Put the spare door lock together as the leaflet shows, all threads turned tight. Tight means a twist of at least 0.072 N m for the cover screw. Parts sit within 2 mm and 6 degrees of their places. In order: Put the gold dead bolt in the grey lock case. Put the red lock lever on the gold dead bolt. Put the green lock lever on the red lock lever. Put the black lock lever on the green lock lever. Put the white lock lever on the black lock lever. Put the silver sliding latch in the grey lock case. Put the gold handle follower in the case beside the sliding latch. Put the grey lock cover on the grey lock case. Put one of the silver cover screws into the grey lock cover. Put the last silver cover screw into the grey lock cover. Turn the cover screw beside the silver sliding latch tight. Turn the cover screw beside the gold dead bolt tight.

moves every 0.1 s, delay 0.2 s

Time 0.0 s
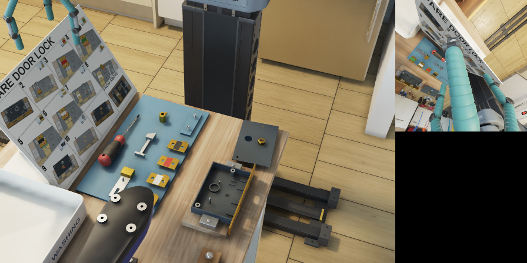C546 R419670494500600500406500535128e458586536

hold
B500505500
B500518500
B500534500
B500545501
B500548501
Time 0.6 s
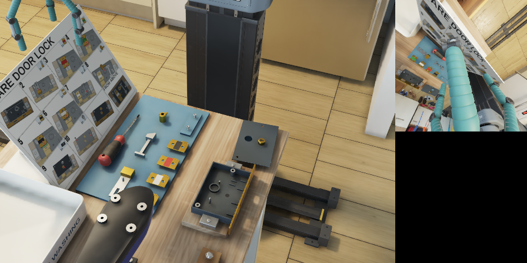C546 R422670493501600500406501535128e461586535

B500543500
B500530500
B500513500
hold
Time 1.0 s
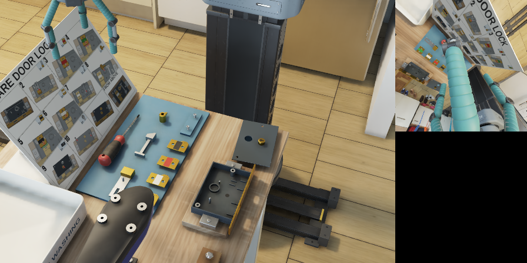C546 R442670485500600500406499534128e479586528

hold
hold
hold
hold
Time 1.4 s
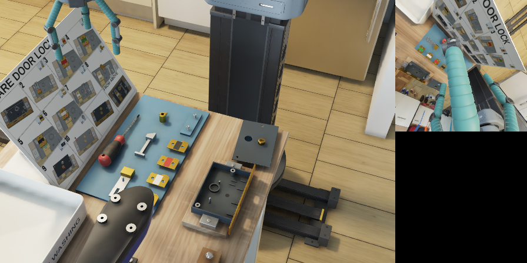C546 R442670485500600500406500535128e482586527

hold
hold
hold
hold
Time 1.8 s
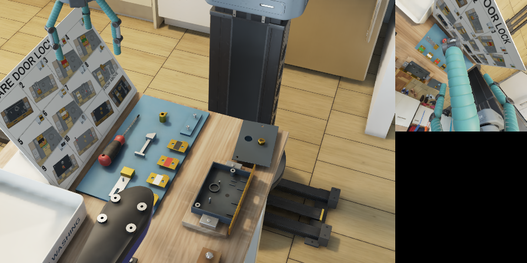C546 R443670485500600500406500535128e482586527

R504508492500499500460
R508517484500498500460
R512528476500495500460
R515535472500492500460
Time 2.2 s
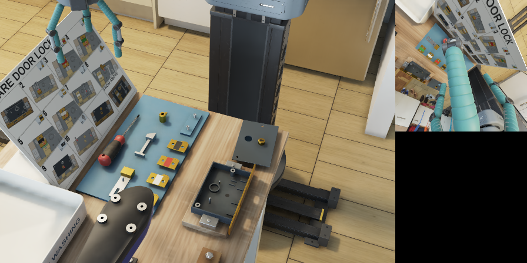C546 R444672483500600500406500534126e482586526

R515540471500490500460
R514543472499489500460
R513545473499488501460
R513545474499487501460
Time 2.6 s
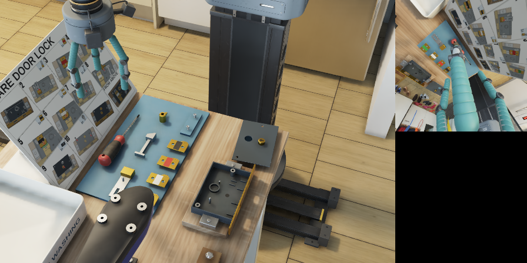C546 R450688471500600501402500522093e482591516

R513546475499487500468
R512547477499487500500
R511548479499488500500
R509548480499488500500
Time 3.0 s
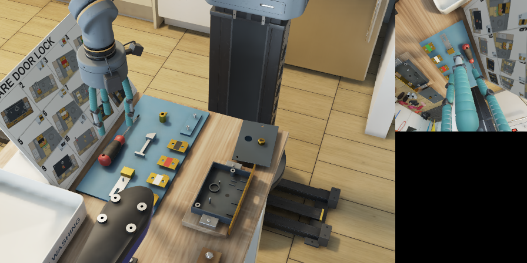C546 R456710459500600501400500501052e481605501

R507547483499490500500
R506544487499492501500
R503535493499495501500
R501524497
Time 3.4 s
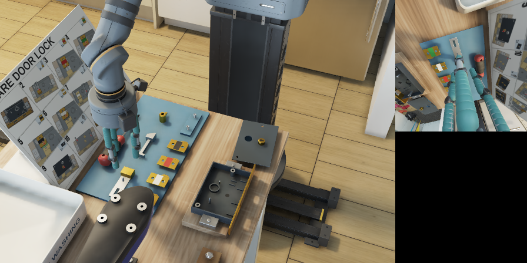C546 R460731452500600501401500486048e480619492

R500512499
hold
R500500500499500500500
hold
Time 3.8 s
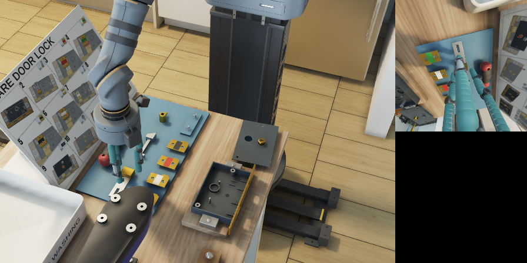C546 R460737451500600501401500485048e480624490

hold
R499505501
R498510502
R498511501
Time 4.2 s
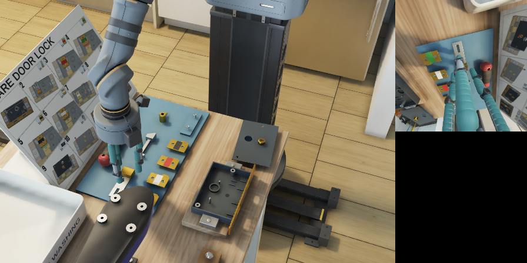C546 R460738451500600500401500484048e480624490

R499508500
R500505500
R500502500500500500482
hold
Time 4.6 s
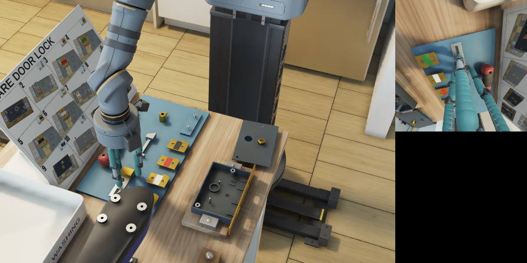C546 R460741452500600500401500485048e479626490

hold
hold
hold
hold
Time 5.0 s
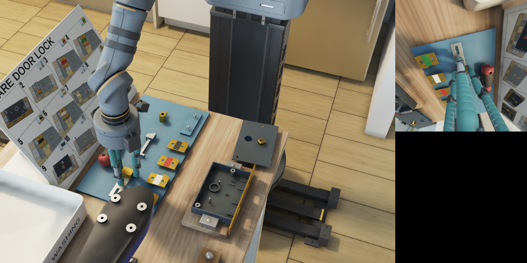C546 R460742452500600500401500485036e479627490

hold
R500500500500500500490
hold
hold
hold
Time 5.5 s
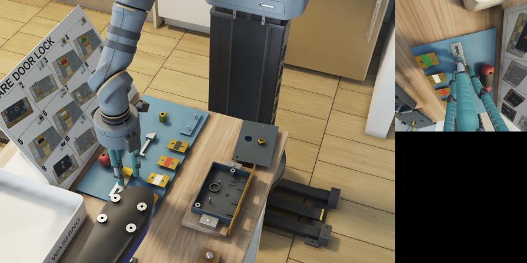C546 R460742452500600500401500485036e479627490

hold
R500491500
R502481499500502500500
R513475495500509500500
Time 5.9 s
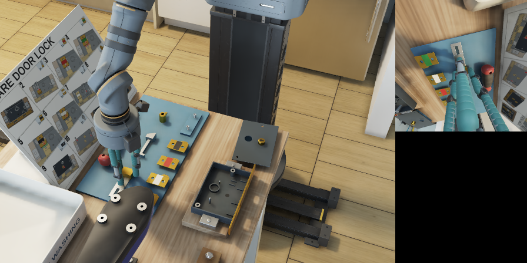C546 R460742452500600500401500485035e479627490

R526474490500518500500
R535479485501524501500
R540485484501528500500
R542490484500530500500
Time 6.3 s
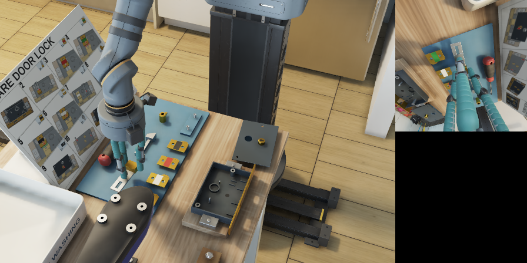C546 R467731449500600499400500503035e487618489

R542493484500530500500
R542495483500530500500
R542496483500530500500
R542498483499531500500
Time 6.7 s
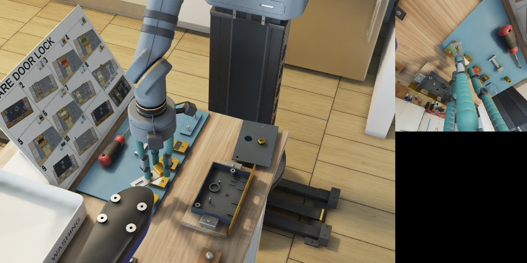C546 R485727442500600500411499546035e500616484

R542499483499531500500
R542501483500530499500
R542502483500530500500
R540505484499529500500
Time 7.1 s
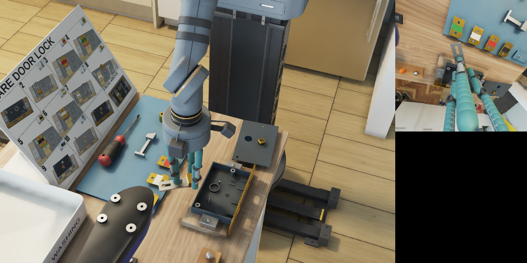C546 R501726436500600500436500577035e510617481

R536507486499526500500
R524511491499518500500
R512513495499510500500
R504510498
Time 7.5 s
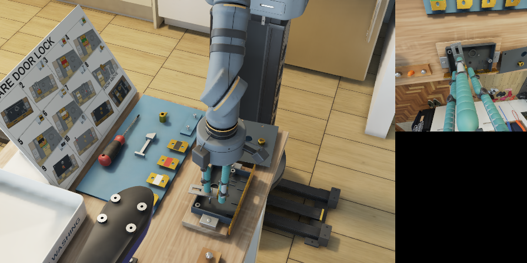C546 R518729429500600500474500597035e523621477

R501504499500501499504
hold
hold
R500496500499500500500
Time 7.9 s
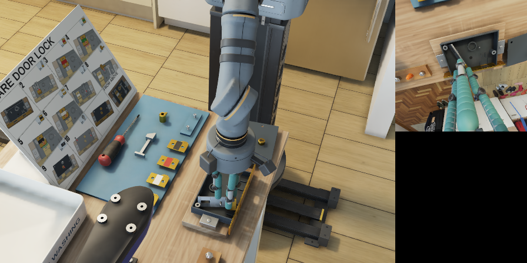C546 R522732428500600500483500599029e525625476

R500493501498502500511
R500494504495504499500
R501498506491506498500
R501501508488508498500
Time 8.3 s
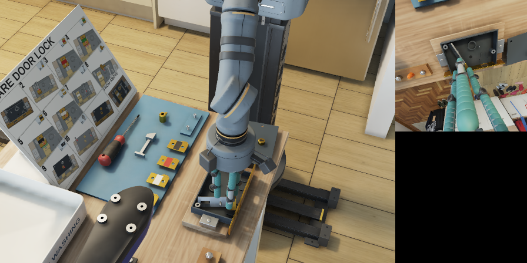C546 R522731428500600497485503599037e525620477

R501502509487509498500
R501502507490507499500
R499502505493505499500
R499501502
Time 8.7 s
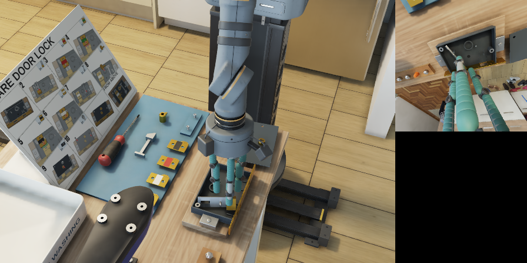C546 R522731431502598480497520598041e524612482

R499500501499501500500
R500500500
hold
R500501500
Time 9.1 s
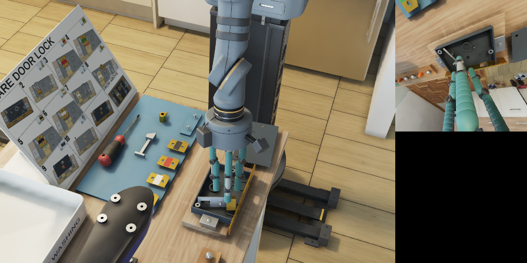C546 R522731432502597475500525597041e524610483

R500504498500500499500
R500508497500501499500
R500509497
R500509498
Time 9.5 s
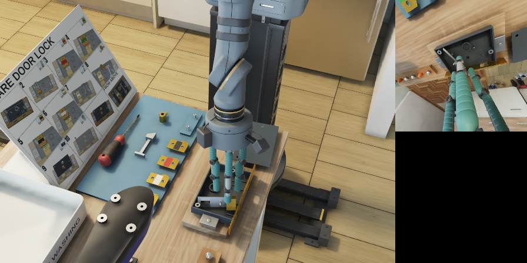C546 R522732432502597475501525597041e523612482

R500507498
R500505499500500500492
R500502498
R500500497500500500486
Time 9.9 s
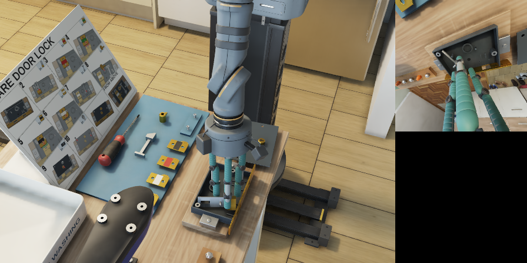C546 R522736431502597476501524597041e523615480

R500499497
R500499498500500500492
hold
hold
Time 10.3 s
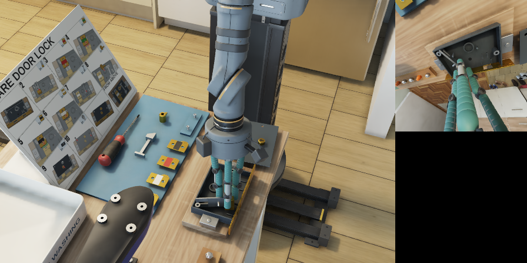C546 R522736430503597476501524597026e523615480

hold
R499500499499500500492
hold
hold
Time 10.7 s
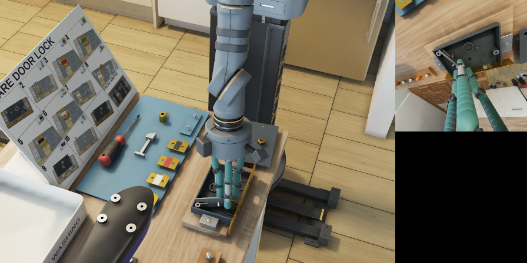C546 R522736430503597476502524597025e523615480

R499500499500499501504
hold
hold
R498500498499499500500
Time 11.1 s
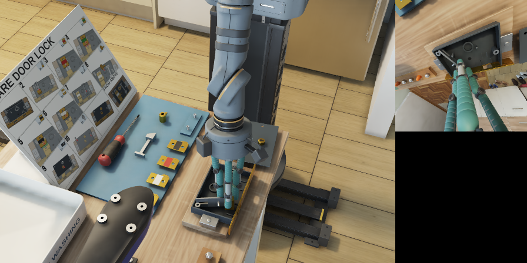C546 R523736430503597476502524597024e523615480

hold
hold
R501499498500503500500
R503498498500505500500
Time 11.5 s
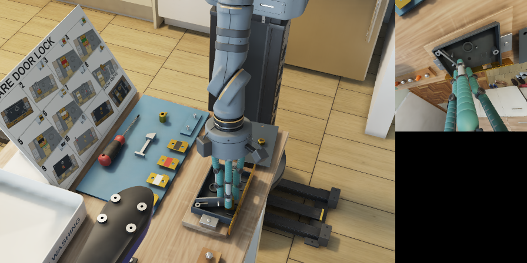C546 R523736430503597476502524597024e523615480

R503496498
R502493498499501500500
R500489498
R500486499499499500504
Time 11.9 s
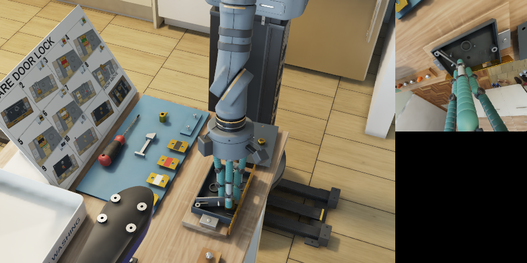C546 R523735430502597477507523597023e525615480

R500485498
R501487498499499501500
R501491497
R501497500500500500508
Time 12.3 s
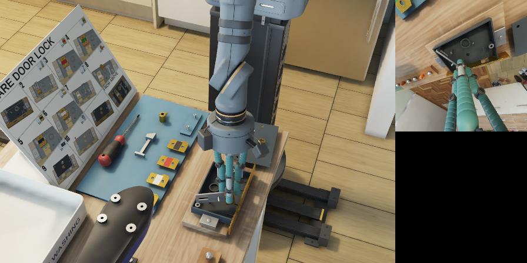C546 R523731430503597477508523597023e525612482

R500499500500500500500
hold
hold
hold
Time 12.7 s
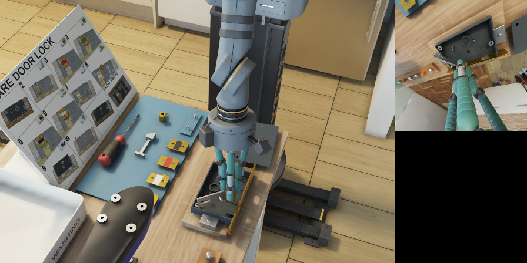C546 R524729430502597476507524597020e525610483

R500500500500500500504
hold
hold
hold
R496497502499499500500
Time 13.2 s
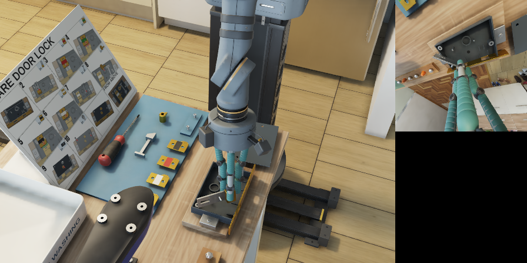C546 R524729430502597476507524597020e525610483

R489494504498498500500
R479494508497496498500
R469495513496494497500
R460497515495493496500
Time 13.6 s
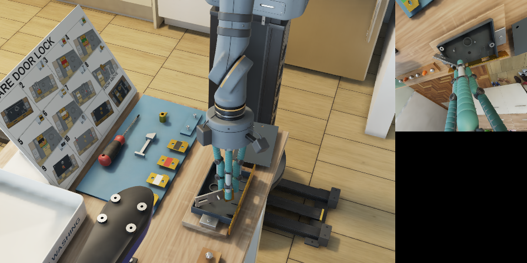C546 R522728430502597474506525597020e523609484

R456498517494492496500
R455499518494492495500
R454500519494492495500
R454502519494491495500
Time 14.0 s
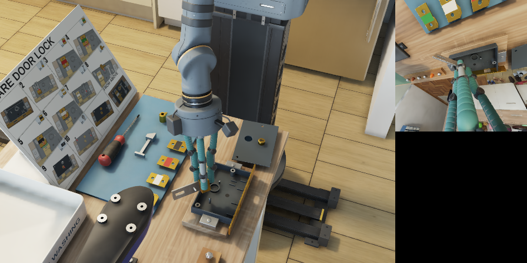C546 R506727436509594468498532595020e504607490

R454503519493491495500
R455505518493492495500
R455507518494492495500
R457510518495492495500
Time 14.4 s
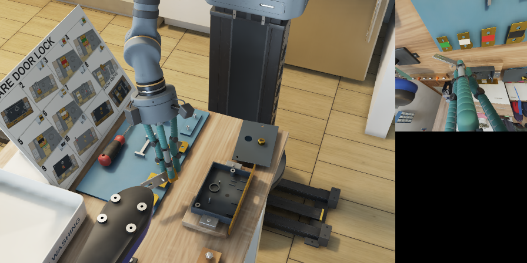C546 R486728444520590462488541591020e481611502

R462515516495493496500
R471518512496495497500
R485518506
R495515501
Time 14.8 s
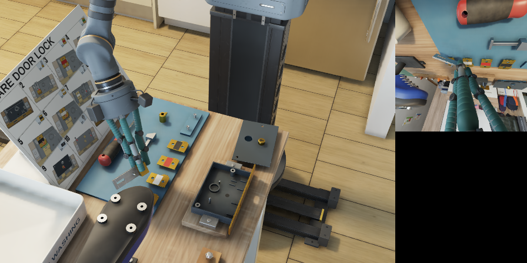C546 R467733452533585458481550585020e459623512

hold
R501501500
hold
hold
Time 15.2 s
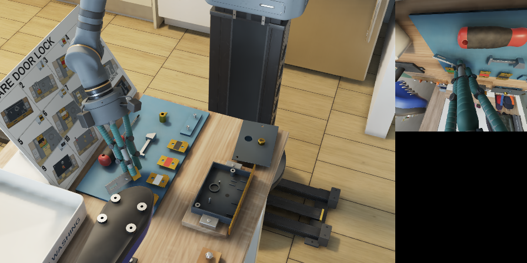C546 R464738453533584457480551584020e457627512

R500501499
R500502499
R500503500
R500504500
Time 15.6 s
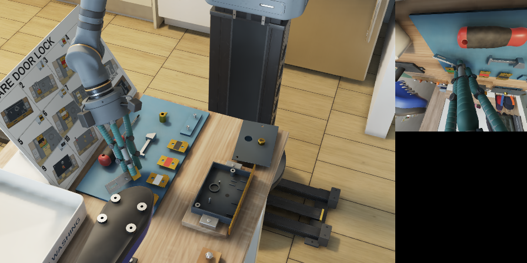C546 R464738453533584457480551584020e457627512

R500505500
R500505501
R500500500
hold
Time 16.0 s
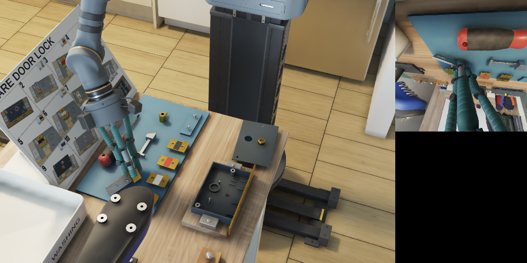C546 R464740453533584457480551584020e457629511

hold
hold
hold
hold
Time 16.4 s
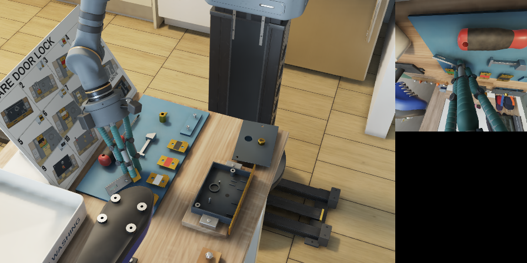C546 R464740453533584457480551584020e457628511

R500500501500500500510
R500500501500500500508
R500499500
hold
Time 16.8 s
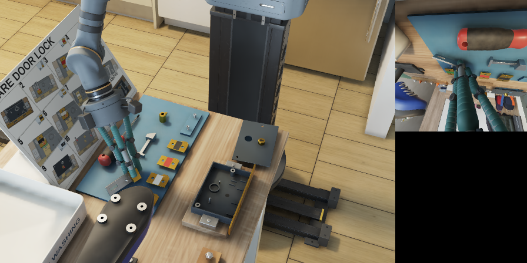C546 R464740453533584457480551584021e457628511

R500500500500500500508
R499499501
R497499503
R495499504
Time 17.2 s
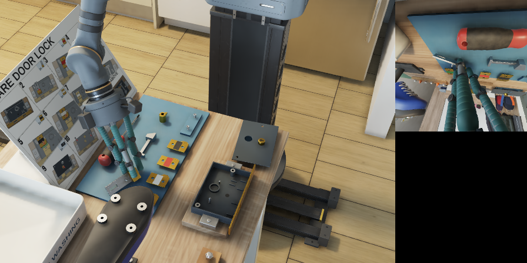C546 R464739453533584457480551584028e457628511

R495500506
R495500506
R495498506
R495493505
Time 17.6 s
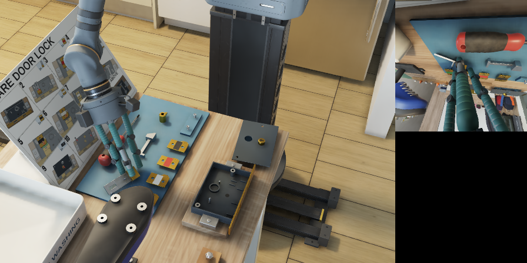C546 R462739455533584457480551584036e456628513

R496489503500498501500
R499488500502492504500
R501490497504484508512
R502496494506475514500
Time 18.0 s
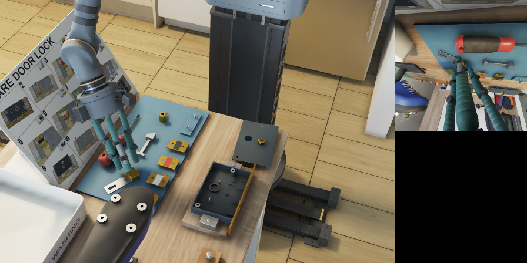C546 R460736457533585458477550584036e456624514

R501502494508469518500
R501504493509466520500
R500504493510465521500
R500504493509466520500
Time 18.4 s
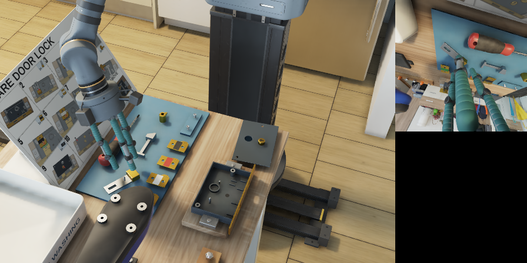C546 R461734455528593475444537574048e461623507

R499504494508469518500
R499504495506477513500
R500503497504486509500
R500501499502493505500
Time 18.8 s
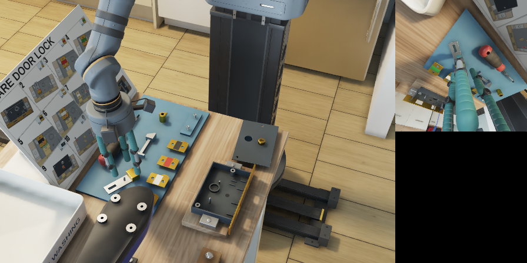C546 R461736452508600496408509539048e473624496

hold
hold
hold
R503502499500507499500
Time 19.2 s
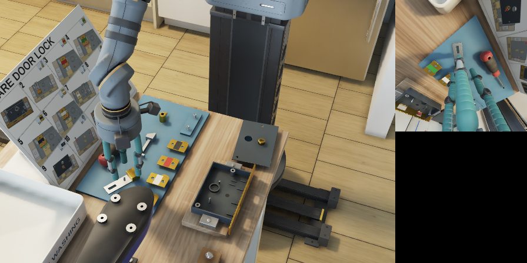C546 R460737452499600500404499527048e477625493

R505504498500512499500
R503507499500509500500
R501510500
R500511500
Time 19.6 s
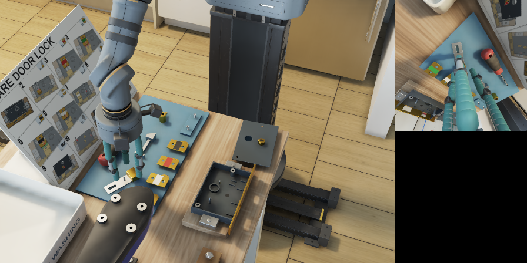C546 R461737451500600500406500535048e478625493

R500509500
R500505500
R500502500500500500482
hold
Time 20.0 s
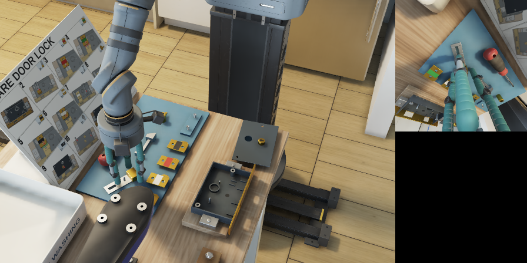C546 R462742451500600500408500538048e478628492

hold
hold
hold
hold
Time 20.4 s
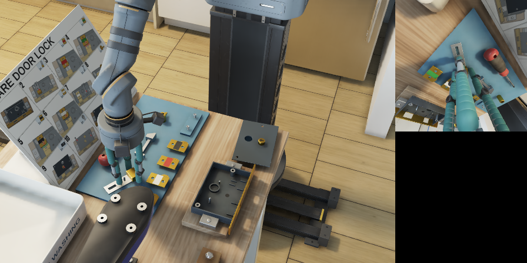C546 R462742451500600500408500538037e478629492

hold
R500500500500500500490
hold
hold
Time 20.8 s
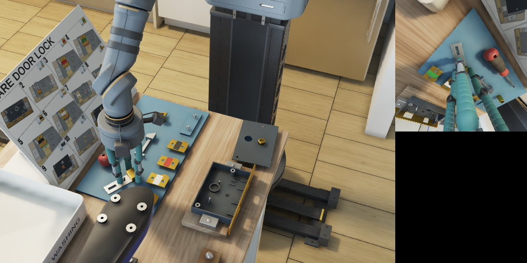C546 R462742451500600500408500538036e478629492

hold
hold
R500490500
R502480499499501500500
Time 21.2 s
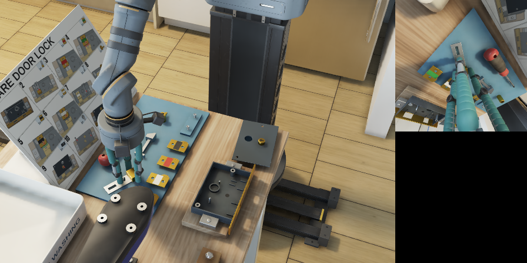C546 R462742451500600500408500538035e478629492

R514474494500507500500
R529473489500513500500
R541478484501518500500
R546484482501522500500
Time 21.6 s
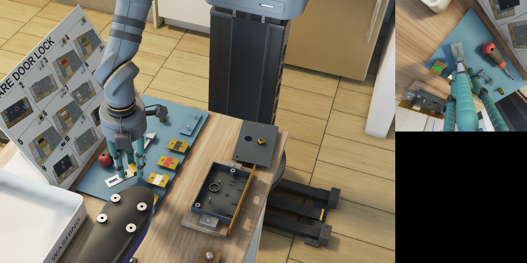C546 R465734450500600499411500545035e480623493

R547490481500523500500
R547493481500523500500
R548496481500523500500
R548498480500523500500
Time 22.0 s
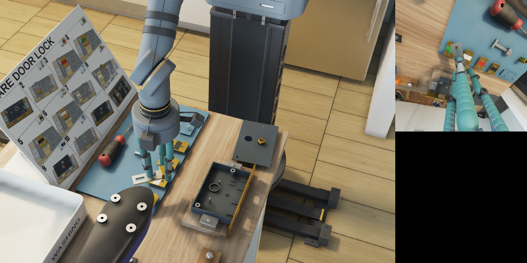C546 R485727442500600500429500571035e493618489

R549500480499523499500
R548501481499523499500
R545504482499522500500
R540507483500520500500
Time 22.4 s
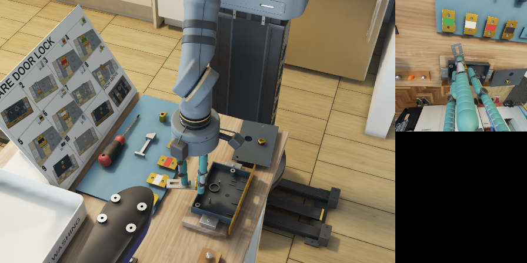C546 R506727434500600500457500590035e507619483

R528512488500514500500
R514514494499507500500
R504510498
hold
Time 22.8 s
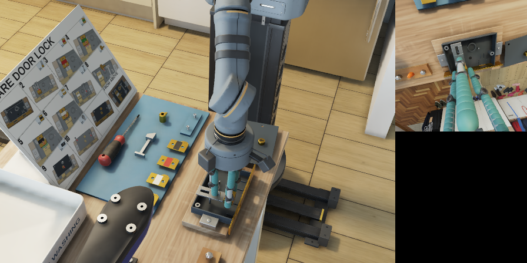C546 R522732428500600500482500598035e520626477

hold
R500499500500501500500
hold
hold
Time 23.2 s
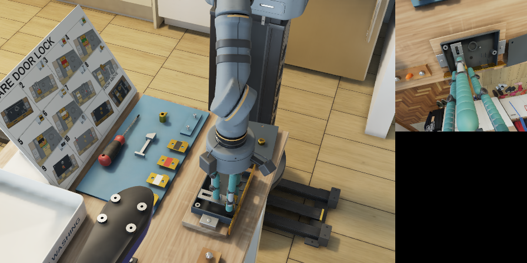C546 R522733427500600499482501598035e520626477

hold
R500501500
R500502500501499500500
R500503500
R500504499500500500500
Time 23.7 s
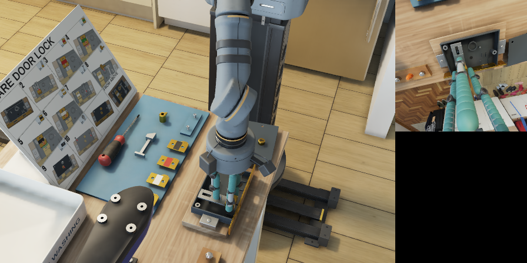C546 R522733428500600500483500598035e520627477

R500504500
R500504500
R500504500
R500505500
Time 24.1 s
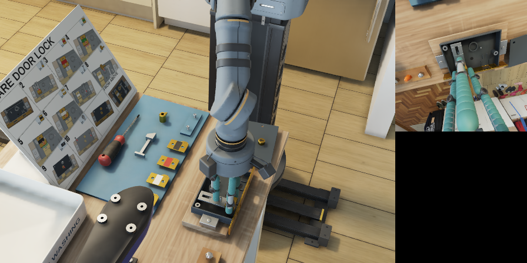C546 R522735427500600500483500598035e520628477

R500505500
R500504500
R500504500
R500504500
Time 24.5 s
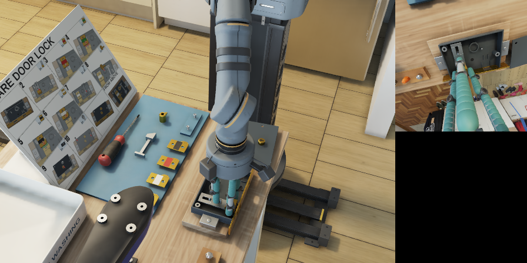C546 R522737427500600500483500598035e520630476

R500504500
R500504500
hold
hold
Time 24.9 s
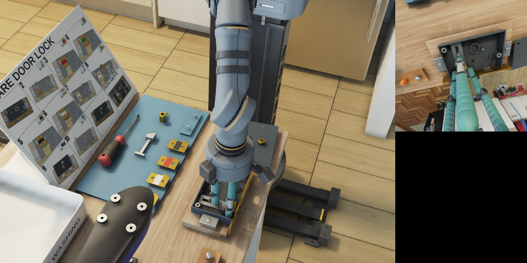C546 R522739427500600500483500598035e520631476

R500500500
hold
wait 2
R500500500500500500510
R500500500500500500505
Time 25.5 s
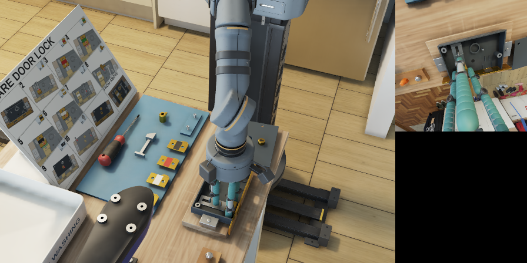C546 R522739427500600500483500598035e520631476

hold
hold
hold
hold
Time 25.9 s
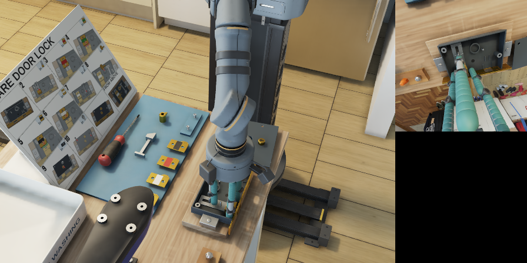C546 R522739427500600500483500598045e520631476

R500496500
R500487500
R496481504
R487481513
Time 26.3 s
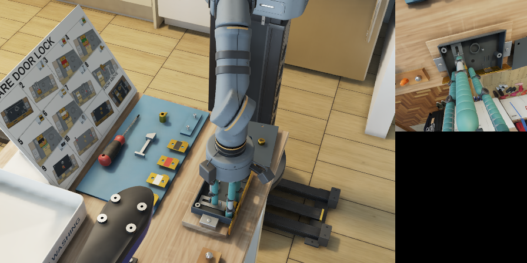C546 R522737427500600500483500598040e520629476

R476485523
R468490532500501500500
R464495536500501500511
R463498538
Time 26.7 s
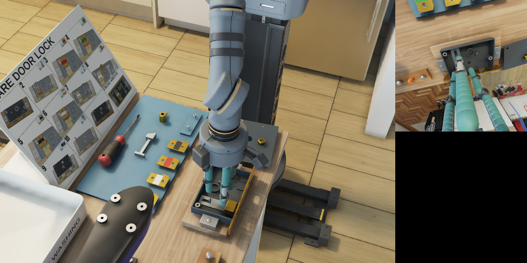C546 R514730434500600499483501598040e513618482

R463501538
R463504538501501500500
R464506536
R467510533
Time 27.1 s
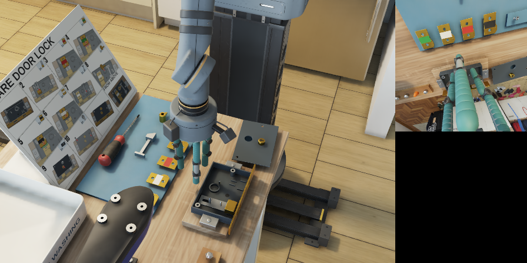C546 R500730448500600499483501599051e504612488

R474514527
R485517515501501500500
R494515506
hold
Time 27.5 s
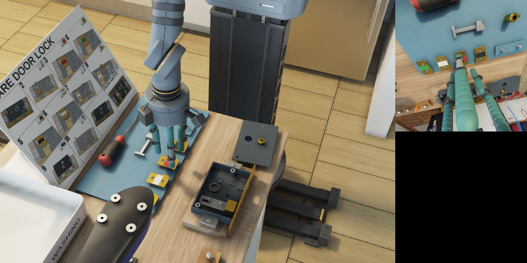C546 R485735463500600499485501599051e492611493

R500502500
hold
hold
R500504500
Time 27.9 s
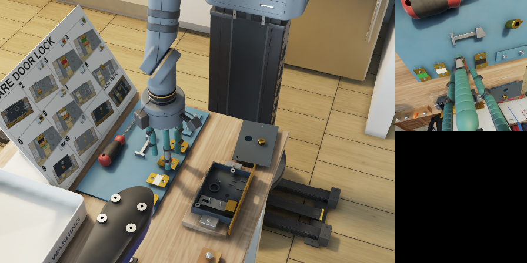C546 R485738464500600500485500599051e491613493

R500509500
R500510500
R500508500
R500505500
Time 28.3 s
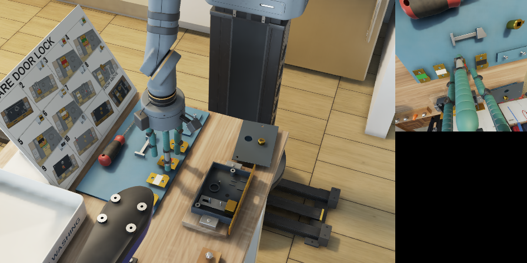C546 R485740464500600500485500599051e491615491

R500503500500500500485
hold
hold
hold
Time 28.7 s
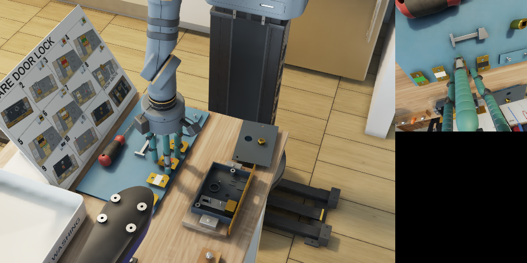C546 R485742464500600500485500599048e491616491

hold
hold
R500500500500500500493
R500500500500500500504
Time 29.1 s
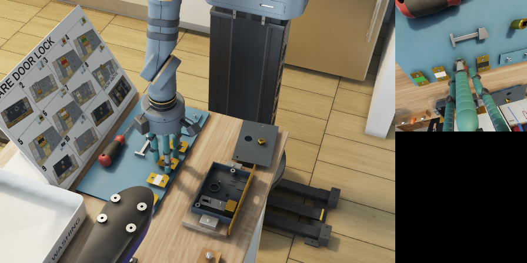C546 R485742464500600500485500599041e491616491

hold
hold
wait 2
R501490500
R502481498
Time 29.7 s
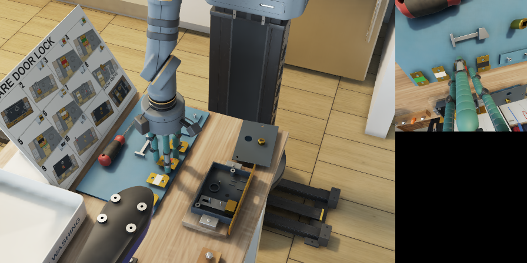C546 R485742464500600500485500599041e491616491

R511475488
R521474477
R530479466501499500500
R535487460500499500500
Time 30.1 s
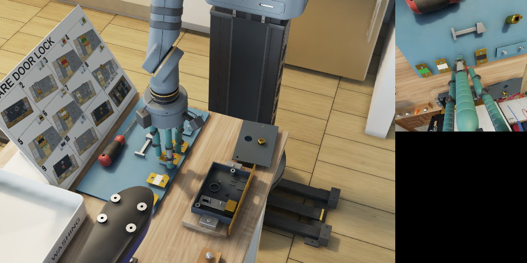C546 R488734460500600499485501599041e493611492

R537494457
R537499457499499500500
R535504460
R530509465
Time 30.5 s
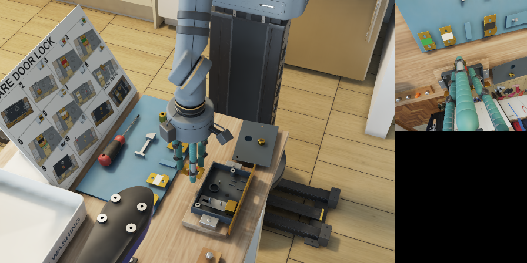C546 R503729443500600501484500599041e505613487

R520513476
R509515488
R502510496
hold
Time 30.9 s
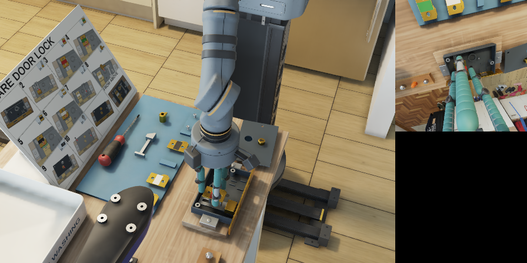C546 R514733431500600501483499599041e515624479

hold
hold
hold
R500501500
R500502500
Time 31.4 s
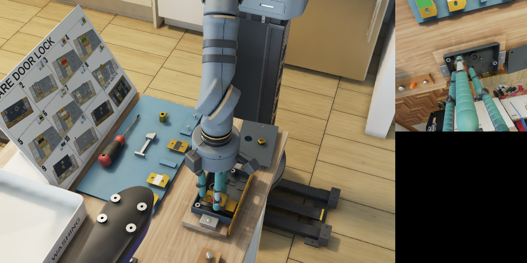C546 R514735430500600500483501599041e515626478

R500503501
R500504500
R500505500
R500505500500499500500
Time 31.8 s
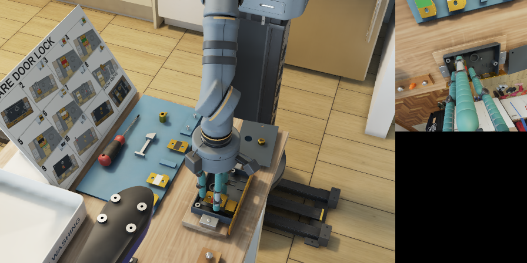C546 R514736431500600500483500599041e515626478

R500504500
R500504500
R500504500
R500504500
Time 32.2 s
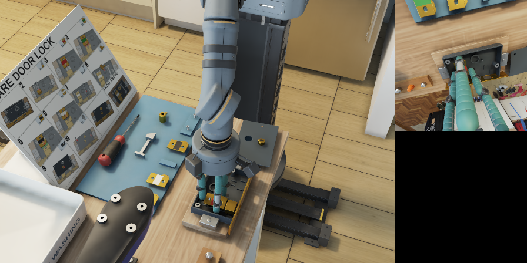C546 R514738431500600500483500598041e515628477

R500504500
R500504500
hold
R500500500
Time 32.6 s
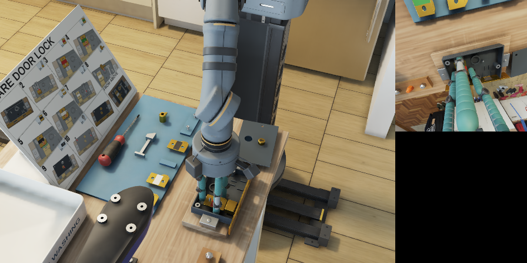C546 R514739431500600500483500599041e516629477

hold
hold
hold
hold
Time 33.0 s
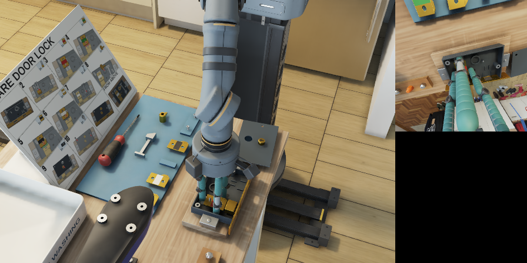C546 R514739431500600500483500598041e515629477

hold
R500500500500500500510
R500500500500500500504
hold
hold
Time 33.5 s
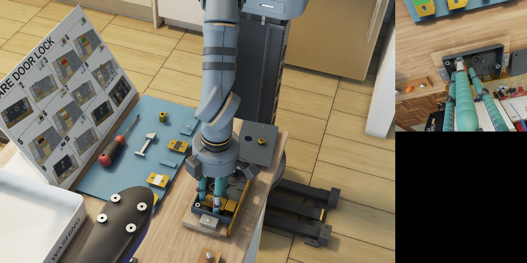C546 R514739431500600500483500598045e515629477

R500495500
R500485500
R492479501
R478480503
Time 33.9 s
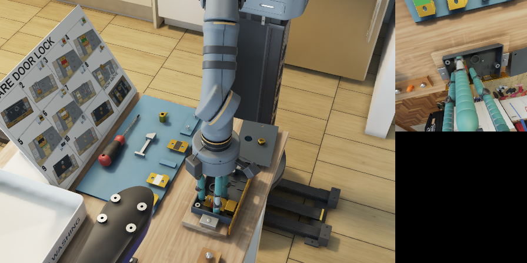C546 R514738431500600500483500598045e515628477

R463486504501501500500
R453492505
R448498506500501500508
R447502507
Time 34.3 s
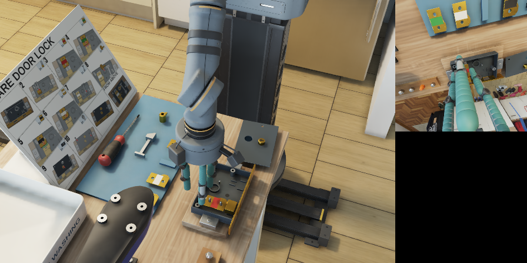C546 R500730432500600500483500599045e507623480

R449506507500501500500
R453512505
R466516504
R482518502
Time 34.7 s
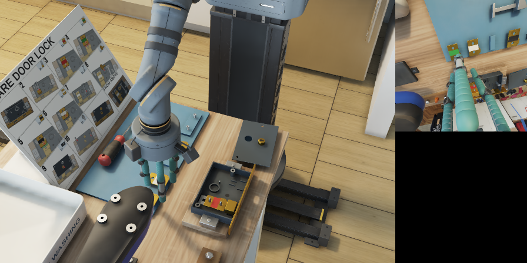C546 R481731434500600500485500599053e496626483

R495513500
R499506499
hold
R500500500
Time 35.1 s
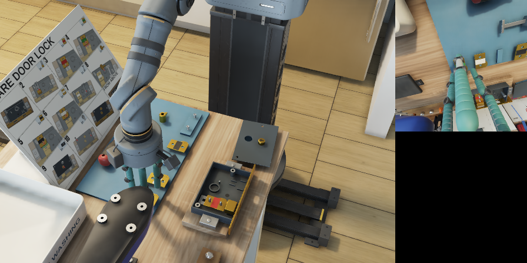C546 R474738435500600500485500599053e489633483

hold
hold
R500505500500501500500
R500509500
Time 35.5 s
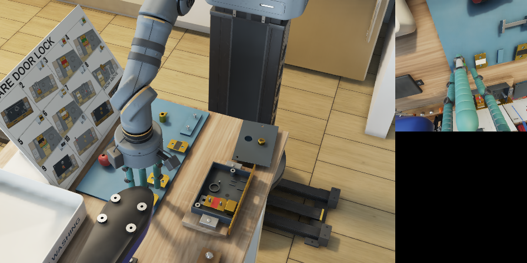C546 R474738435500600500485500599053e490633483

R500510499
R500508499
R500505500
R500502500499500500485
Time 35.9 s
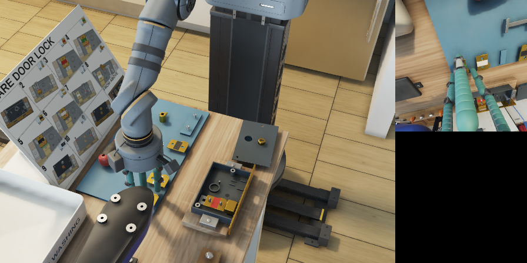C546 R474742435500600500485500599053e489636482

hold
R500500500500500500500
hold
hold
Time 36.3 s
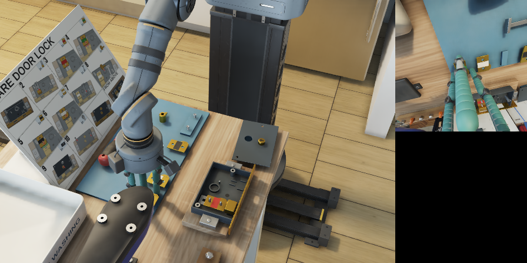C546 R474742435500600500485500599043e489636482

hold
R500500500500500500493
hold
R500500500500500500504
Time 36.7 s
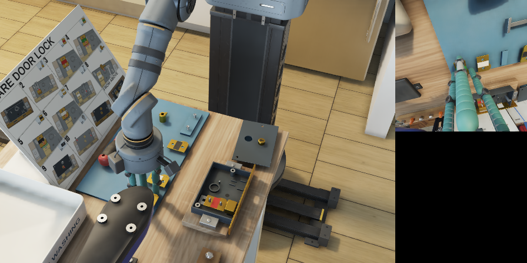C546 R474742435500600500485500599043e489636482

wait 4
R500492500
R502483500
R514475499
R527473497
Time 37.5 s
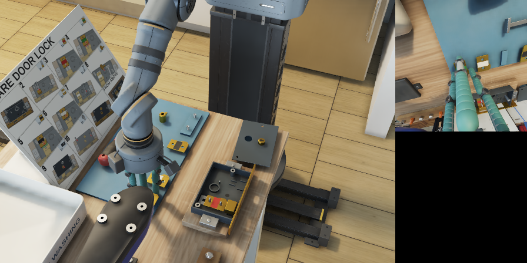C546 R474740435500600499485501599042e490633483

R541478495501499500500
R550486495
R554494494501499500500
R553498494500499500500
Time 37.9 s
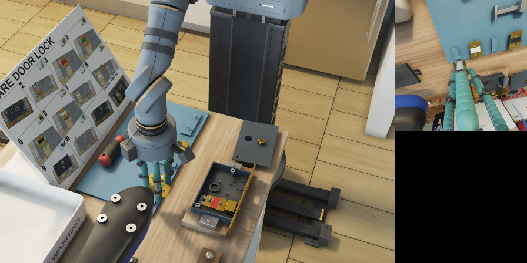C546 R487730434500600500485500599042e500624482

R549504495500499500500
R543508495
R528513497
R513515498
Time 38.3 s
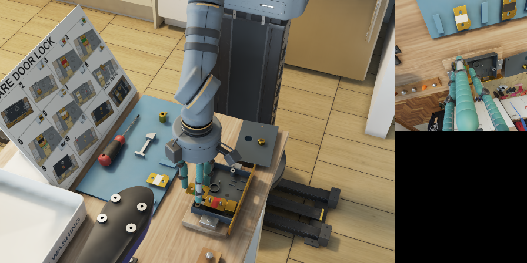C546 R507730432500600500484500599042e511622480

R503510499
R500503500
hold
hold
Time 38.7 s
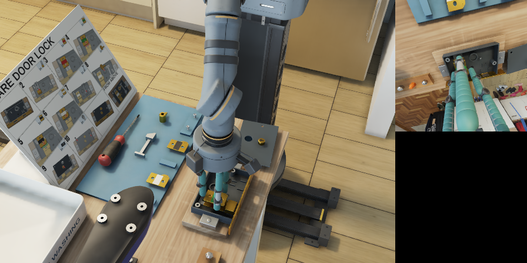C546 R515735431500600500483500599042e516625478

hold
R500501500
R500502500
R500503499
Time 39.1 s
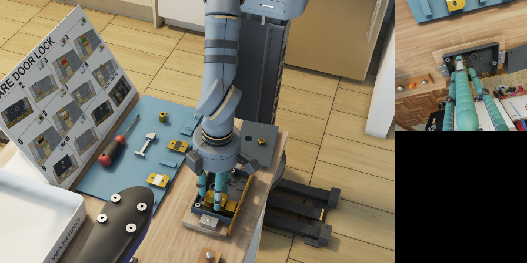C546 R515735431500600500483500599042e516625478

R500504499
R500505500
R500505501
R500504500
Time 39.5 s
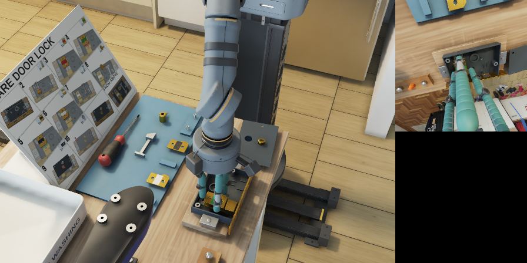C546 R515737431500600500483500599042e516627477

R500504500
R500504500
R500504500
hold
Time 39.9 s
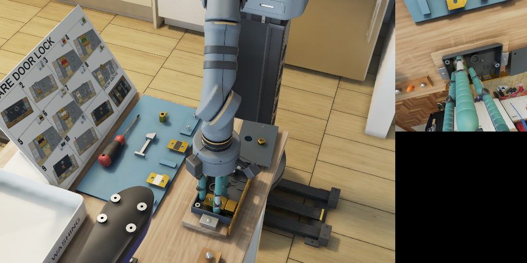C546 R515738431500600500483500599042e516628477

R500500500
hold
hold
hold
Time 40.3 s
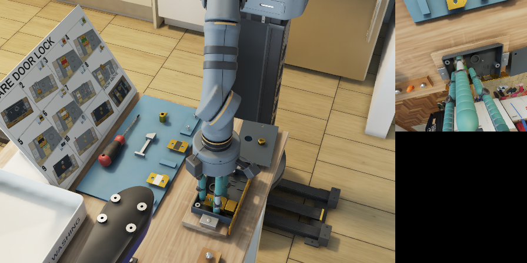C546 R515738431500600500483500599042e516628477

hold
hold
R500501500500500500510
R500501500500500500504
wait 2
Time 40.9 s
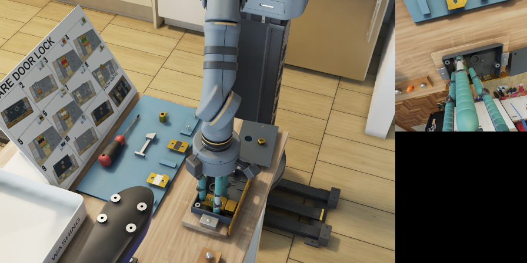C546 R515738431500600500483500599044e516628477

R500499500
R500492500
R500484501
R495481511
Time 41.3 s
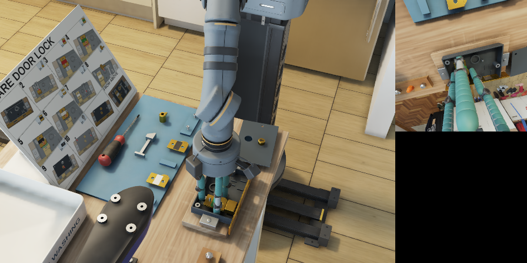C546 R515739431500600500483500599046e516628477

R488483524
R481488537
R478493545500501500508
R477497548
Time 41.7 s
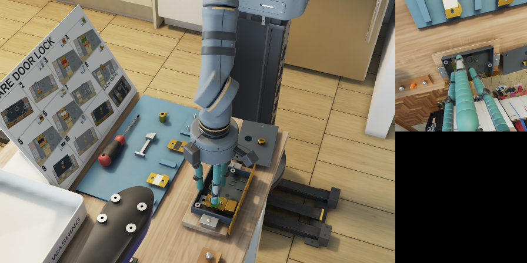C546 R511731437500600499483501599047e512616483

R477499549
R476502550
R476505549
R477509546
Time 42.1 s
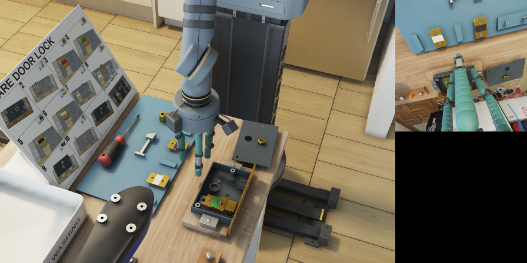C546 R502730455500600498484501599054e506607490

R480512541
R487515529
R494517514
R499512504
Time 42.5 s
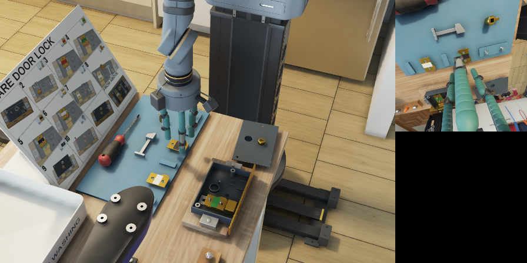C546 R492733475500600499484501599054e496604496

R500505501501501500500
hold
hold
R500504499
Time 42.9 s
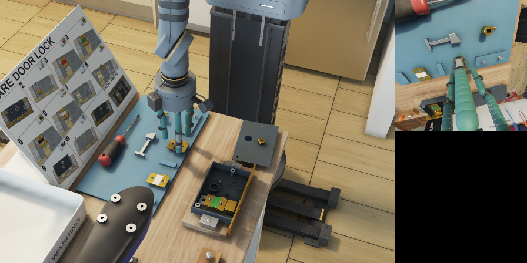C546 R491738479500600500485500599054e494607494

R500509499
R500510500
R500508500
R500505500
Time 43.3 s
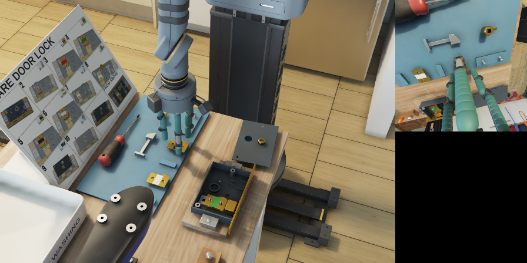C546 R491740478500600500485500599054e494610493

R500502499500500500485
hold
hold
hold
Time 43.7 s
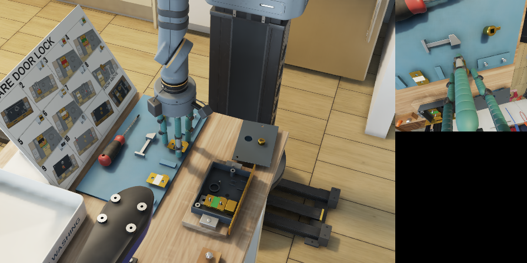C546 R491742478500600500485500599054e493611492

R500500501500500500492
hold
hold
R500500500500500500504
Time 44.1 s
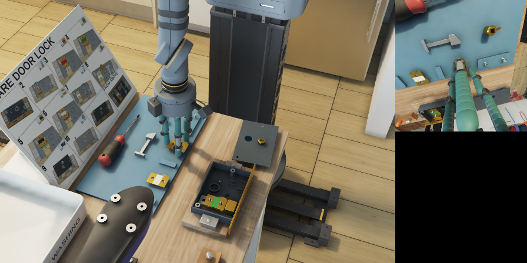C546 R491742479500600500485500599044e493611492

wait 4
R500492500
R501483497
R506476487
R513475475
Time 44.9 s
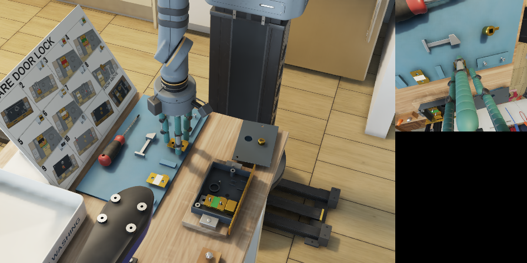C546 R491740478500600500485500599043e494610493

R519480462
R522487455
R523492452500499500500
R524496451
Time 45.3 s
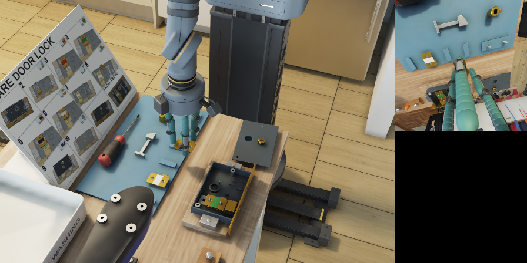C546 R498730464500600501485499599043e502605492

R524499452499499500500
R524502452
R522505454
R519509459
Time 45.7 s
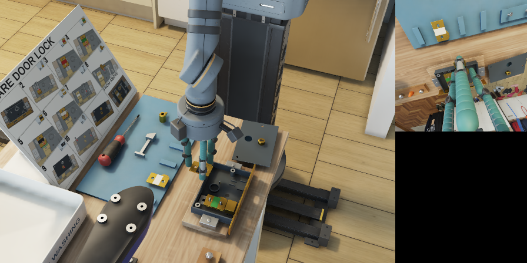C546 R509729443500600501483499599043e512614484

R512512473498499500500
R506514487
R501509496
hold
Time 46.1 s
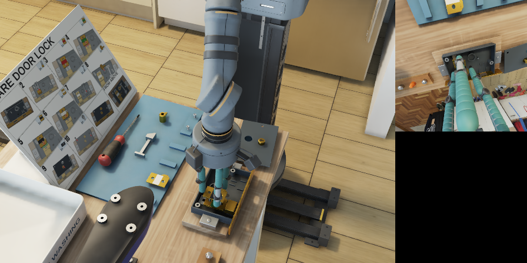C546 R515734431500600500483500598043e517625478

hold
hold
hold
R500501500
R500502499
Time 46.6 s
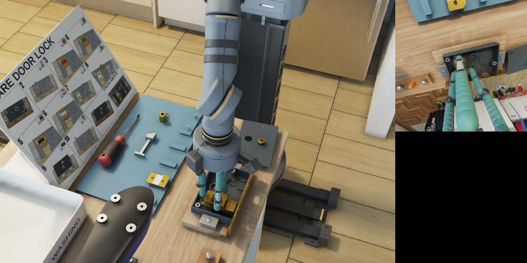C546 R515735431500600500483500598043e516625478

R500503499
R500504500
R500505500
R500505500
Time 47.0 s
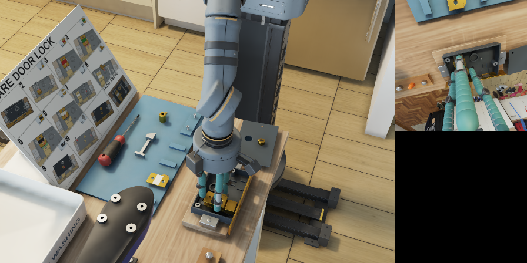C546 R515736431500600500483500598043e516626477

R500505500
R500504500
hold
R500500499500500500500
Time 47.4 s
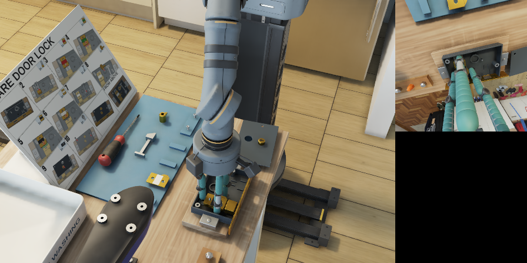C546 R515738431500600499483501598043e516627477

R500500500
hold
hold
hold
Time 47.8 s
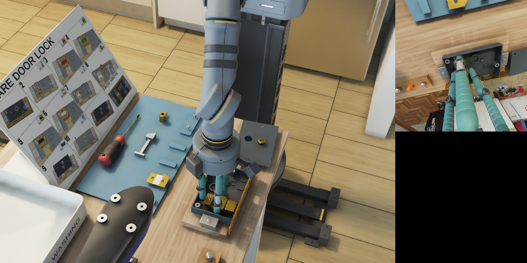C546 R515738431500600499483501598043e516627477

hold
R500501500501500500510
R500501500501500500504
hold
R501496500
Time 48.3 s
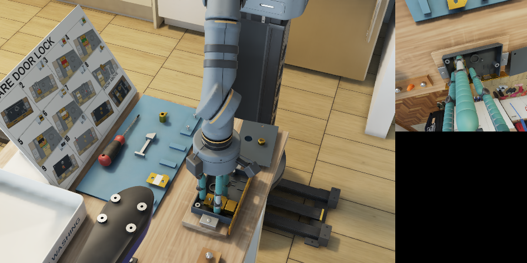C546 R515738431500600500483500598044e516627477

R500488500
R493483504
R480482511
R467486518
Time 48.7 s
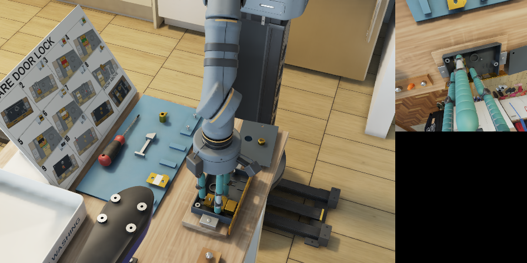C546 R515735431500600500482500598048e516624478

R458492523500501500508
R454498525
R454502525501501500500
R456507524501501500500
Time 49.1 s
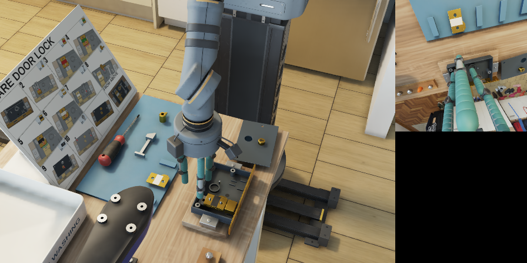C546 R500730439500600499483501599052e504616484

R461512522
R472516516
R486518508
R496513502
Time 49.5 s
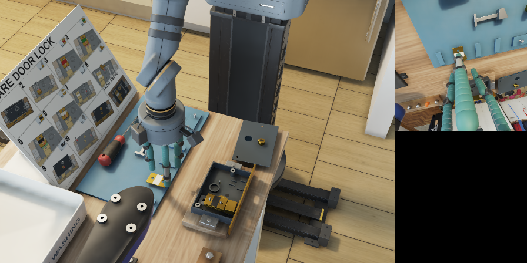C546 R482733449500600500484500599056e492617487

R500506500
hold
hold
hold
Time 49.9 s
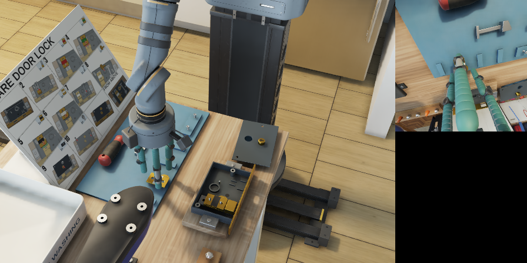C546 R480738450500600500484500599056e491620487

R500504499500501500500
R500508500
R500510500
R500508500
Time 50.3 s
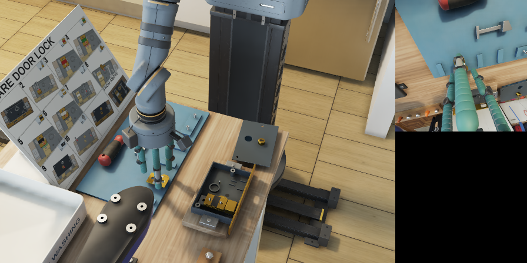C546 R480739450500600500485500599056e491620486

R500505500
R500502500500500500485
hold
hold
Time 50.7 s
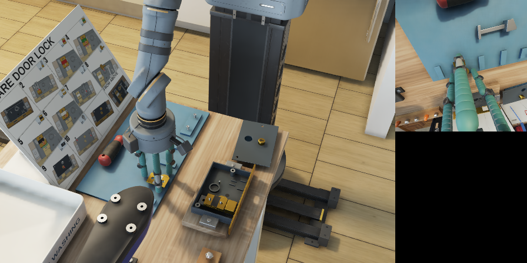C546 R480742450500600500485500599056e491623485

hold
R500500500500500500491
hold
hold
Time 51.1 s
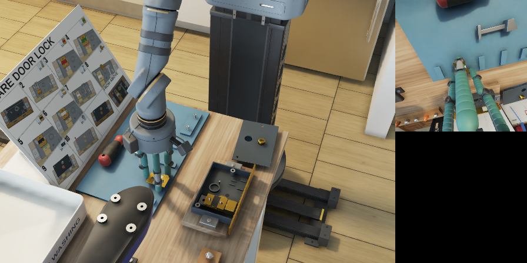C546 R480742450500600500485500599045e491623485

R500500500499500500504
hold
R500500500
hold
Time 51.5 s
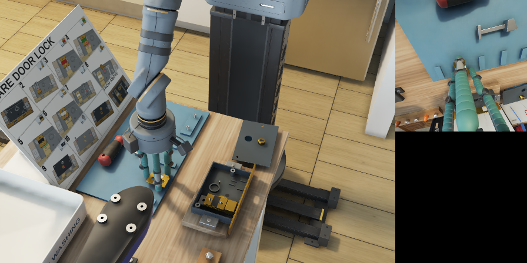C546 R480742450500600499485501599045e491623486

hold
hold
R500492500
R502483499
R511476494
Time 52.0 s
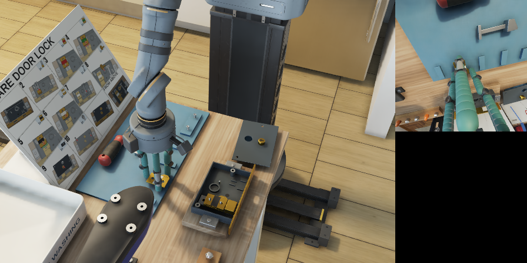C546 R480742450500600500485500599045e491623486

R523473487
R535478481
R543486477501499500500
R547494475
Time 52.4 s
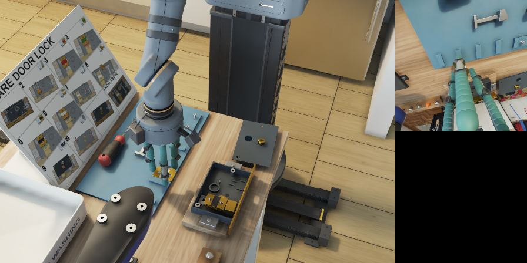C546 R486731446500600499485501599045e495616487

R547499475500499500500
R543504477
R537509480500499500500
R523513487
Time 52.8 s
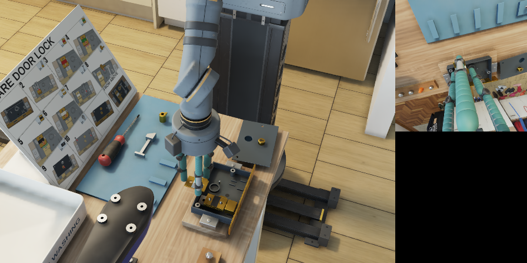C546 R506729436500600500484500599045e509618482

R510515493
R502510498
R500503500
hold
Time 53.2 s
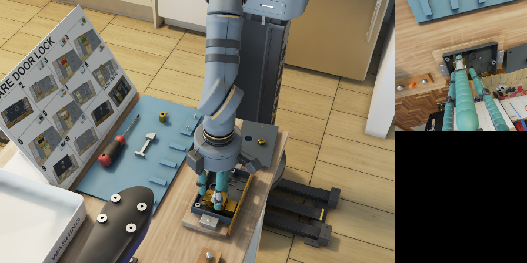C546 R515735431500600501483499599045e517625477

hold
hold
R500501500500499500500
R500503500
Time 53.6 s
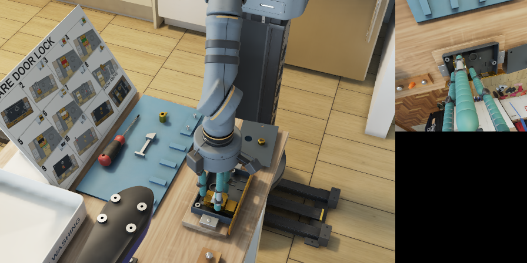C546 R515735431500600500483500599045e517625477

R500503500499499500500
R500503500
R500503501
R500504500
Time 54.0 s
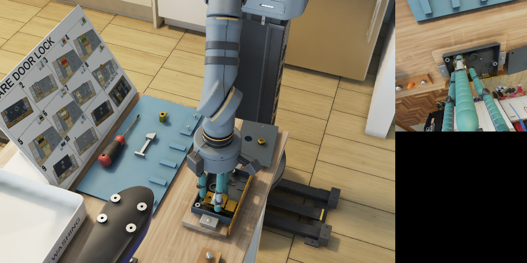C546 R515736431500600499482501598045e517625477

R500504500
R500503500
hold
hold
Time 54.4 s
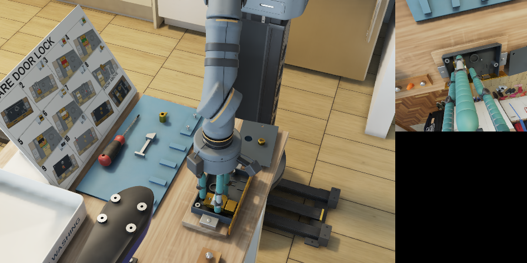C546 R515737431500600499482501598045e517626477

R500500499500500500500
hold
hold
hold
R500500500
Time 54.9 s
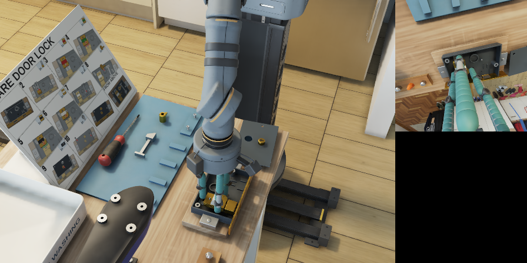C546 R515737431500600499482501598045e517626477

hold
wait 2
R500500500500500500510
R500500500500500500504
hold
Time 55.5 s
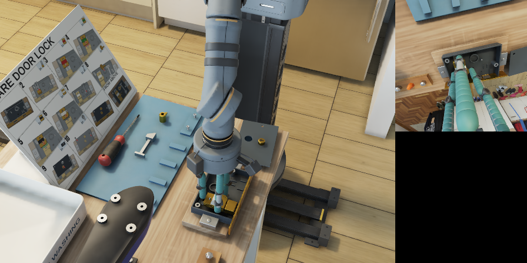C546 R515737431500600499482501598045e517626477

hold
R500499500
R500493500501500500500
R498488503501498500500
R490485512500490500500
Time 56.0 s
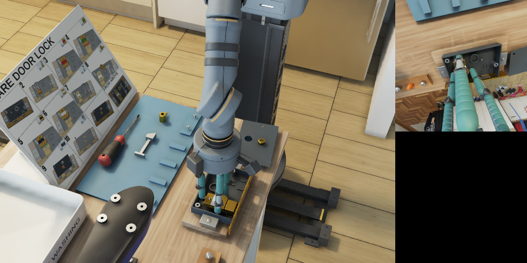C546 R515737431500600499482501598049e517626477

R481486523500481500500
R474490530500475500500
R472494534501471500489
R471497535501470500500
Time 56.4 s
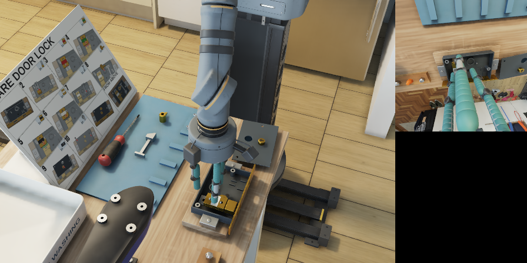C546 R509731437500600499463501593049e511616482

R471498535501470500500
R470499535501470500500
R470500535501470500500
R471501535501470500500
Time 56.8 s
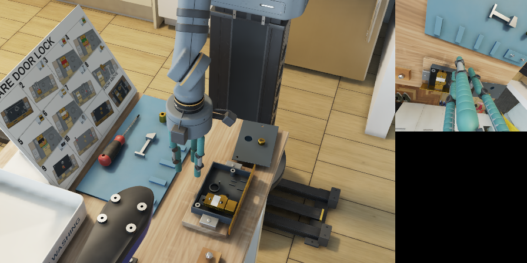C546 R497729452500600499426500567038e501609490

R471502535501470500500
R470504536500470500500
R471506535500470500500
R472508533501471500500
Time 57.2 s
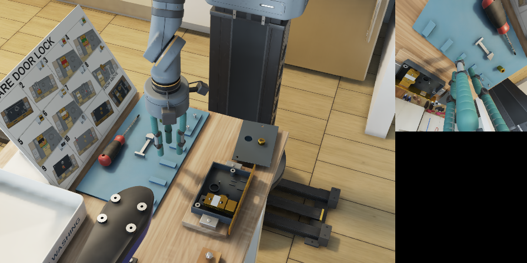C546 R485730466500600500406500533038e493606496

R476510528501475500500
R485514519501484500500
R493515509501492500500
R497510503500497500500
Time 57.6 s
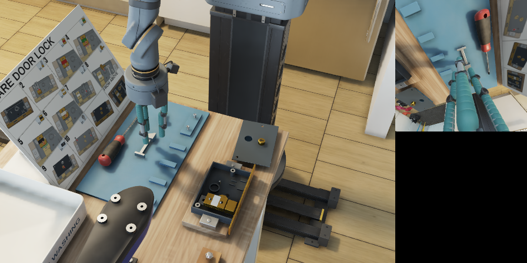C546 R472734481500600499401500489038e480607503

hold
hold
hold
R501504499
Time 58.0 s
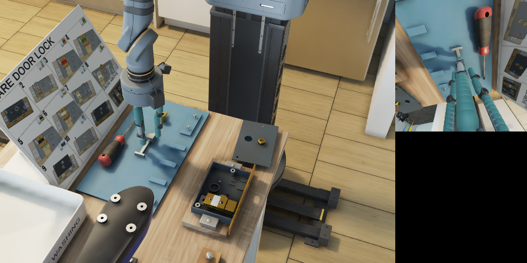C546 R471737482500600500401500485038e479609503

R500508499500502500500
R500509500
R500507500
R500505500
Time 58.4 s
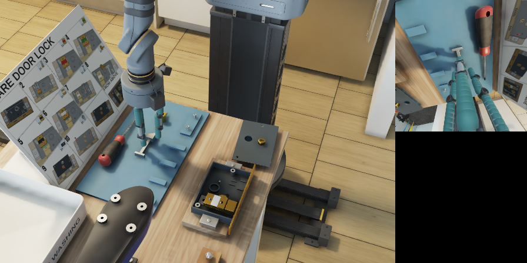C546 R471740482500600500401500486038e478611502

R500502500500500500483
hold
R500500500
hold
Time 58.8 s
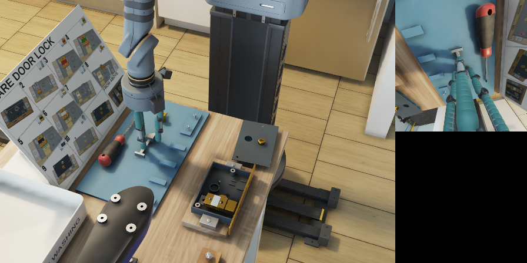C546 R471741482500600500401500487034e478612501

hold
hold
R500500500500500500491
hold
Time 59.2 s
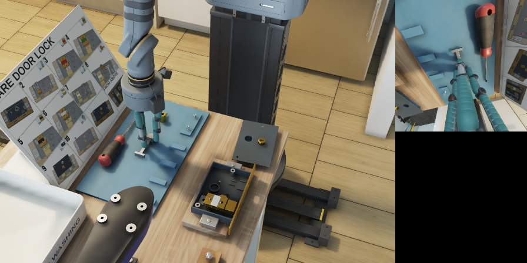C546 R471741482500600500401500487026e478612501

hold
hold
hold
R500491500
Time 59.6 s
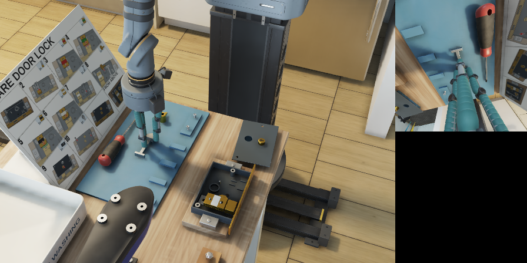C546 R471741482500600500401500487026e478612501

R502482498500501500500
R512476492500509500500
R523475485501518500500
R532480479501524500500
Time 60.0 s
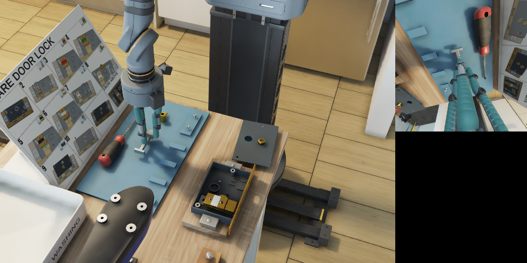C546 R472736481500600499401500489026e479609503

R536487476500528500500
R537491476500530500500
R537493475500530500500
R538495474500530500500
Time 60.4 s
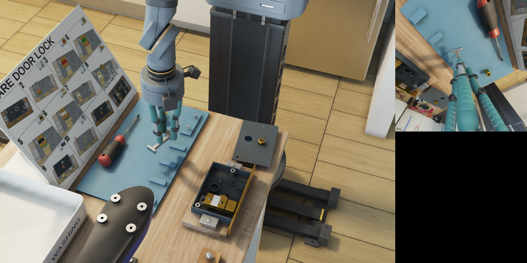C546 R488728471500600500405500532026e494602499

R538497475500530500500
R538499475499530500500
R538500475499530500500
R538501475499530500500
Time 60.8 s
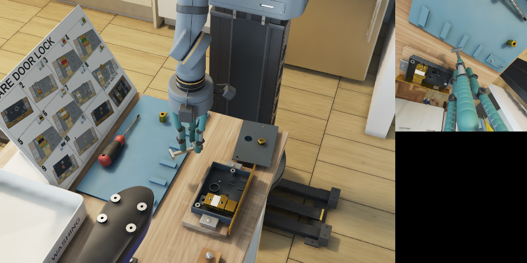C546 R505727460500600500429500570026e508603492

R537502475499530500500
R535504476499529500500
R532507479500526500500
R522512485500517499500
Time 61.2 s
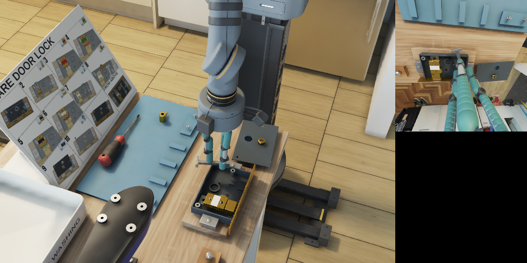C546 R521728450500600500466500594026e520607486

R511514492499509500500
R503509497
hold
hold
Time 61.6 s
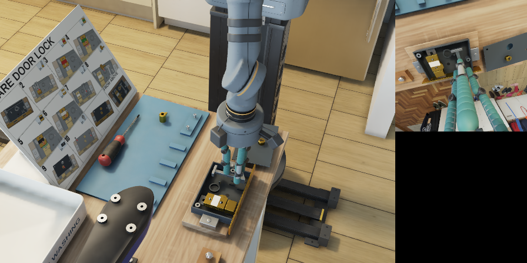C546 R527732446500600500483500598026e525612482

hold
R500500500
R500501500
R500502501500501500500
R500503500
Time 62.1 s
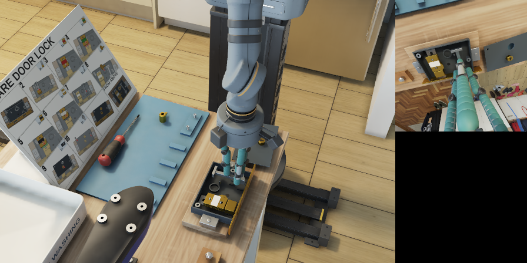C546 R527733445500600500482500598026e525613482

R500504500
R500504500
R500505500
R500505500
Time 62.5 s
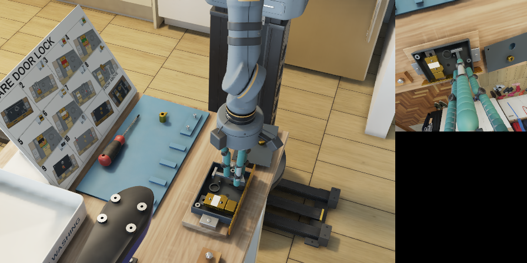C546 R527734446500600500483500599026e525614481

R500504500
R500504500
R500505500
R500505500
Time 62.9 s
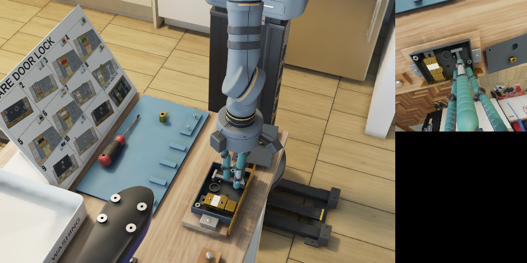C546 R527737446500600500483500599026e525615481

R500500500
hold
hold
hold
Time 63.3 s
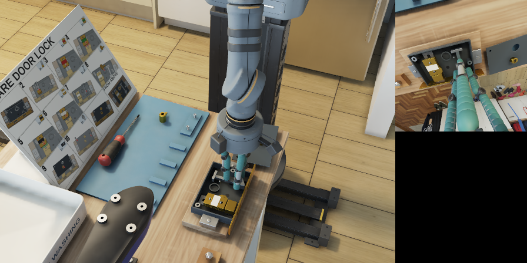C546 R527737445500600500483500599026e525616480

hold
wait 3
R500499501500501500500
R500501501
R500502500
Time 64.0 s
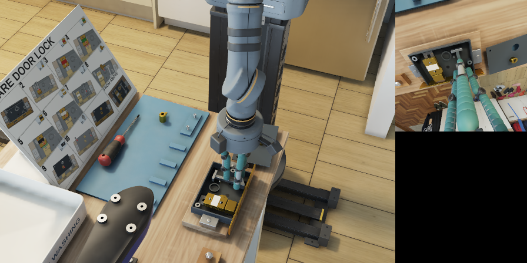C546 R527737446500600500483500599026e525616480

R500503500
R500503500
hold
R500500500
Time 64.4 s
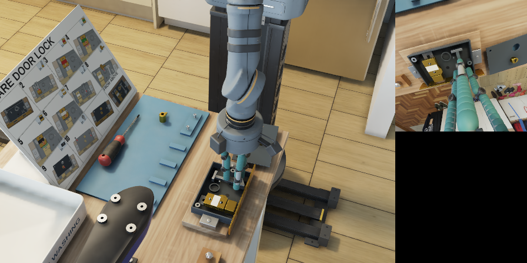C546 R527738446500600500484500599026e525616480

hold
hold
hold
hold
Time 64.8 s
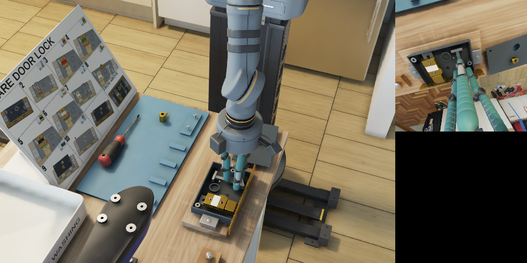C546 R527738446500600500484500599026e525616480

hold
R500500500500500500510
R500500500500500500506
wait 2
R500495500
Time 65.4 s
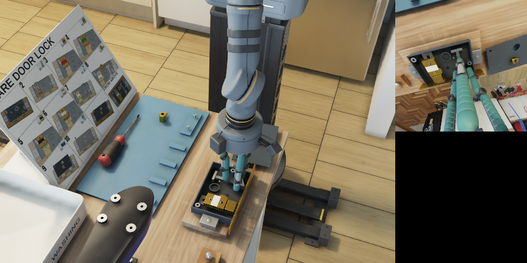C546 R527738446500600500484500599032e525616480

R500488500
R495483506500497500500
R486483518501491500500
R477487529501485500500
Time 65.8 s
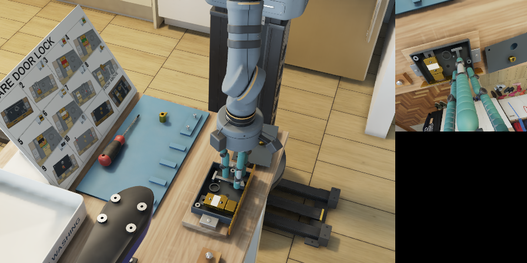C546 R527735446500600499484501599032e525614481

R471492535500482500500
R468495539500480500497
R468496540501480500500
R468498540501480500500
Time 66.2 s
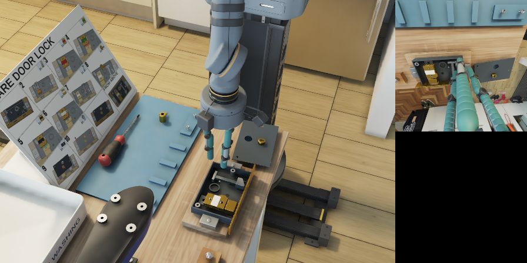C546 R516730459500600499462501592032e518606488

R468499540501479500500
R467500540501479500500
R468501540501480500500
R468502540501480500500
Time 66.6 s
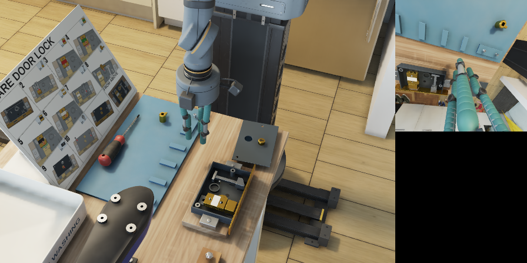C546 R501729478500600499432500574029e503599497

R468503539501479500500
R469504538501480500500e467501523
R470507536501482500500
R476510529500485500500e473509521
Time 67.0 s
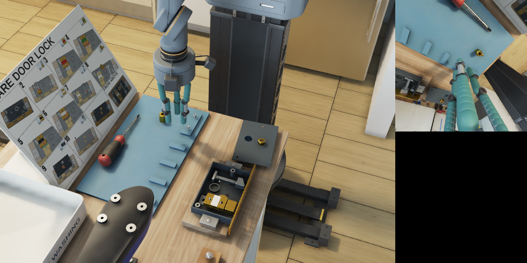C546 R487730495500600500413500550029e489598506

R487513516500491500500e483513513
R495511507e492512507
R499506501e498506503
R500501499500500500500
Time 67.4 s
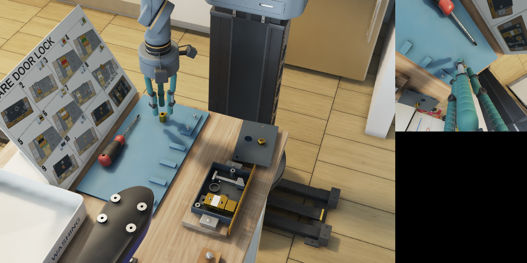C546 R480734503500600500407500536029e482602511

hold
hold
R500506500
R500512500e498512499
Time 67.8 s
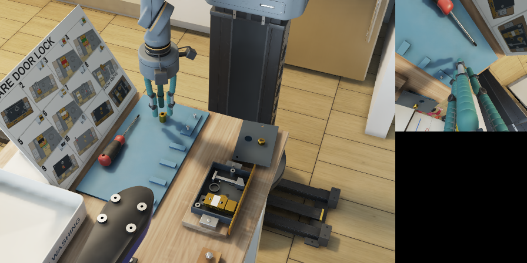C546 R480735503500600500407500536029e481603512

R500512500e499512501
R500508501e500509502
R500505501500500500500
R500502500500500500483
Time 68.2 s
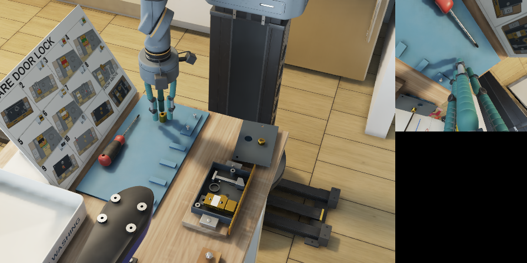C546 R479739503500600500407500536029e481607512

hold
hold
hold
hold
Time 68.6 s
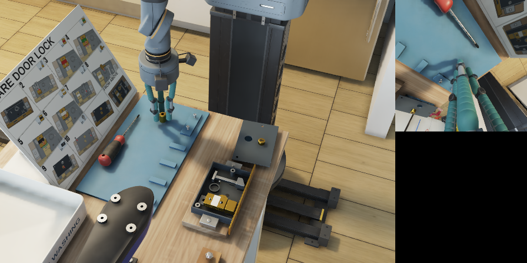C546 R479740503500600500407500536019e481608512

hold
hold
R500501500500500500490
hold
hold
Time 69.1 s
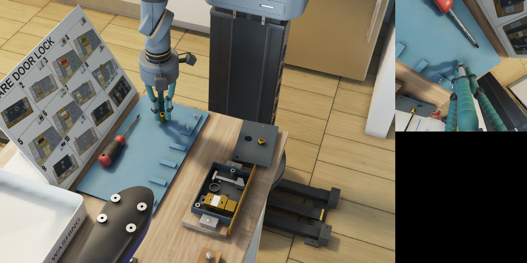C546 R480740503500600500407500536018e481608512

hold
hold
R500491500
R501483499
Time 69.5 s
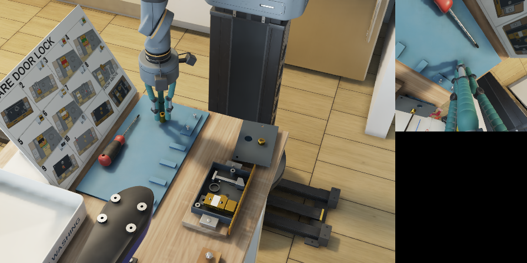C546 R480740503500600500407500536017e481608512

R503484496e504485495
R504490493e504490490
R504493490e505493490
R504494491e506494492
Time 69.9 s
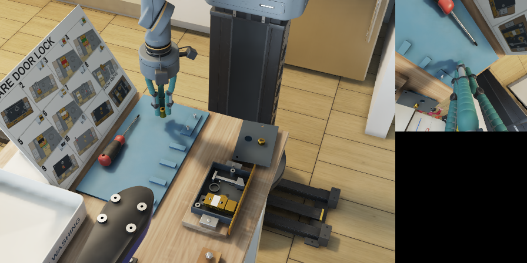C546 R480735503500600499407500536017e482603511

R504493491e507494494
R504493491e507494494
R504494491e507494491
R504494491e509494491
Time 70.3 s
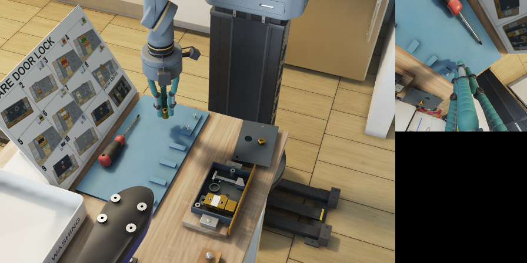C546 R482732498500600500407500536017e485600507

R507492487501499501500e515494493
R512491479e521495493
R514492472500500500500e522497492
R517494469
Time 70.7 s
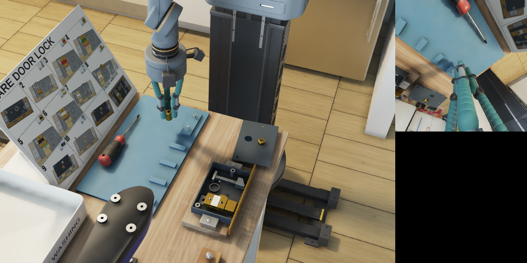C546 R485729494499600500406499535017e488598504

R522495461
R526495454
R528497450
R528498449499499500500
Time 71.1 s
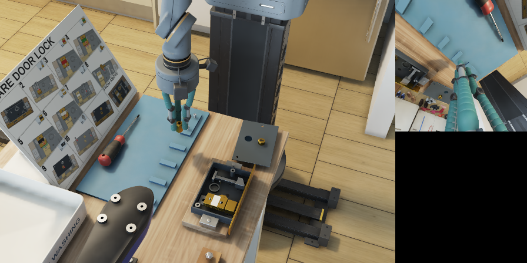C546 R494727479500600501407500536017e499597499

R527501449
R527503451
R526505453
R522508459
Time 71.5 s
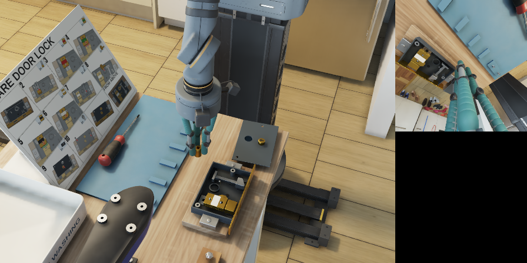C546 R508727454500600501406499535017e513605488

R514512473
R506514486
R501509495
hold
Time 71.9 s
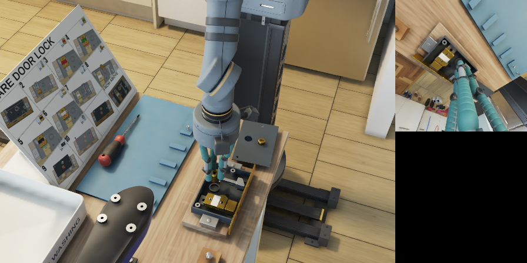C546 R515731442499600501406499535017e518613482

hold
hold
hold
R500501499
R500502499
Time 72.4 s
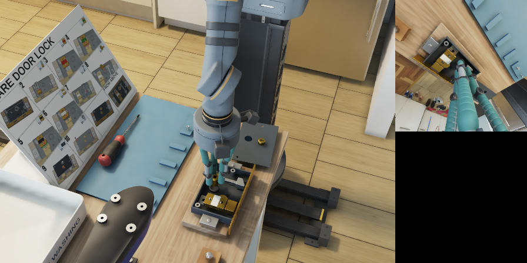C546 R515732442500600500406500535017e518614481

R500503500500499500500
R500504500
R500505500
R500505500
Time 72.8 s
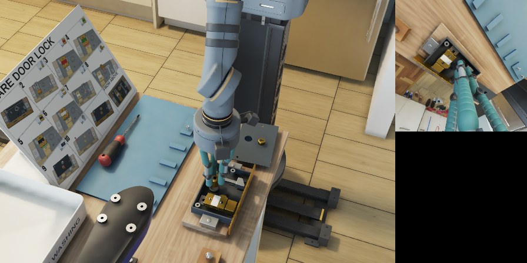C546 R515733442500600500406500534017e518616481

R500504500
R500504500
R500504500
R500504500
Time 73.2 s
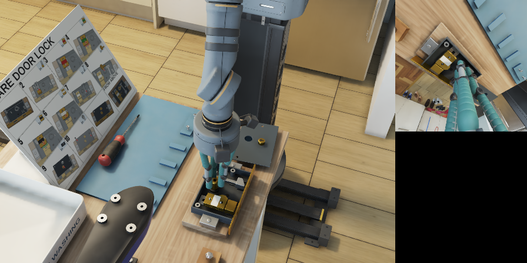C546 R515735441500600500406500534017e518617480

R500504500
R500504500
hold
R500502500
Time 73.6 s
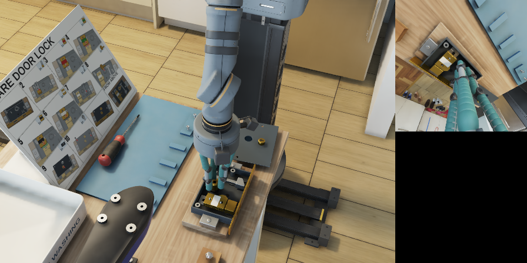C546 R515737441500600500406500534017e518618479

R500500500
hold
hold
hold
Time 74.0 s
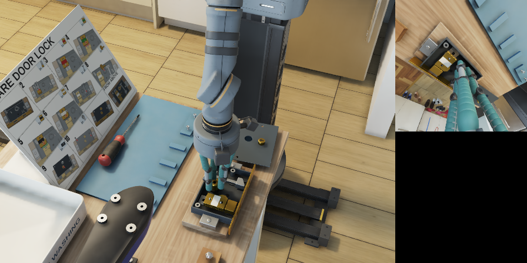C546 R515737441500600500406500534017e518618479

hold
hold
R500500500500500500510
R500500500500500500506
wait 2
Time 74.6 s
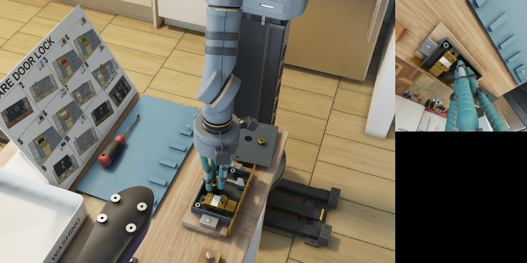C546 R515737441500600500406500534019e518618479

R500496500
R500487500
R505482506500503500500
R514482517500509500500
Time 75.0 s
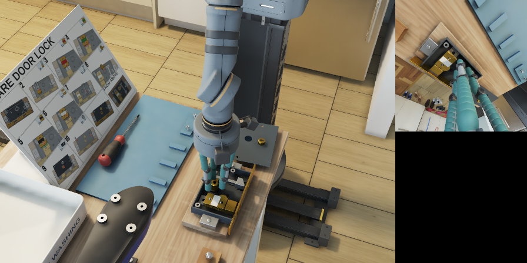C546 R515736441500600500406500534023e518618480

R523486528500514500500
R529491535500517500500
R531496538501519500506
R532499539501520500500
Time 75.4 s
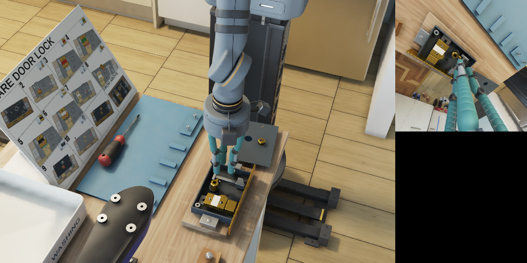C546 R522729450500600499412500548024e522608484

R532502539501520499500
R532504540501520499500
R530508538501519500500
R529512535501517500500
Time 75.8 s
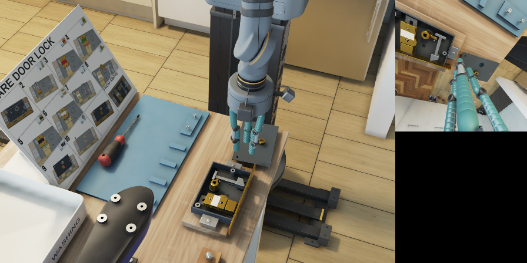C546 R537729469500600499433501574029e535600490

R522516526501513500500
R511518514501508500500
R503514505
R501506501
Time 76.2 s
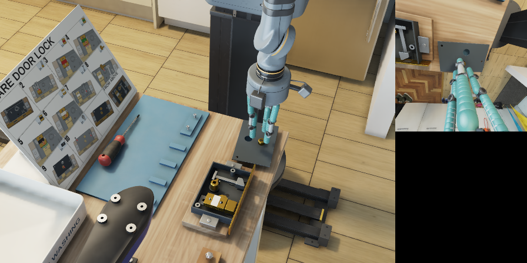C546 R546734480500600500448500585029e543601489

hold
R500500500
hold
hold
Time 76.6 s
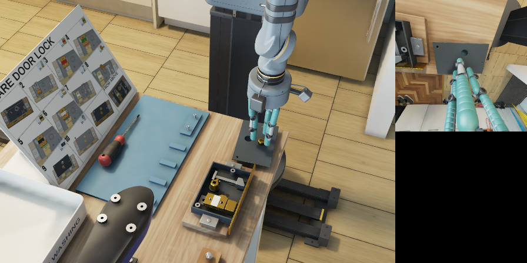C546 R546737481500600500449500586030e545605487

R500505500
R500509500
R500510500500499500500
R500508500
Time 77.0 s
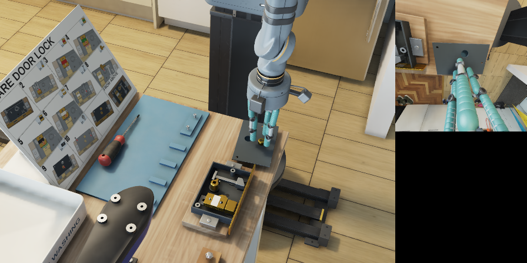C546 R546739481500600500449500586030e545607485

R500505500
R500502500500500500479
hold
hold
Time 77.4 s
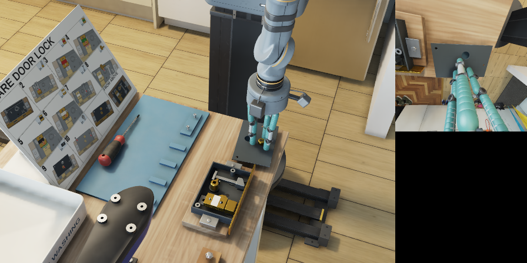C546 R546741481500600500448500585029e545609484

hold
hold
hold
hold
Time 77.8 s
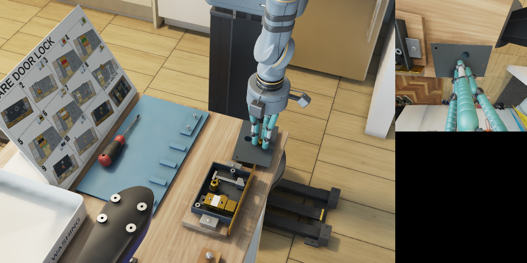C546 R546742481500600500448500585017e545609484

hold
hold
hold
R500491500
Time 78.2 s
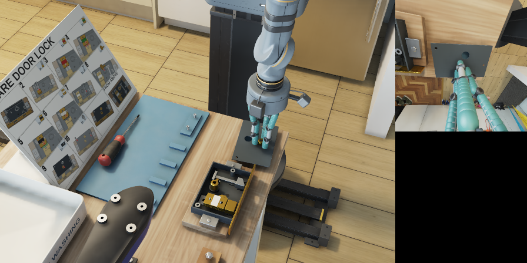C546 R546742481500600500448500585017e545609484

R499481499
R496471494500501500500
R492467485
R484473470500502500500
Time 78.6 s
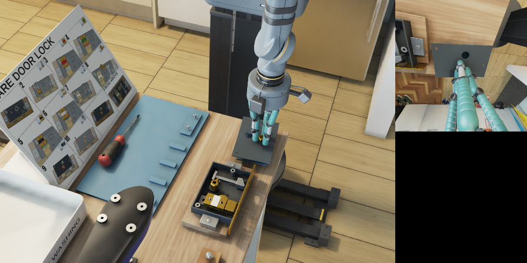C546 R546734480500600500448500586017e544602488

R477484458500503500500
R474492452499503500500
R473496452499504500500
R474499453499504500500
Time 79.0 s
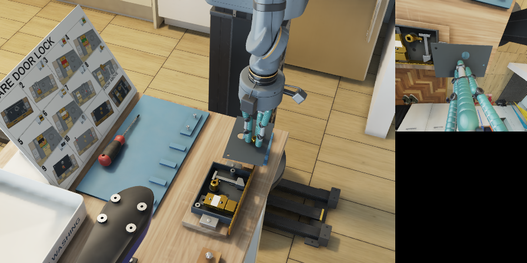C546 R539726466500600501451499587017e537599491

R475501453499503500500
R476505455498503501500
R479508461498503501500
R486512474
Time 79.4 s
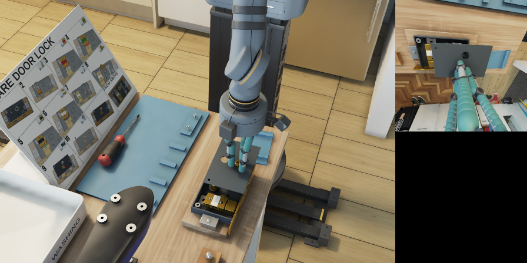C546 R528727446500600501456499590017e529607485

R494513487
R498508496
R500502499
hold
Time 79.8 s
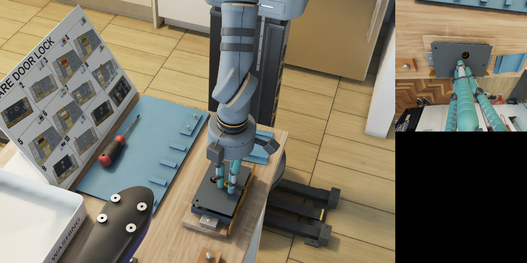C546 R522732436500600500458500591017e525617479

hold
hold
R501500501
R500501501
R500502501500499500500
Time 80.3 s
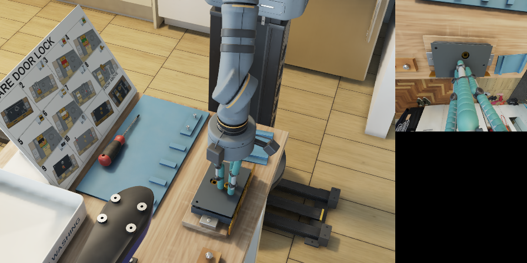C546 R522732436500600500458500591017e525617479

R500502501
R500503500
R500503500
R500503500
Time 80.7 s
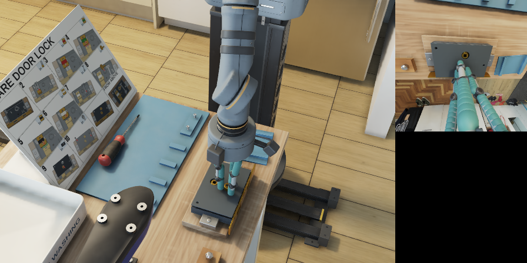C546 R522734437500600500457500590017e525618478

R500502500
R500501500
hold
hold
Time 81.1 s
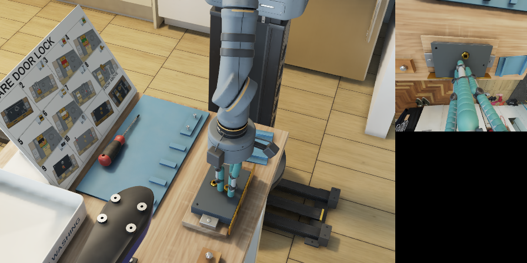C546 R522735437500600500457500590017e525619478

R500499500
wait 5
R500500500500500500510
R500500500500500500508
hold
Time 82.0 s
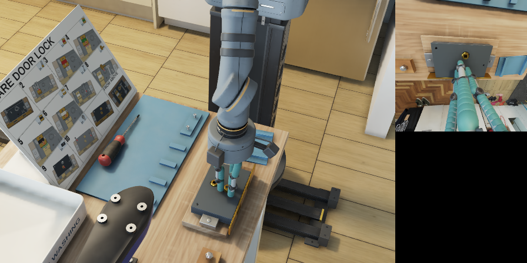C546 R522735437500600500457500590017e525619478

hold
R500496500
R500489500
R497484508
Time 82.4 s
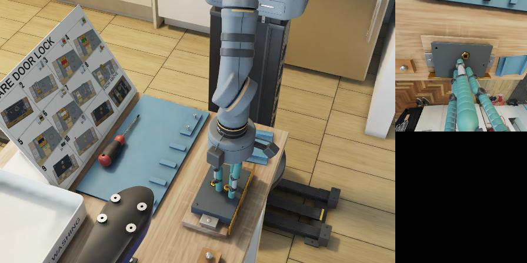C546 R522735437500600500457500590025e525619478

R492484521
R485487533
R481491542
R479496547501500500495
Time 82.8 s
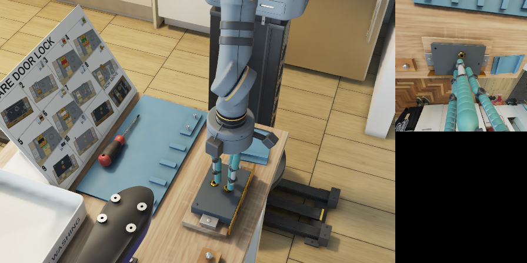C546 R520728442500600499457501590025e522609483

R479499548
R479500549
R480502549
R479504549
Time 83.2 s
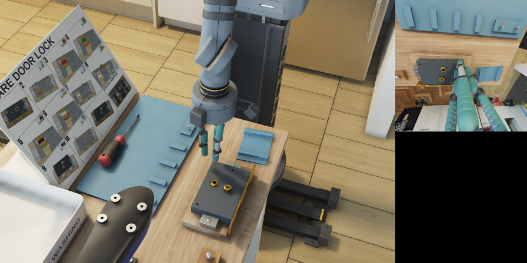C546 R512727460500600499457501590020e517602490

R479507548
R480510546
R483514540
R488517530
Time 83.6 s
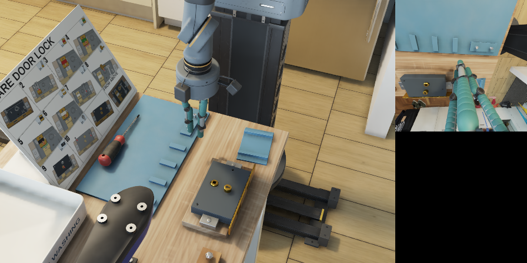C546 R503729481500600499457501590020e507598496

R494518515
R498514505
hold
R500501500
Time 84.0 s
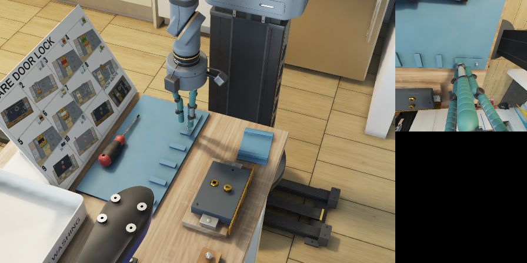C546 R497735493500600500457500590020e497603495

hold
hold
R500504500
R501508500
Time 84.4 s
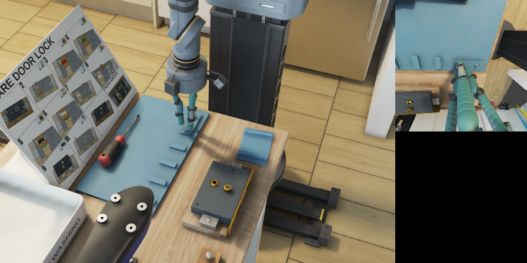C546 R497737494500600500457500590020e496604494

R500509500
R500507500
R500505500
R500502500500501500480
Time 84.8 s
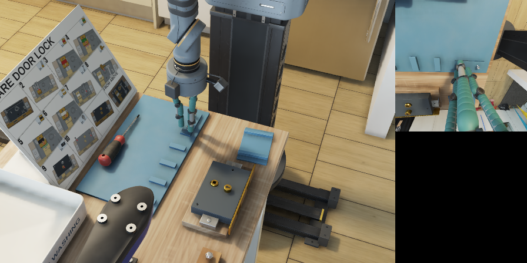C546 R497740494500600500457500590020e496607492

hold
R500500500
hold
hold
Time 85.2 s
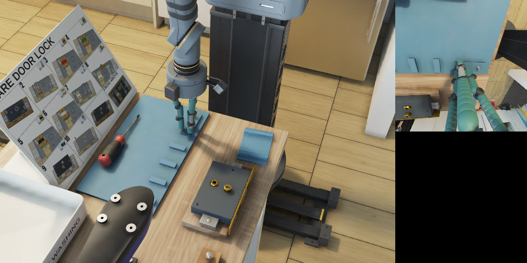C546 R497741494500600500458500591016e495608491

hold
hold
hold
hold
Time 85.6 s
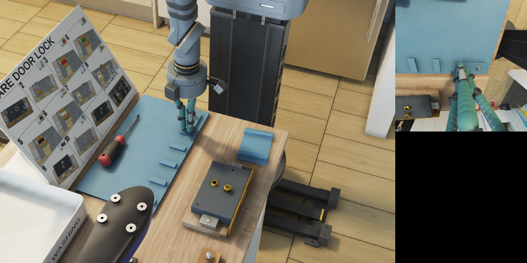C546 R497741494500600500458500591008e495608491

hold
R500491500
R500482497
R502475485
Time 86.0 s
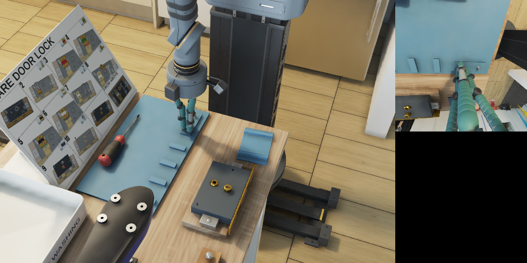C546 R497741494500600500457500591008e495608491

R503474470
R505478456
R506484448
R506490445
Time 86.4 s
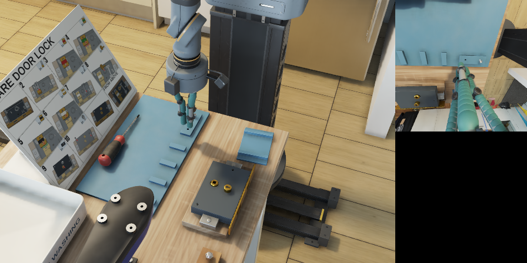C546 R498731487500600500458500591008e501599496

R506493444499499500500
R505496444
R506498444
R506500444
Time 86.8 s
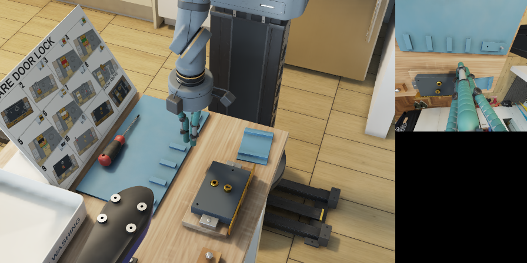C546 R500726464500600501457499590008e508601492

R505501444
R505505446
R504508453
R503512468
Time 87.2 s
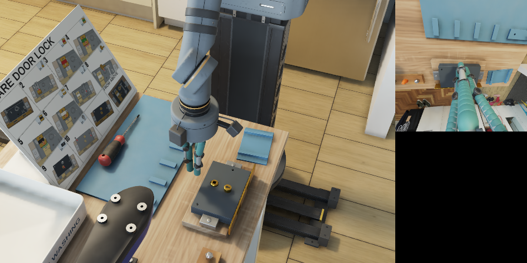C546 R504726438500600501457499590008e512617481

R501514483
R500509493
hold
R499500500
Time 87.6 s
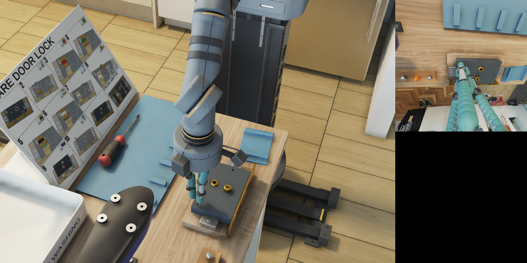C546 R505731427500600501457499590008e513627476

hold
hold
hold
hold
R500501500
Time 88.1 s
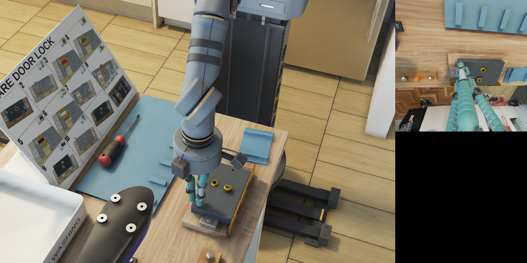C546 R505731426500600500457500590008e513628476

R500503500
R500504500
R500505500
R500505500
R500505500
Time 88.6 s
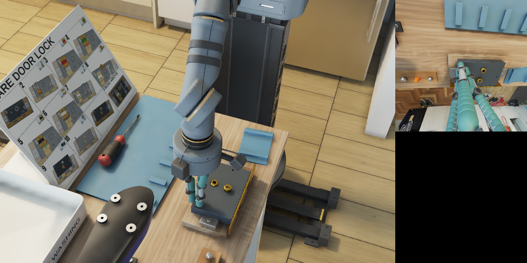C546 R505732426500600500457500590008e513629476

R500505500
R500505500
R500504500
R499503500
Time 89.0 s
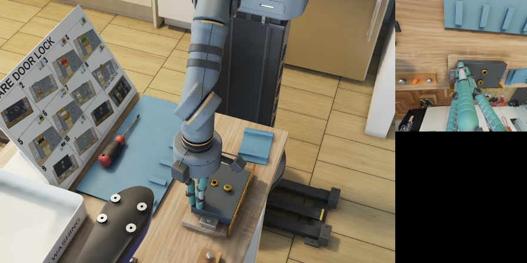C546 R505735426500600500457500590008e513630476

hold
R500501499
hold
hold
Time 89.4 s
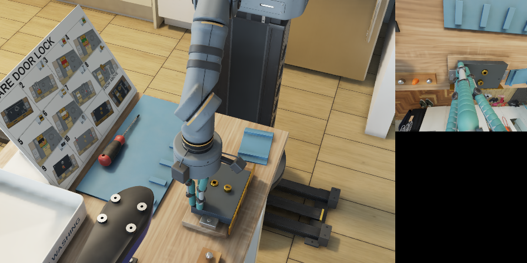C546 R505735426500600500457500590008e513631476

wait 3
R499501500500521500500
R499501500500542500500
R499501500500550500500
R500501500500550500500
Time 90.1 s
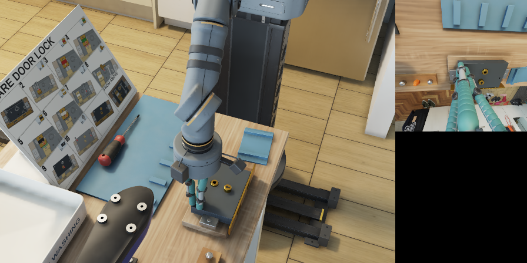C546 R505735426500600500468500595008e513631476

R500501500500550500500
R499501500500550500500
R499501500500550500500
R499501500500550500500
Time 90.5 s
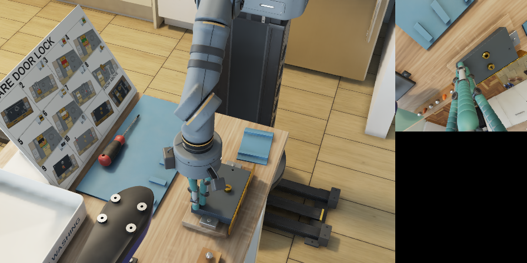C546 R505735426500600500549500587008e515631476

R499501500500550500500
R499501500500550500500
R499501500500550500500
R499501500500547500500
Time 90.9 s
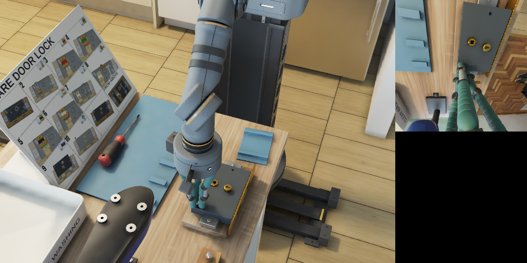C546 R505735426500600500592500539008e516631476

R499501500500530500500
hold
hold
hold
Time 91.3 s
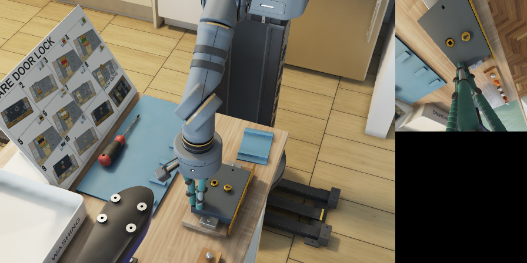C546 R505735426500600500597500478008e518633476

R499501500500500500510
R499501500500500500508
hold
hold
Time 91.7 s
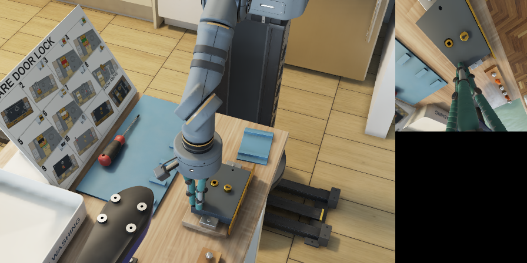C546 R505735426500600500597500476009e518633476

hold
hold
R501498500
R501492500
R500486508500496500500
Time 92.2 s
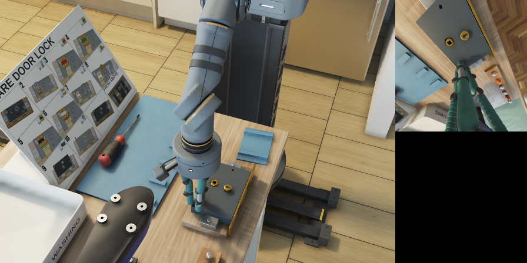C546 R504735426500600500597500476016e517632476

R499484524500490500500
R499487539500485500500
R500491549500482500500
R500495554501480500504
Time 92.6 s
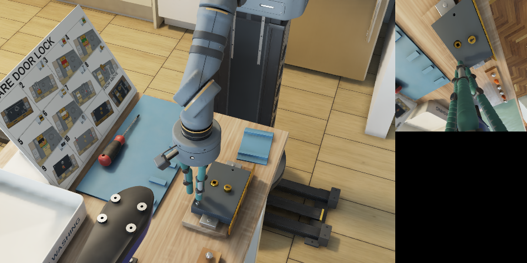C546 R504729435500600499599500489016e518620481

R499498556502479500500
R499500556502479500500
R499500556501480500500
R499501556501480500500
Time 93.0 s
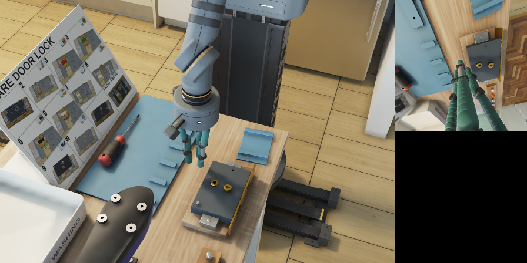C546 R503728459500600499598501520020e518607491

R499503556502479500500
R499504555502479499500
R499505554501480499500
R498508553501480500500
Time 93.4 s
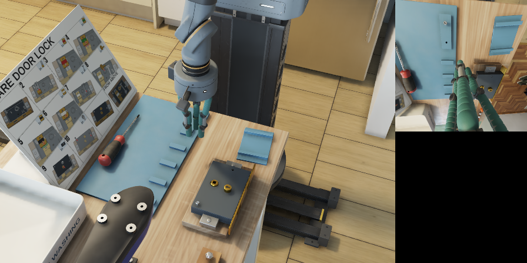C546 R503728479500600499589501545020e515601498

R499512551501481500500
R500515539501485500500
R501518522501491499500
R499514509501496500500
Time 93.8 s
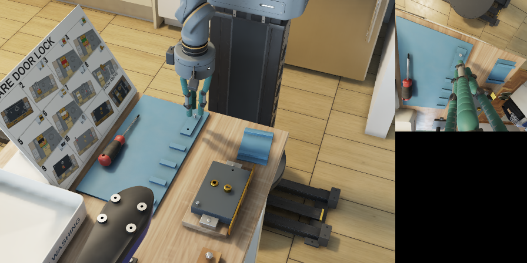C546 R502733503500600499572501570020e503601506

R500507502
hold
hold
R500500500e515500510
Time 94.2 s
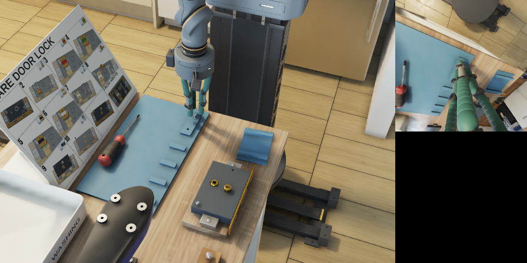C546 R502737505500600499569500572020e501604506

hold
hold
hold
R498505499
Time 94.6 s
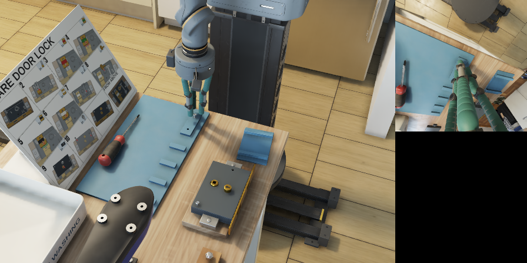C546 R502737505500600500569500572020e504605508

R499508500
R500508500
R500507500
R500505500
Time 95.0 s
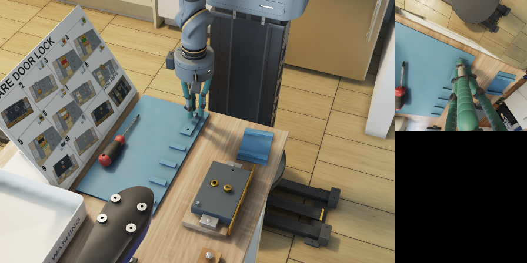C546 R502740505500600500569500572020e503607507

R500502500500500500480
hold
hold
hold
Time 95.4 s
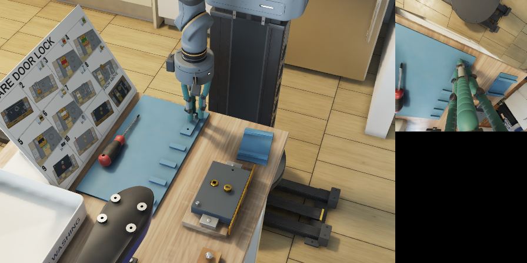C546 R502741505500600500569500572018e502608507

hold
hold
hold
hold
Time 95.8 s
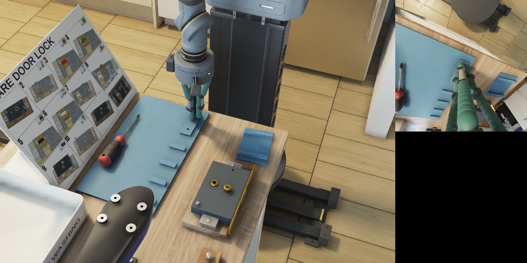C546 R502741505500600500569500572008e502608507

hold
hold
R500492500
R501482497500499500500
R506475488500493500500
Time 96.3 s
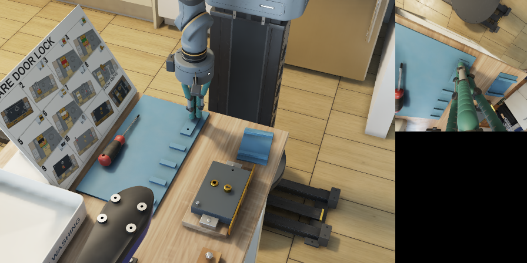C546 R502741505500600500569500572008e503607507

R511474477500486500500
R515478466501481500500e536484495
R517484459500478500500e534494491
R520489457500476500500
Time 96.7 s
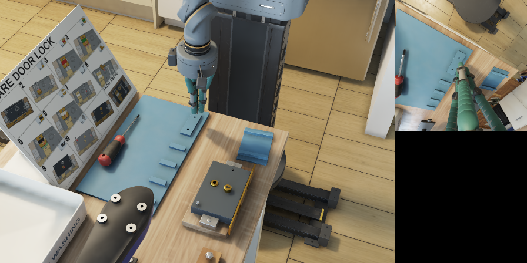C546 R505730498500600500558500581008e514598507

R520493457499475499500
R519496455499475499500
R519498455499476499500
R520500456499476500500
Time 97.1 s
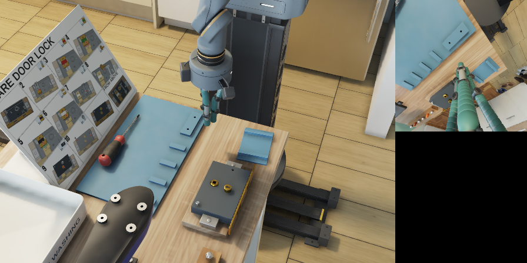C546 R512726482500600501530499595008e523598502

R519502457499476500500
R518505459499477499500
R516508463499479499500
R510512475499486499500
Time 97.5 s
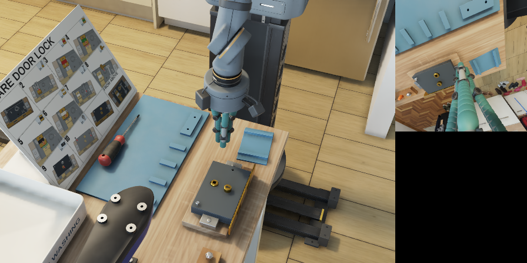C546 R522726461499600501490499599007e531604491

R505514488499493500500
R501510496
hold
hold
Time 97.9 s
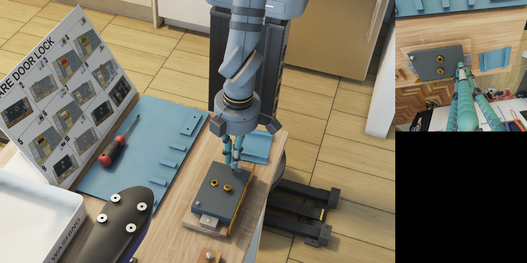C546 R526730452500600501472499596007e533609486

hold
hold
R500502501
R500503501
R500504500
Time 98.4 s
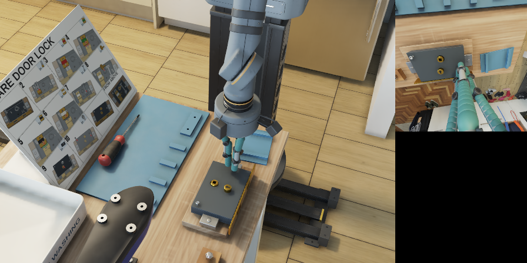C546 R526731452500600500472500596007e533610486

R500504500
R500505500
R500505500
R500505500
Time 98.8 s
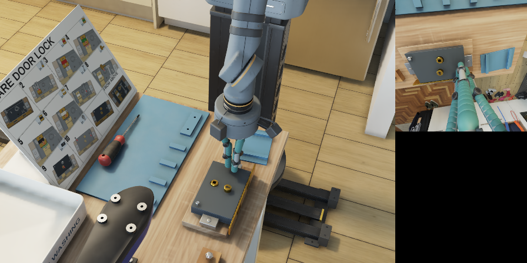C546 R526733452500600500472500596007e533611485

R500504500
R500504500
R500499500
R500498500
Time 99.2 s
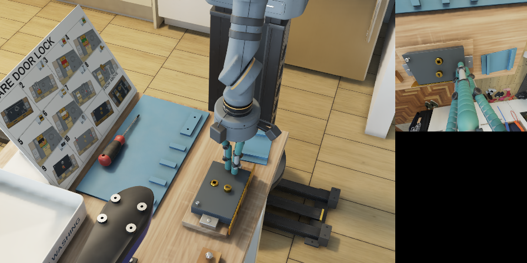C546 R526735452500600500472500596008e533613485

hold
hold
hold
hold
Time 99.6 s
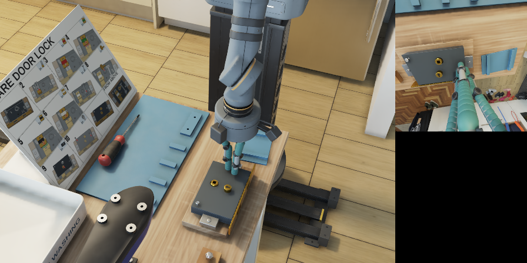C546 R526735452500600500472500596007e533612485

R499500500500522500500
R499501500500544500500
R499501500500552500500
R500500500500553500500
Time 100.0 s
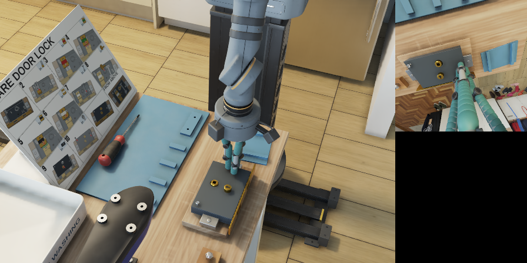C546 R526735452500600500503500600008e533613485

R500500500500553500500
R500500500500553500500
R500500500500553501500
R500500500500553501500
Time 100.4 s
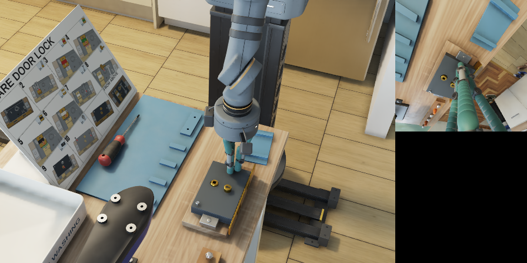C546 R526735452501600500567500575008e534614486

R500500500500553500500
R500500500500550500500
R499500500500531500500
R500500500500511500500
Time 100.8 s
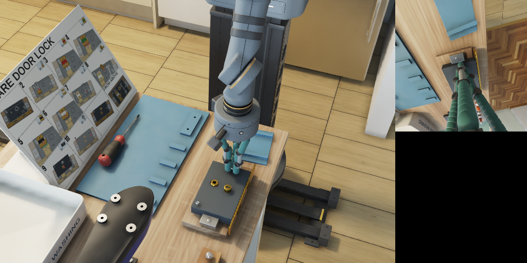C546 R526735452500600500600500496008e536615488

hold
hold
R500500500500500500510
R500500500500500500508
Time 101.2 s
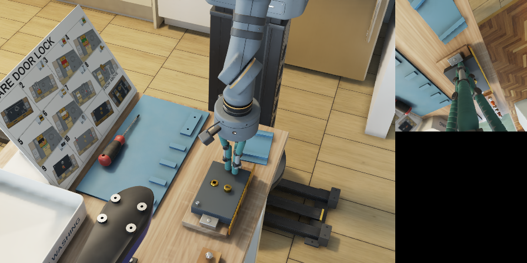C546 R526735452500600500599500487008e536615488

hold
hold
R500500500500496500500
R500499500500476500500
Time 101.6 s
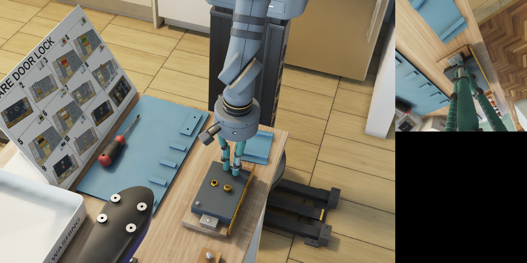C546 R526735452500600500599500487016e536615488

R500498500500456500500
R500498500500446500500
R500499500500443500500
R500500500500443500500
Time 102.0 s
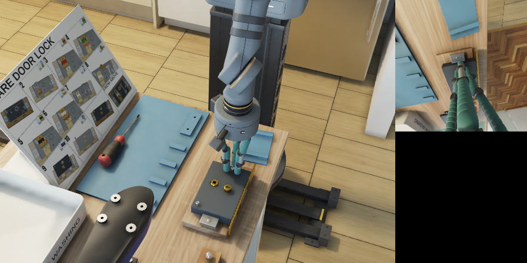C546 R526734452500600500592500540016e535614487

R500500500500444500500
R500500500500444500500
R500500500500443500500
R500500500500443500500
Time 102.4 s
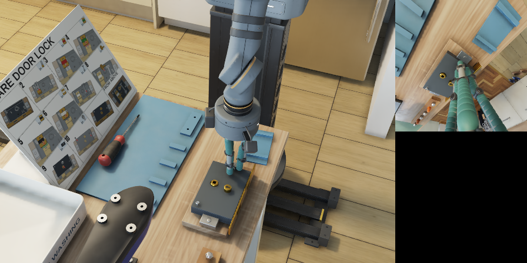C546 R526734452500600500541500591016e534613486

R500500500500444500500
R500500500500444499500
R500500500500444499500
R499500500500444500500
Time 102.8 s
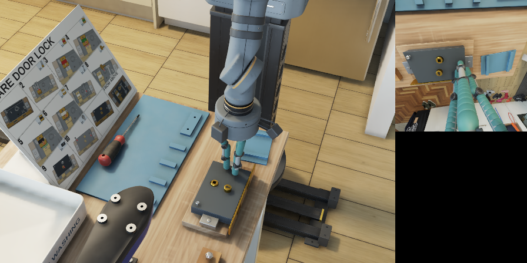C546 R526734452500600500458500591016e532611485

R500500500500444500500
R500500500500444500500
R500500500500443500500
R500500500500444500500
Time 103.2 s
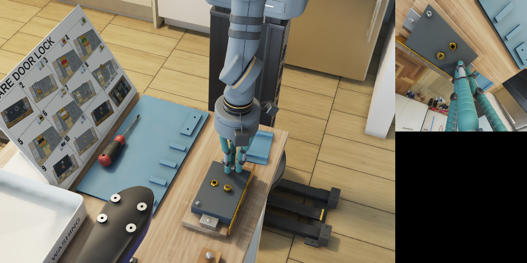C546 R526734452500600500405500530016e530610483

R500500499500444500500
R500500500500444500500
R500500500501444500500
R500500500501443500500
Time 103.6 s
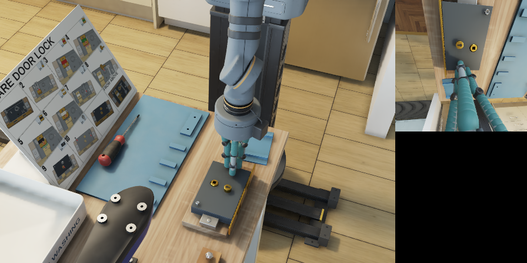C546 R526734452500600499414499449016e529610483

R500500500500443500500
R500500500500444499500
R500501500500448500484
R500501500500467500500
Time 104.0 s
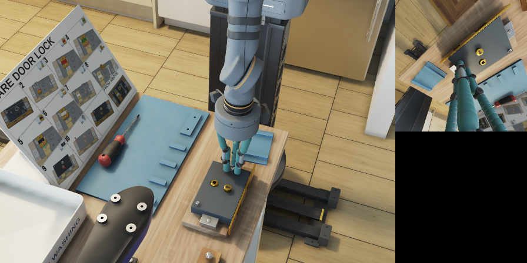C546 R526734452500600500492500400016e527610483

R500500500500488500500
R500500500
hold
hold
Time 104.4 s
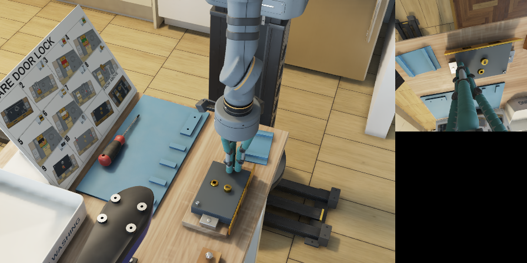C546 R526734452500600500522500402008e526610483

R499500500500504500500
R499500500500524500500
R499500500500545500500
R499500500500556500500
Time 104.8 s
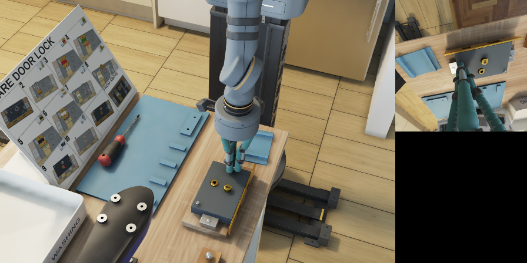C546 R526734452500600500507500400007e526610482

R499500500500558500500e507501500
R499500500500557500500
R500500500500558500500
R499500500500557500500
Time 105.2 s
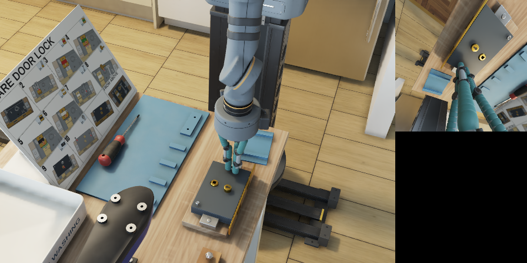C546 R526734452500600500438500422007e528610482

R499500500500558500500
R499500500500558500500
R499500500500558500500
R499500500500558500500
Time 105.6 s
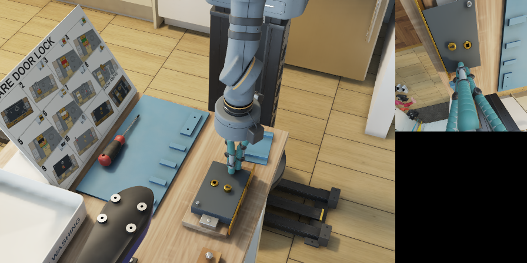C546 R526734452500600500400500496007e530610483

R499500500500557500500
R499500500500557500500
R499500500500558500500
R499500500500558500500
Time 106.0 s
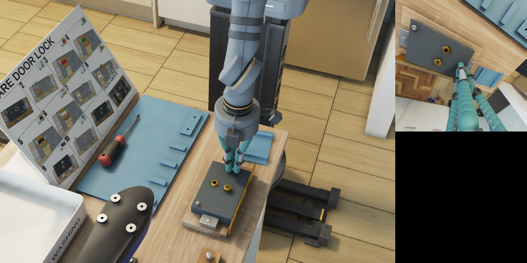C546 R526734452500600500440500580007e531611484

R499500500500557500500
R499500500500558501500
R499500500500557501500
R499500500500557500500
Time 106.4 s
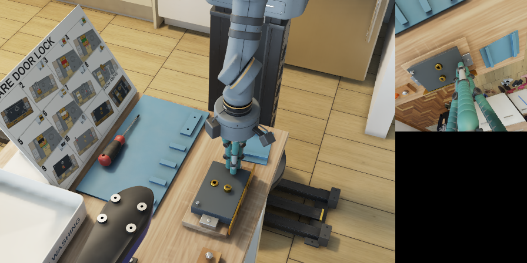C546 R526734452501600500511500599007e532612485

R499500500500558500500
R499500500500558500500
R499500500500557500500
R499500500500558500500
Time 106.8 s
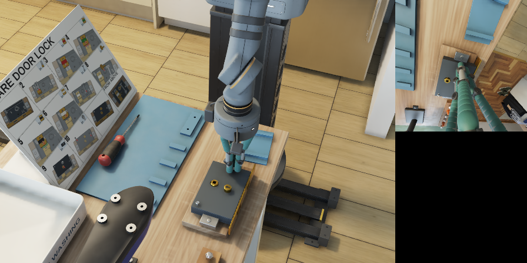C546 R526734452500600500588500547007e534614487

R499500500501554500500
R499500500501533500500
R499500500500512501500
hold
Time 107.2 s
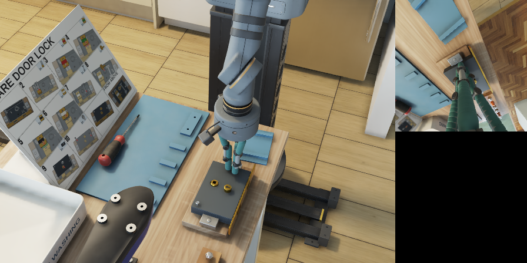C546 R526735452501600500598499481007e535615488

R499500500500500500500
hold
hold
R499500500500499500510
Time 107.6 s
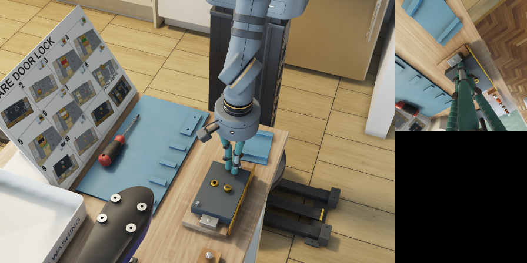C546 R526735452500600500597500475007e536615488

R499500500500499500509
hold
hold
R501500500500496501500
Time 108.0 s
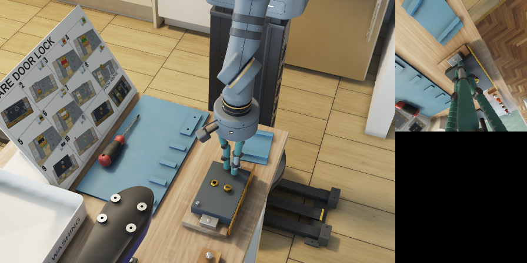C546 R526734452501600500597499476016e535615488

R501499500500476501500
R501499500500454500500
R500500500500444500500
R500500500500443500500e499499499
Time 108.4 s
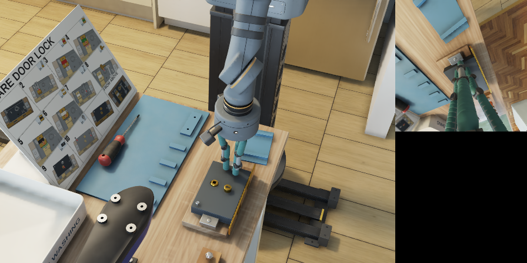C546 R526734452500600500599500511016e535614488

R501499500500443500500
R501499500500442500500
R500500500500442500500
R499501500500443500500
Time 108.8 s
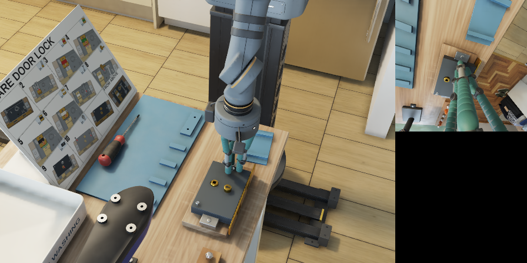C546 R526734452500600500557501582016e534613487

R500500500500443500500
R500500500500442500500
R500500500501442500500
R500500500501443500500
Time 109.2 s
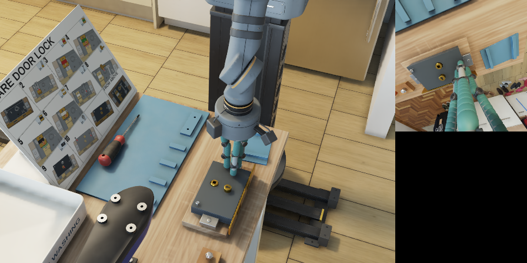C546 R526734452500600499474500597016e533612485

R500500500500443499500
R500500500500443499500
R500500500500443500500
R500500499500442500500
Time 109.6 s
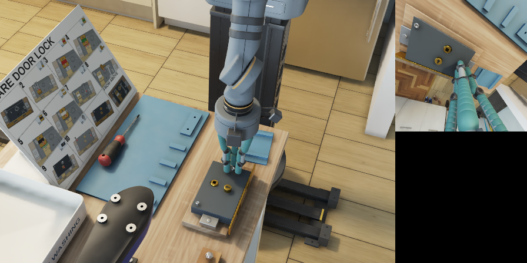C546 R526734452500600500410500544016e531611484

R500500500500442500500
R500500500500443500500
R500500500500443500500
R500500500500442500500
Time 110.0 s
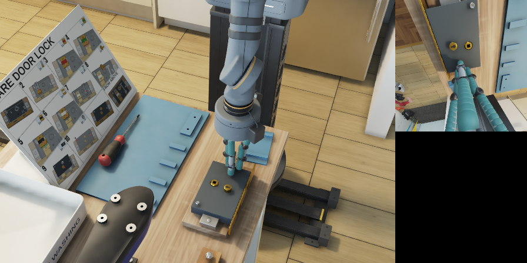C546 R526734452500600500408500460016e529610483

R500500500501442500500
R500500500501443500500
R500501500500443500500
R500501500500447499484
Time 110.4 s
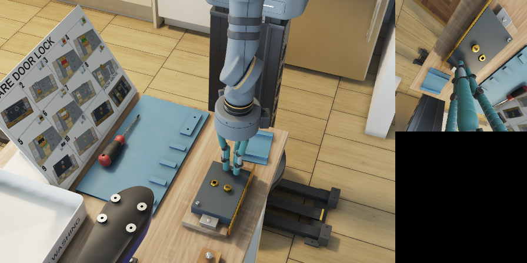C546 R526734452500600500471500404016e528610482

R500500500500467500500
R500500500500488500500
hold
hold
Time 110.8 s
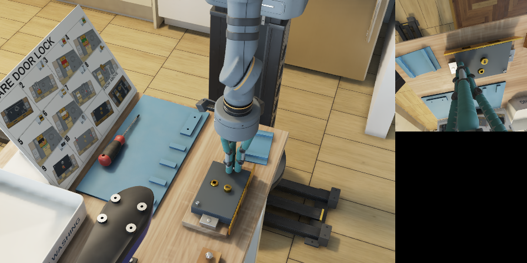C546 R526734452500600500522500402008e526610482

hold
R500500500500504500500
R500500500500524500500
R500500500500545500500
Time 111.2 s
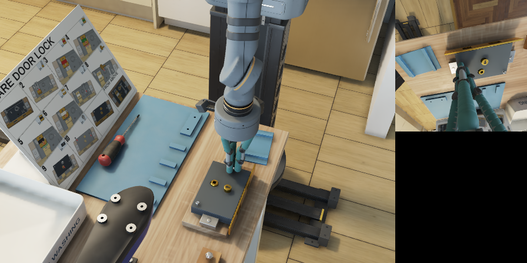C546 R526734452500600500519500402007e526610482

R500500500500556500500
R500500500500558500500
R500500500500557500500
R500500500500557500500
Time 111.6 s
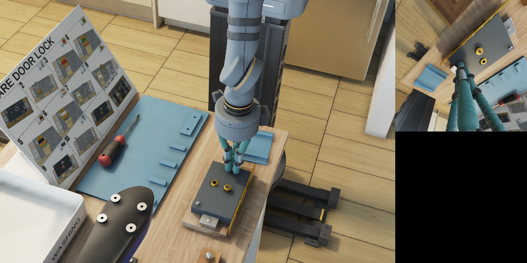C546 R526735452500600500447500415007e528610482

R500500500500558500500
R500500500500558500500e506502502
R500500500500557500500
R500500500500557500500
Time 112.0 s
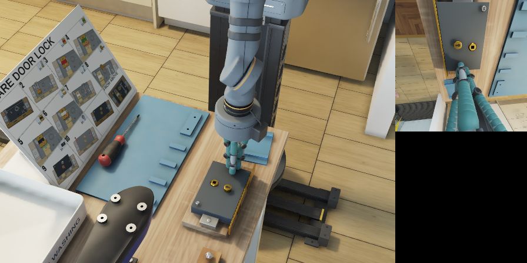C546 R526735452500600500403500475007e529610482

R500500500499558500500
R500500500499558500500
R500500500500558500500
R500500500500557500500
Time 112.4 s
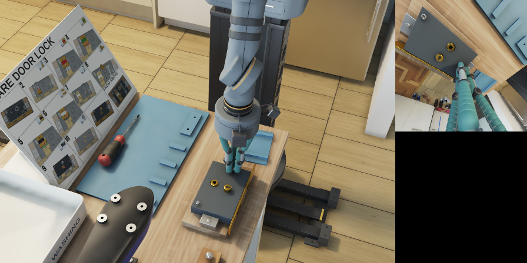C546 R526735452500600500418500557007e531611483

R500500500500557500500
R500500500500557500500
R500500500500558500500
R500500500500558500500
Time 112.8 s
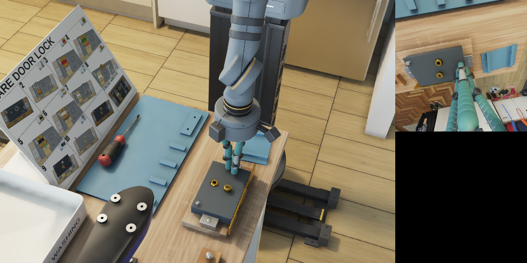C546 R526735452500600500489500599007e532612485

R500500500500557500500
R500500500500557500500
R500500500500558501500
R500500500500558501500
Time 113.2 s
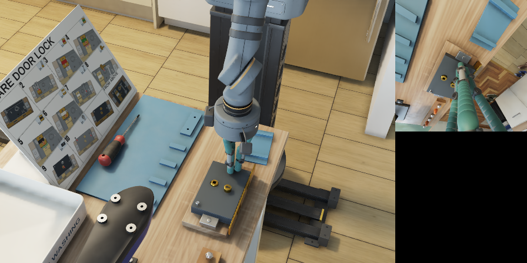C546 R526735452501600500576500565007e534614486

R500500500500558500500
R500500500500554500500
R500500500500534500500
R500500500500512500500
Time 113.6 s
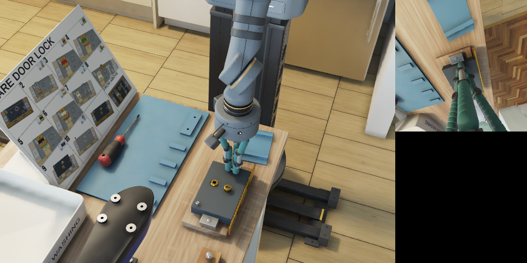C546 R526735452500600500600500496007e535615488

hold
hold
R500500500500500500510
R500500500500500500509
hold
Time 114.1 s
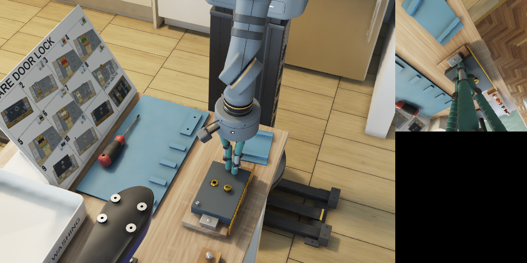C546 R526735452500600500597500476007e536615488

hold
hold
hold
R500500500500487500500
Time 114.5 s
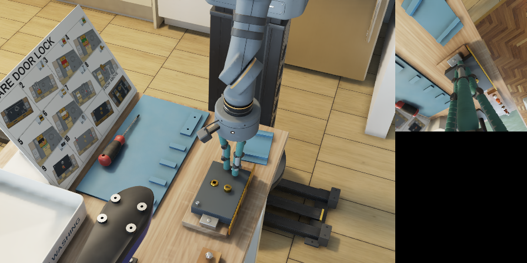C546 R526735452500600500597500476016e536615488

R500499500500464500500e500500500
R500499500500448500500
R500499500500443500500
R499500500500442500500
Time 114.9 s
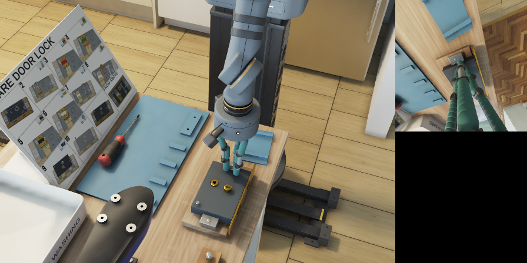C546 R526734452500600500598500521016e536615488

R499500499500442500500
R500500500500443500500
R501500500500443500500
R501500501500442500500
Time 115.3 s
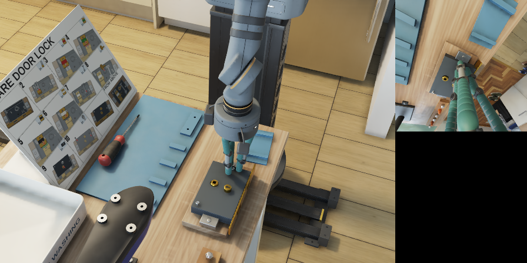C546 R526734452500600500547500588016e534613486

R500500500500442500500
R499500500500443500500
R499500499500443499500
R500500500500442499500
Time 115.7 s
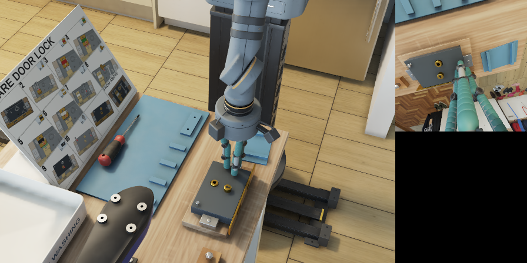C546 R526734452499600500464500593016e533612485

R500500500500442500500
R500500500500443500500
R500500500500442500500
R500500500500442500500
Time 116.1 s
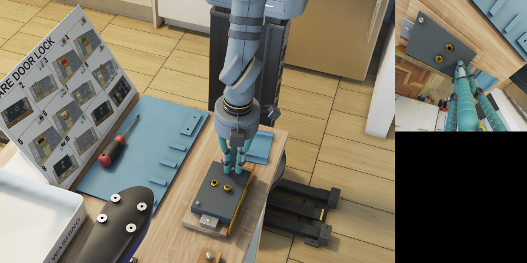C546 R526734452500600500410500543016e531611484

R500500500500443500500
R500500500500443500500
R500500500500443500500
R500500500500443500500
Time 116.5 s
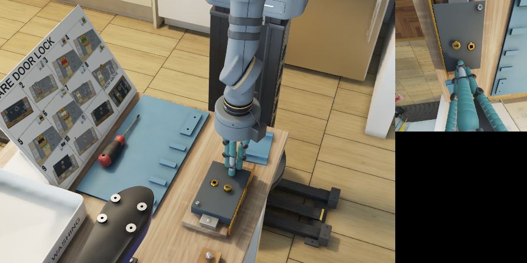C546 R526734452500600500409500460016e529610483

R500500500500442500500
R500500500501442500500
R500500500501443500500
R500501500500456500484
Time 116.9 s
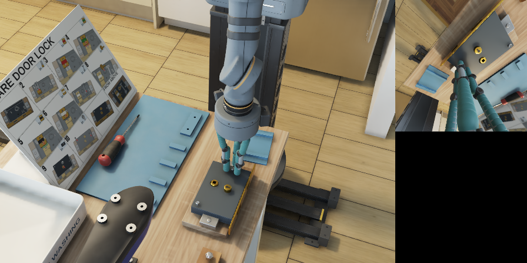C546 R526734452500600500472500404016e528610482

R500501500499478500500
R500500500
hold
hold
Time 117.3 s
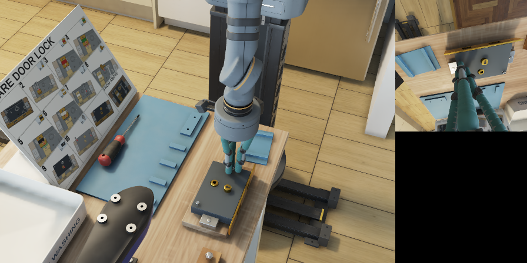C546 R526735452500600500523500403009e526610482

hold
hold
hold
R500499500500513500500
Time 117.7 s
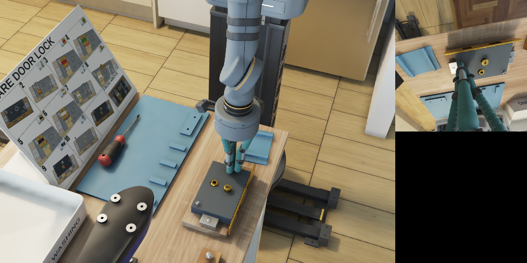C546 R526735452500600500522500402007e526610482

R500499500500536500500
R500499500500552500500
R500499500500557500500
R500499500500557499500
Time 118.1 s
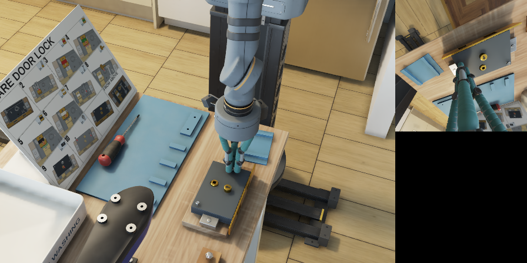C546 R526735452500600500477500403007e527610482

R500499500500557499500
R500499500500558500500
R500499500500558500500e507502502
R500499500500557500500
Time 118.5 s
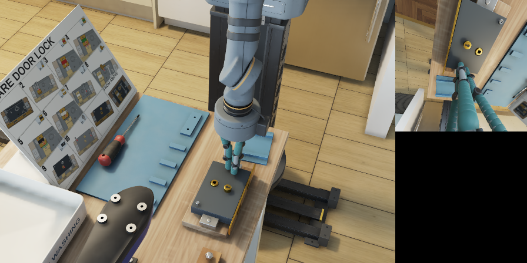C546 R526735452500600500417500444007e528610482

R500499500500557500500
R500499500500557500500
R500499500500558500500
R500499500500558500500
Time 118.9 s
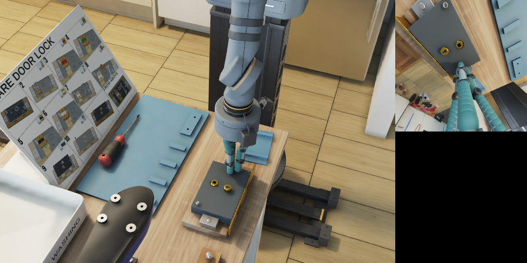C546 R526735452500600500407500537007e531611483

R500499500500557500500
R500499500500557500500
R500499500500557500500
R500499500500558500500
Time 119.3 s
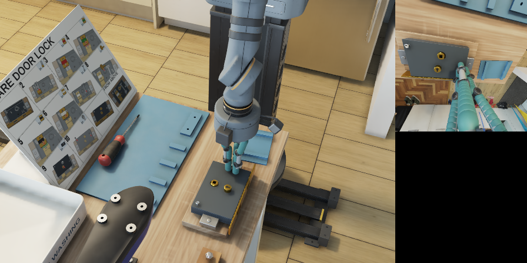C546 R526735452500600500457500590007e532612484

R500500500500558500500
R500500500500558500500
R500500500500558501500
R500500500500558501500
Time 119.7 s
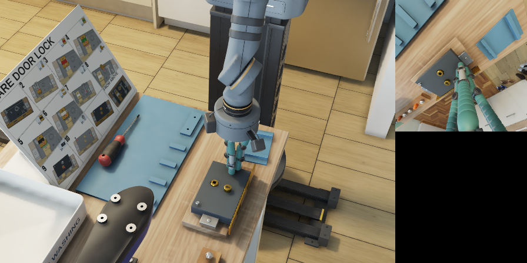C546 R526735452501600500551500586007e533613486

R500500500500557500500
R500500500500557500500
R500500500500557500500
R500499500500545500500
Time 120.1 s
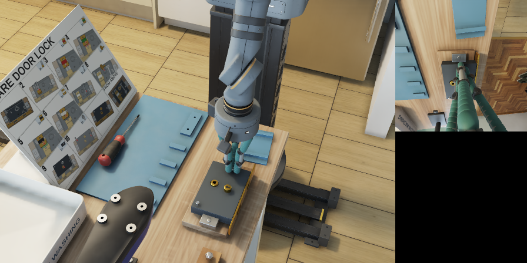C546 R526735452500600500596500528007e535614487

R500499500500522500500
hold
hold
hold
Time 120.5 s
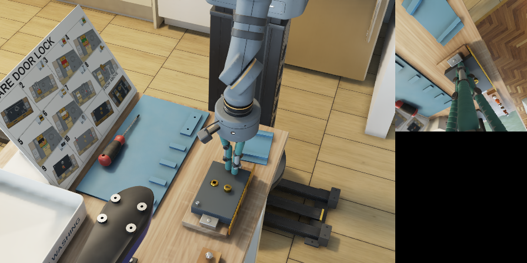C546 R526735452500600500597500477007e536615488

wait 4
R500498500500500500510
R500498500500500500509
hold
hold
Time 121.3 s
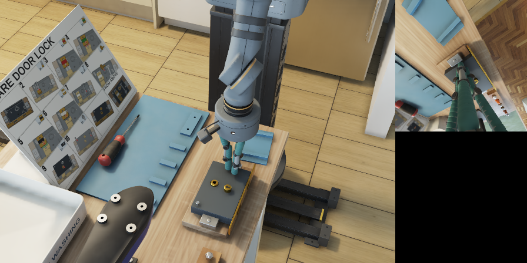C546 R526735452500600500597500477010e536615488

R500500500500487500500
R500500500500465500500
R500499500500449500500
R500499500500443500500
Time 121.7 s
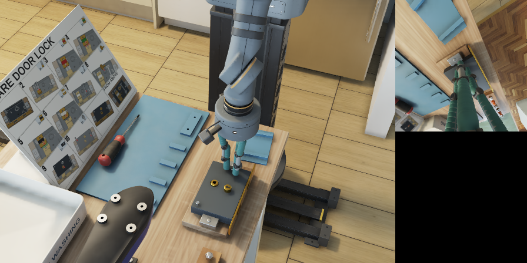C546 R526734452500600500600500492016e536615488

R500500500500442500500
R500500500500442500500
R500500500500442500500
R500500501500443500500
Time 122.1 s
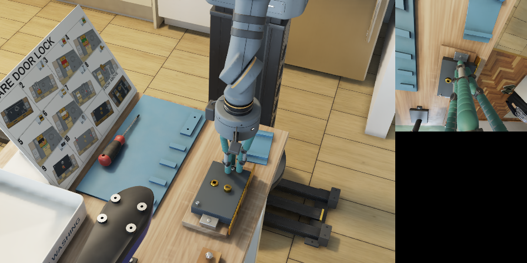C546 R526734452500600500572500569016e534613487

R500500500500443500500e498498499
R500500500500443500500
R500500500500442500500
R499500500500442500500
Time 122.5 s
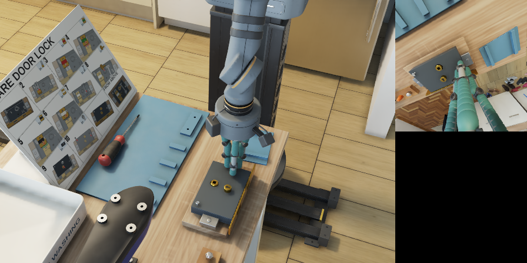C546 R526734452500600500495500600016e533612485

R499500500501442500500
R500500500501443500500
R501500500500443499500
R500500500500443499500
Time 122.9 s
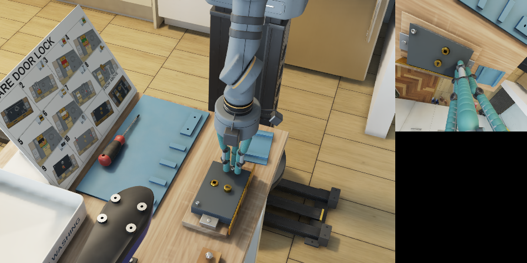C546 R526734452499600500421500561016e532611484

R499500500500442500500
R500500500500443500500
R500500500500443500500
R500500500500443500500
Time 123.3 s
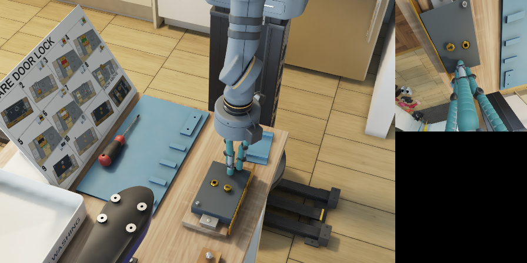C546 R526734452500600500405500470016e529610483

R500500500500443500500
R500500500500442500500
R500500500500442500500
R500501500500443500500
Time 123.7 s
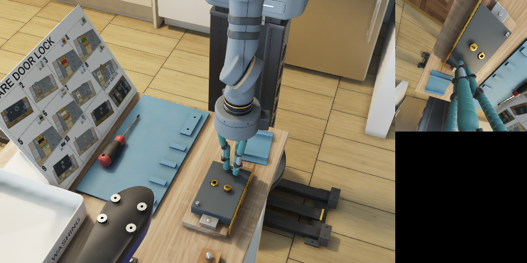C546 R526734452500600500461500408016e528610483

R500501500500455500484
R500500500500478500500
hold
hold
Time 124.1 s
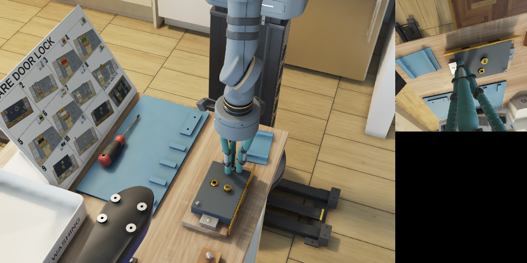C546 R526734452500600499522500402012e526610483

hold
hold
hold
hold
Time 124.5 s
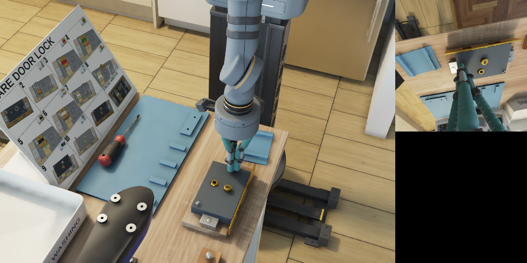C546 R526734452500600499522499402002e526610483

R500500500501504500500
hold
hold
R500500500500500500514
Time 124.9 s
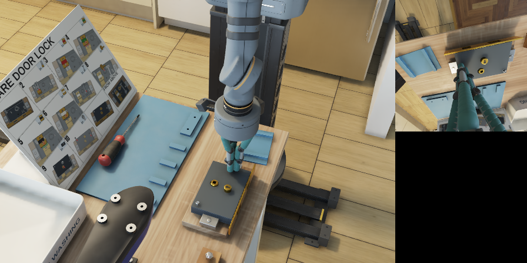C546 R526734452500600500519500402002e526610482

hold
hold
hold
hold
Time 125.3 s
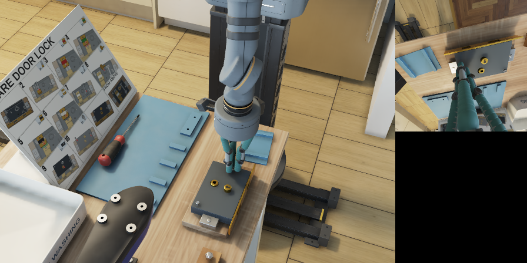C546 R526734452500600500518500402016e526610482

R500501500500488500500
R500502500500473500484
R500502499500475500500
hold
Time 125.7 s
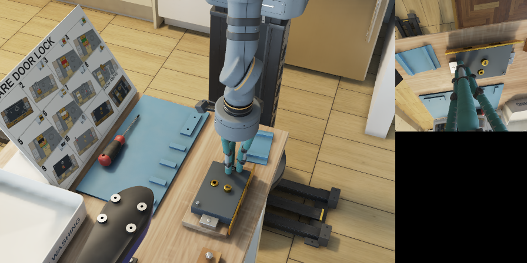C546 R526735452500600501537501407015e526610482

R500500500500498500500
hold
hold
R500500500500501500500
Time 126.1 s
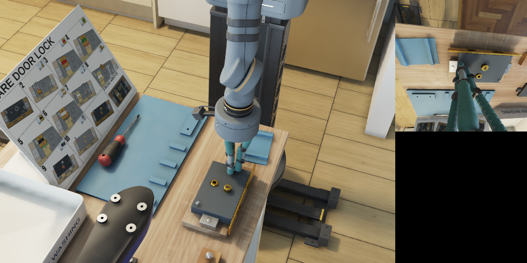C546 R526735452500600501546501411008e526611482

R500500500500517500500
R500500500500540500500
R500500500500553500500
R500500500500556500500
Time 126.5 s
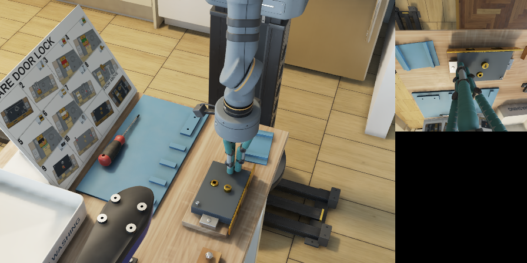C546 R526735452500600501529501404007e526611482

R500500500500557500500
R500500500500558500500
R500500500500558500500
R500500500500557500500
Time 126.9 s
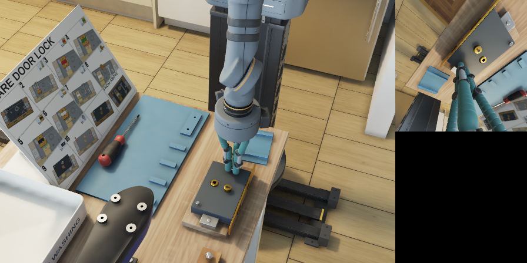C546 R526735452500600500448500415007e527610482

R500500500500557500500
R500500500500557499500
R500500500500557499500
R500500500500557500500
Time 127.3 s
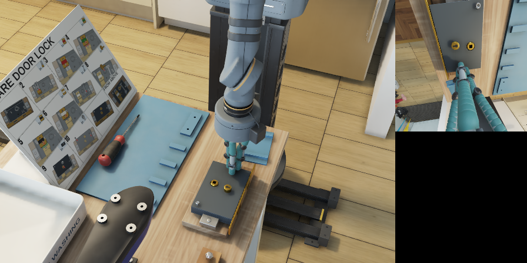C546 R526735452500600500401500484007e529611482

R500500500500557500500
R500500500500557500500
R500500500500557500500
R500500500500557500500
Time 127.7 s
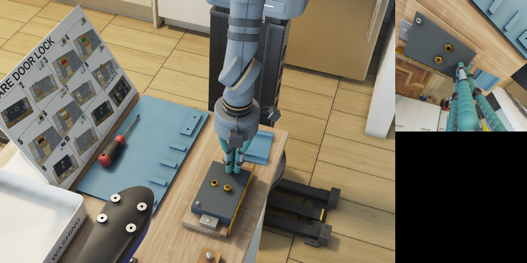C546 R526735452501600500430500572007e530611483

R500500500500557500500
R500500500500557501500
R500500500500557501500e508503505
R500500500500557500500
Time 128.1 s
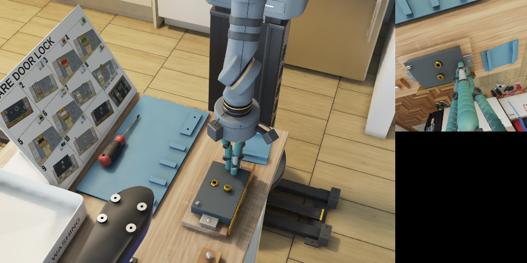C546 R526735452501600500497500600007e531612484

R500500500500557500500
R500500500500557500500
R500500500500557500500
R500500500500557501500
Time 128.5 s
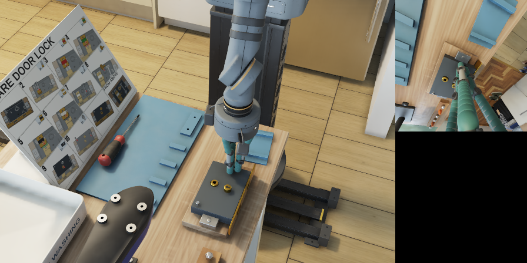C546 R526735452500600500580500559007e534614486

R500500500500541501500
R500500500500517500500
hold
hold
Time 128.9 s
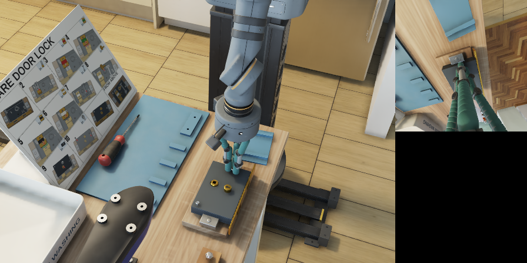C546 R526735452499600500600501507007e535614487

hold
hold
R500501500
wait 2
R500501500500500500510
R500501500500500500508
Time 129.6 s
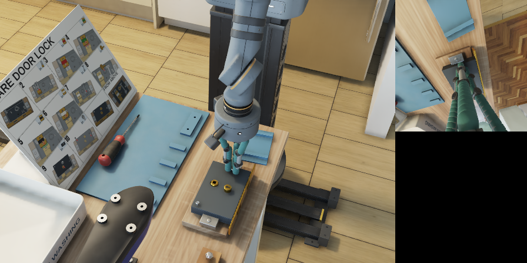C546 R526735452500600500600500506007e535615487

hold
hold
R500501500500493501500
R500501500500472501500
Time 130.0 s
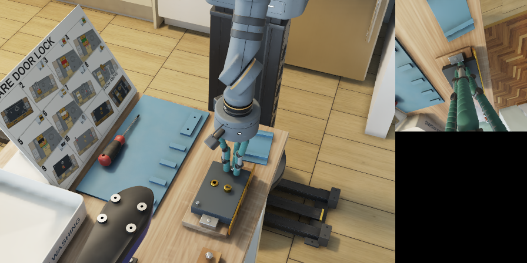C546 R526735452500600500600500506015e535614487

R500500500500452500500
R499500500500444499500
R499500500500443500500
R500500500500443500500
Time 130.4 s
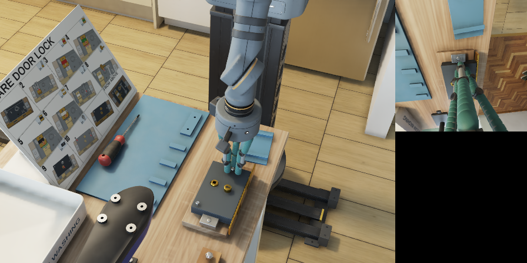C546 R526735452500600500585501552016e534613486

R501500500500443500500
R500500499500443500500
R500500500500443500500
R500500500500443500500
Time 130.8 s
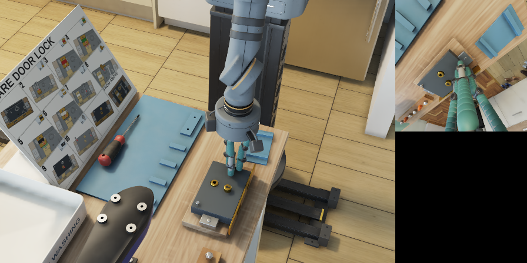C546 R526735452500600499517501599016e532612484

R500500500500443499500
R500500500500443499500
R499500500500443500500
R500500500500443500500
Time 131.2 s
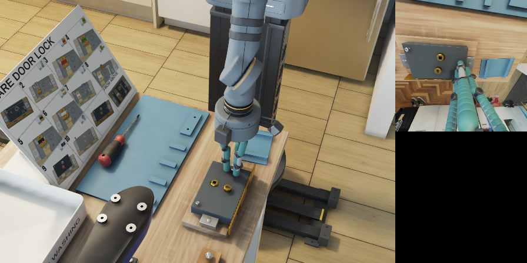C546 R526735452500600500445500584016e531611483

R501500500500442500500
R500500500500442500500
R499500500500443500500
R500500500500443500500
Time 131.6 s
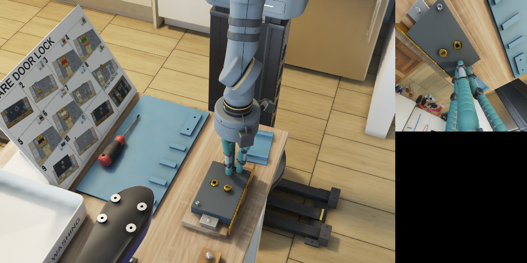C546 R526735452500600500401500513016e529611482

R500500500500443500500
R500500500500443500500
R500500500501443500500
R500500500501443500500
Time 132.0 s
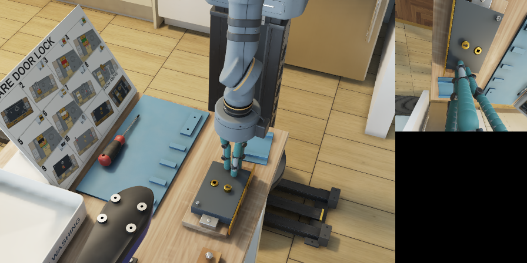C546 R526735452500600500432500426016e527610482

R500500500500443500500
R500500500500443500500
R500500500500443500500
R500501499500443499500
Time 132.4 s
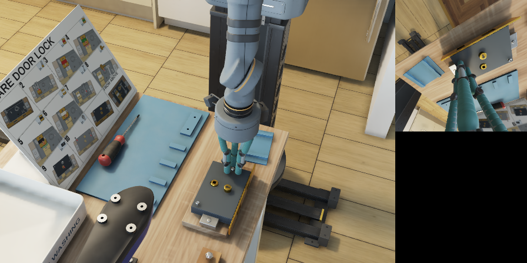C546 R526735452500600501501501400016e526611482

R500501500500450499484
R500501501500471500500
hold
hold
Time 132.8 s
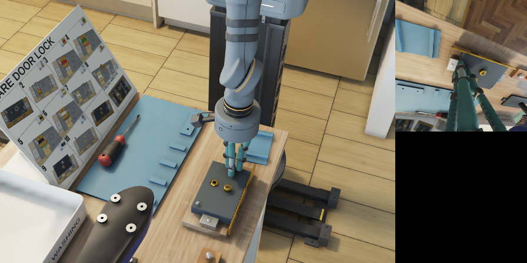C546 R526735452500600500573500432014e525611483

hold
hold
R500500499500500500500
hold
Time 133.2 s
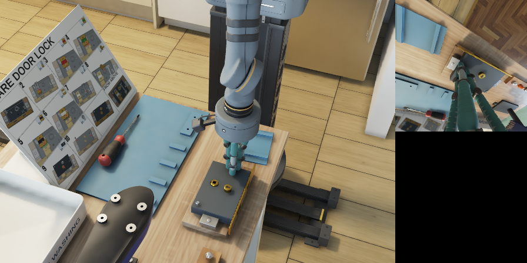C546 R526735452500600500579500438008e525611483

hold
R500499500500525500500
R500499500500550500500
R500499500500559500500
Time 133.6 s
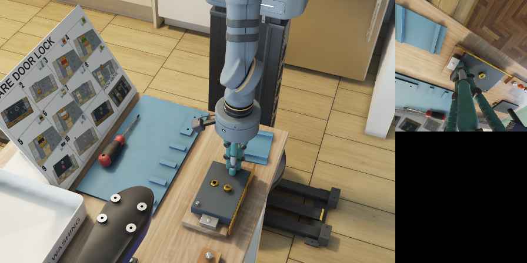C546 R526735452500600500576501435008e525611483

R500499500500559500500e506498498
R500499500500560500500
R500499500500560500500
R500499500500560500500
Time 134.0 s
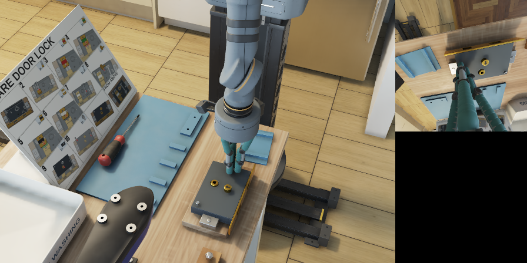C546 R526735452500600500499500400008e527611482

R500499500500560500500
R500499500500560500500
R500499500500560500500
R500499500500560500500
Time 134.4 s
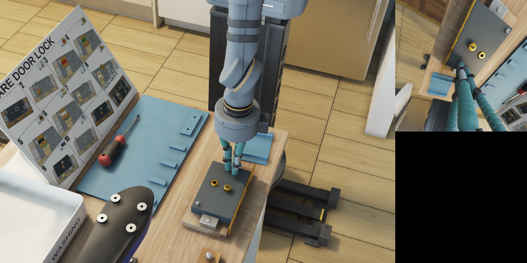C546 R526735452500600500421500439008e528611482

R500499500500560500500
R500499500500560500500
R500499500500560500500
R500499500500559500500
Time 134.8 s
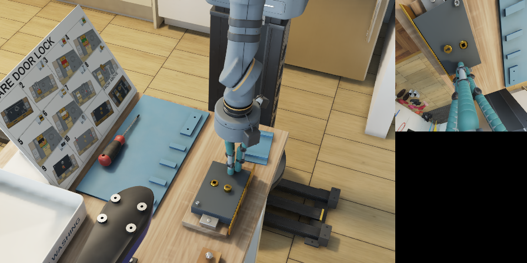C546 R526735452500600500401500513008e529611482

R500499500500557500500
R500499500500543500500
R500499500499529500500
R500499500499521500500
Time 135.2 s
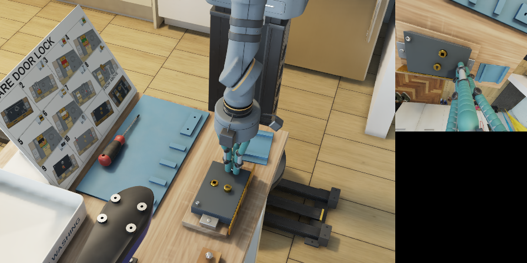C546 R526735452500600500454500589008e531612483

R500499500500520500500
R500499500500520500500
R500499500500522500500
R500499500500536500500
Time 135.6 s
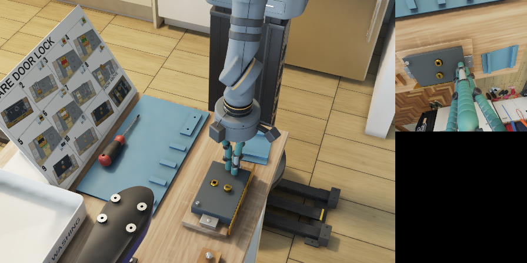C546 R526735452500600500481500598007e532612484

R500499500500551500500
R500499500499558500500
R500500500499557500500
R500500500500487500500
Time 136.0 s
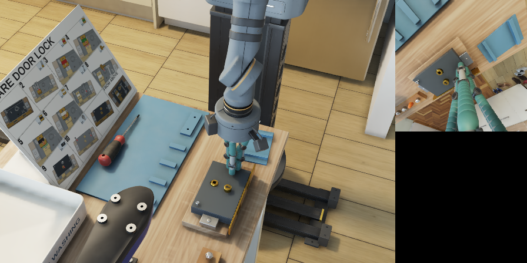C546 R526735452500600500534500594007e532613485

hold
hold
hold
hold
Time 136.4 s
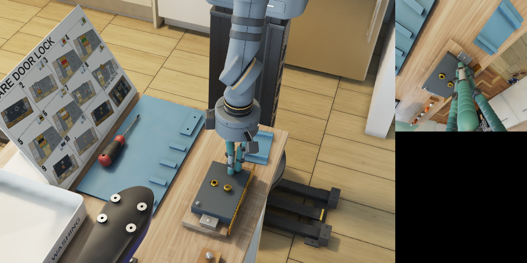C546 R526735452500600500544500590007e533612485

R500500500500501500510
R500500500500500500508
hold
hold
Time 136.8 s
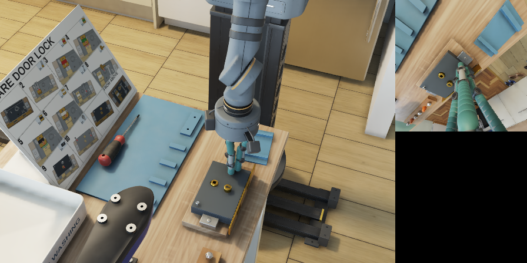C546 R526735452500600500544500590008e533612485

R500500500500496500500
R500500500500481500500
R500499500500466500500
R500499500500459500500
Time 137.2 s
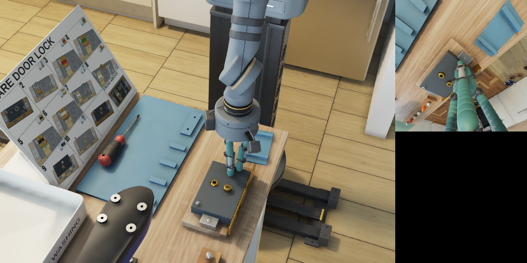C546 R526735452500600499538501593016e532612485

R500500500500457500500
R500501500500457500500
R500501500500461500484
R500501500500477499500
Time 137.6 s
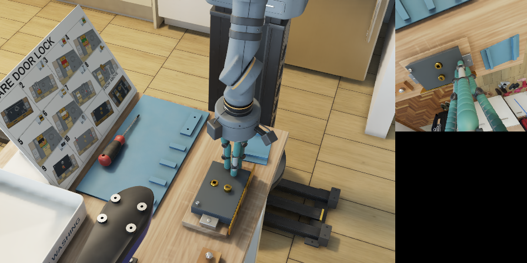C546 R526735452500600499486501599016e532612484

R500500500500492499500
hold
R500500500
hold
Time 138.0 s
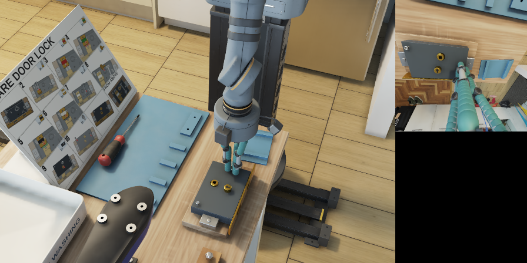C546 R526735452501600500451501587009e530611483

hold
hold
R500500500500506500500
R500500500500528500500
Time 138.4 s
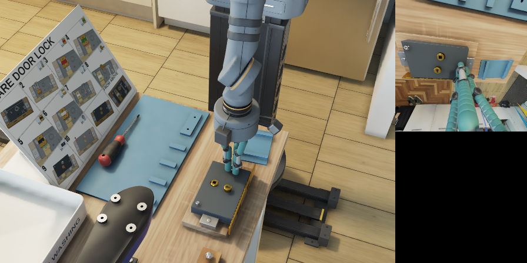C546 R526735452501600500451501587007e530611483

R500500500500549500500
R500500500500558501500
R500500500501560501500
R500500500500560500500
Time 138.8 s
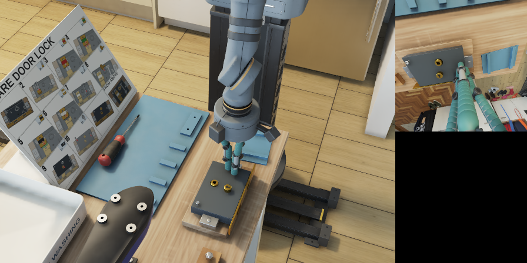C546 R526735452501600500498500600007e532612484

R500500500500560500500
R500500500500560500500
R500500500500560500500
R500500500500560500500
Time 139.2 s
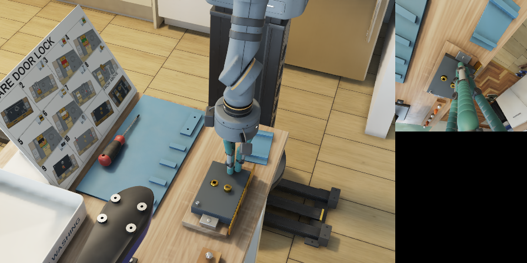C546 R526735452500600500569500573007e533613485

R500500500501555500500
R500500500501533501500
R500500500500511501500
hold
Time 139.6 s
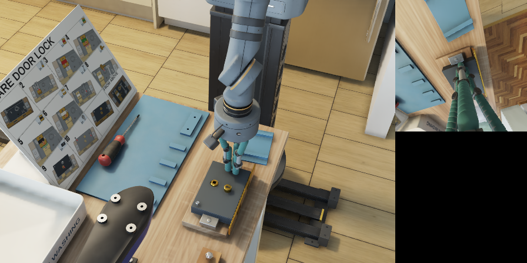C546 R526735452500600501599500489007e535615486

hold
R500500500500501500510
R500500500500501500508
hold
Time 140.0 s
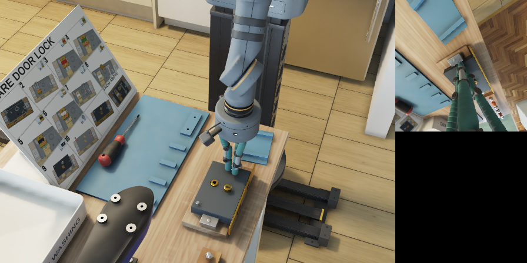C546 R526735452499600500599501485007e535615487

hold
R500499500
R500494500
R499488500500496500500
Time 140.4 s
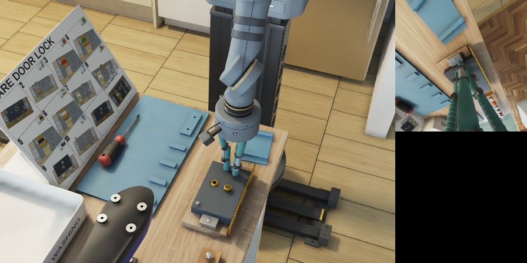C546 R526735452499600500599501484015e535615487

R497485497500481499500
R494486494500466499500
R493490491500457500500
R493493490500453500500
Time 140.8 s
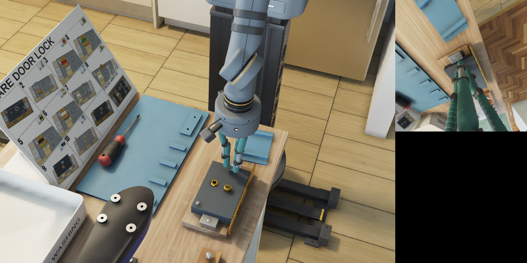C546 R525730451500600500600500503015e534611488

R493495491500451500500
R492496491500451500500
R492497491500451499500
R492498491500451499500
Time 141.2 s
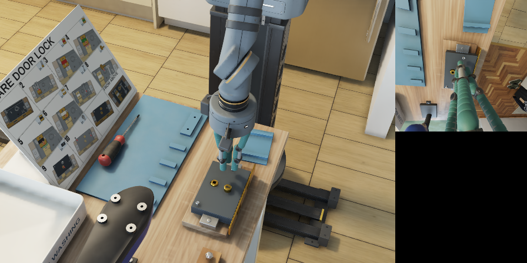C546 R522727448499600500574500567015e531610486

R492498491499451499500
R492498490499451500500
R492499491500451500500
R492499491500451500500
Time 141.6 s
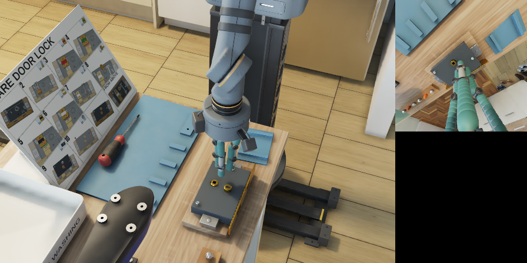C546 R519726444500600500510500599015e526610484

R492499491500451499500
R492500491500450499500
R492500491500451500500
R492500490499451500500
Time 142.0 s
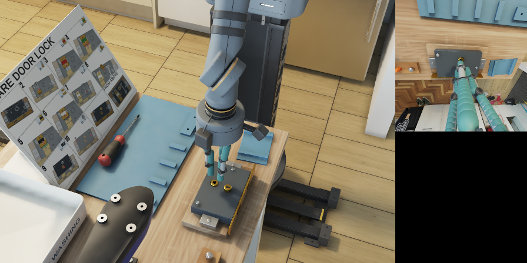C546 R516725440500600500448500586015e523612482

R493501491500451499500
R493501491500451499500
R492501490499450500500
R492501491499451500500
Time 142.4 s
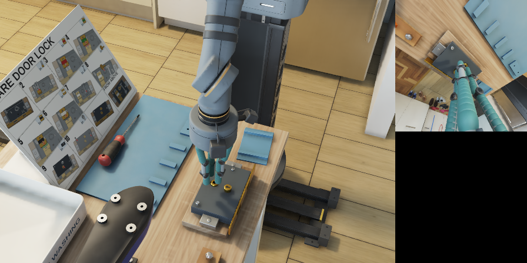C546 R513726436500600501404500529015e519614481

R492501491500451500500
R492502491500451500500
R492503491500451500500
R492504491500452499500
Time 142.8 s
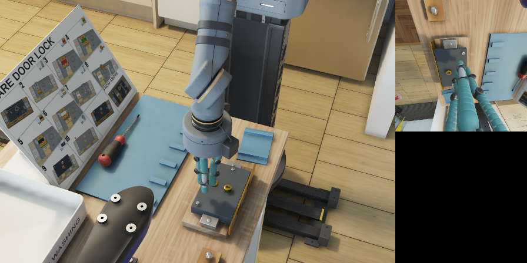C546 R509726432500600500410500457015e515618479

R492505491499452499500
R493507492499456500500
R495511494500467500500
R498513496500481500500
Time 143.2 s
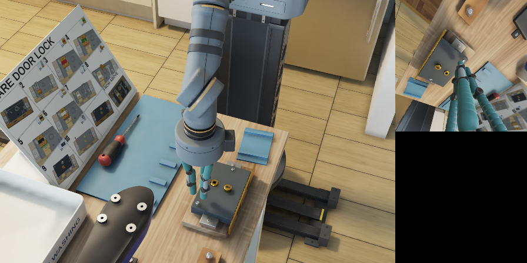C546 R505728428501600500468501405015e511625478

R499509498499492500500
hold
hold
R500500500500500500500
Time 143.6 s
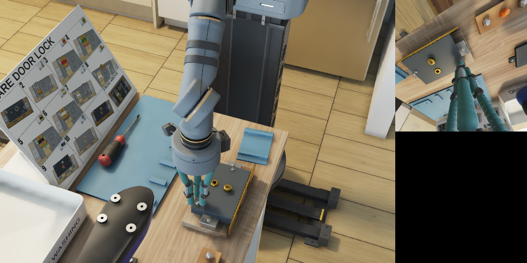C546 R504732426500600501493501400015e511629477

hold
R500500500
R500500500500497500500
R501505500500486500500
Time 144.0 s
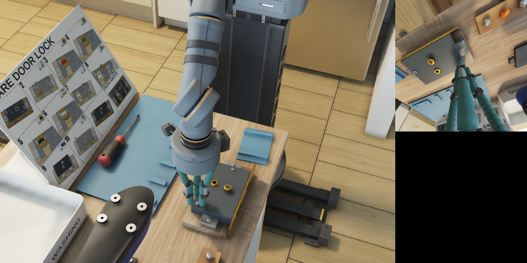C546 R504732426500600500493500400015e510629477

R502509500500478500484
R501507499500484500500
hold
R500500500500499500500
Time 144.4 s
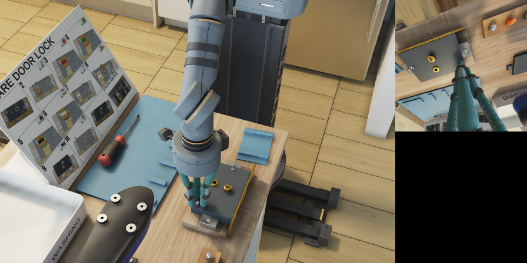C546 R505734426500600500512500401015e511630476

hold
hold
hold
hold
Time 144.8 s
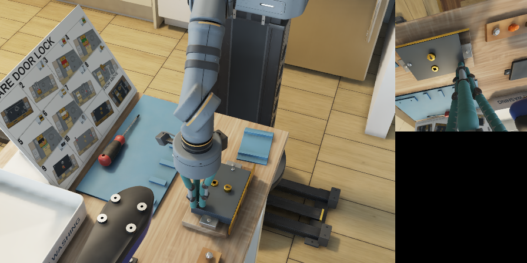C546 R505735426500600500517500401008e510631476

R500500501500506500500
R500500501500526500500
R500500501500546500500
R500500501500555500500
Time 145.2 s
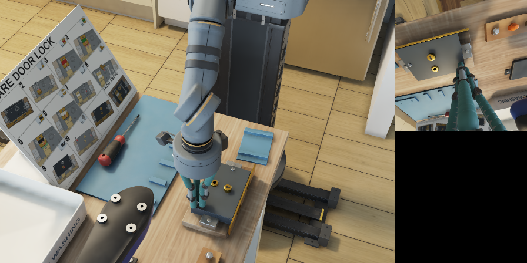C546 R505735426500600500514500401008e511631476

R500500501501557500500
R500500501501557500500
R500500501500557500500
R500500501500557500500
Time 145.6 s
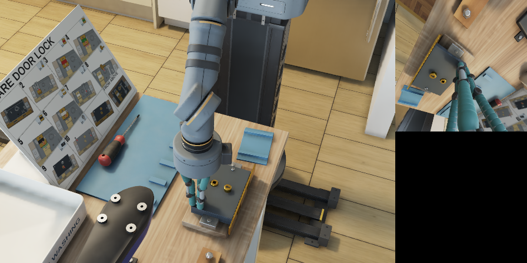C546 R505735426500600500442500418008e512630476

R500500501500557500500
R500500501501557500500
R500500501501557500500e507503500
R500500501500557500500
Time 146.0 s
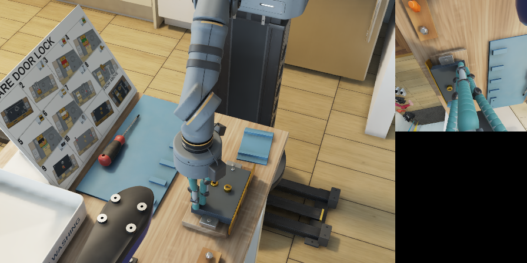C546 R505735426500600500400500490008e513630476

R500500501500556500500
R500500501500557500500
R500500501500557500500
R500500501500557500500
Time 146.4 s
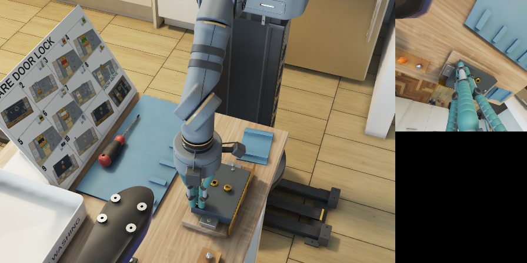C546 R505735426500600500427500568008e515631476

R500500501501557500500
R500500501501557500500
R500500501500557500500
R500500501500556500500
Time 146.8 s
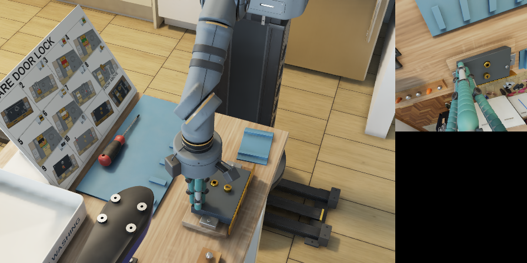C546 R505735426500600500514500599008e518632476

R500500501501556500500
R500500501501557500500e505508502
R500500501500557500500
R500500501500557501500
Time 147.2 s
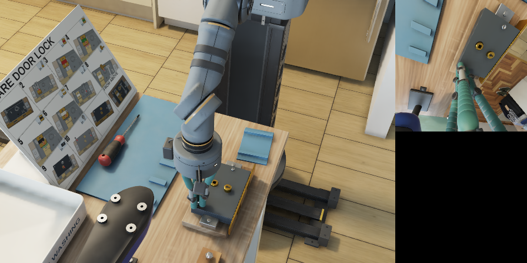C546 R505735426500600500577500564008e519634477

R500500501501552500500
R500500501501531500500
hold
R500500501500501500500
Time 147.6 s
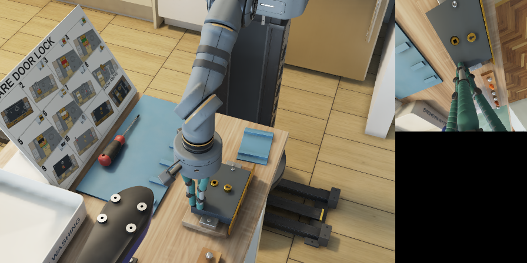C546 R505735426500600500599500487008e521637477

hold
hold
R500500501501500500510
R500500501500500500508
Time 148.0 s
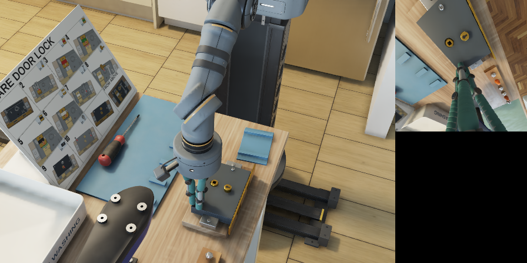C546 R505735426500600500597500478008e521637478

R500500501500499500500
hold
R500499499500494500500
R500499499500473500500
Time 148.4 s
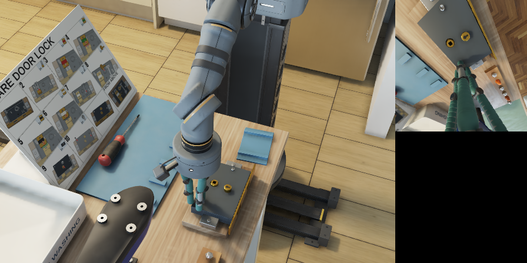C546 R505735427500600500597500477016e521637478

R500499499500452500500
R500499500500442500500
R500500500500440500500
R500500500500441500500
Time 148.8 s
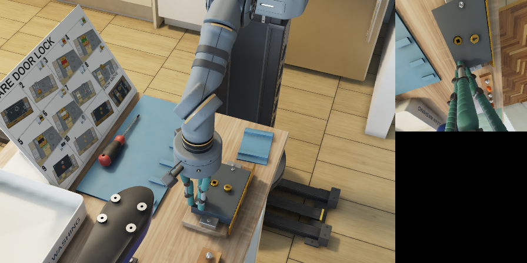C546 R505735426500600501599500515016e520636477

R500500500500441499500
R499500499500440499500
R499500500500440500500
R500500500500441500500
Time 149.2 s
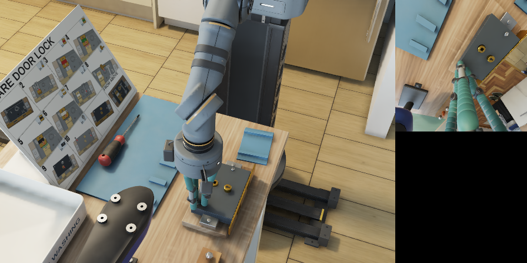C546 R505734426500600500540500591016e517632476

R501500500500441499500
R500500500500441499500
R499500500500440499500
R500500500500440499500
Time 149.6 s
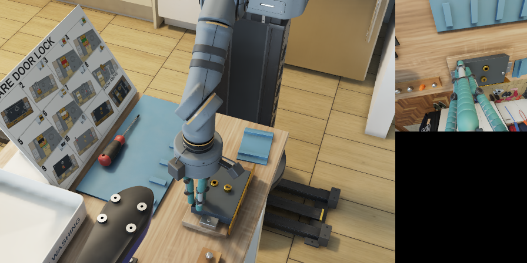C546 R505735426500600500454500589016e515631476

R501500500500441500500
R500500500500441500500
R500500500500440500500
R499500500500440499500
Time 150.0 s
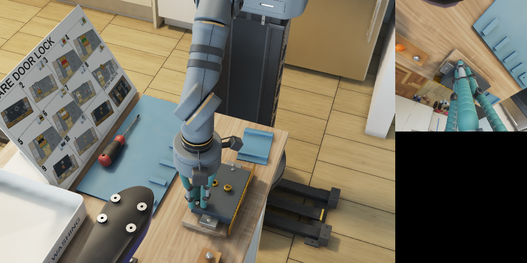C546 R505735426500600500405500532016e514630476

R500500500500441499500
R500500500500441500500
R501500500500440500500
R500500500500441500500
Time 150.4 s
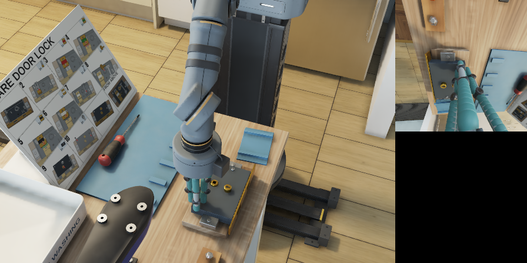C546 R505735426500600500416500446016e512630476

R499501500500446500484
R500501500500468500500
R500500500500489500500
hold
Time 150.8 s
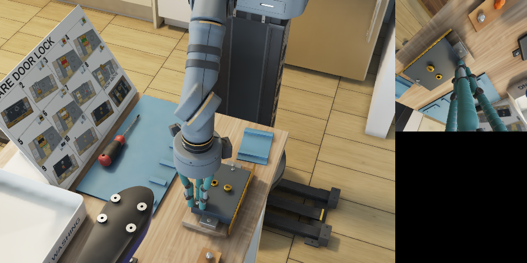C546 R505735426500600500486500401015e511631476

hold
hold
R500499501500505500500
R500499501500526500500
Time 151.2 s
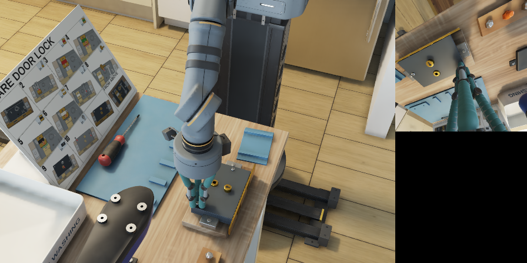C546 R505735426500600500496500400008e511631476

R500500501500547500500
R500499501500555500500e506498497
R500499501500556500500
R500499501500557500500
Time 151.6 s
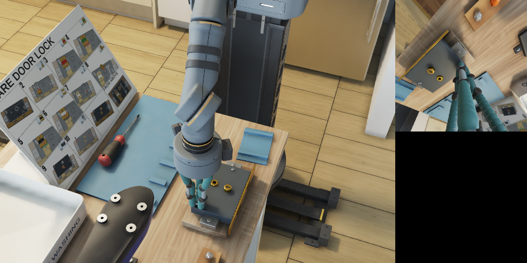C546 R505735426500600500460500408008e511630476

R500499501500557499500
R500499501500557499500
R500499501501557500500
R500499501501557500500
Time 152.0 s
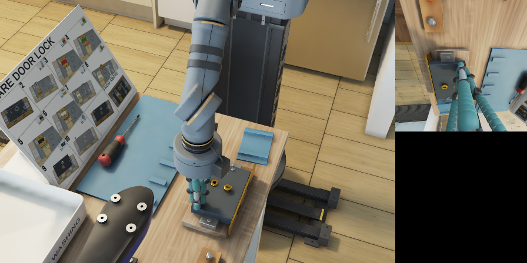C546 R505735426500600500405500469008e513630476

R500500501500557500500
R500499501500557500500
R500499501500557500500
R500500501500557500500
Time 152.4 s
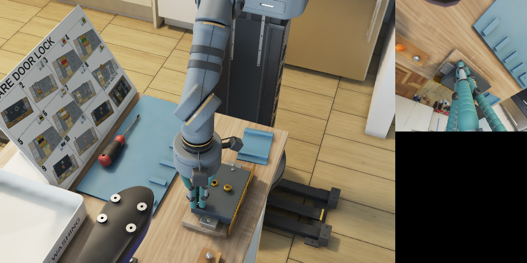C546 R505735426500600500414500551008e515630475

R500500501500556500500
R500500501500557500500
R500499501501557500500
R500500501501557500500e506508502
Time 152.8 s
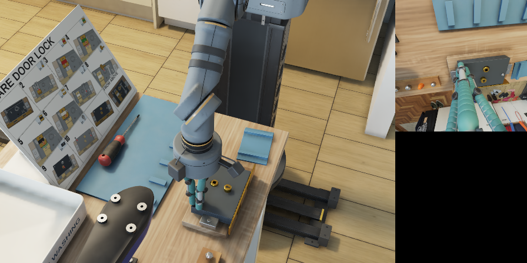C546 R505735426500600500492500600008e517632476

R500500501500556500500
R500500501500557501500
R500500501501557501500
R500500501501556500500
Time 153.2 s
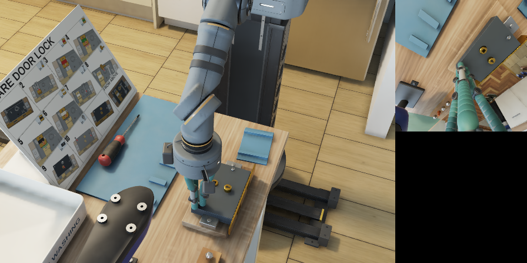C546 R505735426500600500562500579008e519634476

R500500501500556500500
R500500501500557500500
R500500501500552500500
R500500501501531500500
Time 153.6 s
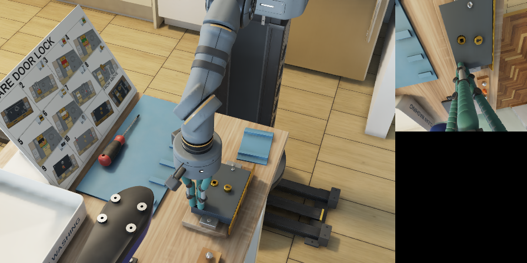C546 R505735426500600500600500506008e520637477

hold
hold
R500500501500500500510
R500500501500500500508
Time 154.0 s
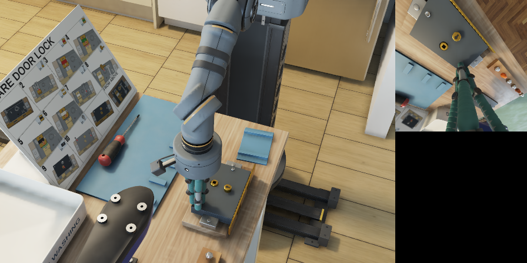C546 R505735426500600500591500458008e521638478

hold
hold
hold
R500499500500485500500
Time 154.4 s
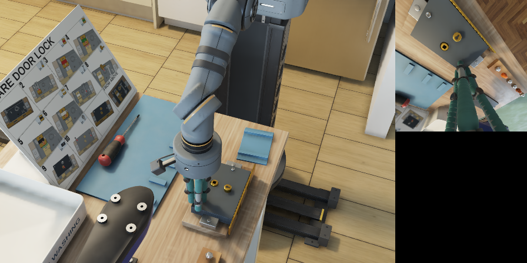C546 R505735426500600500591500458016e521638478

R499499500500462500500
R499499499500448500500
R500499499500444500500
R501500500500443500500
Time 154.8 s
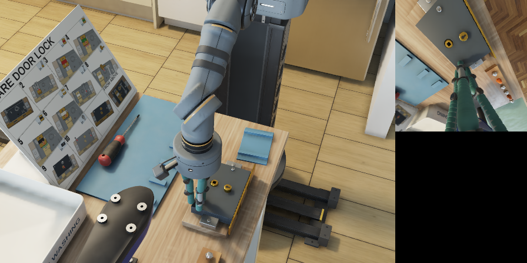C546 R505735426500600501600500493016e520636477

R501500500500444500500
R500500500499444499500
R500500500500443499500
R499499500500443500500
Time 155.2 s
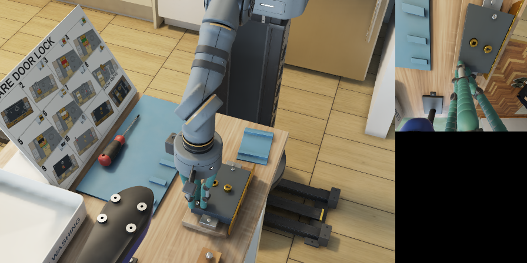C546 R505735426499600500571500570016e518633476

R500500500500444500500
R500500500500444500500
R500500500500443499500
R500500500500443499500
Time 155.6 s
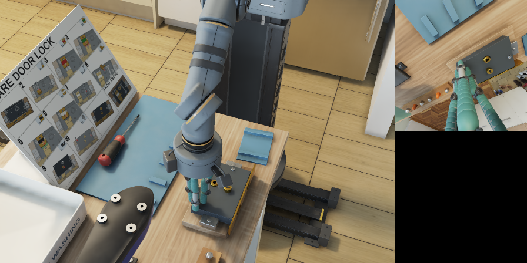C546 R505735426499600500495500600016e517631476

R500500500500444499500
R500500500500444500500
R500500500500443500500
R500500500500443500500
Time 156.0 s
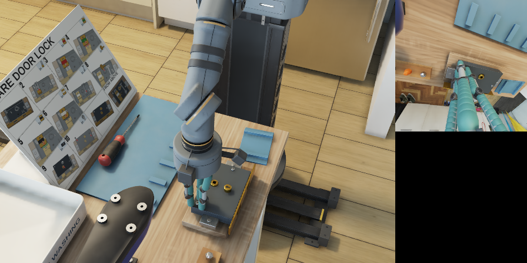C546 R505735426500600500422500562016e514630476

R500500500500444499500
R500500500500444499500
R500500500500444500500
R500500500500443500500
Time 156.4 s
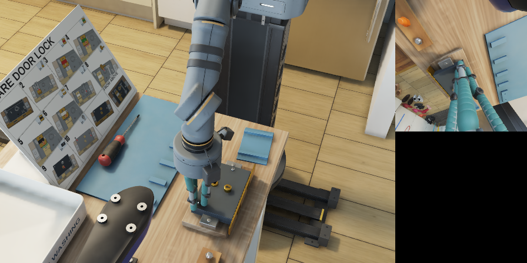C546 R505735426500600500402500482016e512630476

R500500500500443500500
R500501500500444500500
R500501500500444500484
R500500500500458500500
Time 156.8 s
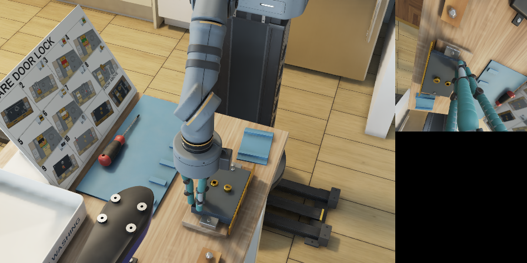C546 R505735426500600500440500420016e511630476

R500500500500481500500
hold
R500500500500500500500
hold
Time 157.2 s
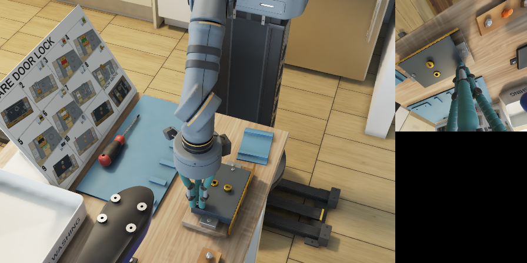C546 R505735426500600500494500400009e511631476

hold
R500500500500515500500
R500500500500537500500
R500500500500552500500
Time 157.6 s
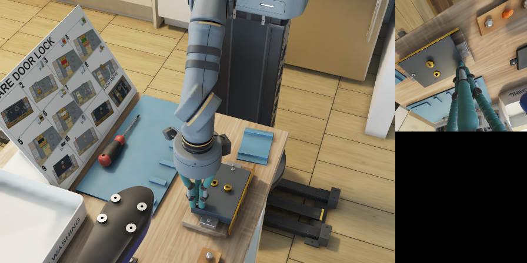C546 R505735426500600500491500400008e511631476

R500500500500556500500
R500500500500557500500e506499498
R500500500500557500500
R500500500500557500500
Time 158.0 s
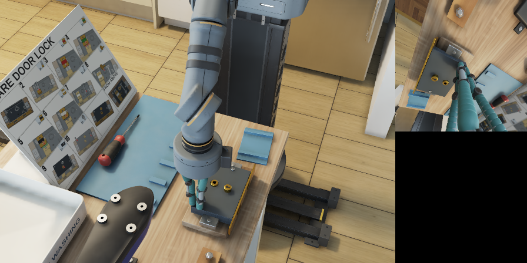C546 R505735426500600500433500426007e512630476

R500500500500556500500
R500500500500556500500
R500500500500557500500
R500500500500557500500
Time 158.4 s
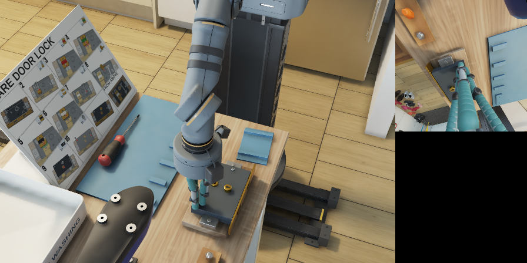C546 R505735426500600500400500502007e514631475

R500500500500557500500
R500500500500557501500
R500500501500556501500
R500500501500556501500
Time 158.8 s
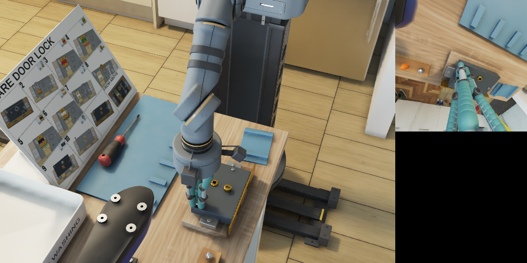C546 R505735426501600500436500576007e515631475

R500500501500557500500
R500500501500557500500
R500500501500557500500e507508502
R500500501501557500500
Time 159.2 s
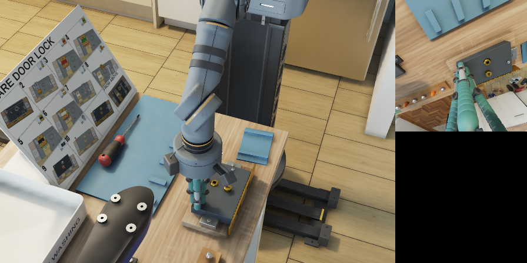C546 R505735426500600500515500599007e517632476

R500500501501557501500
R500500501501557500500
R500501501500556500500
R500501501500556500500
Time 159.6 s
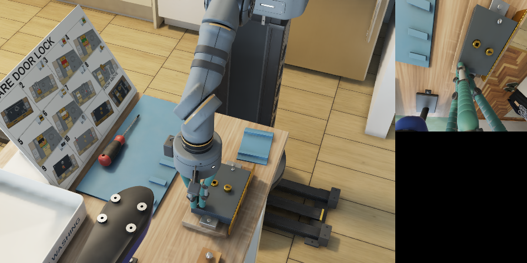C546 R505735426500600500589500545007e520636477

R500501501501556500500
R500500501501542500500
R500500501501520500500
hold
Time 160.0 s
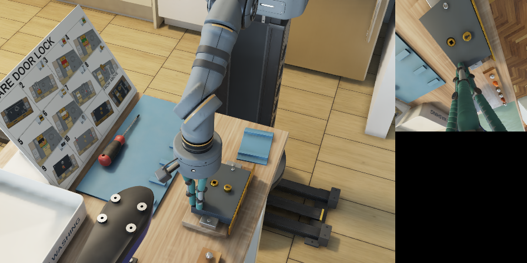C546 R505735426500600500596500473007e521638478

hold
R500500501500499500510
R500500501500499500509
hold
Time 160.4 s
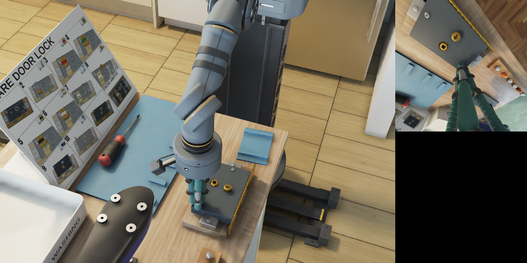C546 R505735426500600500590500457007e521639478

R500501499
hold
R500500500500485500500
R500499500500463500500
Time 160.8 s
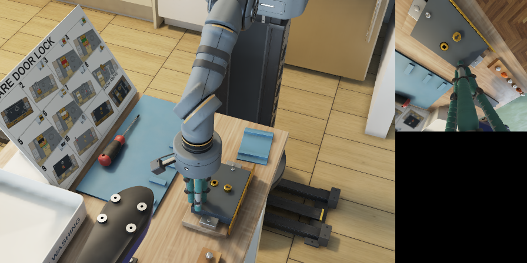C546 R505735426500600500590500457016e521639478

R500498499500448500500
R500499499500444500500
R500500500500443500500
R500500500500443500500
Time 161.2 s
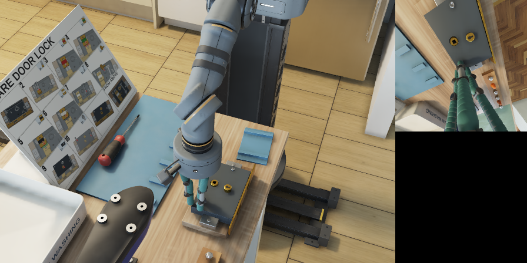C546 R505735426500600501600500502016e520637477

R500499500500444499500
R500500500500444499500
R499500500499444499500
R500500500500443500500
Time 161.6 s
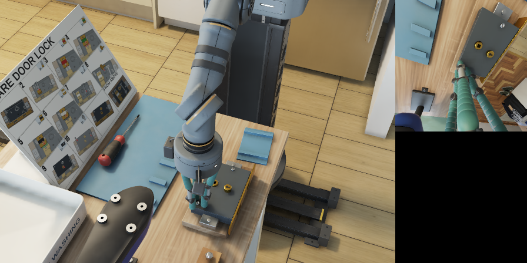C546 R505735426500600501565500576016e519634476

R500500500500443500500
R501500500500443500500
R499500500500444499500
R500500500500443499500
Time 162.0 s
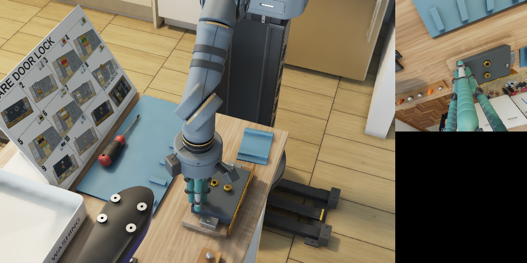C546 R505735426499600500475500597016e516631476

R500500500500444500500
R501500500500443500500
R500500500500444500500
R499500500500444499500
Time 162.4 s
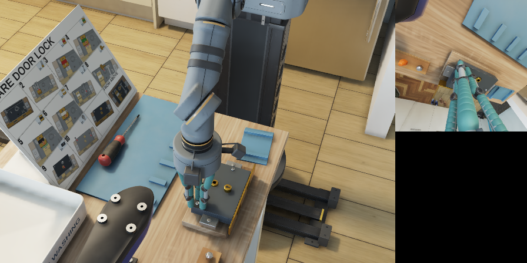C546 R505735426500600500411500546016e514630476

R499500500500444499500
R500500500500444500500
R501500500500443500500
R500500500500443500500
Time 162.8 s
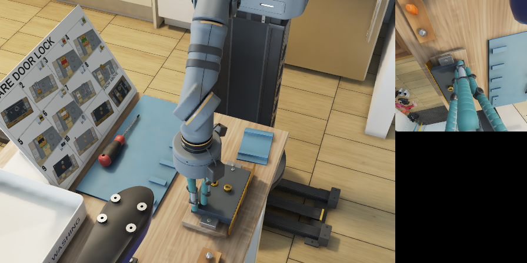C546 R505735426500600500407500464016e512630476

R499501500500443500500
R500501500500444500484
R500500500500459500500
R500500500500481500500
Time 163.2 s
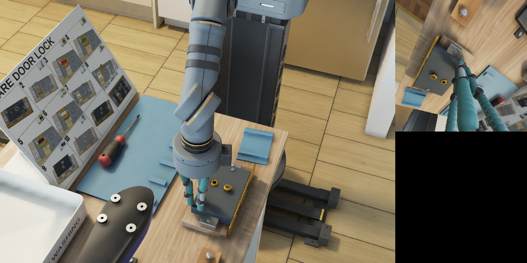C546 R505735426500600500456500410016e511631476

R500500500
hold
R500500500500500500500
hold
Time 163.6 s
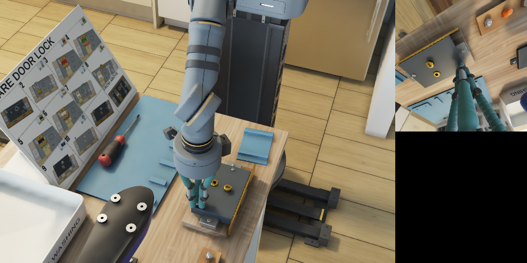C546 R505735426500600500492500400008e511631476

R500500500500515500500
R500500500500538500500
R500500500500552500500
R500500500500555500500
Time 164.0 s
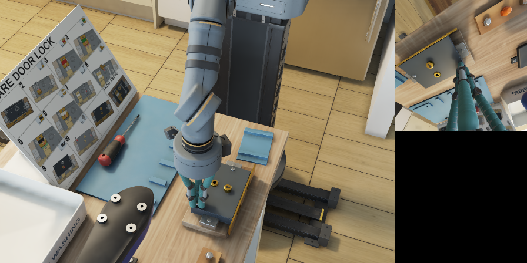C546 R505735426500600500484500401007e511631476

R500500500500556500500
R500500500500557500500
R500500500500557500500
R500500500500556500500e506500499
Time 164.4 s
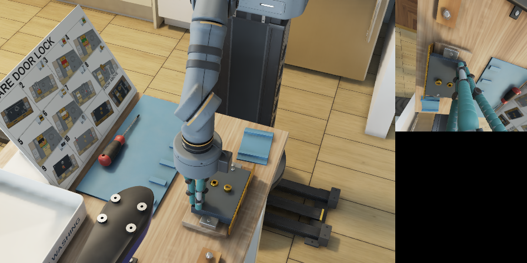C546 R505735426500600500418500443007e512630476

R500500500500556500500
R500500500500557500500
R500500500500557500500
R500500500500556500500
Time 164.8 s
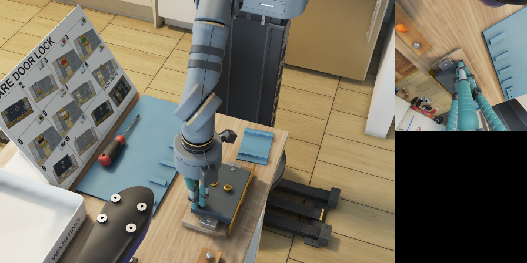C546 R505735426500600500406500534007e515630475

R500500500500556500500
R500500500500557500500
R500500500500557500500
R500500500500557500500e506505502
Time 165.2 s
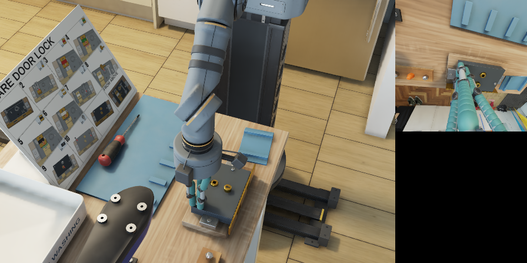C546 R505735426500600500453500588007e516631475

R500500500500557500500
R500500500500556501500
R500500500500556501500
R500500500500556500500
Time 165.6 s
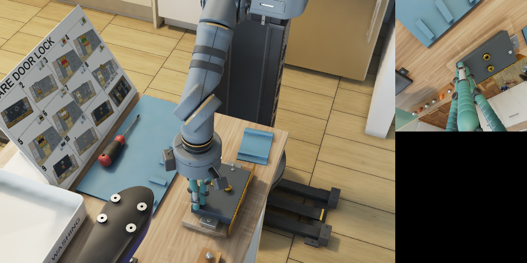C546 R505735426500600500546500589007e518634476

R500500500500557500500
R500500501500557500500
R500500501500557501500
R500500501501556501500
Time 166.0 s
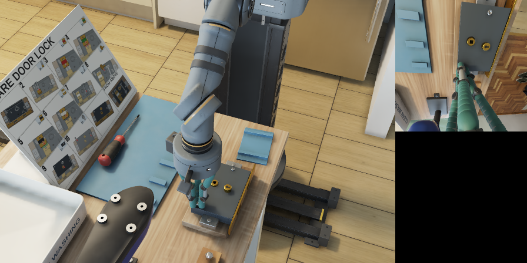C546 R505735426500600500597500525007e520636477

R500500501501542500500
R500500501500520500500
hold
hold
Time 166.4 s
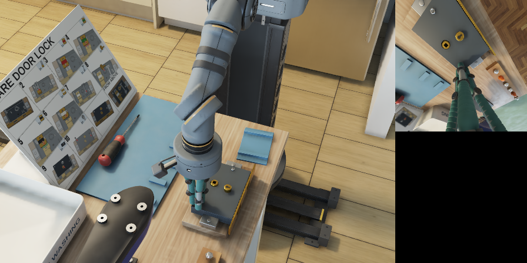C546 R505735426500600500591500458007e521638478

R500500501500499500510
R500500501500499500509
hold
hold
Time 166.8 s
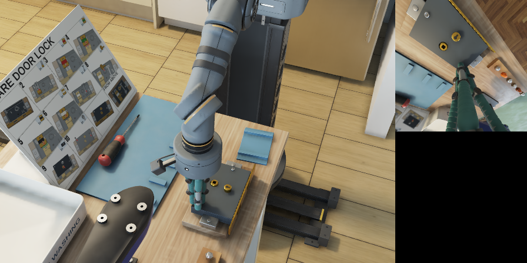C546 R505735426500600500590500457008e521638478

hold
R500500499500485500500
R500499499500461500500
R499499499500445500500e497496498
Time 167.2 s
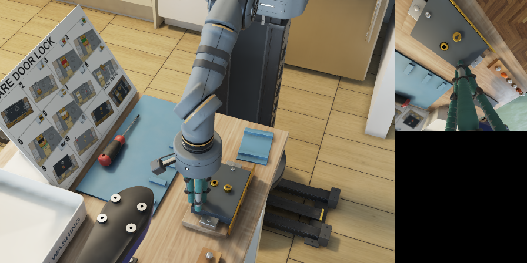C546 R505735426500600500590500457016e521638478

R500499499500440500500
R500500500500440500500
R500500500500440500500
R500500500500440500500
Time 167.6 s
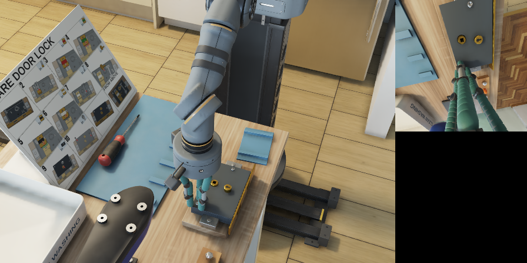C546 R505735426500600500596500527016e520636477

R500500500500440499500
R500500500500440499500
R499500500500441500500
R500500500500441500500
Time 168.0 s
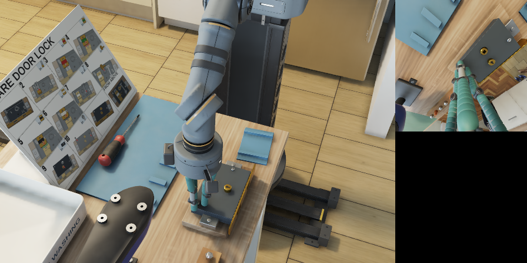C546 R505735426500600500528500596016e517632476

R500500500500440500500
R500500500500440499500
R500499500500440499500
R500500500500441499500
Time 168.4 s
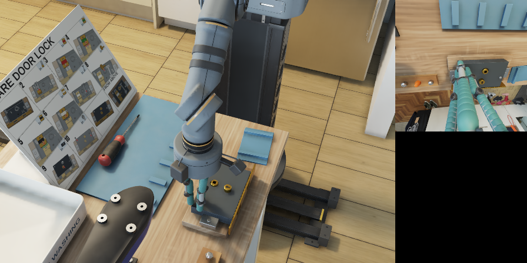C546 R505735426499600500443500582016e515631475

R500500500500441500500
R500500500500440500500
R500500500500440500500
R500500500500440500500
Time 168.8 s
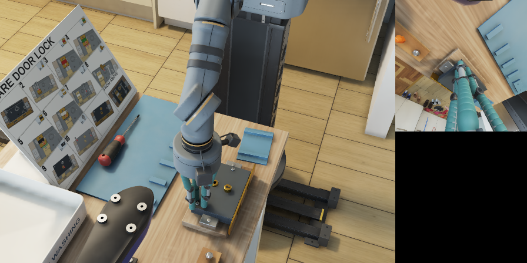C546 R505735426500600500402500518016e514630475

R500500500500440499500
R500500500500440499500
R500500500500440500500
R500500500500440500500
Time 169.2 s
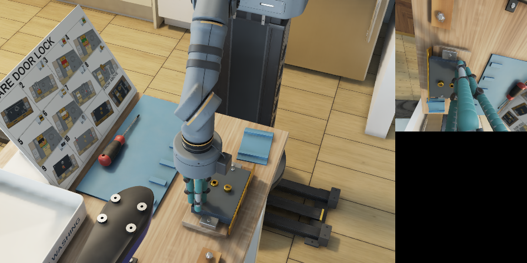C546 R505735426500600500425500434016e512630476

R500500500500440500500
R500500500500440500500
R500501500500441500484
R500501500500456500500
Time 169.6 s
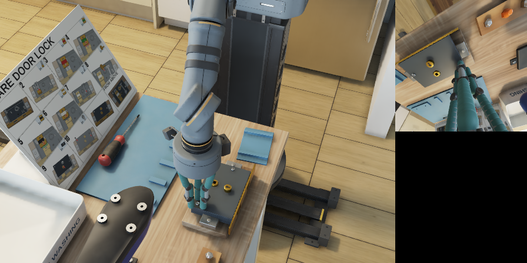C546 R505735426500600500504500400016e510631476

R500500500500479500500
R500500500
hold
hold
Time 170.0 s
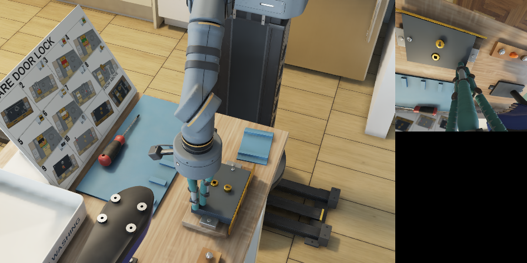C546 R505735426500600500563500422008e510632477

hold
hold
R500500500500525500500
R500500500500550500500
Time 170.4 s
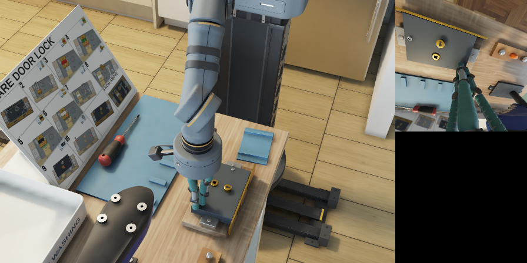C546 R505735426500600500562500422007e510632477

R500500500500559500500
R500500500500560500500
R500500500500560500500
R500500500500560500500
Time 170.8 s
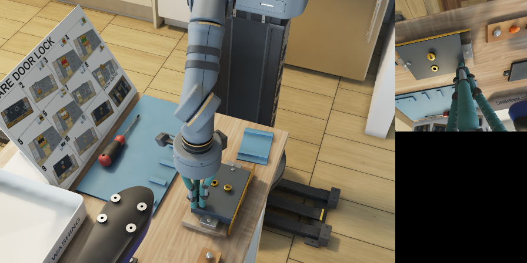C546 R505735426500600500509500400007e510631476

R500500500500560500500
R500500500500559500500
R500500500500559500500
R500500500500560500500
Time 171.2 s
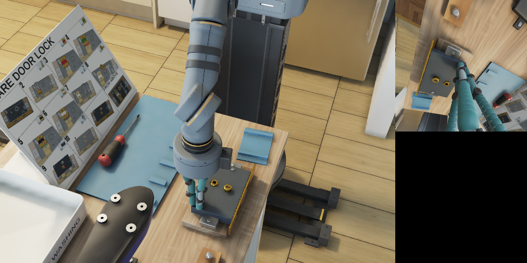C546 R505735426500600500427500431007e512630476

R500500500500560500500e506501499
R500500500500560500500
R500500500500560500500
R500500500500557500500
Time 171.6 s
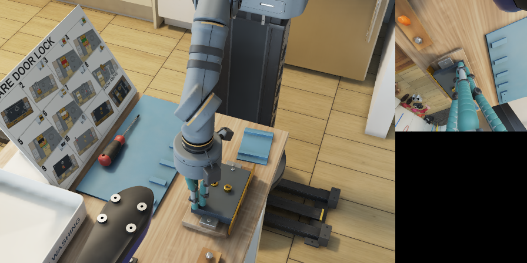C546 R505735426500600500401500513007e514630475

R500500500500544500500
R500500500500484500500
hold
hold
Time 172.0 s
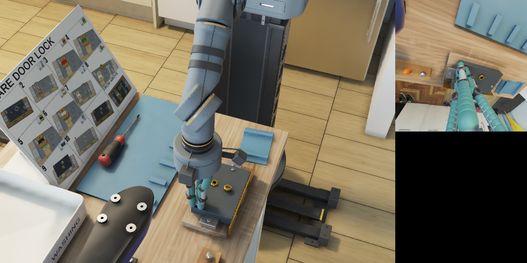C546 R505735426500600500440500580007e515631475

hold
hold
R499500500500524500500
R499500500500549500500
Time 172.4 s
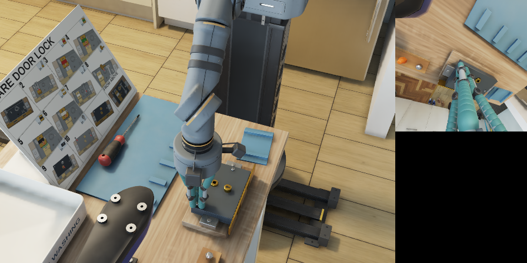C546 R505735426500600500420500560007e515631475

R499500500500560500500
R500500500500561500500
R500500500500560500500
R500500500500560501500
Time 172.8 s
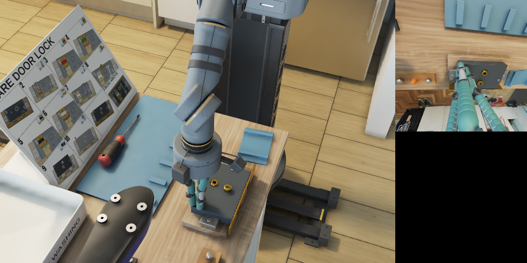C546 R505735426500600500476500597007e516632476

R500500500500560501500
R499500500500560500500
R499500500500560500500
R499500500500556500500
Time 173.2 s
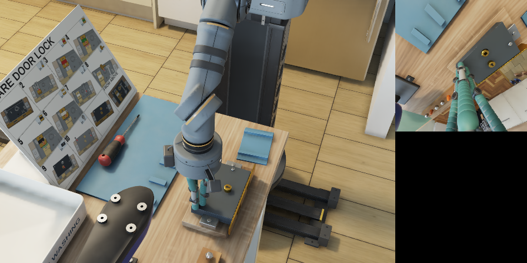C546 R505735426500600500552500586007e518633476

R500500500500535500500
R500500500500513500500
hold
hold
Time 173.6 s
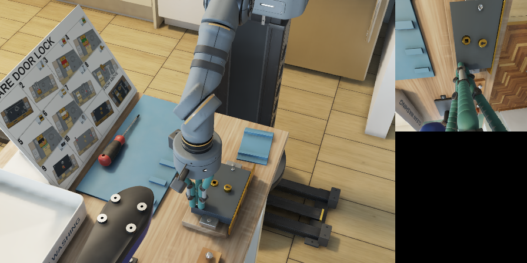C546 R505735426500600500596500527007e519635477

R499499500500500500510
R499499500500500500509
R500500500
hold
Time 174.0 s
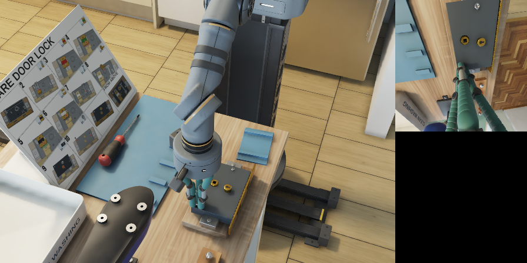C546 R505735426500600500597500526011e519634477

R501499500
R500494500
R500486500
R500474500
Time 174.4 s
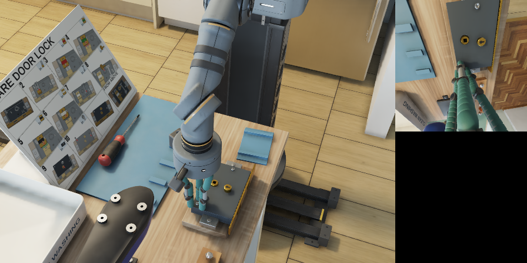C546 R505735426500600500597500526016e519634477

R500462500500500500540
R500455500501500500540
R500454500501500500540
R500462500501500500540
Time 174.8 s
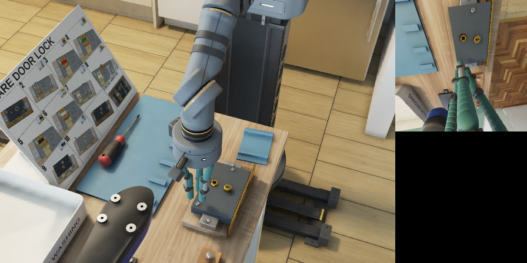C546 R505724426500600499597500526016e520627478

R500474501500500500540
R500487500500500500540
R501496500501500500540
R500500499501500500537
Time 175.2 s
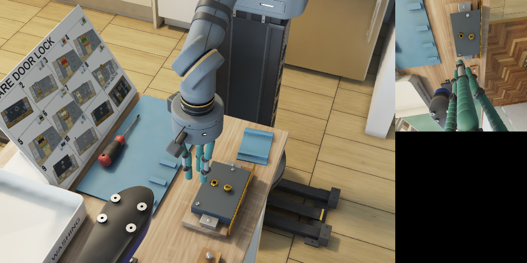C546 R504707426500600499597501526029e520618481

R500501500
hold
hold
hold
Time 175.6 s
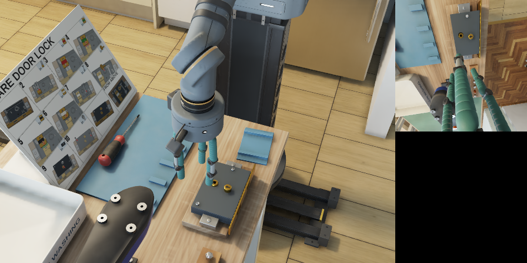C546 R505707426500600500597500526060e520618481

hold
hold
hold
hold
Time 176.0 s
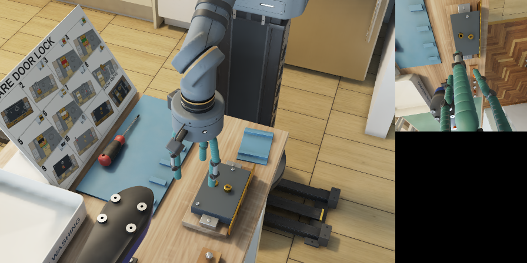C546 R505707426500600500597500526070e520618481

hold
hold
hold
hold
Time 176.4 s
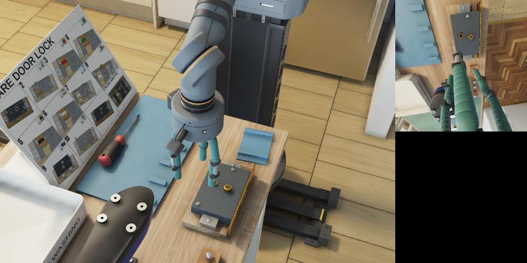C546 R505707426500600500597500526070e520618481

hold
hold
hold
hold
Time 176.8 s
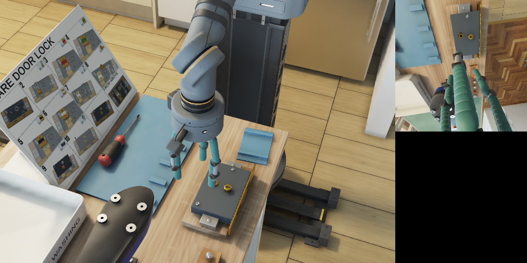C546 R505707426500600500597500526070e520618481

done
